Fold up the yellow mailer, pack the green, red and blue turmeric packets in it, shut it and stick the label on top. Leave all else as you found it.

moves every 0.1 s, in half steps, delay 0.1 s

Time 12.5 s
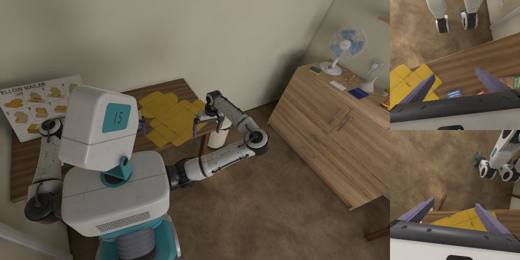C549 R539719431500600500405500469128e574645365 L436728427500600500405500469128e374671386

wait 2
R500502500501502502500
R502502499501504504500
R504504499499506504500e510516497
R504506499498508507500
R502510499499510509500e516528492
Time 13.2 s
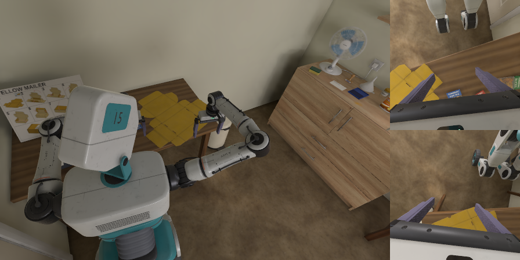C549 R540719431497600500404497473128e576646365 L436728427500600500405500469128e374671386

R501512497499510511500e520538491
R497516499500510513500e521544493
R494518500498512513500e520546496
R488520502497512516500e516548503
R482520502497510516500e515554506
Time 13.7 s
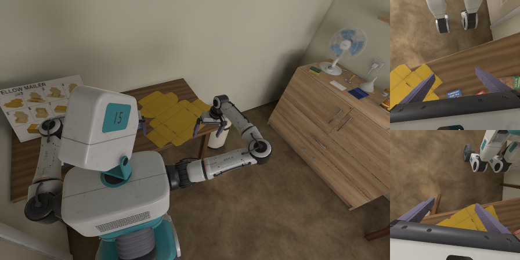C549 R539723431485599500403485483128e581656363 L436728427500600500405500469128e374671386

R474522504495510516500e513558513
R466522507495508516500e509560520
R459520509494504515500e504560530
R451516512494502515500e498556539
R444512514494500513500e493548542
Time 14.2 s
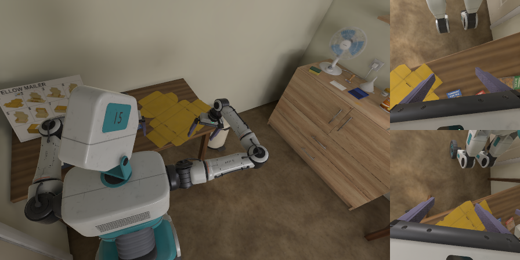C549 R530729433470595497405470491128e583672367 L436728427500600500405500469128e374671386

R439508514495496510500e486540549
R437506514494494506500e482538554
R435500515495492504500e477528558 Le502498499
R434496515498490501500e474516561
R435490513499488496500e467504561 Le499500498
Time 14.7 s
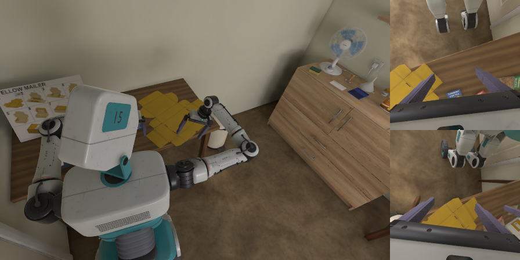C549 R513730437464593490408463488128e579683381 L436728427500600500405500469128e374671386

R439488512500488494500e466494562
R446482514503488491500e462484557 Le500500500
R451482512504488488500e462474552 Le500500500
R458478512506490485500e461468547
R466476513507490483500e462462540
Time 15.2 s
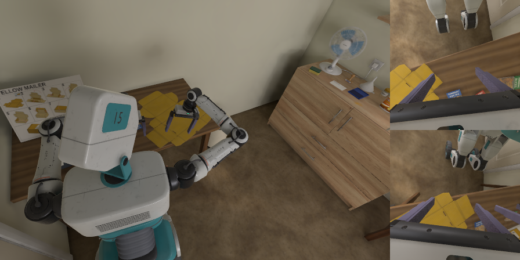C549 R497726440474596488407472477128e569681397 L436728427500600500405500469128e374671386

R475476513507492483500e464458533
R481476513510494484500e468462525
R485474511510496484500e471462520
R489476510510498484500e473462515
R493478511508500487500e477466512
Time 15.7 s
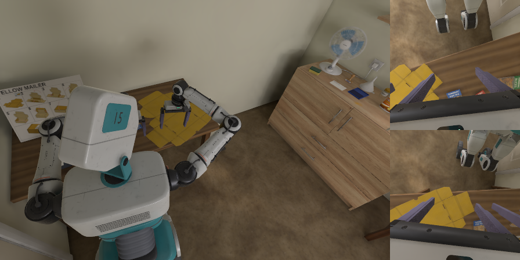C549 R491719444490599494405489470128e559670406 L436728427500600500405500469128e374671386

R497482509507500489500e482474508
R499484509506500492500e485476505
R500488506504500492500e489484504
R499492503503500495500e492488502
hold
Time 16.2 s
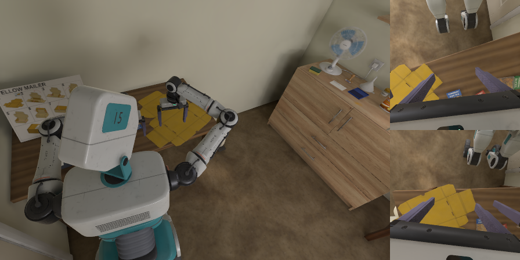C549 R491715446500600500405500470128e554663408 L436728427500600500405500469128e374671386

hold
hold
B500500497
B500500491
B500500483
B500500475
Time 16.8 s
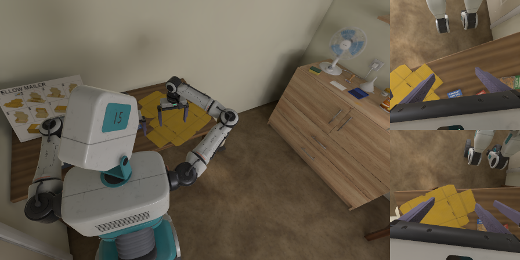C549 R492715445500600500404500471128e555662407 L437728427500600500405500470128e374671387

R502500499 B500500467
L502500499 B500500459
R502500499 B500500452
R502500499 B500500445
R502500499 B500500440
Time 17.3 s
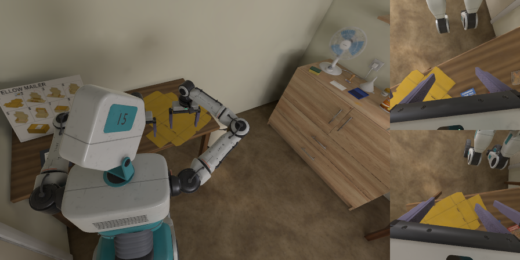C549 R509715439500600500401500484128e566662393 L452728428500600500401500484128e385671397

B500500435
L503500501 B500500430
B500500425
R502500499 B500500422
B500500421
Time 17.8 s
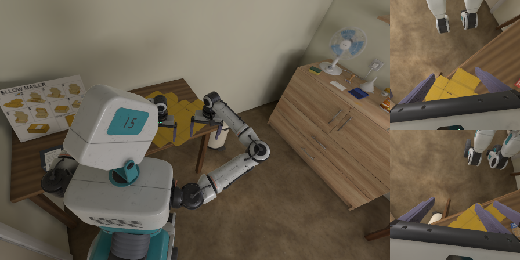C549 R538715421500600500400500510128e582662362 L481728426500600500400500509128e407671412

B500500419
B500500418
B500500418
B500500420
B500500421
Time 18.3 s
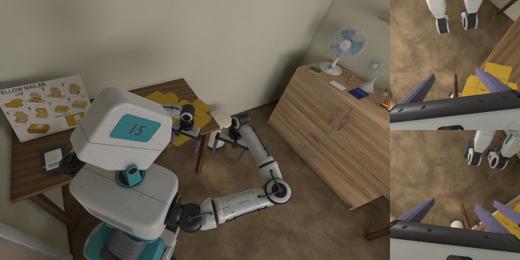C549 R566715391500600500408500540128e589662320 L512728413500600500408500539128e438671422

B500500424
B500500427
B500500431
B500500436
B500500442
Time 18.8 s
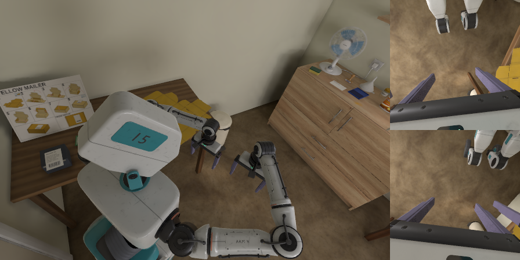C549 R582715356500600500423500564128e584662282 L537728392500600500423500564128e469671423

L498500501 B500500448
R499500503 B500500455
B500500462
B500500469
B500500477
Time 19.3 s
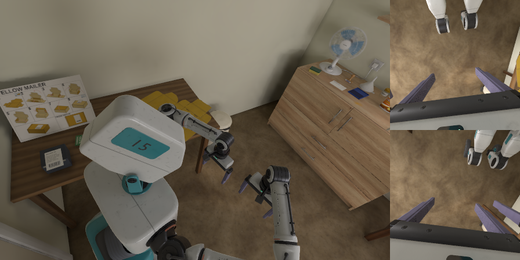C549 R587715332500600500437500577128e575662259 L549728376500600500436500577128e488671419

B500500485
R499500503 L499500503 B500500493
B503500499
R501500502 B510500501
B520500500
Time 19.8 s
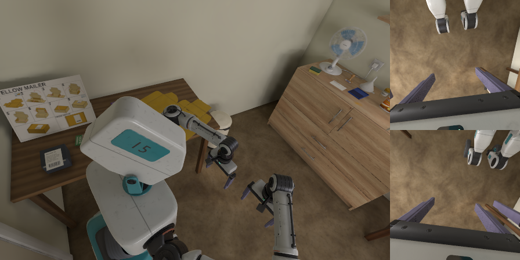C549 R587715325500600500441500581128e572662253 L552728371500600500440500580128e493671417

B529500500
B537500500
B544500500
B550500500
B556500501
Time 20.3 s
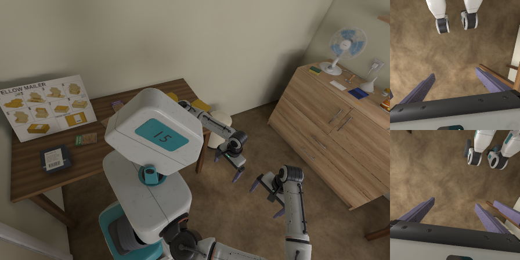C549 R601715336500600500441500581128e586662264 L565728381500600500440500580128e507671427

B561500501
B565500501
B567500500
B569500500
B569500501
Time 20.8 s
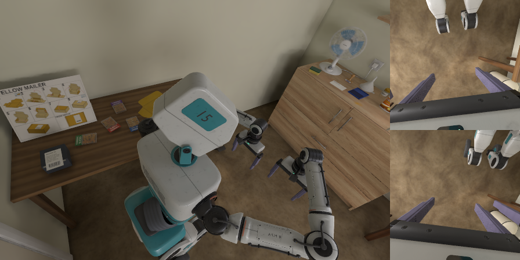C549 R628715356500600500440500580128e613662284 L592728402500600500440500580128e534671448

R500500500 B568500501
B566500501
B564500500
B560500500
B555500500
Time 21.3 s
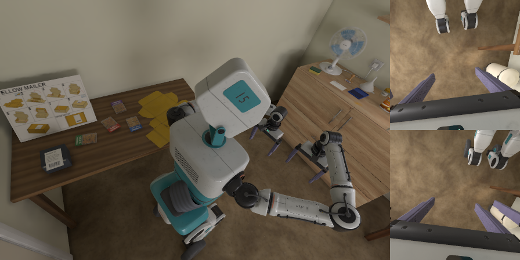C549 R658715379500600500440500580128e643662307 L622728424500600500440500580128e563671470

B548500501
B541500501
B534500500
B526500500
B518500500
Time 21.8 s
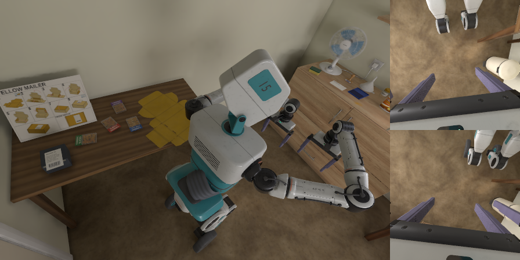C549 R678715394500600500440500580128e664662322 L642729440500600500440500580128e583671485

B509500500
B502500502
B499500507
B499500513
L501500502 B500500520
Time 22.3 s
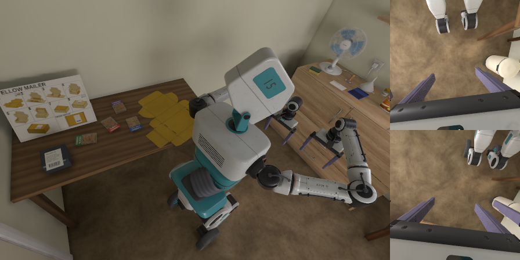C549 R682715398500600500439500580128e668662326 L645728443500600500439500579128e586671488

R501500502 B501500527
B501500533
B500500539
B500500545
L498500501 B500500551
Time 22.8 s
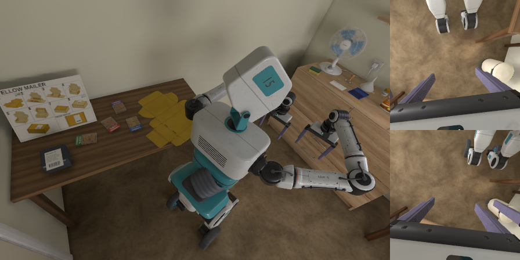C549 R680715413500600500431500573128e674662339 L639728454500600500431500572128e575671492

R499500503500498500500 B500500556
B500500560
B500500564
B500500569
B500500573
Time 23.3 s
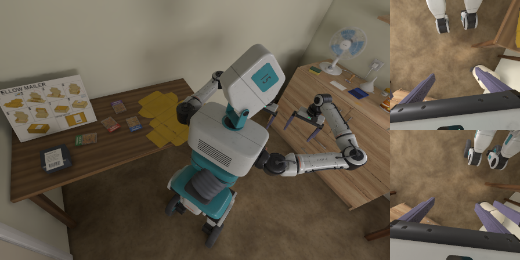C549 R672715441500600500417500555128e682662368 L623728472500600500417500555128e552671495

L499500503 B500500576
B500500578
B500500580
B500500582
B500500584
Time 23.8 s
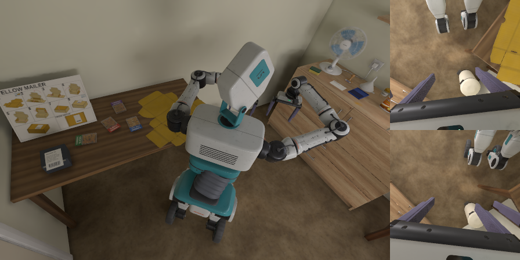C549 R652715474500600500404500529128e682662407 L595728489500600500404500529128e521671491

B500500584
B500500584
R500500500 B500500583
B500500582
B500500580
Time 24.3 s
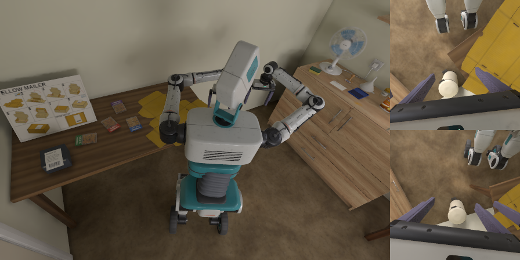C549 R619715502500600499400500497128e670662448 L561728499500600500400500497128e490671477

B500500579
B500500576
B500500573
B500500569
B500500565
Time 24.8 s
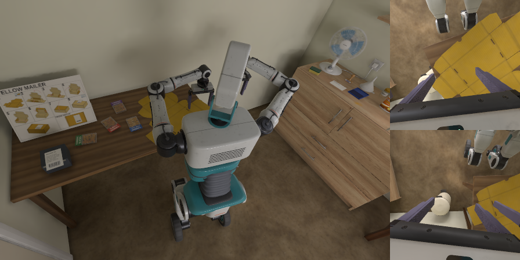C549 R583715517500600500405500468128e647662481 L529728497500600500405500468128e467671455

L502500499 B500500561
B500500556
B500500551
B500500545
R502500499 B500500539
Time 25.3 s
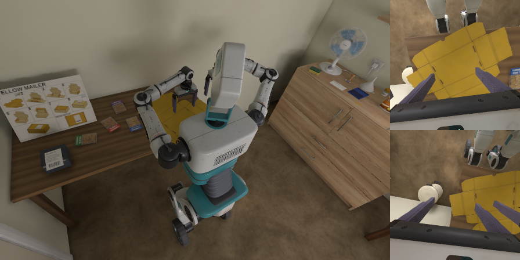C549 R554715521500600500415500447128e624662500 L505728490500600500415500447128e454671435

B500500533
B500500527
R501500502 B500500521
B500500514
R503500501 L503500501 B500500507
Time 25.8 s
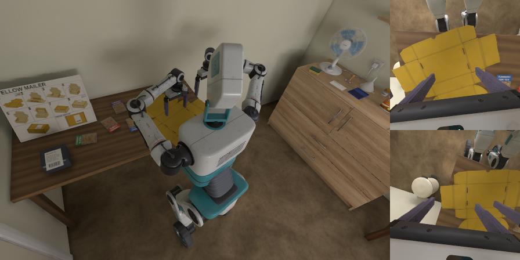C549 R538715521500600500422500437128e610662508 L493728483500600500422500438128e449671423

hold
hold
hold
hold
R477532518500496500486 L456524493500494500481
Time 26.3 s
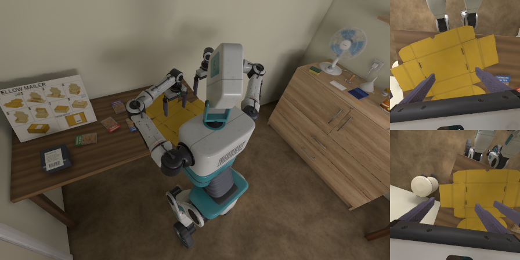C549 R537715521500600500423500436128e609662509 L492728483500600500423500437128e449671422

R450564535500490500471 L412550487500488500461
R438578541500488500500 L390564486499486498500
R440576541500490500460 L394560486500486500460
R442574542501490502467 L396558486500484500460
R440574543503490501474e437522508 L403554487500486500465e465522459
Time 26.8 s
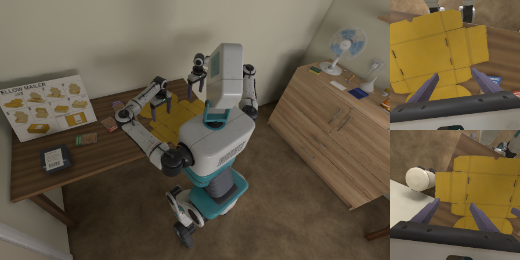C549 R523732530501600499428500430086e598667512 L469742480500600500430500428094e438678413

R440576543503490501500e432524505 L438534491501492502500
R444570540503490501500
R466544526 L500500500
hold
hold
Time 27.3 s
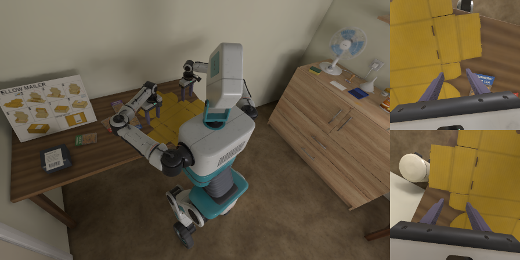C549 R511748539501600499434500425070e581674514 L458748478500600500434500425070e433681407

hold
hold
R498500501500498500500
R496514499498498501500 L503514503501500497500
R492542496495500504500 L504542507503500497500
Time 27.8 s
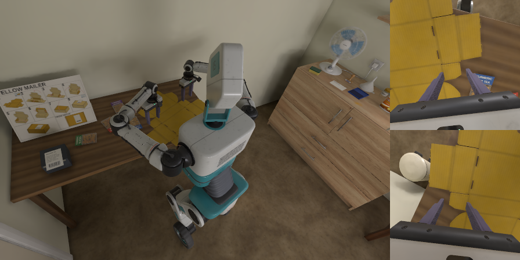C549 R511748539500600500435500424070e581674514 L458748478500600501434500425070e433681407

R492556494496500506500 L505556509505498496500
R494548494496500506500 L504548507504498494500
R493530492495500504500 L506530506505500496500
R489514487 L510514511
R479504494 L505506522
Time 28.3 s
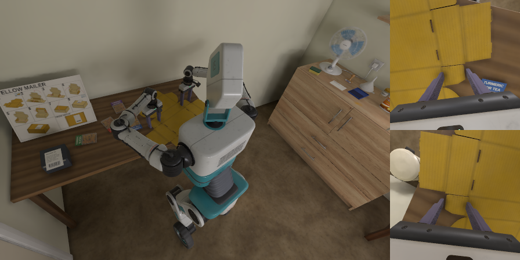C549 R509759537497600496434495425070e581680514 L459759480503600504435505424070e433688406

R468502512 L488502533
R469498521504500499500 L477498533500500500500
R479490507508498493500 L488490521494502506500
R488476496511498490500e477474493 L502478512490502509500
R490466489510500492500 L510466511492500509500
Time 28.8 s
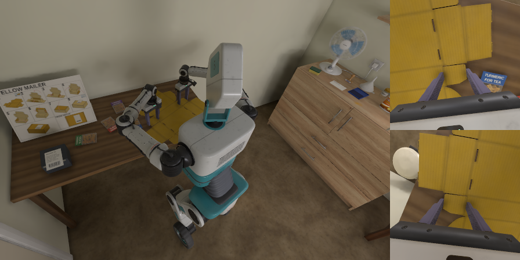C549 R504758540501600501434501425071e574680513 L456758485499600498435498424070e437687412

R494480494500500500500 L506480506503500501500
R504514507485498513500 L496512493517502488500
R508528510474500523500 L492526490526502477500e442526431
R500510500470500525500 L500510500527500474500e450522432
R493484492472500524500 L508482510527500474500
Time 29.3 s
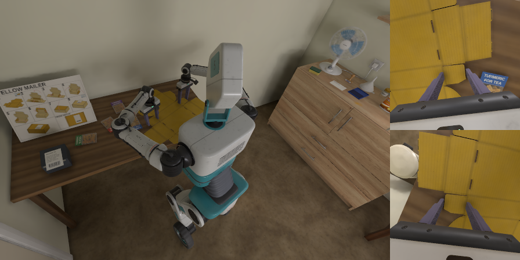C549 R505757541493599491435489425070e576680513 L456758484507599508435511425070e434687407

R492464490472500524500 L509464510528500476500
R486454482476500523500 L516454516527500479500
R475452470481500519500 L526450527521500481500
R462460456487498511494 L538456540513500487495
R460472454496498501500 L540470546501500497500
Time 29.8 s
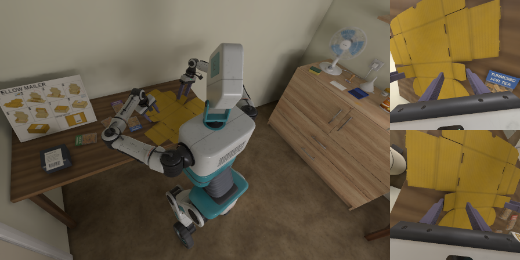C549 R501747537474592471439462430070e581683514 L459747488525592529440539430070e426690395

R459484452501500497488 L541484548497500503488
R462496456 L540498544
R466510461499500503490e486498496 L534510539504500499486e524502536
R472522467494500506500e494506500 L528522533508500493500e511510515
R479528475492500507494 L523530524510500492494e505526503
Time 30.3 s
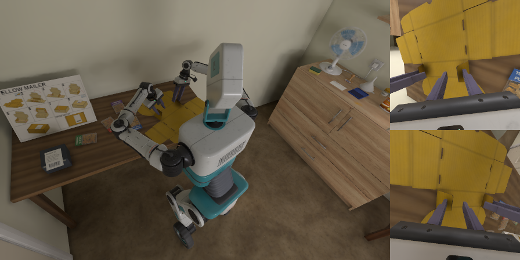C549 R491746525474592471440461430049e577681514 L469746500526592529440539430048e433689407

R484534482492500507500 L516534518508500493500e504530499
R487532485492500507500 L513532515506500494500
R492524490 L508526510505500496500
R496514493497500503500 L504514507503500497500
R497506497
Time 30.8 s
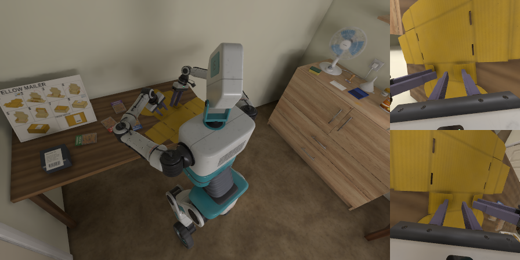C549 R487753521470589465442454433043e576686513 L473753504530589535442546433042e435695407

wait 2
L500502500
hold
R503498503502500499500 L497496497
R517462520508500493500 L483460480492500507500
R535424537517500486503 L468422460484500516504
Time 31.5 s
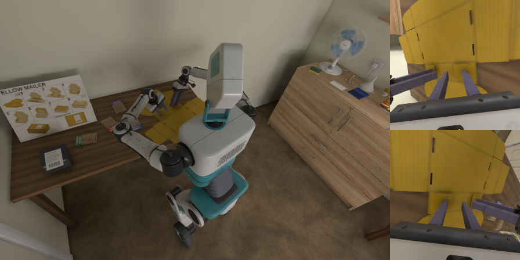C549 R487753521469589465442454433042e576686513 L473753504531588535442547433041e435695407

R556416536520500483500 L472416442481500519500
R573438523519500481513 L486438427478500518514
R589470494518500484500e568464503 L518472414480500515500e487458481
R601498467516500484507e590476500 L548498402482500514521e489472478
R607516454515500487500e595490494 L561516398483500514500e489484487
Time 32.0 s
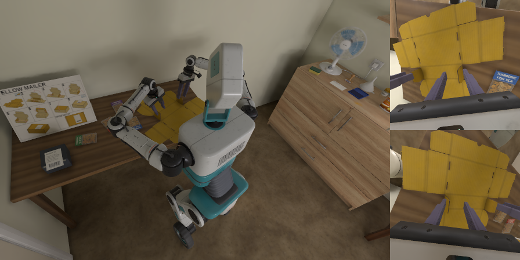C549 R504737526483597481437474427056e586674514 L469737487517597520437526427056e431681404

R607524454515500487504e589498490 L560524400483500512504
R605530455512500486500e584502485 L561530402485500511500
R605534455510498486504 L561534402485500511503
R605536455511498488500 L561536402484500509500
R598534458511500488500 L556534408486500509500
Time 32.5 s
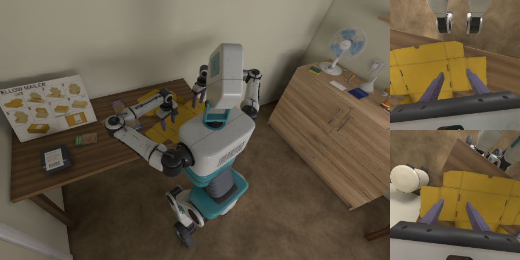C549 R533743514495600495435493425071e611673511 L486743460504600507435508425070e430679402

R559520474 L534520443491502505500
R520506491 L511506482
R502502499499500498500 L500502500497500499500
hold
hold
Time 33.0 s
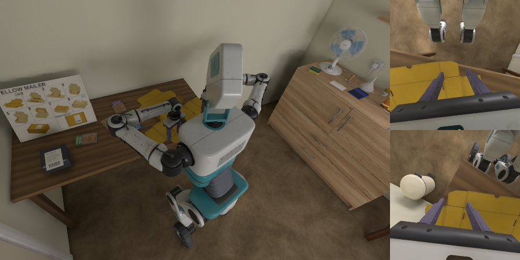C549 R546748508500600500434500425071e622676507 L493748447500600500434500424070e431680405

R500528500496500501500 L509528508503500497500
R502554499495500504500 L516554516505500496500
R502556499496500506500 L515554514505500496500
R499540496496500506500 L509540510505500496500
R492522490497500503500 L510524511505500496500
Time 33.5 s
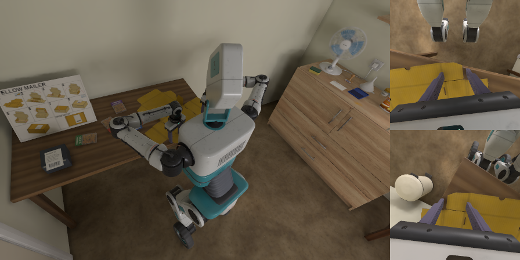C549 R547757508498600497434496425071e623679507 L496756450502600502435503424070e432685406

R487506487 L513508515
R489496487505500496500 L511496513497500503500e519486525
R494486494510500492500e474484511 L508486510490500508500e526478536
R493470492510500491500 L508470510490500509500
R490466489506500494500 L509466510494500506500
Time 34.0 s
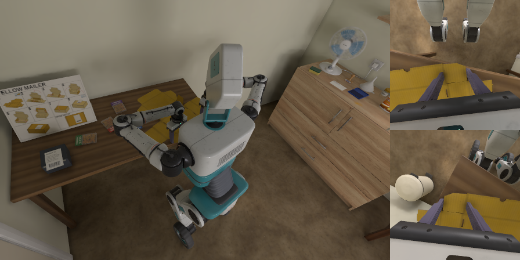C549 R545758507501600501434501425071e619679508 L497758452499600498435498424070e436685411

R500496500494498506500 L500496500508500493500
R510524511479498519500 L490524489523500480500
R506520504470500525500 L494520494529500474500
R496498493470500525500 L506498504529500474500
R491476490472500524500 L509474510528500476500
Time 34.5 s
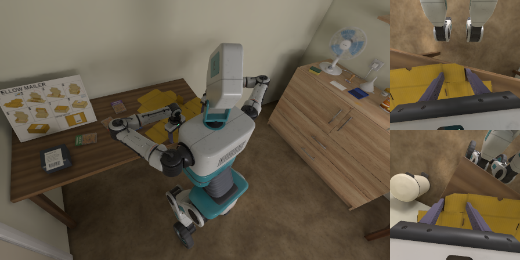C549 R546757507493599491435489425071e625680505 L497757451508599509435512425070e430687402

R490458489474500523500 L510458511526500477500
R480450477477500520500 L518450523523500480500
R470454466484500516494 L530452534518500486495
R462466454 L540462546508502493500
R462476454500500500487 L541476548498500501488e527478565
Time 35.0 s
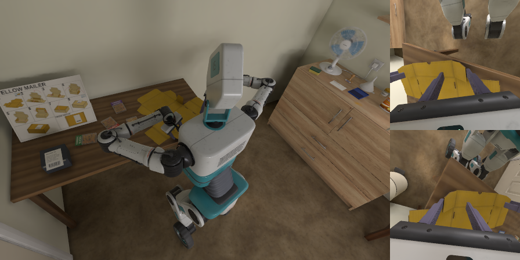C549 R542747503475592471439462430071e631680502 L500747455525592529440539430070e424689390

R460492454503500497500 L538490546
R464504459499500498477e466488518 L537504543500500500490
R469516464495500504500 L530518534505500496500
R476524472492500509494 L524526528508500493494
R482532478490500509500 L518530522510500492500
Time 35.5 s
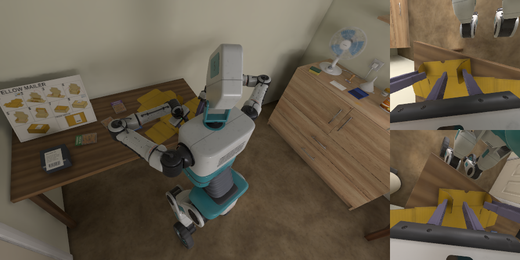C549 R532746492475592471439461431048e624678506 L510746466526592529440539430048e431688404

R486534483492500507500 L514534518508500493500
R490528489493500504500 L510528511506500494500
R493520492 L507520508
R496510495499500503500
L503504501502500499500
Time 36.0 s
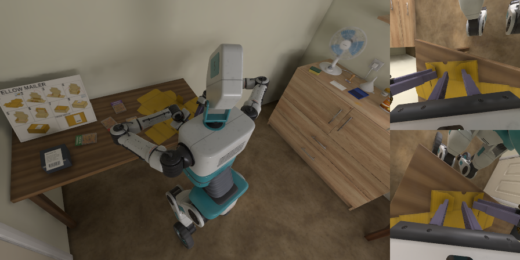C549 R529753487470589465442454433042e623681506 L514753471530589535442546433042e432695404

hold
hold
R518458522508500491500 L482458478490500508500
R533416544518500484513 L465416459482502514505
R515416552527500479500 L462414454483514520500e495420504
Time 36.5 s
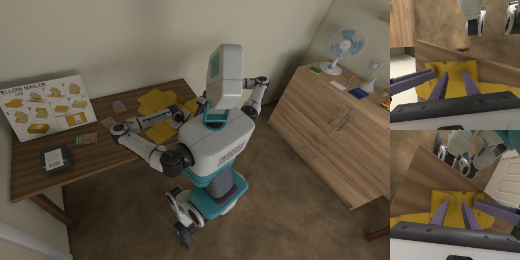C549 R530750489472590467441456432042e624680506 L512750469528590533441543432042e432692404

R479446551529500474537 L468440460487530523513
R433480545531500471500 L477466474491544524500
R402508534531500473540 L489484485495554525522
R401536524527500479540 L494492489497558524500
R417560517520500485538e370498502 L495496491497558522508
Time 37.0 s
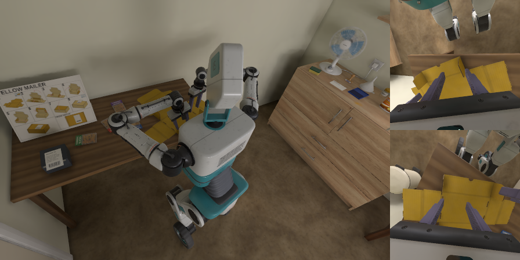C549 R520739501494600492435490425080e599670513 L505736460515597517415522451064e433677407

R438580510510500492500e409520498 L496496493497558522500
R457588504504500499500e445534499 L494496494499558523509
R477578501 L494498494499560523500
R494558500 L494498494499560521508
R500532500 L494498496499558521500
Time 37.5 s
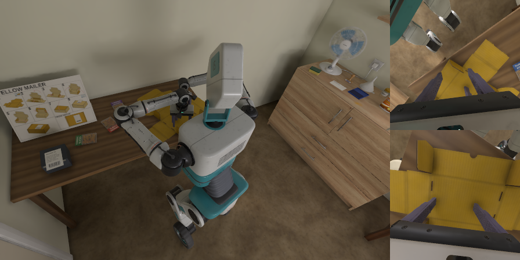C549 R505758504502600501434502425118e576675513 L504735458501599511400501505081e439673413

L494502500499558521508
R503530501 L494506500499558521500e520484515
L493514498499554521503
L494548500499540515500
L496580501499524509500
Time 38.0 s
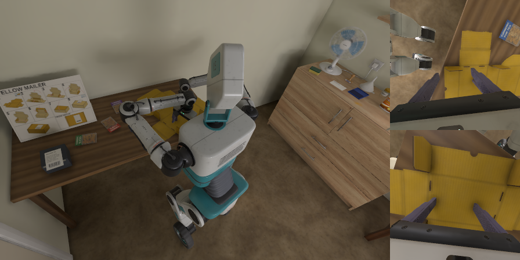C549 R504759503500600500435500424117e577676513 L503736457487598513419482556100e443669417

L499560503499510503500
L499520503
hold
hold
hold
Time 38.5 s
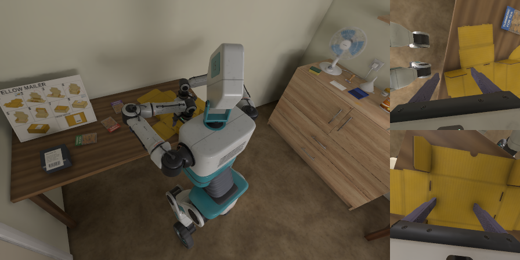C549 R504759503500600500435500424117e577676513 L502747457484598514426479564100e444674418

hold
L497502505
hold
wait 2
L486518515
L477528526
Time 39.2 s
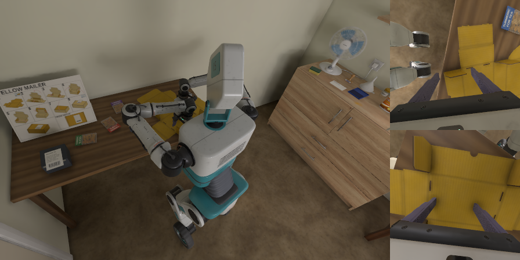C549 R504759503500600500435500424117e577676513 L502747457484598514426479564100e444674418

L477508526
L482478521
L477466520
L472466524
L468470531
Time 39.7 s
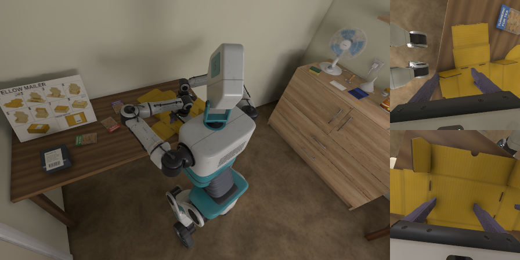C549 R504759504500600500434500425118e577676513 L498746462485598513426480564101e442674417

L463474535
L456482540e498484494
L454492540
L452504541500500500500
L450516541497498497500
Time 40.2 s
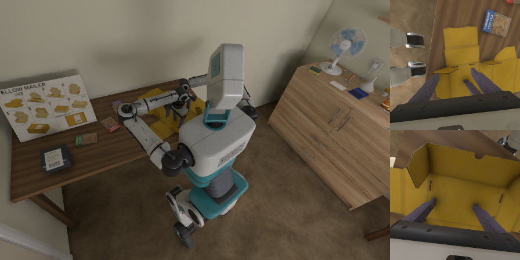C549 R504759504499600501434500425118e577676513 L490739470487598512426482565101e441671415

L454528540494498496500
L459536536494500496500
L469536527496500495500
L475532519497500497500
L478528518497500499500
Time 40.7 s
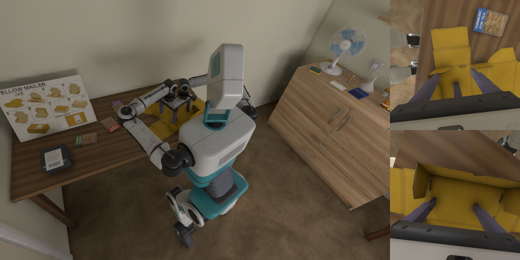C549 R504759504499600501434500425118e577676513 L480740478495600505425493565100e440675415

L480520515497500499506
L497484497501500502500
L511448482504500505519e494464489
L491450505496500495500e504470501
L461474534483500480509
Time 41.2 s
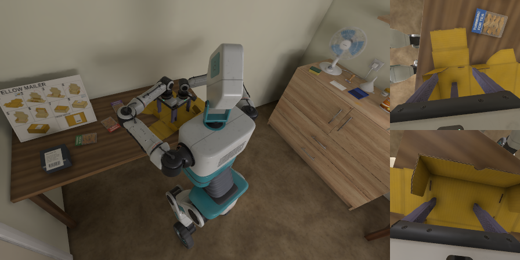C549 R504759504499600501434500425118e577676513 L479737479497600502424496565119e440673414

L450496546479500475500
L455506542484502482500
L458508539489502487500
L461508536490500489500
L476508523
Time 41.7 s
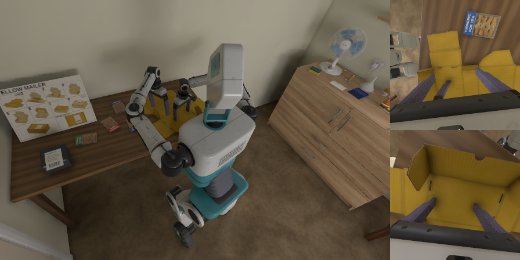C549 R504759504499600501434500425118e577676513 L468734488514598488426519565128e449675423

hold
hold
hold
L499502504500500500500
hold
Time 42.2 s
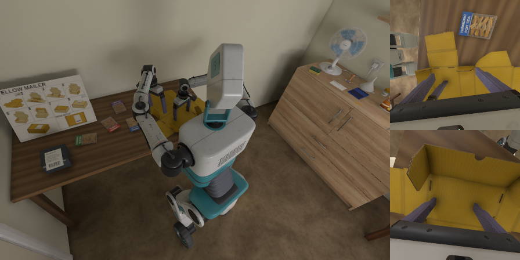C549 R504759504499600501434500425118e577676513 L465734490517597485426522564128e454676426

L496526506499502498500
L491570511497506497500
L494586508497506497500
L507562496
L513524487
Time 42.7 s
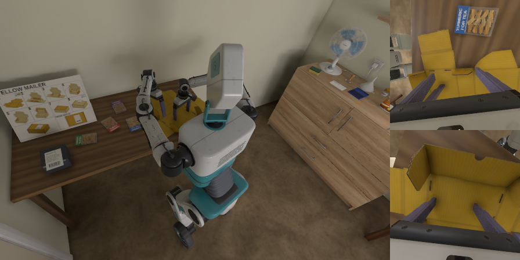C549 R504759504499600501434500425118e577676513 L464745492518597483429525566128e458682429

L513492487
Re494512500 L517472486500502500500e479480486
L523466482e479474488
L530468477e479482486
L536476469
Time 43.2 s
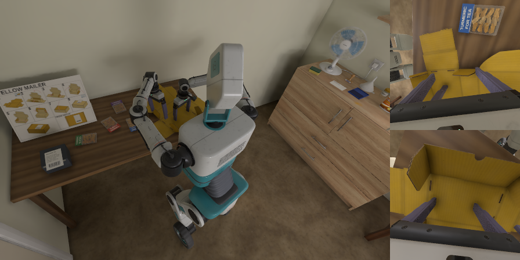C549 R504758504499600500434500425118e577676513 L467743488516598485429522567128e450680424

L539482466
L544488462
L544498462
L544508462
L543518463
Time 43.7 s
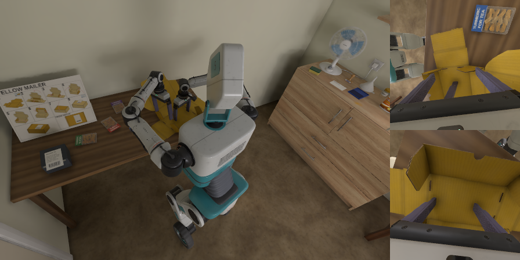C549 R504759503500600501435500424118e577676513 L476737481515598487428520567128e444678419

L539526464
L531532471497500497500e488512489
L520534479504500505500
L512536486508500512500
L508538491511500515500
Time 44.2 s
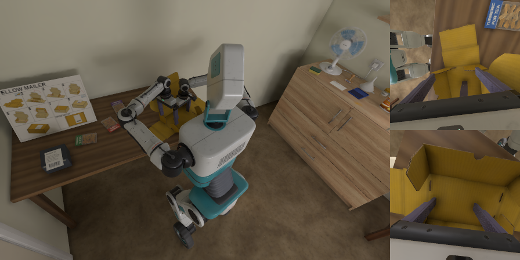C549 R504759503499600501435500424118e577676513 L484739473511599491428514568127e440678415

L501532497505500509500
L490530508494500496500
L482530514491500490489
L478532516491500492500
L478536516490500495475
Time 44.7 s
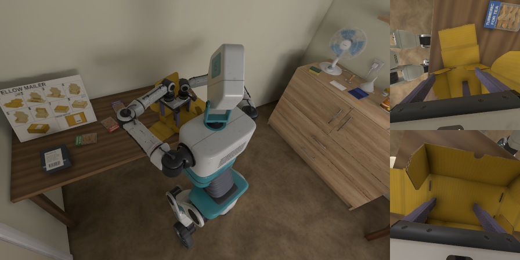C549 R504759503499600501435500424118e577676513 L485739473506600496427507568126e439677414

L481542513492500494500
L485542513497500499478
L485542511504500505500
L490540508504500507487
L494542502
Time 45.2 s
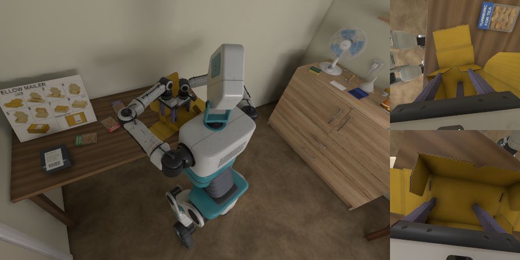C549 R504759503499600501435500424118e577676513 L482740477504600498427505569084e440677415

L497536499497498499490
hold
hold
L497530499496500501500
hold
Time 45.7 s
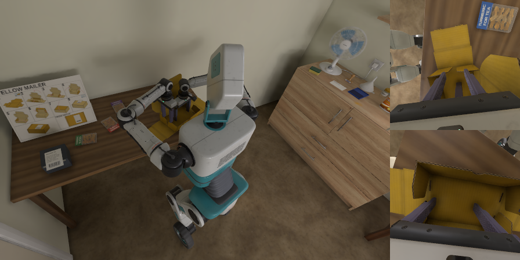C549 R504759503499600501435500424118e577676513 L481741477503600498427504568057e440678415

hold
R511484509504502501476e517480501 L496534501507498508490
R519438519508502506460 L495538504516496516480
R519404525510502511460 L496542501518496522500
R527406531508502510460 L499544498515496520500e500500500
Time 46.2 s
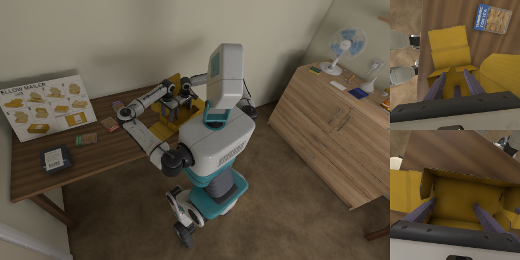C549 R506752505497600503434501425118e581672513 L480741478497600505426494568057e439676414

R548438550504500505460 L504544494508498510500e500502500
R566478560500500500464 Le501508502
R551528553
R526562536500500500465
R506578517
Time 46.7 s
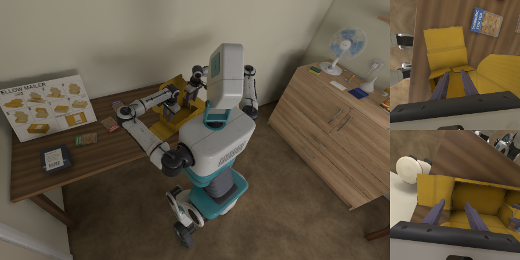C549 R518741517492599507433500425053e598669513 L480743478487598512427482565037e439674414

R497572505e489522504
R496544501
R499516503
hold
R498502501500500500460
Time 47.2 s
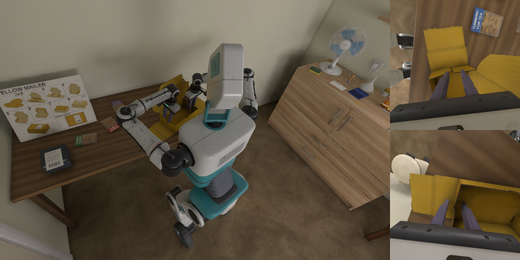C549 R519754519492599507434500425040e598674513 L480743478487598512426482565037e439674414

hold
hold
hold
hold
hold
hold
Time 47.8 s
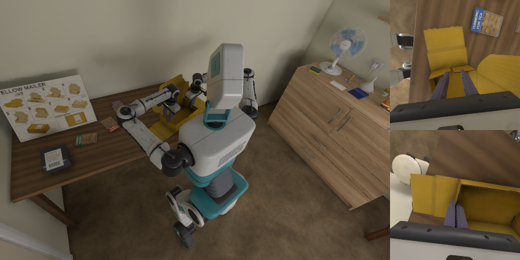C549 R519754519492599508433500425002e598674513 L480743478487598512427482566037e439674414

R498504501
hold
R498512501
R497518499
R498520501
hold
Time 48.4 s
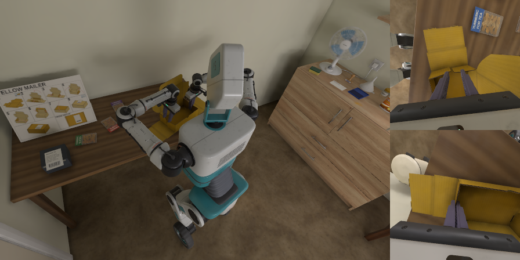C549 R519754519492599507433500425002e598674513 L480743478487598513427482565037e439674414

hold
L499496496498500501500
L498466494498496501496
L487464485500476494500
L477484474501454485490
L471500469502444480500
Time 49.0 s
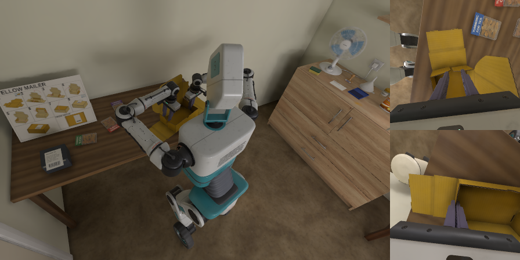C549 R518754519492599507434500425002e598674513 L479738476488599511422484560037e438672412

L471504469500442481494
L473502469500444481500e469506456
L473502469500444481495e469502451
L471502469500444481500
L471504469500444481495
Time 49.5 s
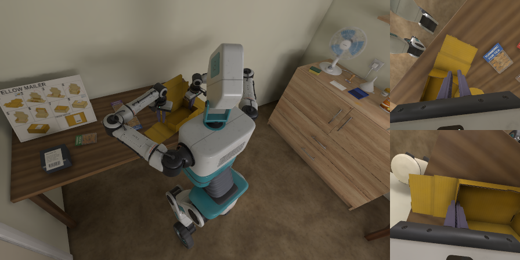C549 R518754519492599507434500425002e598674513 L472737467501600509401500511016e428674399

L471504469500444481500
L472502471500444481497
L472504471500444481500
L469508470500444481493
L463514466503444478500
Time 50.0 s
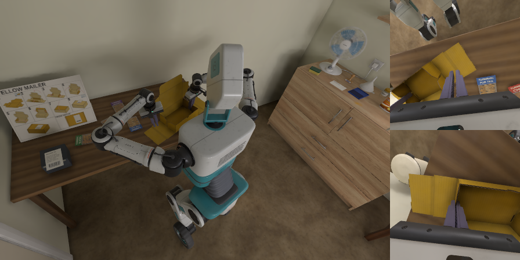C549 R518754519492599507434500425002e598674513 L464738458513598514411518459007e421679383

L459526459506450475500
L455550452513466475500e493532376
L455566452516482478500
L469546470510494486500
L491518490
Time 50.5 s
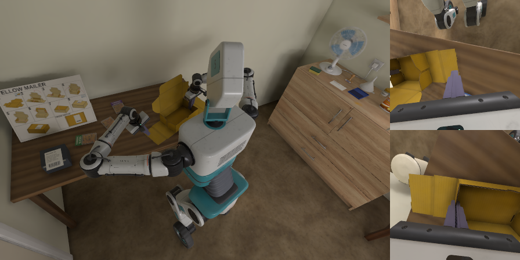C549 R518754519492599507434500425002e598673514 L453748446526592530439540432000e418686353

L499502503
hold
R501520502498500501500 L501506502502500499500
R501520502490500508500 L504526501508500493500
R501520502483500512500 L508544499513500489500
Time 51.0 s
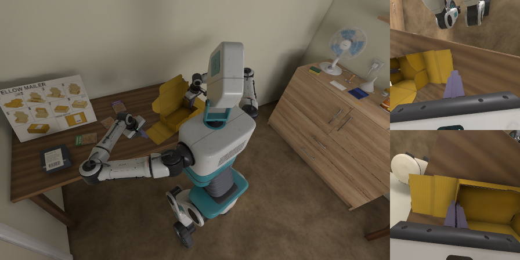C549 R518754519492599507434500425002e598674514 L452750445528590532440543432000e419687350

R501520502486502509500 L516534510508498491500
L520512523
R500520500501500497500 L519494525497500503500
R500520500504500494500 L514482518496500506514
R499520498508500491500 L508472512492500507500
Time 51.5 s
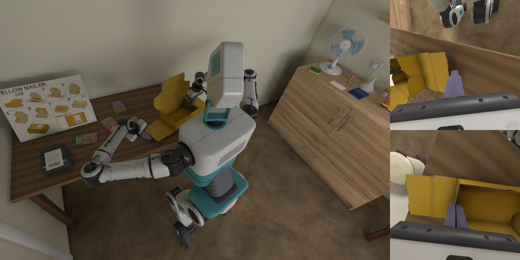C549 R519754519486599501434491426002e602675513 L456755448532587537442549434000e419691350

R497520499510500491500 L511464513490500508540
R500520500506500494500 L508462512490500509540
L508462512490502509540
L514462518492500507540
L521462527493500504540
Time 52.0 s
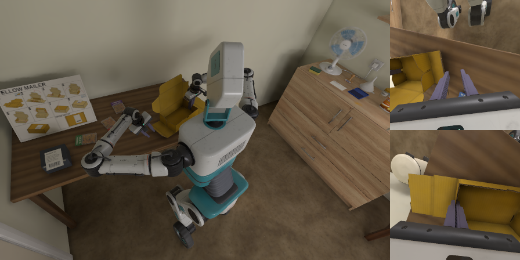C549 R518754519492599507434500425002e598674514 L458746450525592529439538431043e418687360

L528466533495500504522e501474554
Re494500500 L534468539
R501520502501500497500 L541476548501500497500
L546486557505502496500
L546502557506500494500
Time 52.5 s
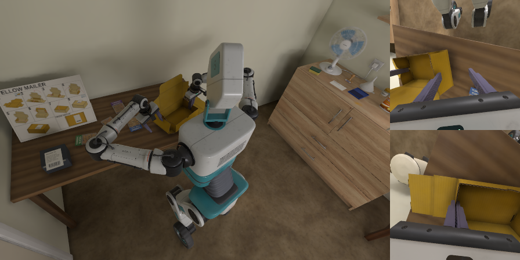C549 R518754519492599507434500425002e598673513 L466737460523594526438534429086e419681375

L545512555506500494500
L541520550506500494497
L537526543506500494484
L531526538
L528524535502500499472
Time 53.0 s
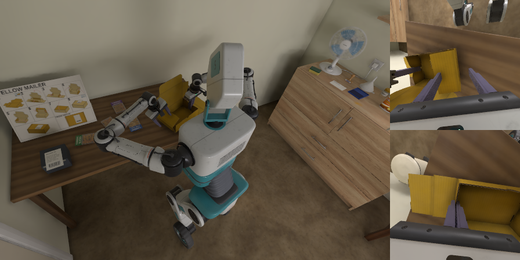C549 R518754519492599507434500425002e597673513 L478740473527591531440542432086e422684387

L521522527503498503500
L514520518504496507496
L508524510496498514500
L502534506485500518494
L499540503477500518500
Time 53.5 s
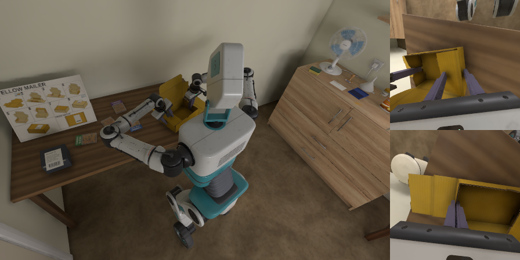C549 R518754519492599507434500425002e597673513 L483745479522592533439539431054e426686395

L498542501475500519491
L495536497475500521500
L494530496476500523481
L491522490477500520500
L494516494482500516490e530484534
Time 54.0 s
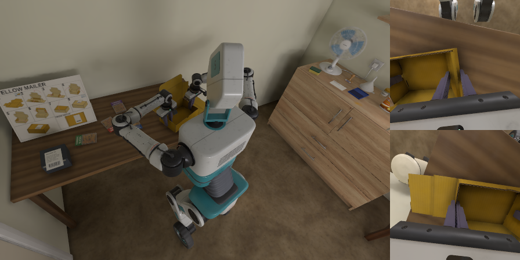C549 R518754519492599507434500425002e597673513 L482753478503599511435511425025e436683410

L490514489487500513490
L487512487489502510490
R503520501 L484508484487502511500
L484504484483500514490
L487504487485500513490
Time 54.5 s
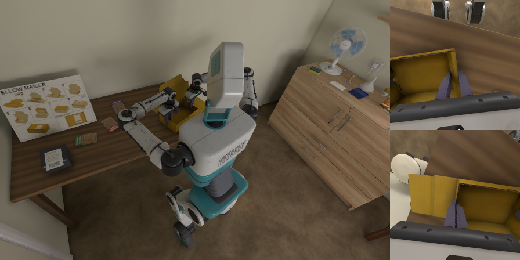C549 R518754519492599507434500425002e597673514 L482753477496600504434500425019e440680415

L491502490487502511492
L494502494488502508495
L494502494492500507495
L494506494491500505495
hold
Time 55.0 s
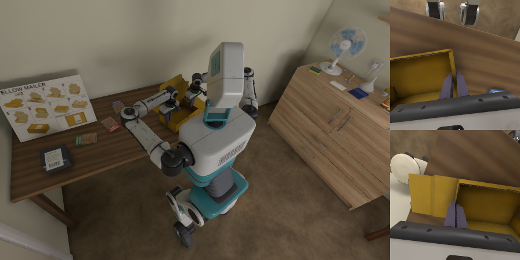C549 R518754519491599507434499425002e598673513 L481752476492600499434494425010e442679417

hold
L494514496
L495524497
L497530499
L497536499490500508510
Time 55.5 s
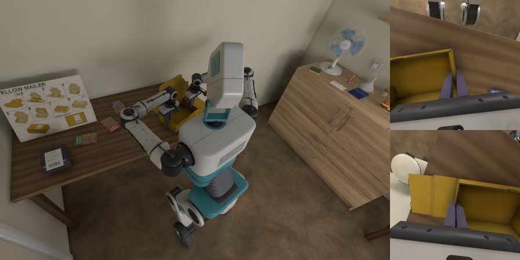C549 R518754519492599507434500425002e597673514 L481753476492600500434495425010e442679417

L497538499490500508504
L497538499490500508516
hold
hold
hold
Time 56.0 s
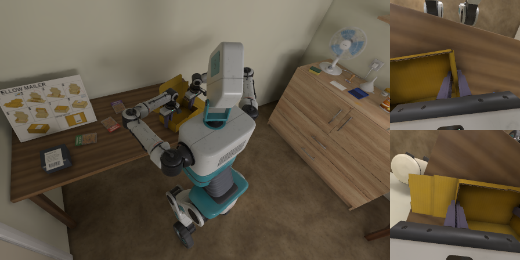C549 R518754519492599507434500425002e597673514 L481758476491599496434491425016e443682418

hold
hold
L499494503
L499464503
L501430504
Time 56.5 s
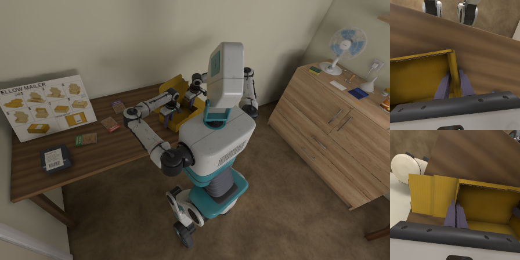C549 R518754519492599507434500425002e597673514 L481757476489599496435490425026e444681419

L504414505
L504420505e506452500
L501452504e504468499
hold
hold
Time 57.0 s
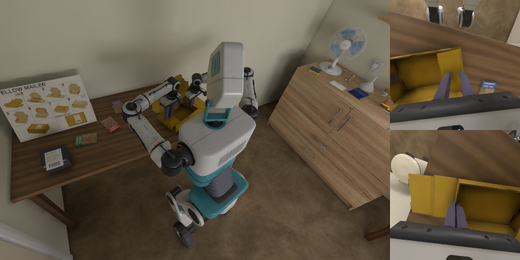C549 R518754519492599507434500425002e597673514 L481738477489599496434490425026e445671419

L499504503500500500474
hold
hold
hold
hold
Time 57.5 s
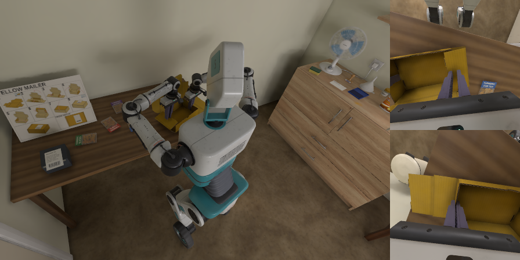C549 R518754519492599507434500425002e597673514 L481738477489599496434490425003e445671419

hold
L498504501
L498512501
L500520500
L501524502
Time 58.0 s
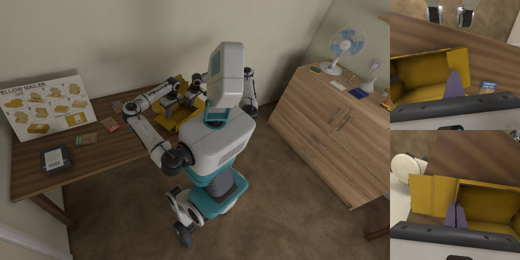C549 R518754519492599507434500425002e597673514 L481740477489599496434490425000e445672419

L498530501
L498538501
L497544499
L497546499
hold
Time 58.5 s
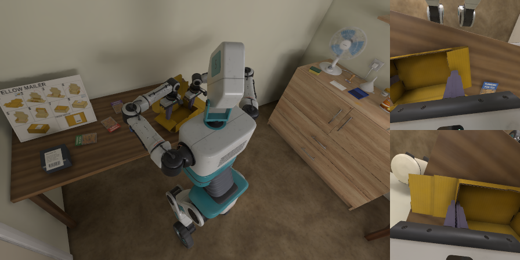C549 R518754519492599507434500425002e597673514 L481740477489599497435491425000e444673419

hold
hold
hold
L497548499
L497552499
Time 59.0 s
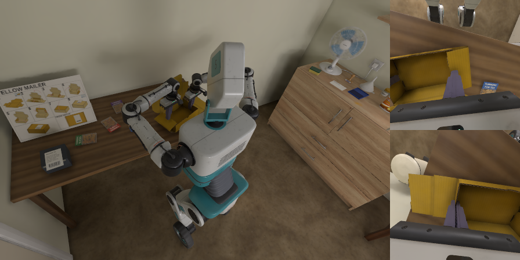C549 R518754519492599507434500425002e597673514 L481740477490599497434491425000e444673419

L497556499
L497558497
L497560497
hold
R497506505 L497504505500500500510
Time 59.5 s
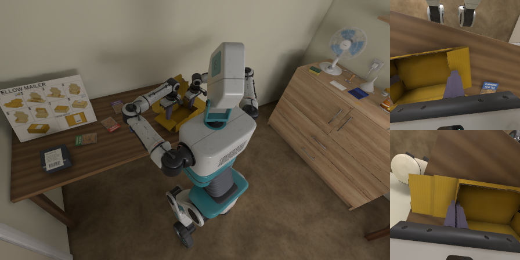C549 R518754519492599507434500425002e597673514 L481740477490599497434491425000e444673419

L497504505500500500505
L497508505500500500500
hold
hold
R500508500500500500506
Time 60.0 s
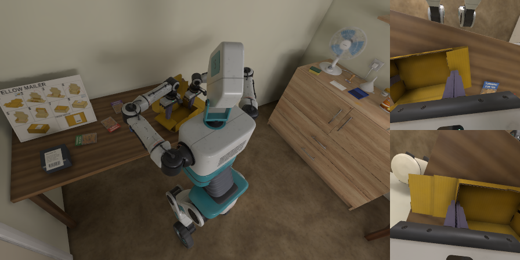C549 R518754519492599507434500425002e597673514 L481740478490599497434491425000e444673419

R500510500
R500512500
R500514500
R500516500
hold
R500516500500500500506
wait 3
R501510502500500500490 L499516498
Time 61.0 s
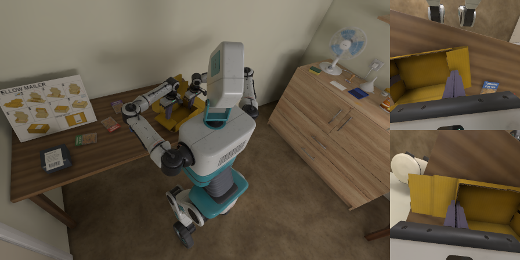C549 R518754519492599507434500425002e597673514 L481740478490599497434492425000e444673419

R499502503 L499524498
R497496503500498500500 L499532498
R495490504500498500511 L497538499
L497540499
R495494504498500501500
hold
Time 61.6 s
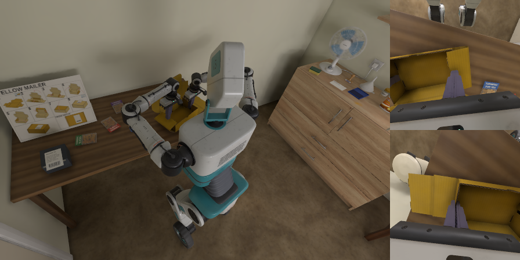C549 R518753519493599508434501425002e596672514 L481740478490600498434492425000e444674418

hold
hold
hold
R499504503
R497504505498500501487
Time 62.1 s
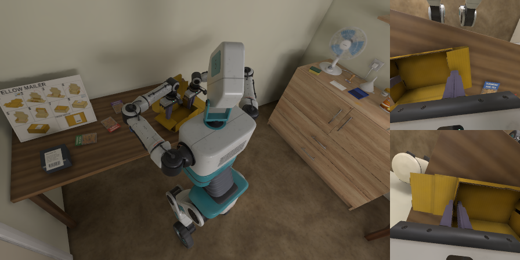C549 R517752520492599507434500425013e597672514 L481740478491600498434492425000e444674419

hold
R499502503499500498500
hold
hold
hold
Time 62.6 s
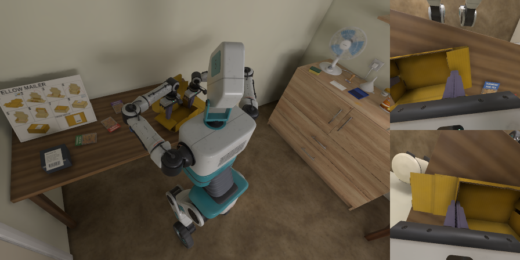C549 R517752520492599507434500425002e596672514 L481740478491600498434492425000e444674419

R499504503
R499512503
R499518503
hold
R499520503
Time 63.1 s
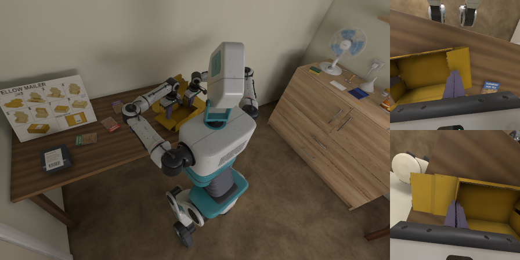C549 R517752520492599507434500425002e596672514 L482740478491600498434493425000e444674419

hold
hold
R499520504500500500506 L493500492504500492520
L487466487513500483540
R501522502 L482460485527500472540
R501526502 L482476485534502463540e416522391
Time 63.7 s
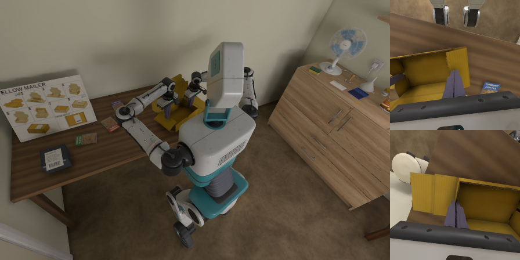C549 R517752520492599507434500425002e597672514 L480736476500600506434504425000e439674414

R501530502 L479494482536502461540
R503532501499500498506 L480496483534500463540
R504534499 L487500492520500477540
R504530499 L496500499506500492540
L501500502499500498540
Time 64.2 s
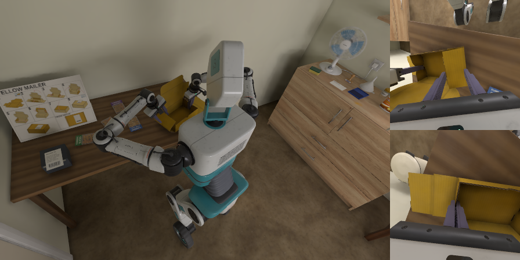C549 R517755520492599507434500425003e597673514 L476734472527591532440542431068e422683386

L499502503500500500521
hold
hold
hold
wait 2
R504522499497500499490 L501534504506500494500
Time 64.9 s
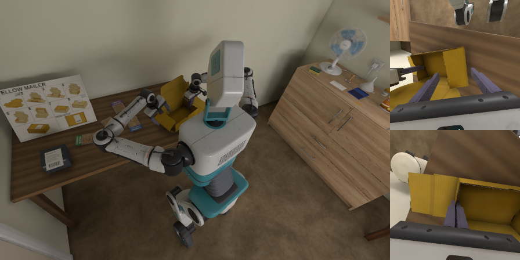C549 R517755520492599507434500425003e596673514 L476734472527591532440542432100e422683385

L507560508513500487496
L514546517510500491500
L521514525503500497484
L525500530
L522502529498500501483
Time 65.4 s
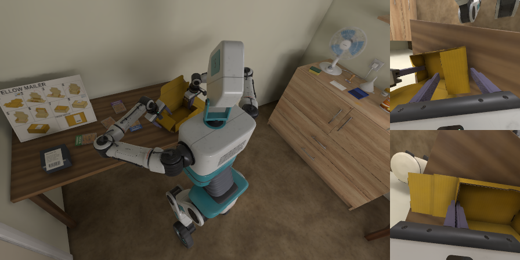C549 R517755520492599507434500425002e596673514 L479742475532587538443550435087e422690384

L518508523497500503500
L515512520497500505490
L512522517497498509490
L508524510496496514491
L504528505491496518500
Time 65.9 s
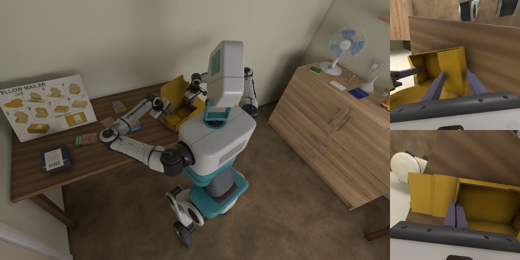C549 R517755520492599507434500425002e596673514 L483743480527590535441544433063e425689393

L501534504485498518485e524486547
L499542503477500518500e531482555
L497542499475500521476e535488556
L495536497476500523500e539488555
L492532494475500521460
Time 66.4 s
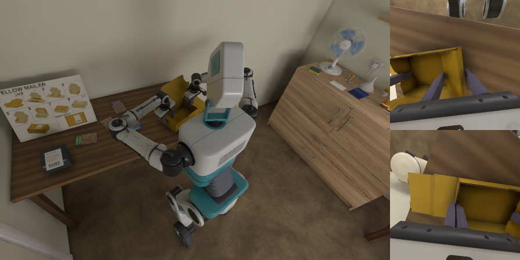C549 R517755520492599507434500425002e596674514 L484752481511597521436523427063e432685406

L486524488475500521467
L489514491483500514490
L494508496489500510490
L492502494492500507490
L492494494494500506478
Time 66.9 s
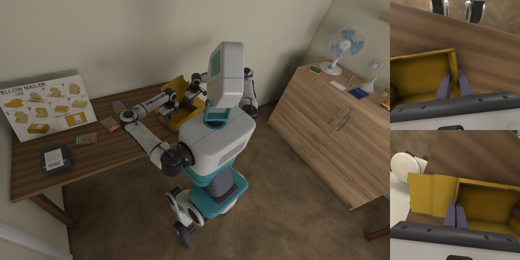C549 R517755520492599507434500425002e597673514 L481756479495600502434498425021e441683416

L494492494494500506500
L497494497490500508500
L497496497489500510500
hold
hold
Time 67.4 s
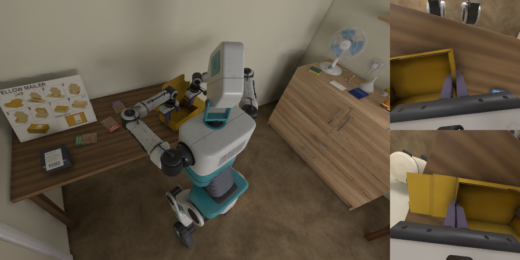C549 R517755520490599505434497425002e598674514 L481754478492600499434494425008e442681417

hold
hold
hold
L496506495
L496506493
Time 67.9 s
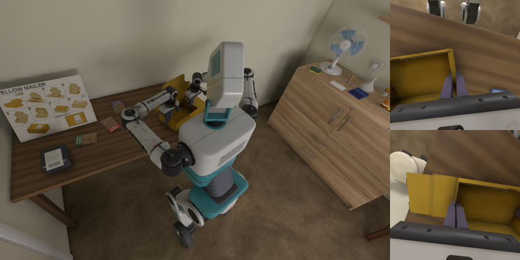C549 R517755520490599505434497425002e598674514 L481754478492600499434494425008e442681417

hold
hold
L494512496490500508504
L494520496
L495526497
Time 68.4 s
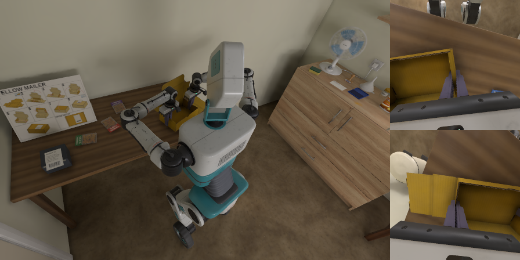C549 R517755520490599506434498425002e597674514 L481755477493600500435496424008e442682417

L495530497
L496532499489500510504
L496538499
L496540499490500508504
hold
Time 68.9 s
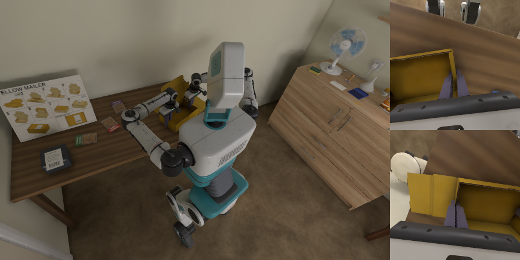C549 R517755520492599507434500425002e596674514 L480756477492600499435494424012e442683417

hold
hold
L497536499490500508510
hold
L499524503
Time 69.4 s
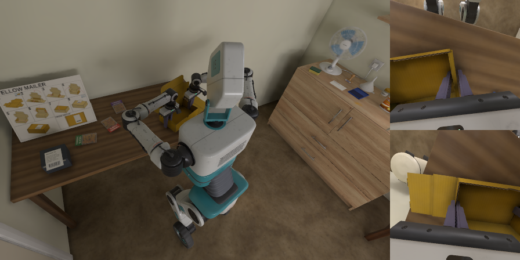C549 R517755520492599507434500425002e596674514 L480758477490599497435491425020e443684418

hold
hold
L499524503498500501493
hold
hold
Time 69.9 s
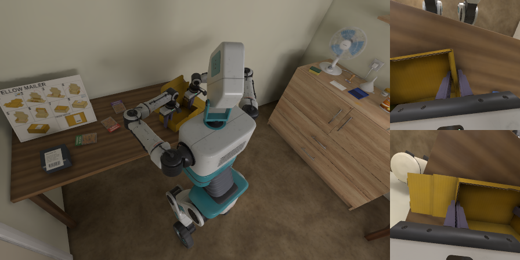C549 R517755520492599507434500425002e596674514 L480758477490599496435490425019e444684419

L498522501499500503509
L498510501
L498498501
L498496501
hold
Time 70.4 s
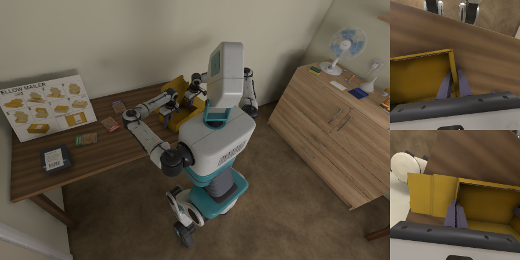C549 R517755520492599507434500425002e597674514 L480758477490599496435491425026e444684418

hold
hold
hold
hold
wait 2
L499500504
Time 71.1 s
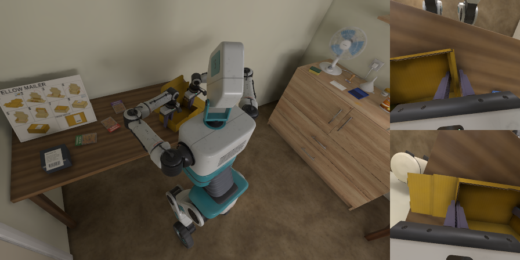C549 R517755520492599507434500425002e597673514 L480757477489599495435489425026e445683419

hold
hold
hold
L502498499513502515500
L503496497528504529497e494472496
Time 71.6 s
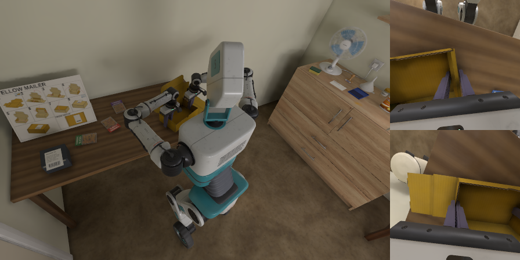C549 R517755520492599507434500425002e597673514 L480757478487599497435489425026e445683420

L507494496534504533500
L507492496532504534500
L507490496532504534500
L504492494529504531477
L503494497516502518500
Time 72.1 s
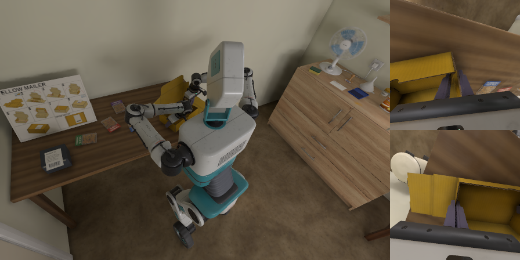C549 R517755520492599507434500425002e596673514 L482755476458586528435493425014e447677421

R504522499499500498500 L501500502504500507500
hold
hold
L498502501494500508500
R504522499501500497520 L498502501493500511500
L498506501
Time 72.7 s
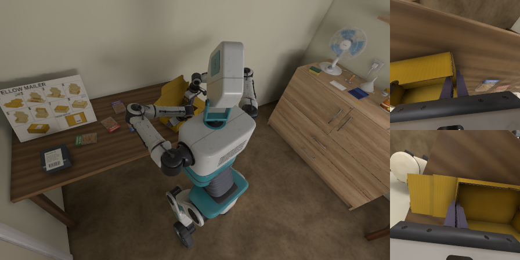C549 R517755520491599506435499424002e597674514 L482754476456583534435496424008e447677421

R504514499 L498510501
R504474499498502494500
R496414499497500497500e492462496 L497508497490500509500
R483394487495498497500e484452495
R469410470493496498492e469460495
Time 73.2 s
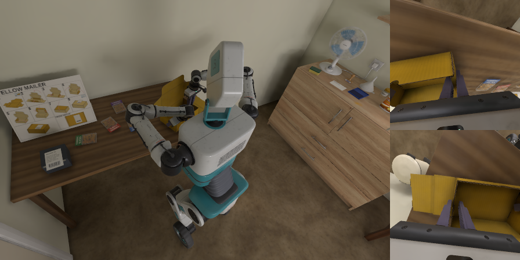C549 R517747519493600505435499424022e596670513 L483754476456583534435497424009e448677422

R448448443490492503500e461478498
R428482421487490511487e454496500
R418498411485488513500e443504500
R418500411485488513479e442506498
R418500409485488513500e442510496
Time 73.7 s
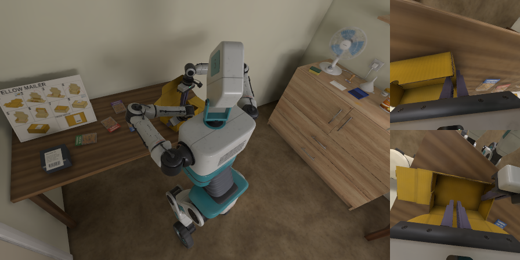C549 R502734503488599494441488420009e585665513 L483754476456583534435496424009e448677422

R420502410486488515500e441512494
R425516419489492512500e438516491
R438532432492494507500e442520490
R464526461
hold
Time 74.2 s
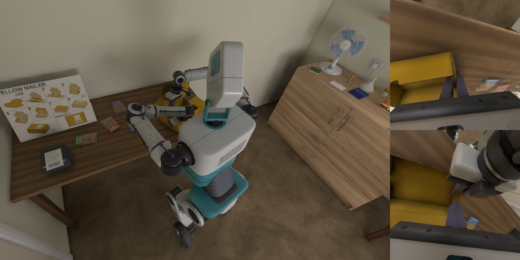C549 R481737480480596482451474417000e568668511 L483754476456583534435497424009e448677422

R500500500
R500500500501500502500
hold
hold
hold
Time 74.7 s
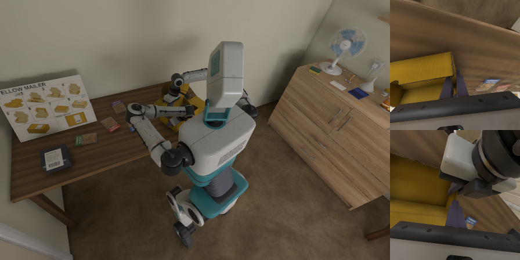C549 R480738478478596482451474417000e567669510 L483754476456583534435496424009e448677422

hold
R501502502
R501502504
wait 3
R500508500 L496510495492500509507
R501514502 L497512497
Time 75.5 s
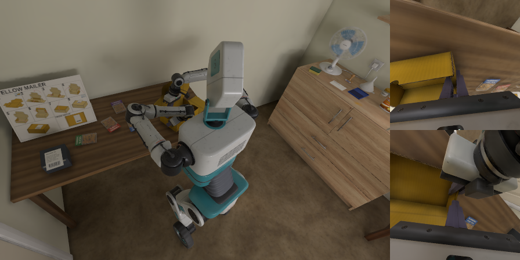C549 R480739479478596482451474417000e567669510 L483754476456583534435497424009e448677422

R500516500 L497512499492500507500
R500520500 L497510499492500509500
R500526500
R499532498 L498510501496500506507
R499538498
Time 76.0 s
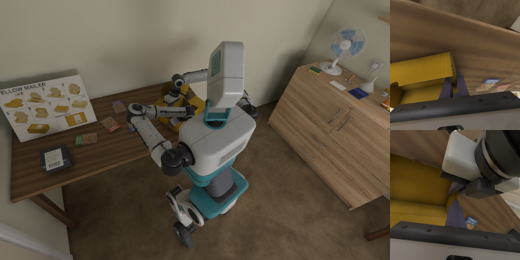C549 R480740479478596482451473417000e567670511 L483754476455583534434496425010e448677422

R499544498
R499546498
hold
L500506500494498502507
hold
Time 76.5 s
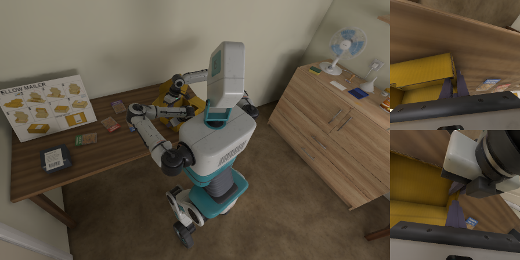C549 R480741479478596482451473417000e567671511 L483755476455582535434495425011e448677422

hold
hold
R513500513499502498500 L500504500498500501490
R532466534 L500504500499500498500
R555460564498504501500e570482513 L498506501499500498500
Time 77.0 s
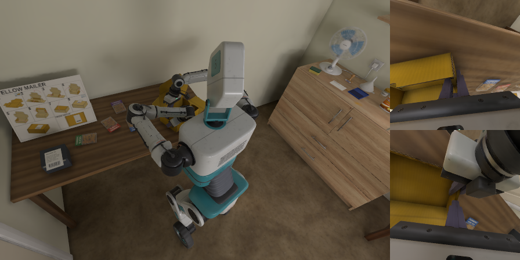C549 R481741480479596481451473417000e568671511 L483755476455582535434496425010e448678422

R576480585498506501500e591492514 L498506501501500497500
R586500596497506497500
R585504598497506497500
R585504598495508497500
R586504596495508497500e572508495
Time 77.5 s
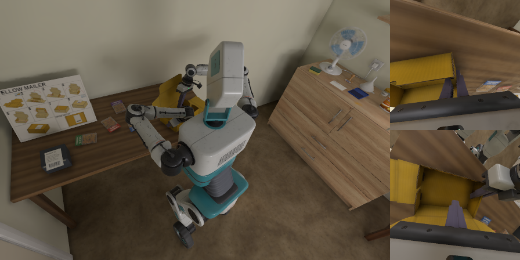C549 R501736502479596480446472421000e590671514 L483755476456582536435498424009e447678422

R586504596497506497500
R584502597497506497500
R585504598497506497500
R584506597497506497500
R583518593496506499500e523506494
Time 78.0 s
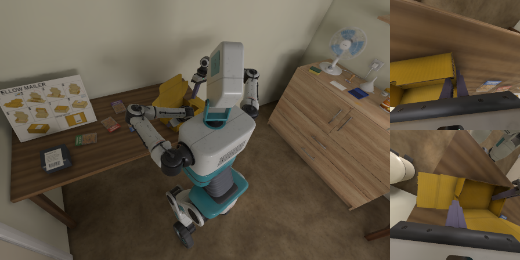C549 R524736529479595477441469425000e606674512 L483755476456582536435499424009e447678421

R580534590492506502500
R571556582488502508500
R556570568487500511500
R532550540492500507500
R509520514
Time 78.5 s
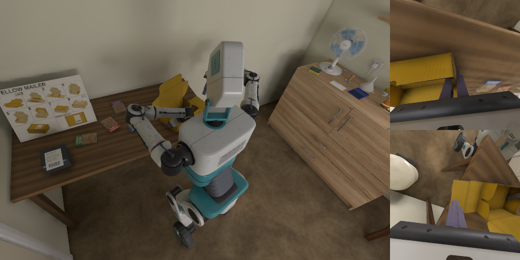C549 R545747551473591468440459431000e607680512 L483755476456582536435499424009e447678421

R498502501
hold
R498504501501500502500 L499506498499500498500
R496526495494500506500 L497506499506500492500
R493544485487500511500 L497506499513500487500e469500475
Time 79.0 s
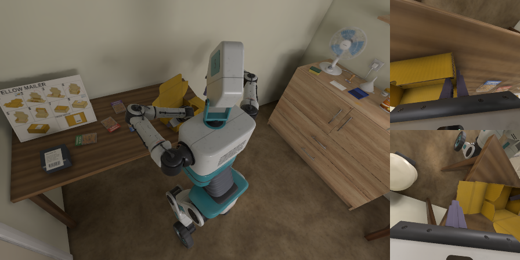C549 R546750553472590468441457431000e606682512 L483755476457582536435499424009e447678421

R484534478 L499506498510500491500
R479510475e508496499
R482490478502502499500e518484496 L500506500496500501500
R486480483505502496514 L500506500493500504500
R485472486508500493500 L501506504491500505500
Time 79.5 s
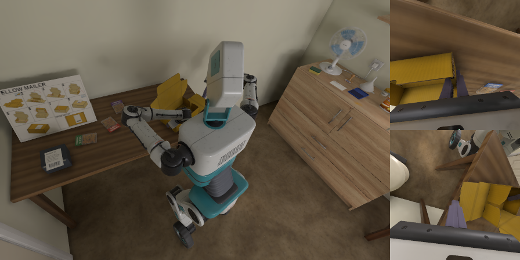C549 R543755548468587463443451434000e607684512 L482755476461582541435506424009e444677419

R486466488510498491540 L504506505490500508500
R488462489510498491540
R489462487508500493540
R486462483508500493532
R480464477507500496530
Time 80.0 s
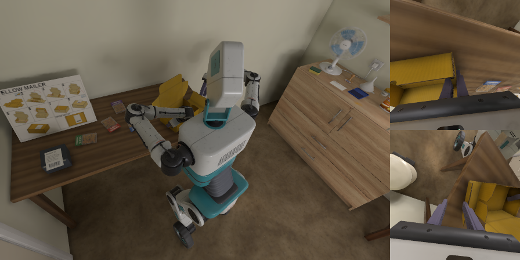C549 R540746545475592471440462430056e610679511 L483755476456582536435499424009e447677421

R470466468509504503500
R468470460513508513500
R464478453514508518500
R459486446514510523500
R456498443513510527500
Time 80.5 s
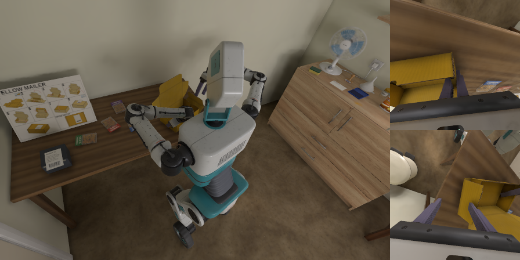C549 R533737536468593483438466429086e618677508 L483755476457582536435499424009e447677421

R459510444511510528497
R464520449509510527500
R468524454511510526484
R474524458511510522500 L500506500
R477522463512508517480
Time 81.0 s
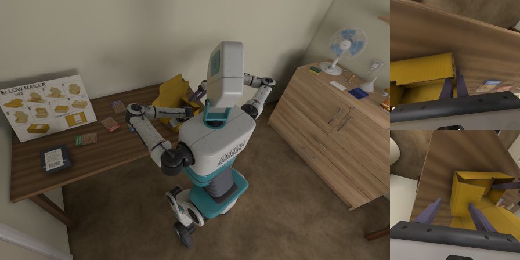C549 R522739522444583499440459432078e632680501 L483755476457582537434499425009e447677421

R482520472513506513500
R487516481511506509496
R494524489512502498500e492498507
R499534496517500486494
R500536500523500480500
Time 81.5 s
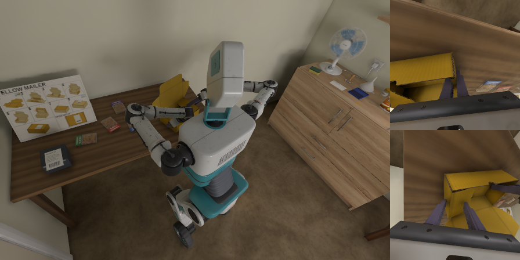C549 R518744515436576512440461430054e634682499 L483755476457582537435499424009e447677421

R499540498522500478490
R501538502522498478500
R500538500520498479482
R504530507518500479500
R503522503513498483490
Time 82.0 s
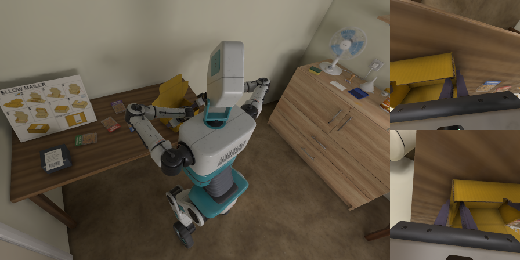C549 R519751517452582532434490425025e624683506 L483755476456582536435499424009e447677421

R509520508508498487490e476496510
R509516510507498489490
R513514513508500487500
R513512513510500484500
R513510515511500484500
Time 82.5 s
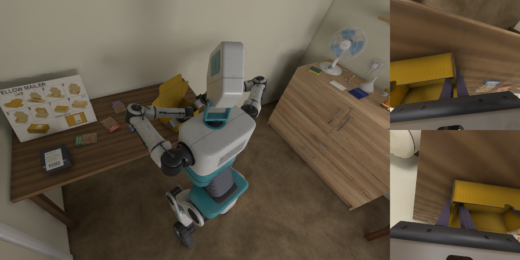C549 R519752517456582537435500424024e620682508 L483755476456582536435499424009e447677421

R513508513511502484500
hold
R510508511510502484500
L498506501496500501500
R510510511
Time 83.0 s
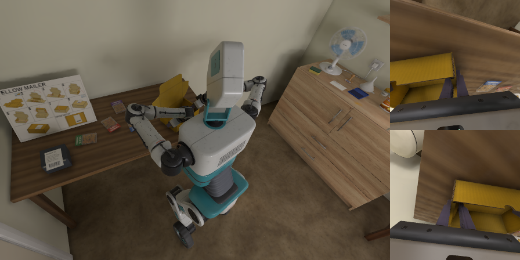C549 R519751517457582539435502424023e620682508 L483755476457582537435499424009e447677421

hold
R509510510508502487490
R509508510
hold
R509506510
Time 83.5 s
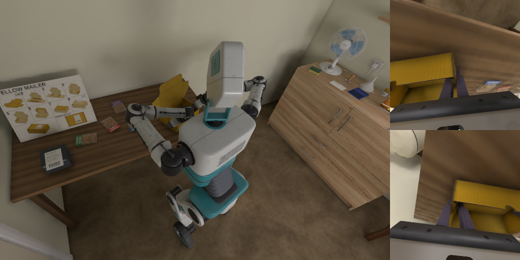C549 R519751517457582539435502424021e620682508 L483755476456582536435499424009e447677422

R507498508508502487490
R506494506506502487491
R503496503507502489493
R501498502506500492494
R501500502504500492494
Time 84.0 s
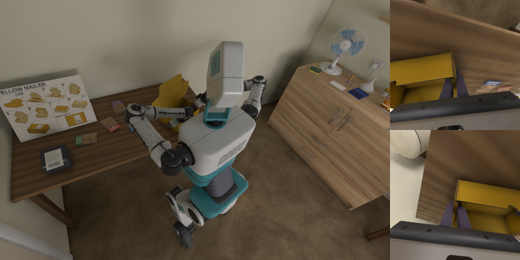C549 R520750518460582540435505425012e619681508 L483755476457582537435500424009e447677421

R500500500504500494494
R500502500504500494495
R500502500504500494495
R500502500504500494495
hold
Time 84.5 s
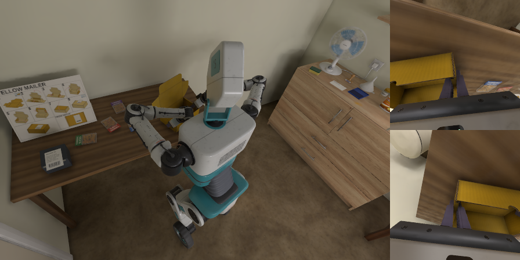C549 R521750518460582540435506424009e619681508 L483755476457582537434500424009e447677421

hold
hold
R500508500 L498506501494500502513
R501514502 L498498501
L499460503487500492500
R501510504 L503414510481500481511
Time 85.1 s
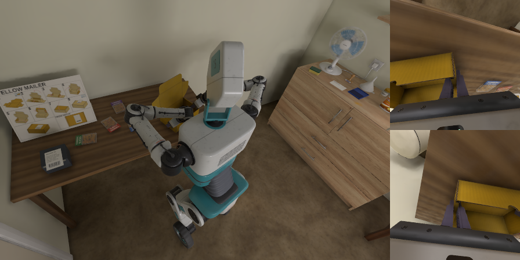C549 R520751518459583539435504424009e620682508 L482755476457583536434499425009e447677421

L513394519481502473500
L524412534484506470492e494462487
L547446567496512468500
L567480590502516468487
L575498600506520468500
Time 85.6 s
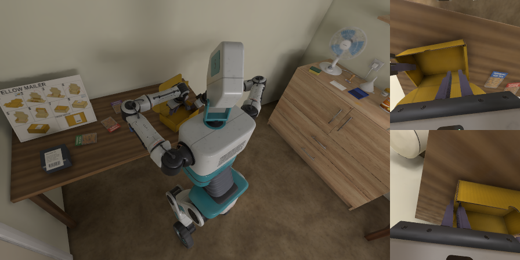C549 R520751518459582540435504424009e619682508 L490733487483594528430509429016e444668418

L577500601508520468493
L577500601508520468500
L576504597509518470500e554532537
L568520587508512480500e562530536
L557536572505506490500e571528536
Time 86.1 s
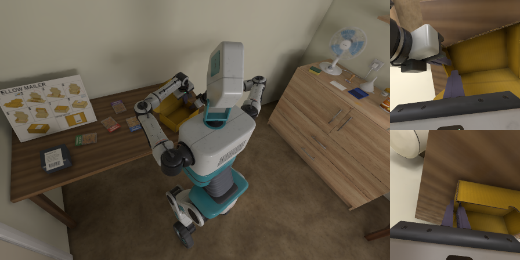C549 R520751518459582539435504424009e620682508 L511733513515593533425533443000e457678428

L535530543
hold
hold
L498502501502500499500
R503508503508500491507
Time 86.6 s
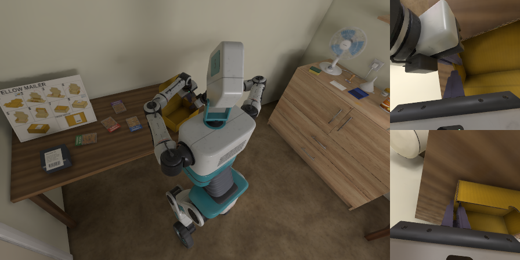C549 R520751518459582539435504424009e620682508 L517738521518592535425536445000e467681433

R503512503506500492500 L500506500
R505518503 L500510500
R506522504506502492500 L500512500
R505528503503502495507 L501512502
L501516504
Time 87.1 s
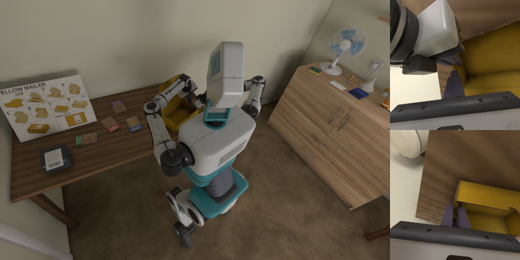C549 R520751518460582541435506424011e619682508 L517740521518592535425536445000e467682433

R505526503500500494507 L502520506
L502526506
L502532508
L504538507
L505544509
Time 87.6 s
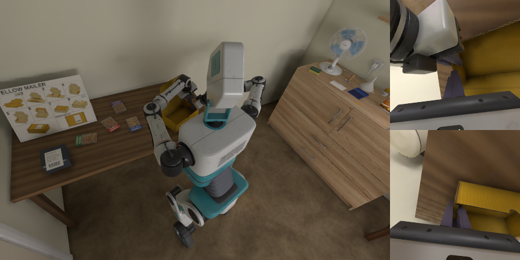C549 R520752518459581541435506424011e619683508 L517740521519592535425537445000e467683433

hold
hold
R503510501497502497513 L496498495497500503510
R502502499 L485456480497500503522
R503500501499500496500 L461446445497502503500e441464473
R503500501 L437466409494504506540e410474451
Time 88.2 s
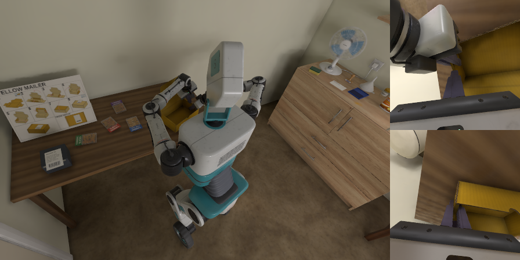C549 R520752518459582540435504424010e619683508 L516737519518592534424535445000e465682432

L426488396492504507500e407484442
R501492502e494490502 L427492393489504506528e414488436
R501448502e503474501 L427496391489504506500e420490429
R501400502e507460496 L427494391489504506518e428496427
R503386501499494496500 L427496391489504506500e435496422
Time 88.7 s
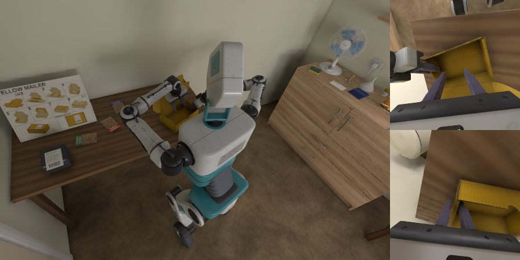C549 R520748518460583540435505424025e620680508 L497731492514595528421528446058e441677416

R506394506500482494508 L427496391489506506518
R513424513499464490500 L425494392490506508500
R520458517499450484515 L422494397488504508510
R523478520498444482500 L409496416487504506500
R524486522498442482507 L392498439487506506500
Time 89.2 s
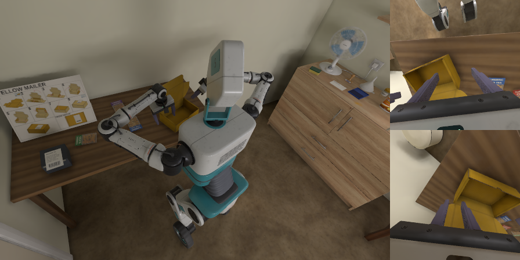C549 R523724521458586529456509411040e626672504 L477730464509598520417519447104e425676392

R524490522501440483500 L381498470489506506500
R526490521501440483506 L377500496489504506500
R528490520500442481500 L376508513489504506500e500492494
R526488521500442481507e475494513 L381516528490504508500
R526486521501440483500e469484514 L400528554490504508500
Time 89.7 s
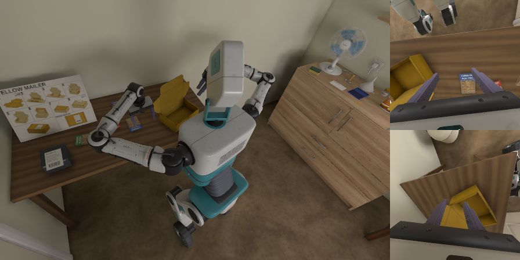C549 R530720526464593506511511401053e626673504 L446730457506599510414510450104e420676380

R526486523499440484506e465482516 L422544576490504508500
R521490527497444484500e457484516 L440558587492504507500
R512484530498446488500 L451554590494504508500
R485474537494452496500 L469536561496502508500
R452466547487462504494 L489514525
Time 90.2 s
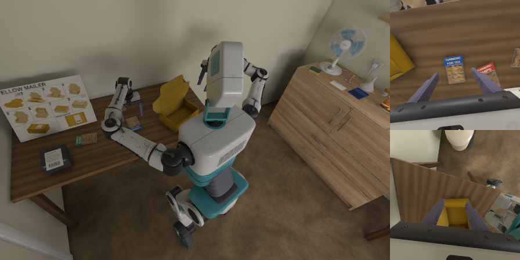C549 R536716533479597488562504422066e615669509 L425741476501600500412501453104e429678401

R428466545482476510500
R420470539482492514500
R427474534484500516500
R456486521
R484496508499502504500
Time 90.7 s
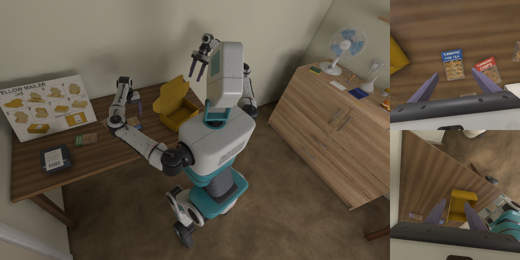C549 R519707544474591468576499435060e587666513 L423743479499600500412499453104e431679404

hold
hold
hold
hold
hold
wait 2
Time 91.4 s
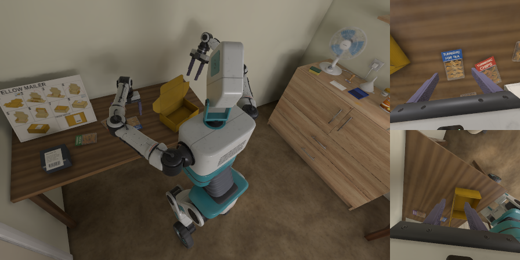C549 R517707545472591468576500435060e585666513 L423743479499600500412499453104e431679404

hold
L503538503500498500494
L504576505500494500484
L503580503
L501556502
L500528500
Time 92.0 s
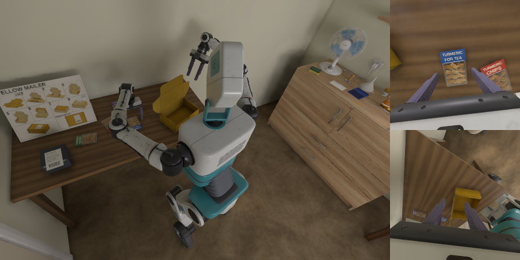C549 R517707545472591468576500434060e585666513 L424757480499600500413499450098e432685405

hold
hold
L500500500
hold
hold
L500500500500500500497
L500500500500500500496
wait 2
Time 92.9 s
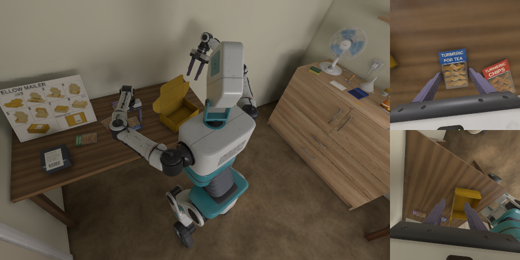C549 R517707545472591468576500434060e585666513 L424759480499600500413499451086e432687405

L500500500500500500497
hold
L500500500500500500497
hold
L500500500500500500497
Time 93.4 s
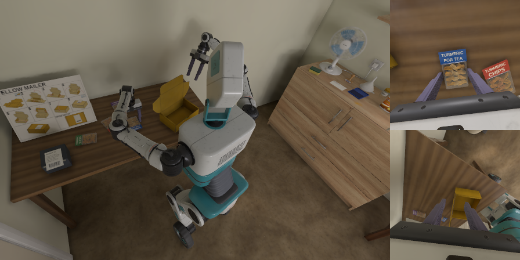C549 R517707545472591468576500434060e585666513 L424759480499600500413499451078e432687405

hold
L500500500500500500497
hold
hold
L500500500500500500497
hold
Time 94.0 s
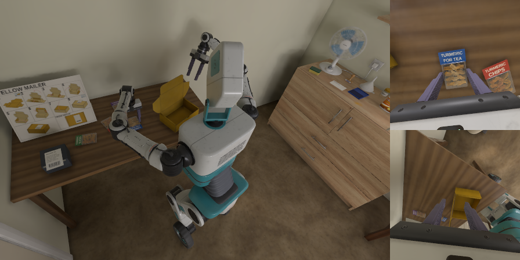C549 R517707545472591468576500434060e585666513 L424759480499600500413499451072e432687405

hold
L500500500500500500497
hold
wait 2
L500472500500500500497
L500420500500500500496
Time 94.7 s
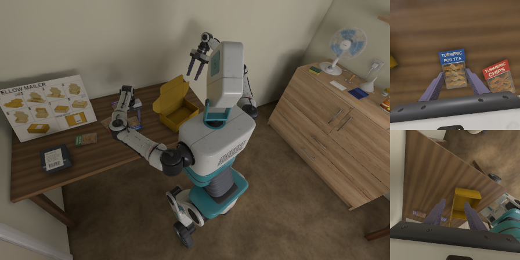C549 R517707545472591468576500434060e585666513 L424758480499600500413499451068e432687405

L503384491500502500508
L511382475500508500508e486440477
R500500500e500496500 L524410450500518500500e472452454
Re500492500 L540448417497528499500e461478426
L559474405497536499500e462492418
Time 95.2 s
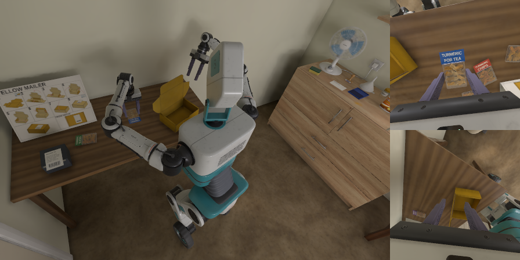C549 R517707545472591468576500435060e585665513 L428732472499600501409499459067e428675399

L583486414497542499500
L606492438497544499500
L621498465497542497500
L627502488497540497500
L630504506497542499500
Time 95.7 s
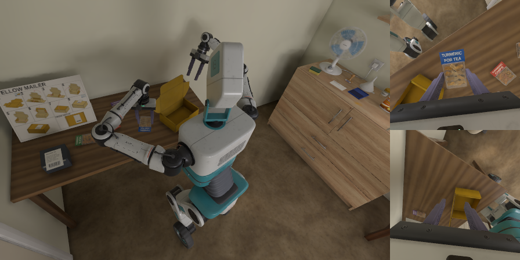C549 R517707545472591468576500434060e585665513 L454729455499600501400499496067e422674386

L621506530499542498500e535496575
L604510561501542497500e550496589
L589512586499540498500e566502598
L583512599500540500500e578500597
L578512603502540499500
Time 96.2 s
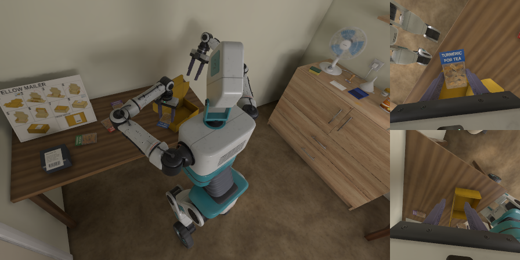C549 R517707545472591468576500434060e585665513 L483731469499600499406500535067e435673409

L576512603504538499500
L570520599504536499500
L562538585504532501500
L543562562503522501500
L519588532502510499500e530538515
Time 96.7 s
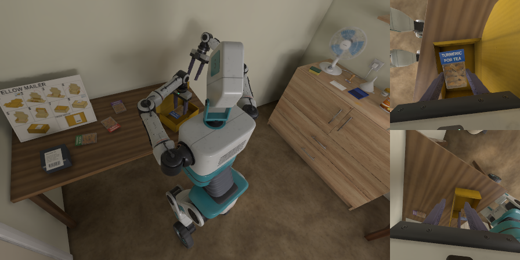C549 R517707545472591468576500434060e585665513 L502738494500600499423500564067e460676430

L501594510
L496580501
L498554501
L500524500
hold
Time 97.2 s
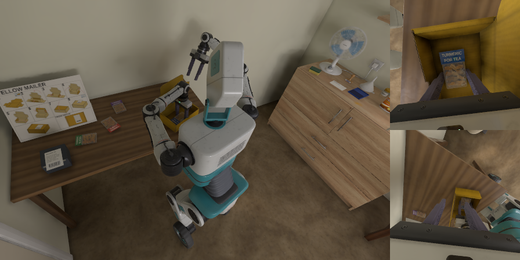C549 R517707545472591468576500434060e585665513 L503758496500600500424500565067e465686432

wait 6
L500500500500500500517
hold
hold
hold
hold
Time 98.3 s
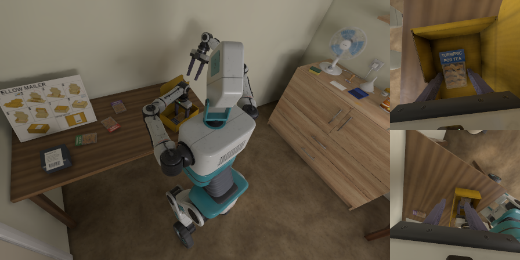C549 R517707545472591468576500434060e585665513 L503758496500600500424500565084e465686432

hold
L500476500
L500424500
L493388492503496501500
L479388473503490501503e465440482
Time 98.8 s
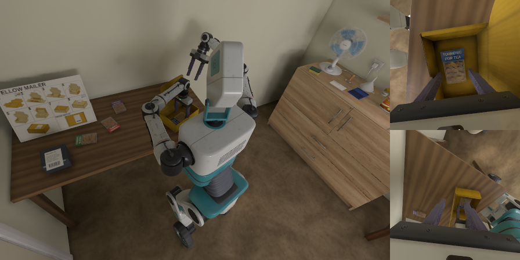C549 R517707545472591468576500434060e585665513 L503747496500600501424499565084e464683432

L458416449503480503508e438450464
L437456422506468504500e409472441
L424482403508462506513e394490419
L418492396510458505500e399496409
L416492397508458504505e412496405
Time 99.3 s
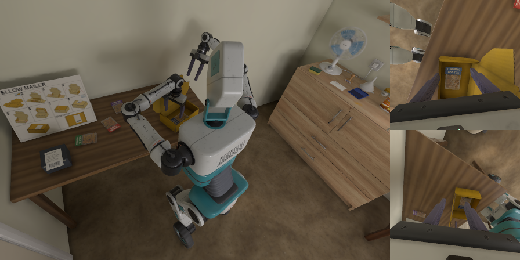C549 R517707545472591468576500434060e585665513 L488731477495600508410492543097e445672419

L415494400508456504500e423498399
L404498418509456503500e438500400
L388506453511456503500e450506405
L375514486513456502500
L372520513513456500500
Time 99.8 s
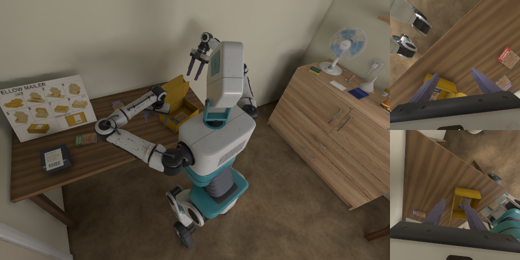C549 R517707545472591468576500434060e585665513 L461730458487598515401487502102e424672391

L372522527515458499503
L371520532515460499500
L371520532515460501500
L372520533515460501500e496510480
L372520533517460501500
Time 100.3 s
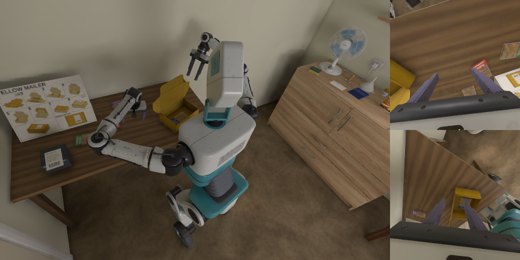C549 R517707545472591468576500434060e585665513 L426736465481596522408490462105e420678378

L370516534517460501500
L370518532517460501500
L370520534518462503500
L395518528513468502500
L448508515507484502500
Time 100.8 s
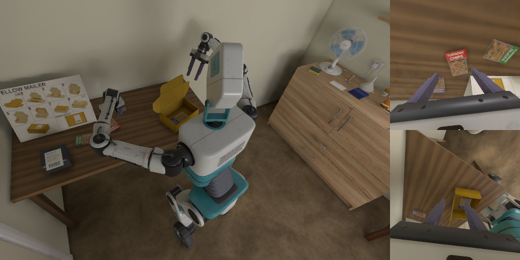C549 R517707545472591468576500434060e585665513 L391741473472592527428498431105e420682380

L489500506
hold
L501500502
L499518503503500501493
L498554501502498499500
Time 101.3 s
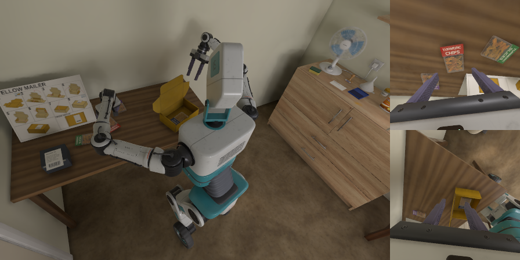C549 R517707545472591468576500434060e585665513 L387742474470591528431499428105e420683381

R500500500 L497576499500496500483
L498570501
L500546500
L502522499
hold
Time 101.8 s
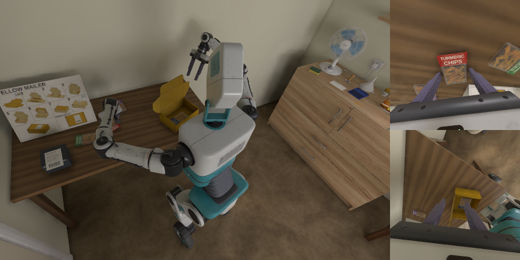C549 R517707545472591468576500434060e585665513 L387758474470591527432500426088e421690382

hold
hold
hold
L500498500500500500497
L500498500500500500496
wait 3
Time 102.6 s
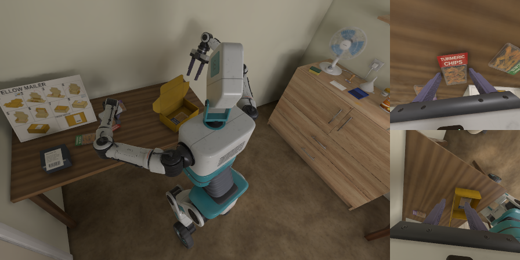C549 R517707545472591468576500434060e585665513 L387757474470591528432500426088e421691382

L498500501500500500497
hold
L501500502500500500497
hold
L500502500500500500497
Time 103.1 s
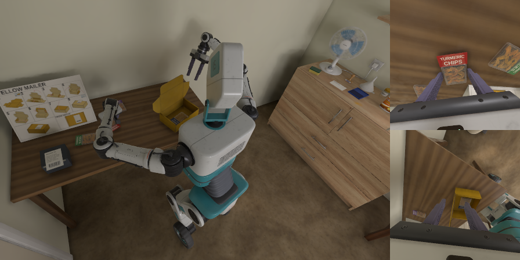C549 R517707545472591468576500434060e585665513 L387757474470591528432500426078e421691382

hold
L500500500500500500497
hold
hold
L500500500500500500497
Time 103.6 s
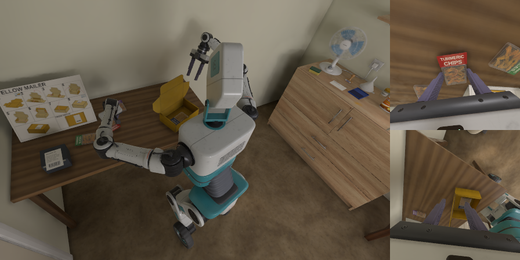C549 R517707545472591468576500434060e585665513 L387758474470591528432500426072e421691382

hold
hold
L500500500500500500497
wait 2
L500474500
L500424500500500500497e496460499
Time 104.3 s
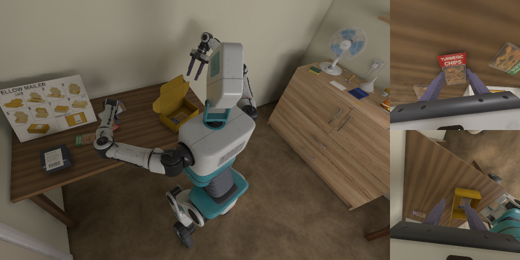C549 R517707545472591468576500434060e585665513 L387757474470591527432499426069e421691382

L511388496500504500496
L533388491497510499508
L563418486497520499508
L599458480497532497500
L622486475495540497500
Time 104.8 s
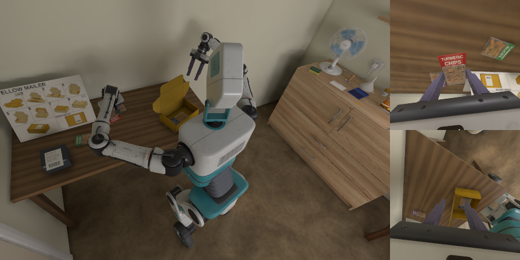C549 R517707545472591468576500434060e584665513 L397733472473591530424499435067e420680378

L630494474495544497500e495496472
L630496472494544496500e497492478
L632496472494542496500
L632496472494542496500
L632496472494544496500
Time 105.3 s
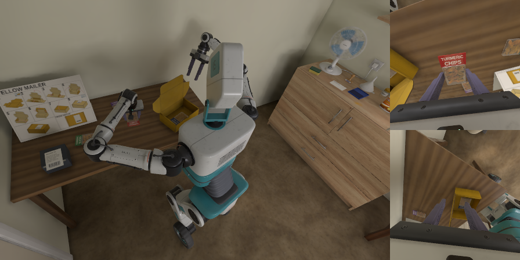C549 R517707545472591468576500434060e585665513 L432731464487593534405498469067e418679371

L632496472494544496500
L634496473494544496500e504490526
L631496489495544497500
L626500518499546496500
L614504553503548495500
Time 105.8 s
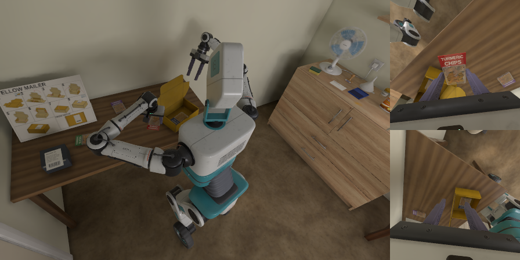C549 R517707545472591468576500435060e584665513 L467729459503595532401499510067e419677377

L598508581505546496500
L587510598508542498500
L582512604510542497500e551512593
L578514603510542497500e553514586
L575520600510540497500e559520577
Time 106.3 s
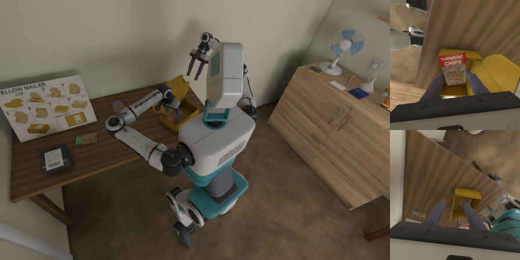C549 R517707545472591468576500434060e585665513 L493732483519593531414501550067e430680403

L560542579510530497500e551528559
L531576543506514498500
L507592515504504499500
L499582503
L498554501
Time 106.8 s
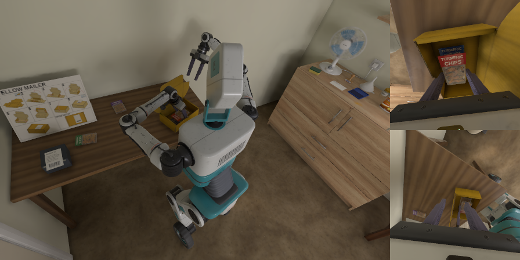C549 R517707545472591468576500434060e584665513 L503748496527591531425500566067e441689415

L498524501
hold
hold
L499500498
hold
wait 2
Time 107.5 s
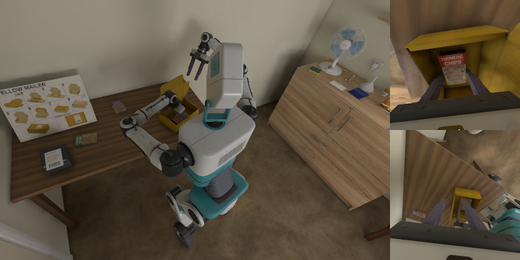C549 R517707545472591468576500434060e584665513 L503753496527591531424500565067e441693415

hold
hold
L500500500500500500517
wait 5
L500476500
L500422500
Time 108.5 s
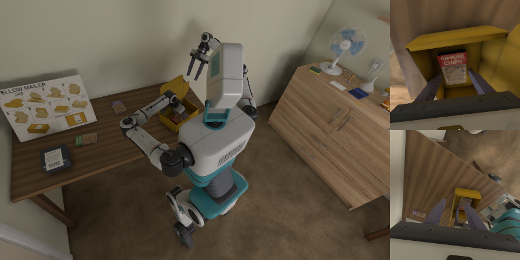C549 R517707545472591468576500434060e584665513 L503753496527591531424500565084e441693415

L487394485497492499504e488442496
Re502498499 L464410453491474499500e470442472
L442442424484456497510e454460450
L428470403482446495500e445476428
L419486394479442494507e445480417
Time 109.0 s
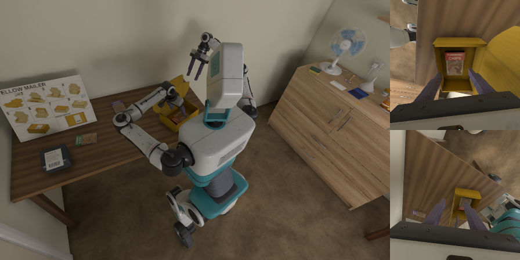C549 R517707545472591468576500434060e585665513 L496733487522593530414504550092e434682409

L418490390477440495500e450482411
L416494397477438495504e459486413
L407496408480438496500
L394502427482438497500
L379510453487436500500
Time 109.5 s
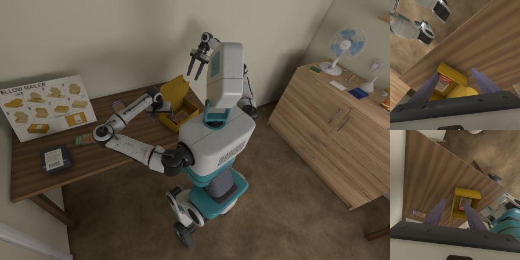C549 R517707545472591468576500434060e585665513 L473730459511597523401513494103e421677384

L371516473492436502500
L367518480493436504500
L366518483493436504500e495496459
L364518483496436506500
L367516485496436506500
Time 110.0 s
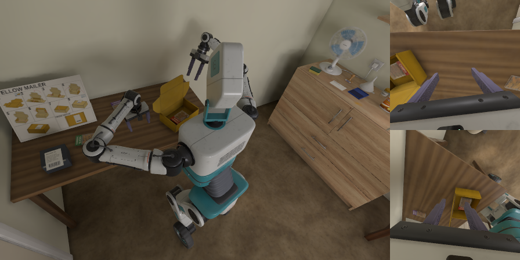C549 R517707545472591468576500434060e585665513 L438733451498598518422509438103e418678368

L366518483496438506500
L366518483496438506500
L368516482496436506500
L370516483496436508500e502500525
L369518484496438508500e504496537
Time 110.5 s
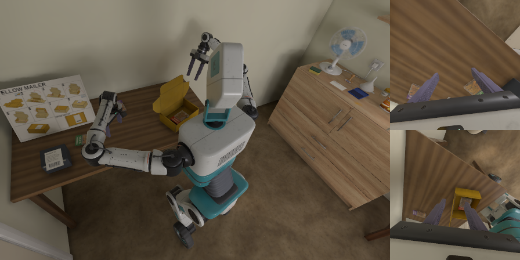C549 R517707545472591468576500434060e585665513 L401738446486599508472504404103e418680366

L373516485496440508500
L384514485496444506500
L401512488496452506500
L439508495497472505500
L477502499499490504500
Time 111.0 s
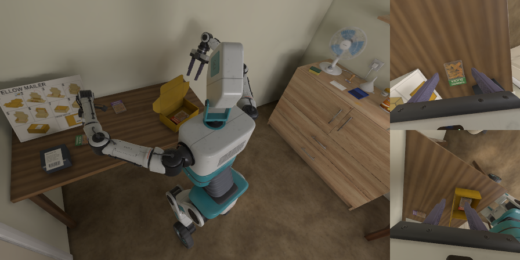C549 R517707545472591468576500434060e585665513 L369742441482598494526499403103e420680381

hold
L499500503
hold
hold
L494538500500500500495
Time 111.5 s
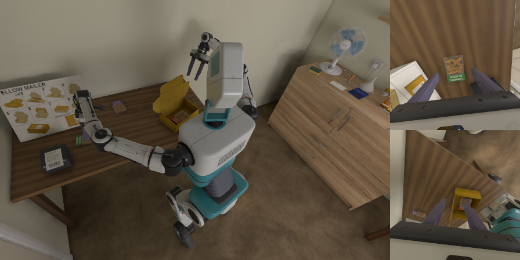C549 R517707545472591468576500434060e585665513 L366742441480598493530499405103e421680384

L487576500500500500485
L492580501
L498556501
L500528500
hold
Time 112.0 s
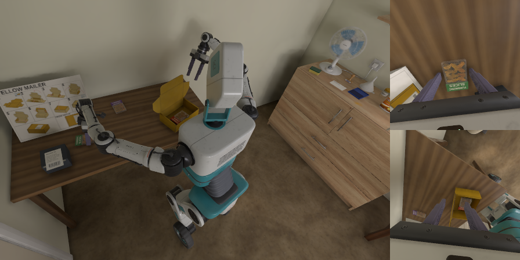C549 R517707545472591468576500434060e585665513 L364758441480598493530499405088e422687385

hold
hold
hold
L500500500
hold
hold
L500500500500500500497
L500500500500500500496
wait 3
L500500500500500500497
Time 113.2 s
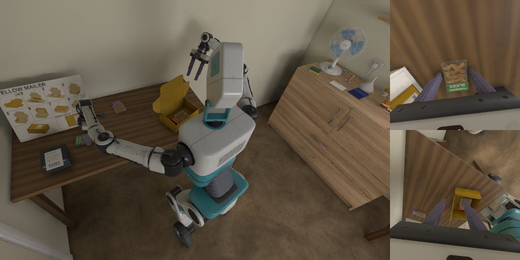C549 R517707545472591468576500434060e585665513 L364758441480598493530499405084e422687385

hold
L500500500500500500497
hold
L500500500500500500497
hold
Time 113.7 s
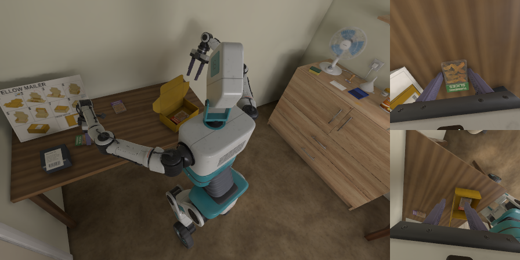C549 R517707545472591468576500434060e585665513 L364758441480598493530499405078e422687385

L500500500500500500497
hold
L500500500500500500497
hold
hold
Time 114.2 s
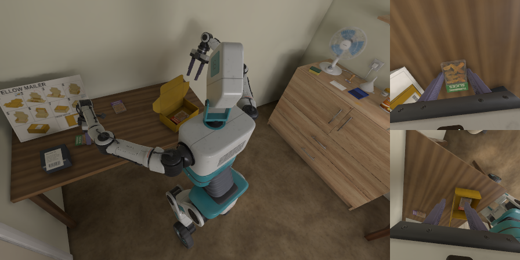C549 R517707545472591468576500434060e585665513 L364758441480598493530499405072e422687385

L500500500500500500497
hold
hold
hold
L500472500500500500497
L500422500500500500496e496456493
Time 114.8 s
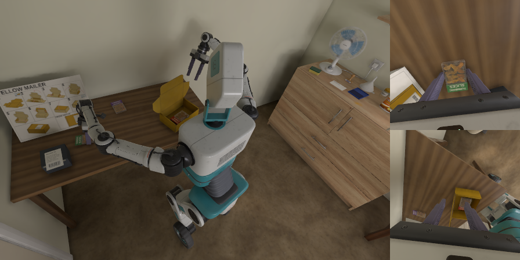C549 R517707545472591468576500434060e585665513 L364758441480598493530499405069e422687385

L509388501502506499508
L527386504499514498508
L557418507499526496500
L595460513499544496500
L618488514498554494500
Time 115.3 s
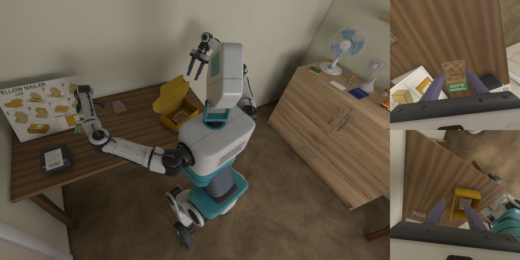C549 R517707545472591468576500434060e584665513 L373733442480598496515499401067e420676380

L625496516498558492500e493500460
L628498517498560492500e496494476
L628498517498560492500
L627498515498558492500
L629498515498558492500
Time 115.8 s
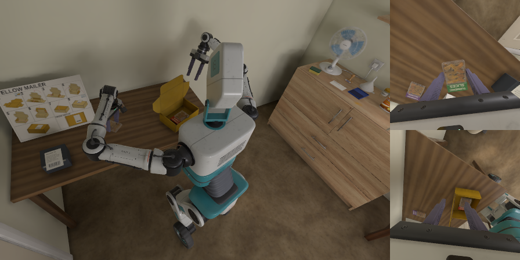C549 R517707545472591468576500434060e585665513 L407731447484599505461498408067e418676369

L630498517498560492500
L630498517498560492500
L630498517498560492500e506492532
L629496515498558492500
L627496515498558494500
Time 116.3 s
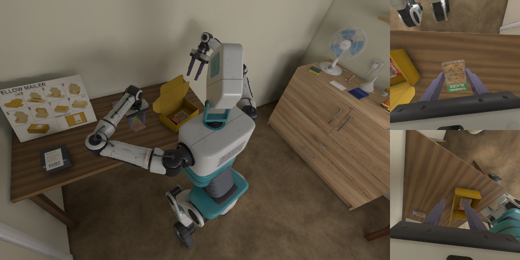C549 R517707545472591468576500434060e584665512 L442730451493599509418499443067e419675375

L628496517500560494500
L621498530500560494500
L612502552503560495500
L598506573505560496500
L586510588508560499500e547500586
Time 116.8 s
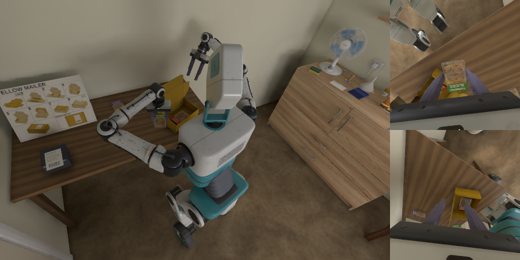C549 R517707545472591468576500434060e584666512 L475730460503599510400503497067e425675393

L579510598510558499500
L576510603512558498500
L574512604513556500500
L573512602513556500500
L561532583511546501500
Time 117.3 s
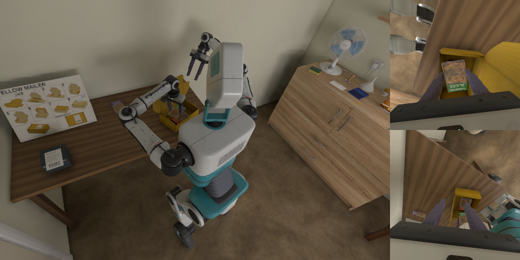C549 R517707545472591468576500434060e585665513 L496733487510598514414502550067e441677416

L533566550508528499500
L512582523506512498500e511542509
L501574508e500530500
L498548501e497522497
L497520499
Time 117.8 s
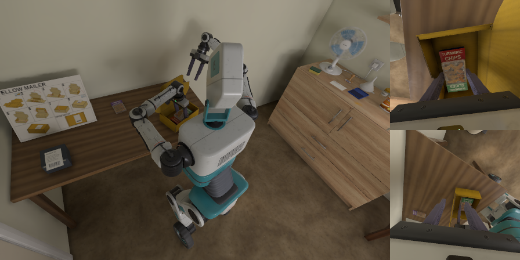C549 R517707545472591468576500434060e585665513 L504749496514598516425500566067e451685424

hold
hold
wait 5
L500500500500500500517
hold
hold
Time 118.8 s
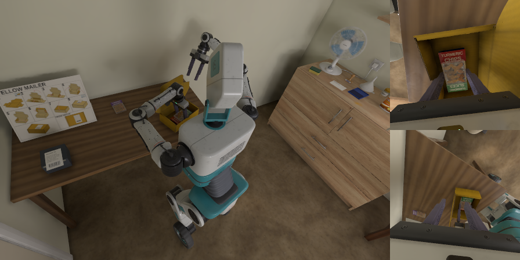C549 R517707545472591468576500434060e585665513 L503751496514598516424500566068e450687424

hold
hold
hold
L500472500
L500424500
L496392495
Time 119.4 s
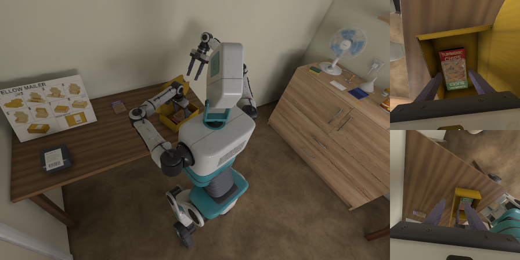C549 R517707545472591468576500434060e585665513 L503746496514598516424500566084e450686424

L489386485
L471408463498500501497e474450477
L448444433e444468451
L431470411496500501500
L427478404496500501500
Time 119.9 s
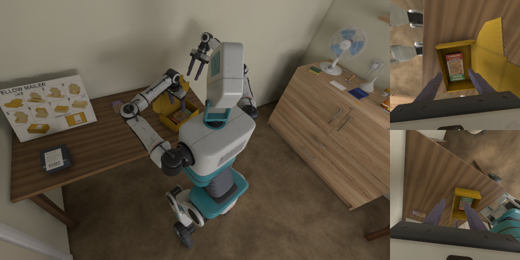C549 R517707545472591468576500434060e585665513 L495723485513598517424499565084e444673418

L427478406496500501497
L427480406496500501500
L425474419495500504497e456488422
L424464447492500507500
L434456498488500508497
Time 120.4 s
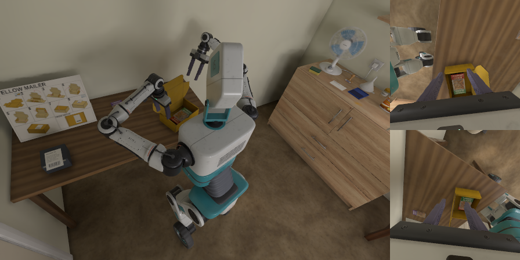C549 R517707545472591468576500434060e585665513 L475715462511598515424498565075e426673395

L454454557484502509500e539450555
L469454592483502512497e568432585
L475456599485500513500e583434586
L481464578491498511497e577446567
L489480544e545470536
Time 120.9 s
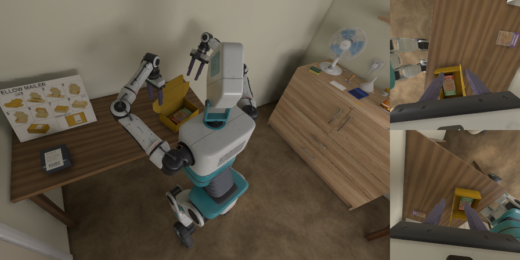C549 R517707545472591468576500434060e585665513 L464703479502600501425501566066e438659408

L495494516501500504497e516488511
hold
L499502503501500502497
hold
L501500502
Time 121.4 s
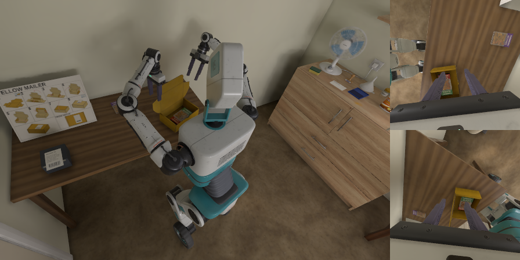C549 R517707545472591468576500434060e585665513 L463702482500600500425499566060e444655412

hold
R496512495500500500486 L500512500500500500486
R489536487 L498540501
R483554480500500500472 L498560501500500500486
R480560477 L497566499
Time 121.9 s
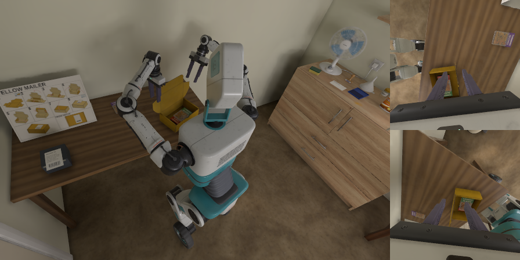C549 R515712543472591468576500434060e586667513 L463707483499600500425499566036e443657413

R484548482500502500460 L497554499502502499468
R492524490500500500468 L497528499
L500506500500500500500
hold
R491500492500510500500 L492500494500490500500
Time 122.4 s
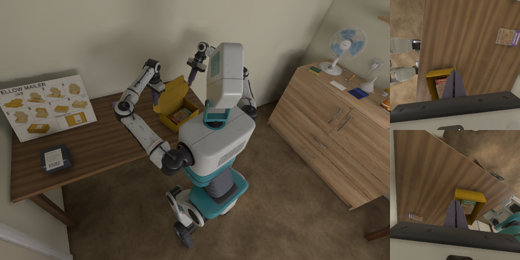C549 R513720540472591469576501434002e589672514 L462716483500600501425499566002e440663412

R475500476499530498500 L475500481500470500500
R462500462498546501500e539496498 L463500470500452500500e475492468
R458500455500556500500e543492496 L460500467500444500500e474492466
R457500451500560500500e534490495 L463500470500442500500e476494466
R454502450501560502500e526490496 L463502472501440502500
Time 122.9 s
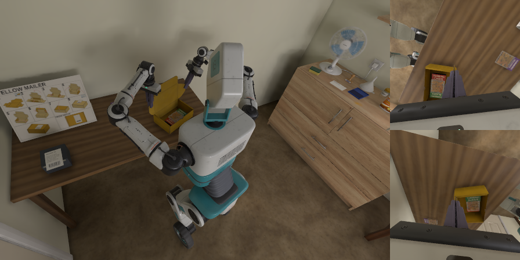C549 R505720532462591481546501411002e596671513 L455716476500600501406499535002e435662405

R453504446501558504500e511486496 L466502473501438504500
R448502445501558504500e495482497 L466502473503440503500
R444502445501558504500e472476499 L465502476503440501500
R442504445499558504500e453468498 L466502480503440501500
R440504446500560506500 L468504481505440503500
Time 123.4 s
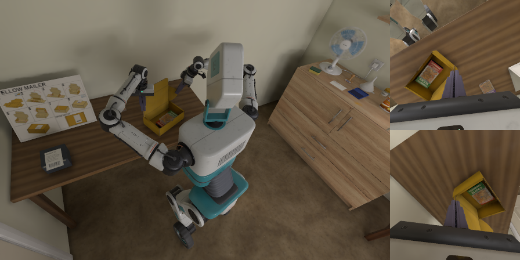C549 R491720518455589506491503400002e598667512 L445716469497600503402497479002e429661396

R438506445503558510500 L468504481508440506500
R438510445504556513500 L468508481513440506500
R438512447506556517500 L470510480518444509500
R440518446509550522500 L471514476523450513500
R445526447514542529500 L470520474529456518500
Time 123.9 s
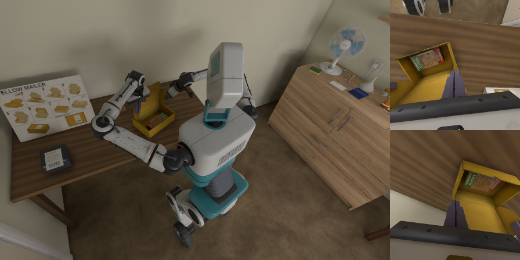C549 R474722503454582535440501420002e576659510 L437718463486598512428498431002e425661386

R451532453520530536500 L470528468534468527500
R457542457530514541500e411536472 L468538460537484536500e480518420
R461546464536502541500e414552469 L464544455537498543500e484526419
R461548471540494538500e417564466 L462546456533504544500
R468538479533494529500 L470538466524506536500
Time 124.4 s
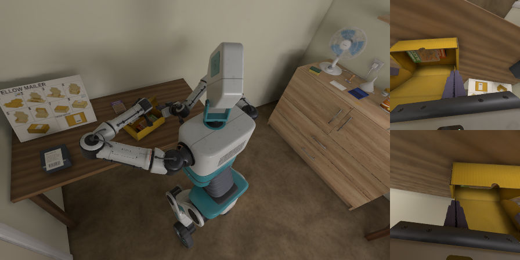C549 R462732491436547561429495429002e551667503 L429727453455580539440505420002e419665365

R483520487518498515500 L486520482513504521500
R492506496508500504500 L494506494
R498502501502500499500 L498500501501500502500
hold
hold
L500500500499502503510
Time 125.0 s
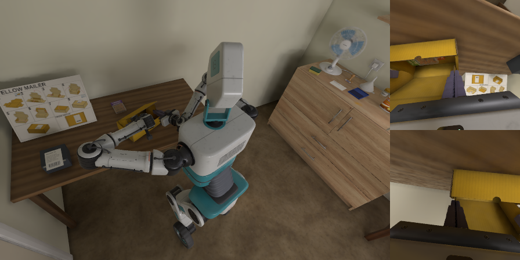C549 R459736488430533564432496427002e542675499 L425731449446569547437503422002e418671358

L500494494497506503500
L512472471497506503500
L519446448495506504518
L503442444487514504500
L482448458477526506511
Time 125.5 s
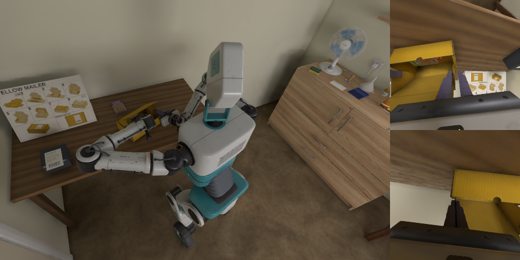C549 R459736488431533564431497427002e542675498 L428725443446569547434499425020e419669352

L478446478466538507500
L483442493459546509512
L485442501457548510500
L487444504457550510514e506460519
L494448515458550507500
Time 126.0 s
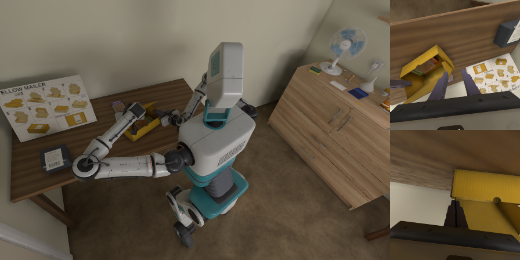C549 R459736488431533564431497427002e542675498 L423710438456580541413475457043e422664342

L506456530460552507517
L522470554464554506500
L536482572467556502517
L544488584469558502500
L545488586471558501517e523468610
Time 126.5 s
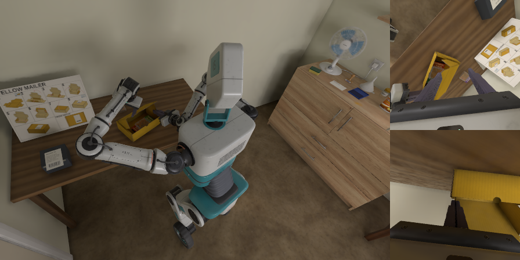C549 R459736488431533564431497427002e542676498 L427700449470591529407465515091e423653360

L545490586470558499500e533472613
L541488579473554500500
L524494549485532501500
L508498516496510501500
hold
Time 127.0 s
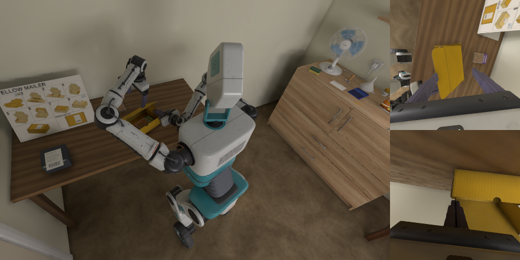C549 R459736488431533564431497427002e542675498 L438697469482597516426476563108e431647387

hold
L500500500502500499500
hold
L501518497
L504552494497500499500
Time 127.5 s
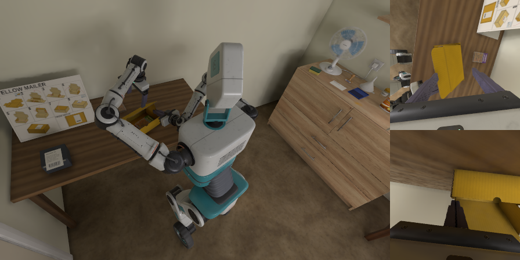C549 R459736488431533564431497427002e542675498 L438697469482597517427475563108e431647387

L508572491494500496500
L510566491492500490500
L505564496489498487500e493526511
L499562503487498485500e498524520
L494560506487500485500
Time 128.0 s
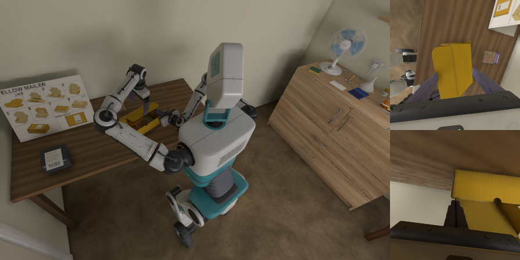C549 R459736489431532565431498428002e541676498 L440712466490599509425486565108e428654388

L487556511486498483500
L482554514484498482500
L479550519483500480500
L480540517483500480495
L485528513486498483500
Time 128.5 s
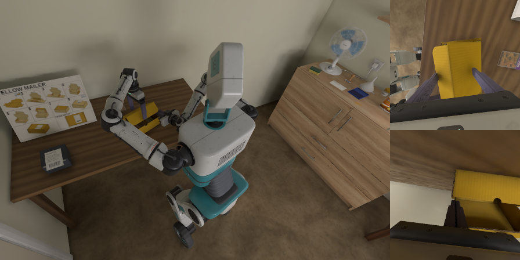C549 R459736489432533566430498428002e541676498 L438726469509599493425511566108e430663399

L489520510489498487491
L492518507487500487500
R501500496498494501510 L493522504490500489500
R501500497500492500500 L495524504
R513494487502492499500
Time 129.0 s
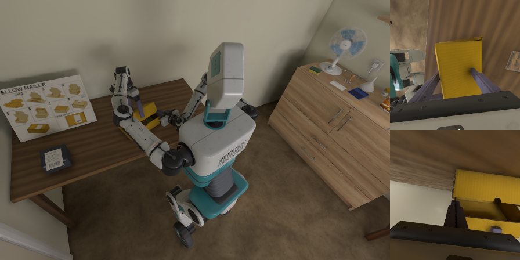C549 R459736489432533565431499428002e541675498 L435729471521596482428528563100e437669411

R534484468
R551476469498494501500e515480508
R559480495e531478517 L501508497
R546490512e531488517
R523496507
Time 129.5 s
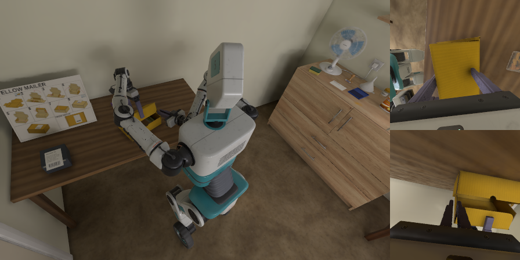C549 R469733485429533563434501425012e545672500 L435731472522596482428529563100e438670411

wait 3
R498502501
hold
R498502501
R498502501
hold
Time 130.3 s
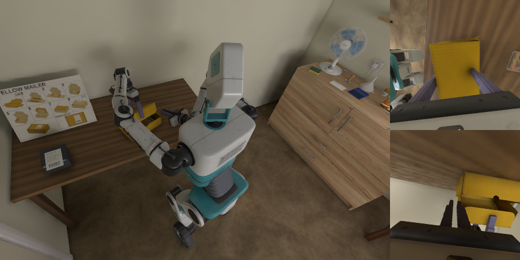C549 R472732486429533562434500425012e547671502 L435731472522596482428529563100e437670411

hold
L503516495507498508500
L504526494515498520500e459486444
L506530492520498523500e459484438
L504530494520498523500e467488445
L504530494519500521500
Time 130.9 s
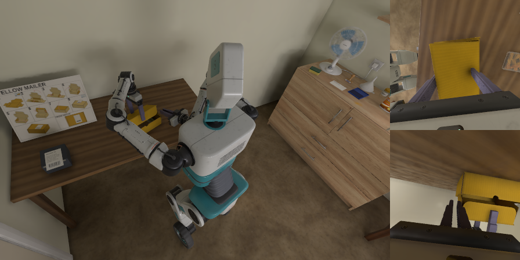C549 R471732486429533562434500425012e547671502 L436734471510599492425513565100e431667401

L504528494517500520526
L508518491510500511500
L513510487500500500500
L514506485
L513506487496500495500
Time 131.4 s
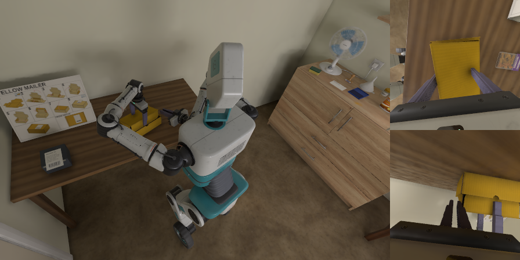C549 R471732486429533562434500425012e547671502 L438738469495600505425493566111e426666393

L511510490
L508518493
L506522494
L506526494
L504526494
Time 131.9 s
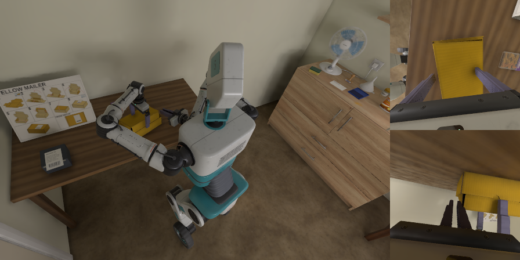C549 R471732486429533562434500425012e547671502 L439739468495600505425493565126e426666392

L505524496
hold
hold
R498498501 L503510497e502498506
R498488501e497488499 L503500497e502488506
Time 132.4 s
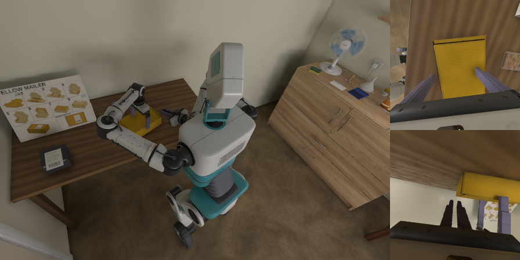C549 R471732486429533562434500425012e547671502 L440742467495600505425493565126e425667392

R500476500e499474498 L503484497e501478504
R500462500e500464500 L501466497e501468502
R500450500e503456501 L500450500e501456502
R500448500e503452501 L500448500e501452502
R500454500e500454500 L500452500e501454502
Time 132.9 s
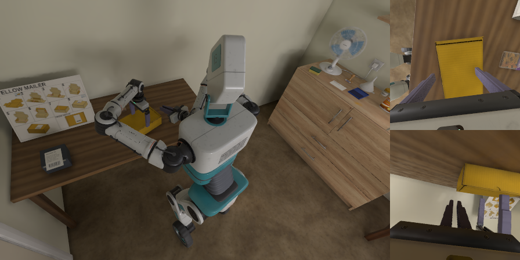C549 R471724486429533562434500425012e548663502 L440735467497600503425496566126e426660392

R500454500e500454500 L500454500e500456500
R500456500e500456500 L500456500e500456500
R500458500e500458500 L500458500e500458500
R500460500e500460500 L500460500e500458500
R500460500e500460500 L500460500e500460500
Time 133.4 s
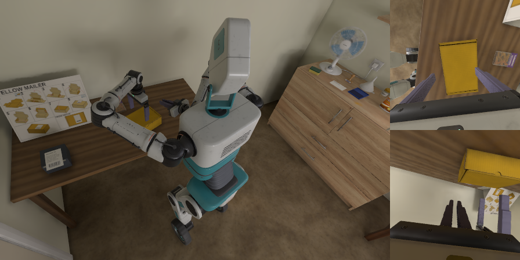C549 R471711486429533562434500425012e548651502 L440722467497600503425496566126e426647392

R500460500e500460500 L500460500e501460502
R500462500e497460499 L500462500e501462502
R500464500e497462499 L500464500e501462502
R500470500e497466499 L500470500e501464502
R501482502e496476499 L500480500e501472502
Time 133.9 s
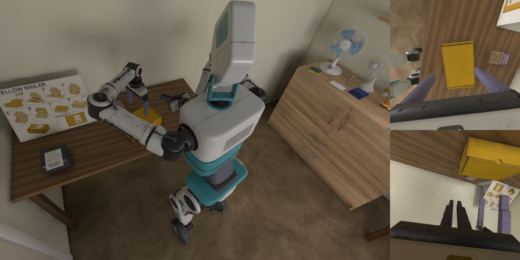C549 R471700486429533562434500425012e548640502 L440711467497600503425496566126e426636392

hold
R500500500
hold
hold
hold
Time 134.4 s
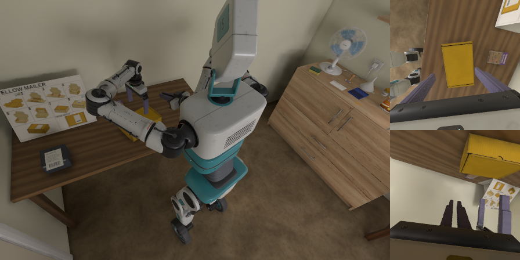C549 R471698486429533562434500425012e547637502 L440709467497600503425496566126e426633392

B500500503
B500500513
L500500500 B500500529
R497498499 L499500498 B500500544
R497498497 L499500496 B500500557
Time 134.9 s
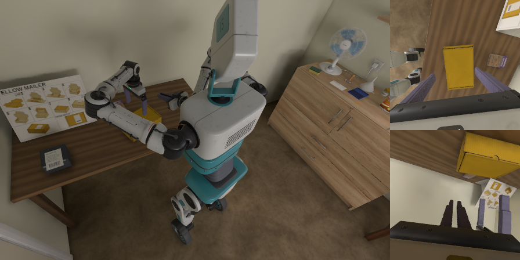C549 R468698483426533559437500422012e542637501 L437709462497600503422496562126e426633387

L499500496500498500500 B500500564
R499500498 B500500567
B500500564
B500500557
B500500546
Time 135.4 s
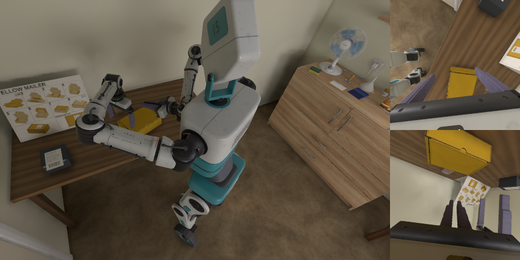C549 R447698460415533541457500410012e516637496 L423709433496600502409496542126e430633357

L501500502 B500500532
R501500502 B500500515
R501500504 L501500504
hold
hold
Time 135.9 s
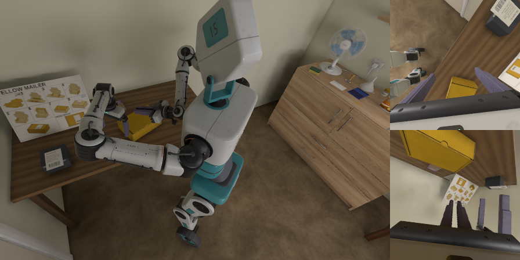C549 R441698450411533532467500406012e505637492 L419709420496600502405496532126e433633345

R500500500 L500500500500502500500
hold
hold
R498518520506484479500 L457512472509504520489
R496534539512468460503 L416522441519506540478
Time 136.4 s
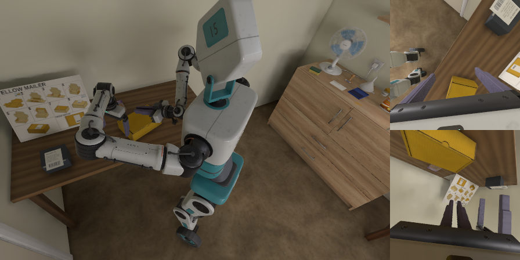C549 R441698450411533532467500406012e506637493 L419709421496600502406496533126e433633346

R498538547514462453500 L401524429524506547500
R502538546514462451500e584450559 L402522433522508548482e518520389
R503538547511462450500e578472550 L403522435521508546500e525526397
R504538545512462452503e557478532 L405518436521508546489e528534400
R503534541511464456494e526460502 L412516438519508544500
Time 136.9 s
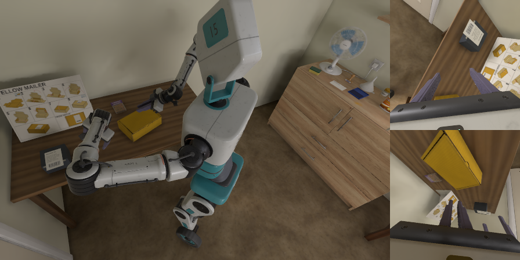C549 R441708462425566510503519402015e526624509 L394715404457588522419452534093e437638317

R504532539510466459500 L420514442517506541500
R504528539511468463500 L426512446518506536489
R504524537510472465500e484482478 L429510450516506537500
R504522537510474465500e487530506 L431508451516506537489
R507526534508474466500e487554519 L437508455515506533500
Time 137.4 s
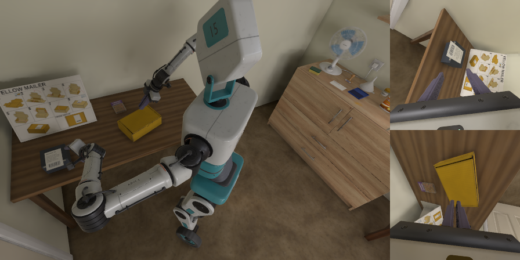C549 R441716474452588499539520410008e527614505 L372719388431561539445421527071e446649298

R508524531507474470500e483554514 L442508458514504529500
R508520531508476472500e477542501 L446506459514504529500
R507520534509474470500 L457504466510504524500
R507524542511470463500 L477502480504502513500
R507524542512470465500
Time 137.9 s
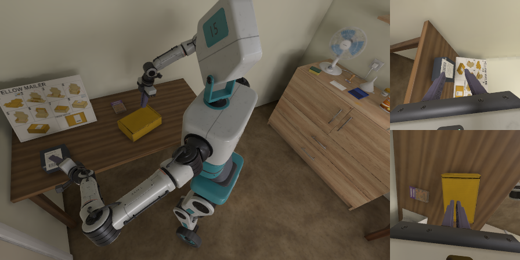C549 R443722483481598498564511424008e522626506 L357722377420536548469407518060e451659293

R504514526508482479500 L501498502
hold
R499498503502498499500
hold
hold
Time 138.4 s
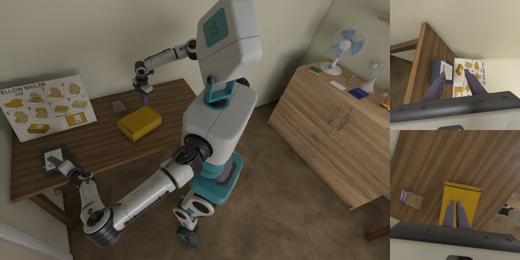C549 R444725489499600501575502434008e514632501 L357721376420534549471406518060e451660293

hold
R500500500
hold
R503500501
R503498501
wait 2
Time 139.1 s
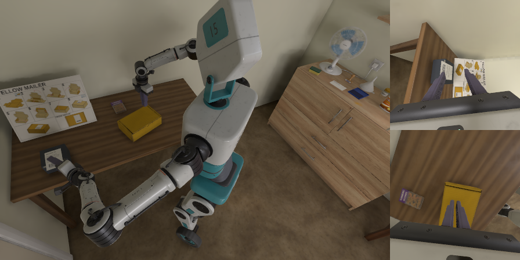C549 R444725489499600502576502435008e514631502 L357721376420534548471406518060e451660293

hold
L493534504505500509480
L488566508510500518468
L483580512513500519500
L478570516512500517500
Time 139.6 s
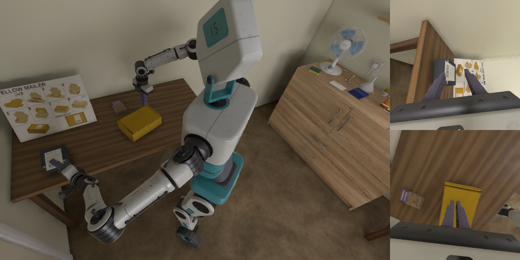C549 R444725489498600502575502434008e514631502 L355731377417525550478403513060e451668296

L471550522508500510500
L464528524502500506500
L470512518
L488504508
hold
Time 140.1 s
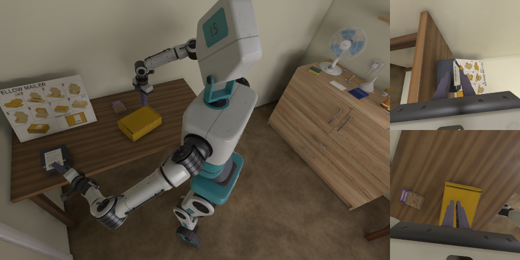C549 R444725489498600502575502434008e514631502 L347740383416517551486401509028e448681310

L502498499499500498472
L500500500
hold
hold
hold
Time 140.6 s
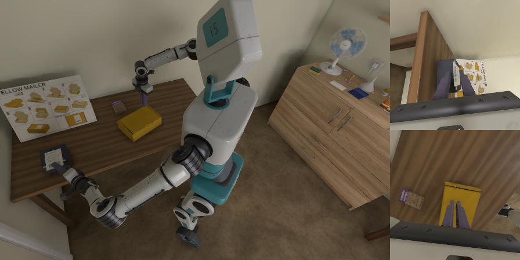C549 R444725489499600502575502434008e514631502 L347740383416518551485402509022e448681309

hold
hold
hold
L511492482
L522474463
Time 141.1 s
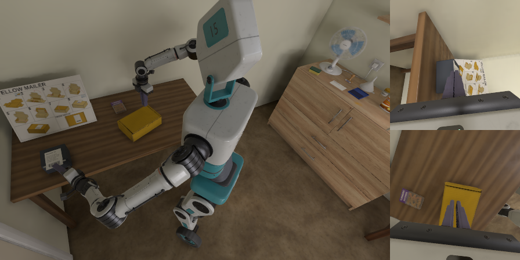C549 R444725489499600502575502434008e514631502 L347739382416516551487401510000e448681310

L531436454
L542412467502498499500
L561430514503496501500
L579468562500494500500e500488494
L586492588500492500500e487512523
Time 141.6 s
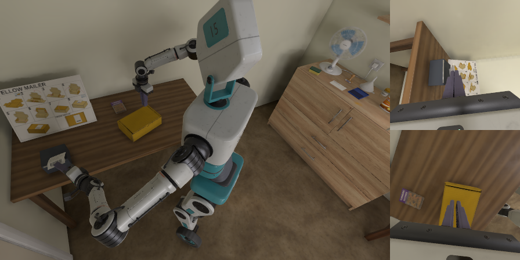C549 R444725489498600502575502434008e514631502 L360724378415517549485401508000e453670294

L583498593500492500500e481528540
L582502591500492500500e481540550
L582500591501492502500e482548561
L585500592501492502500e486554572
L585502592500492500500e489558583
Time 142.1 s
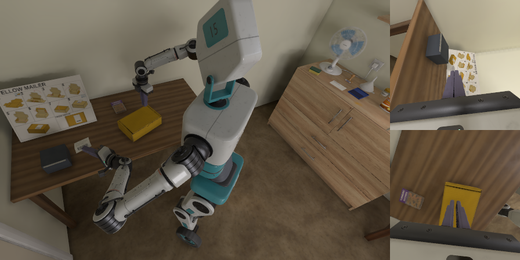C549 R444725489499600502575502434008e514631502 L383724403411517542485401507000e449678305

L582502591500490500500e496560592
L582500591500490500500e504560602
L582500591500492500500e512556608
L584500590500492500500e522552613
L584502590500492500500e534548615
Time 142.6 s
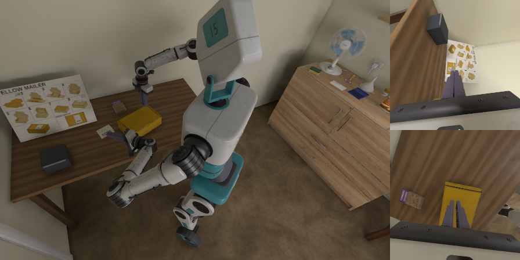C549 R444725489499600502575502434008e514631502 L406724428408517534484402506000e449694331

L585502592500492500500e543540618
L583500593500492500500e552532620
L585500592502492499500e561522617
L584500590502492499500e571514614
L581504587500492500500e577506607
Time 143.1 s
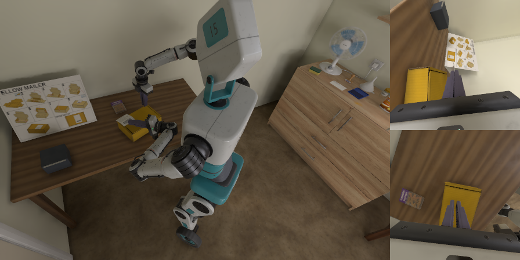C549 R444725489499600502575502434008e514631502 L430725453405517526483402505000e462704364

L565526565e570504578
L544548538500498500500
L521554514
L511548501
L505530496
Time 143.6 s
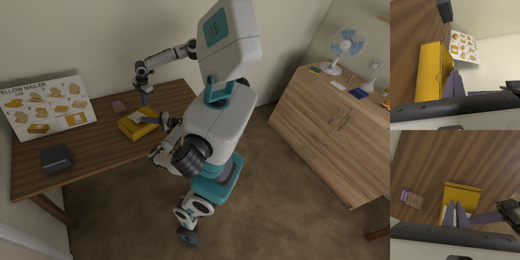C549 R444725489499600502575502434008e514631502 L442734465404517522484401504000e479706382

hold
hold
hold
R472512454500504500500
R447530414500506500500e439524436
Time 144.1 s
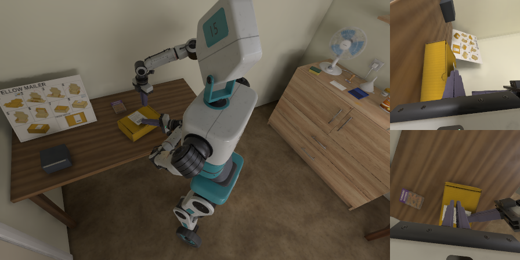C549 R444725488498600502575502434008e514631502 L443736465404517523484401504000e480707382

R450558418500506500500
R469576449
R486570477
R496548493 L500500500500500500514
R499530498 L501492502
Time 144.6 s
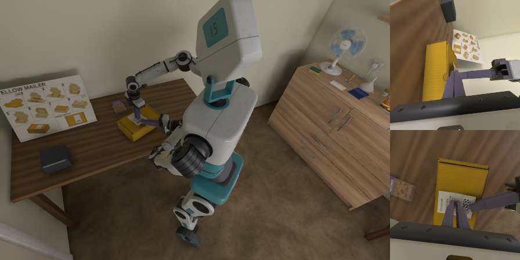C549 R434739473499600502573502431008e502642489 L443738464404518522482402505000e480707381

hold
hold
L506504498
L523502482
L543500465499500498516
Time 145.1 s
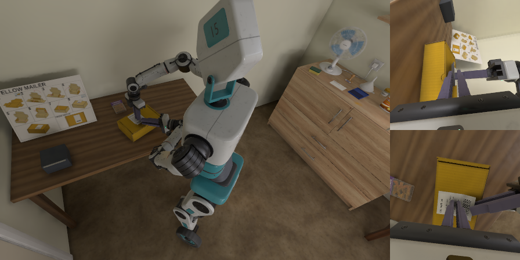C549 R435740473499600501573501431009e502644488 L443736464404517523484401504014e480707381

L551488458e510524467
R497516505 L539488453498500494527e517532456
R499502503 L490470451498498488500e506534435
R501486502501500502536 L436456445496498480529e483524423
R502482499 L411450441493498479500
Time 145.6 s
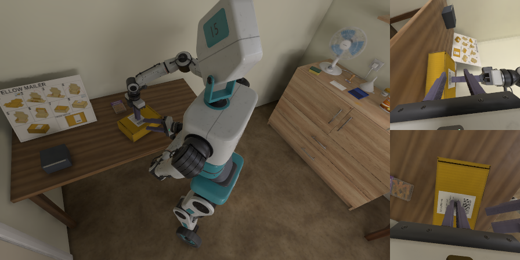C549 R435740473499600501573501432008e502643489 L447730452405523523478403505066e481714370

R503486497501500502540 L418450443494500481500
R504496499500500500540 L451468466
R502504499500500500540 L482490489499498498500
R500520500500500500540 L498500501500498500500
R500532500500500500531
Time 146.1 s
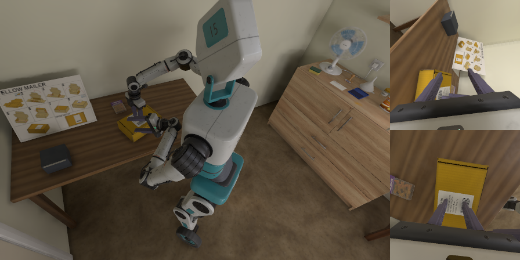C549 R435739472498600501573502431058e503641490 L433721443409534522467406508080e472713358

R500524500
Re496504495 L500502500
hold
hold
R509474501503500501505
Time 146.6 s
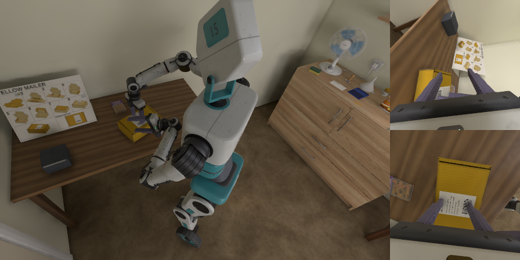C549 R435740473499600501573501431078e502643489 L433721443409534522467406508080e472713358

R517430507503500501517
R529406524e540426539
R554418537501500502515e554428550
R572436546e567440558
R576452547499500498500e573454556
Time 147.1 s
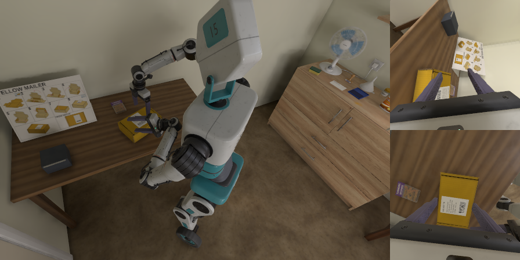C549 R444723478497600502573503431110e511629497 L433721443409534522467406508080e472713358

R552472529
hold
hold
hold
hold
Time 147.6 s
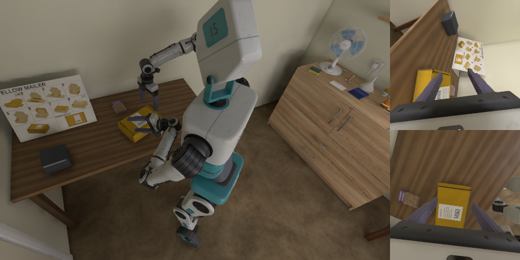C549 R453718483498600502573502431110e521623504 L433721443409534522467406508080e472713358

hold
hold
hold
hold
hold
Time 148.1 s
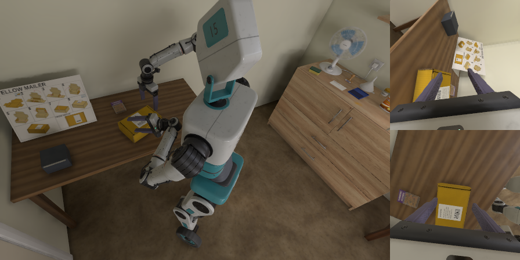C549 R453718483498600502573502431110e520623504 L433721443409534522467406508080e472713358

hold
hold
hold
hold
hold
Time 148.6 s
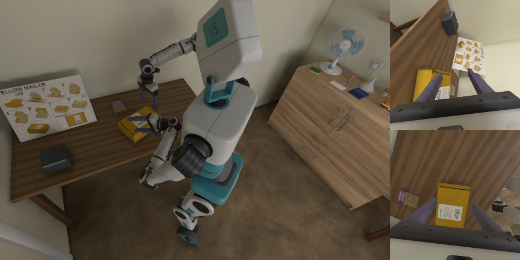C549 R453718483498600502573502431110e520623504 L433721443409534522467406508080e472713358

done
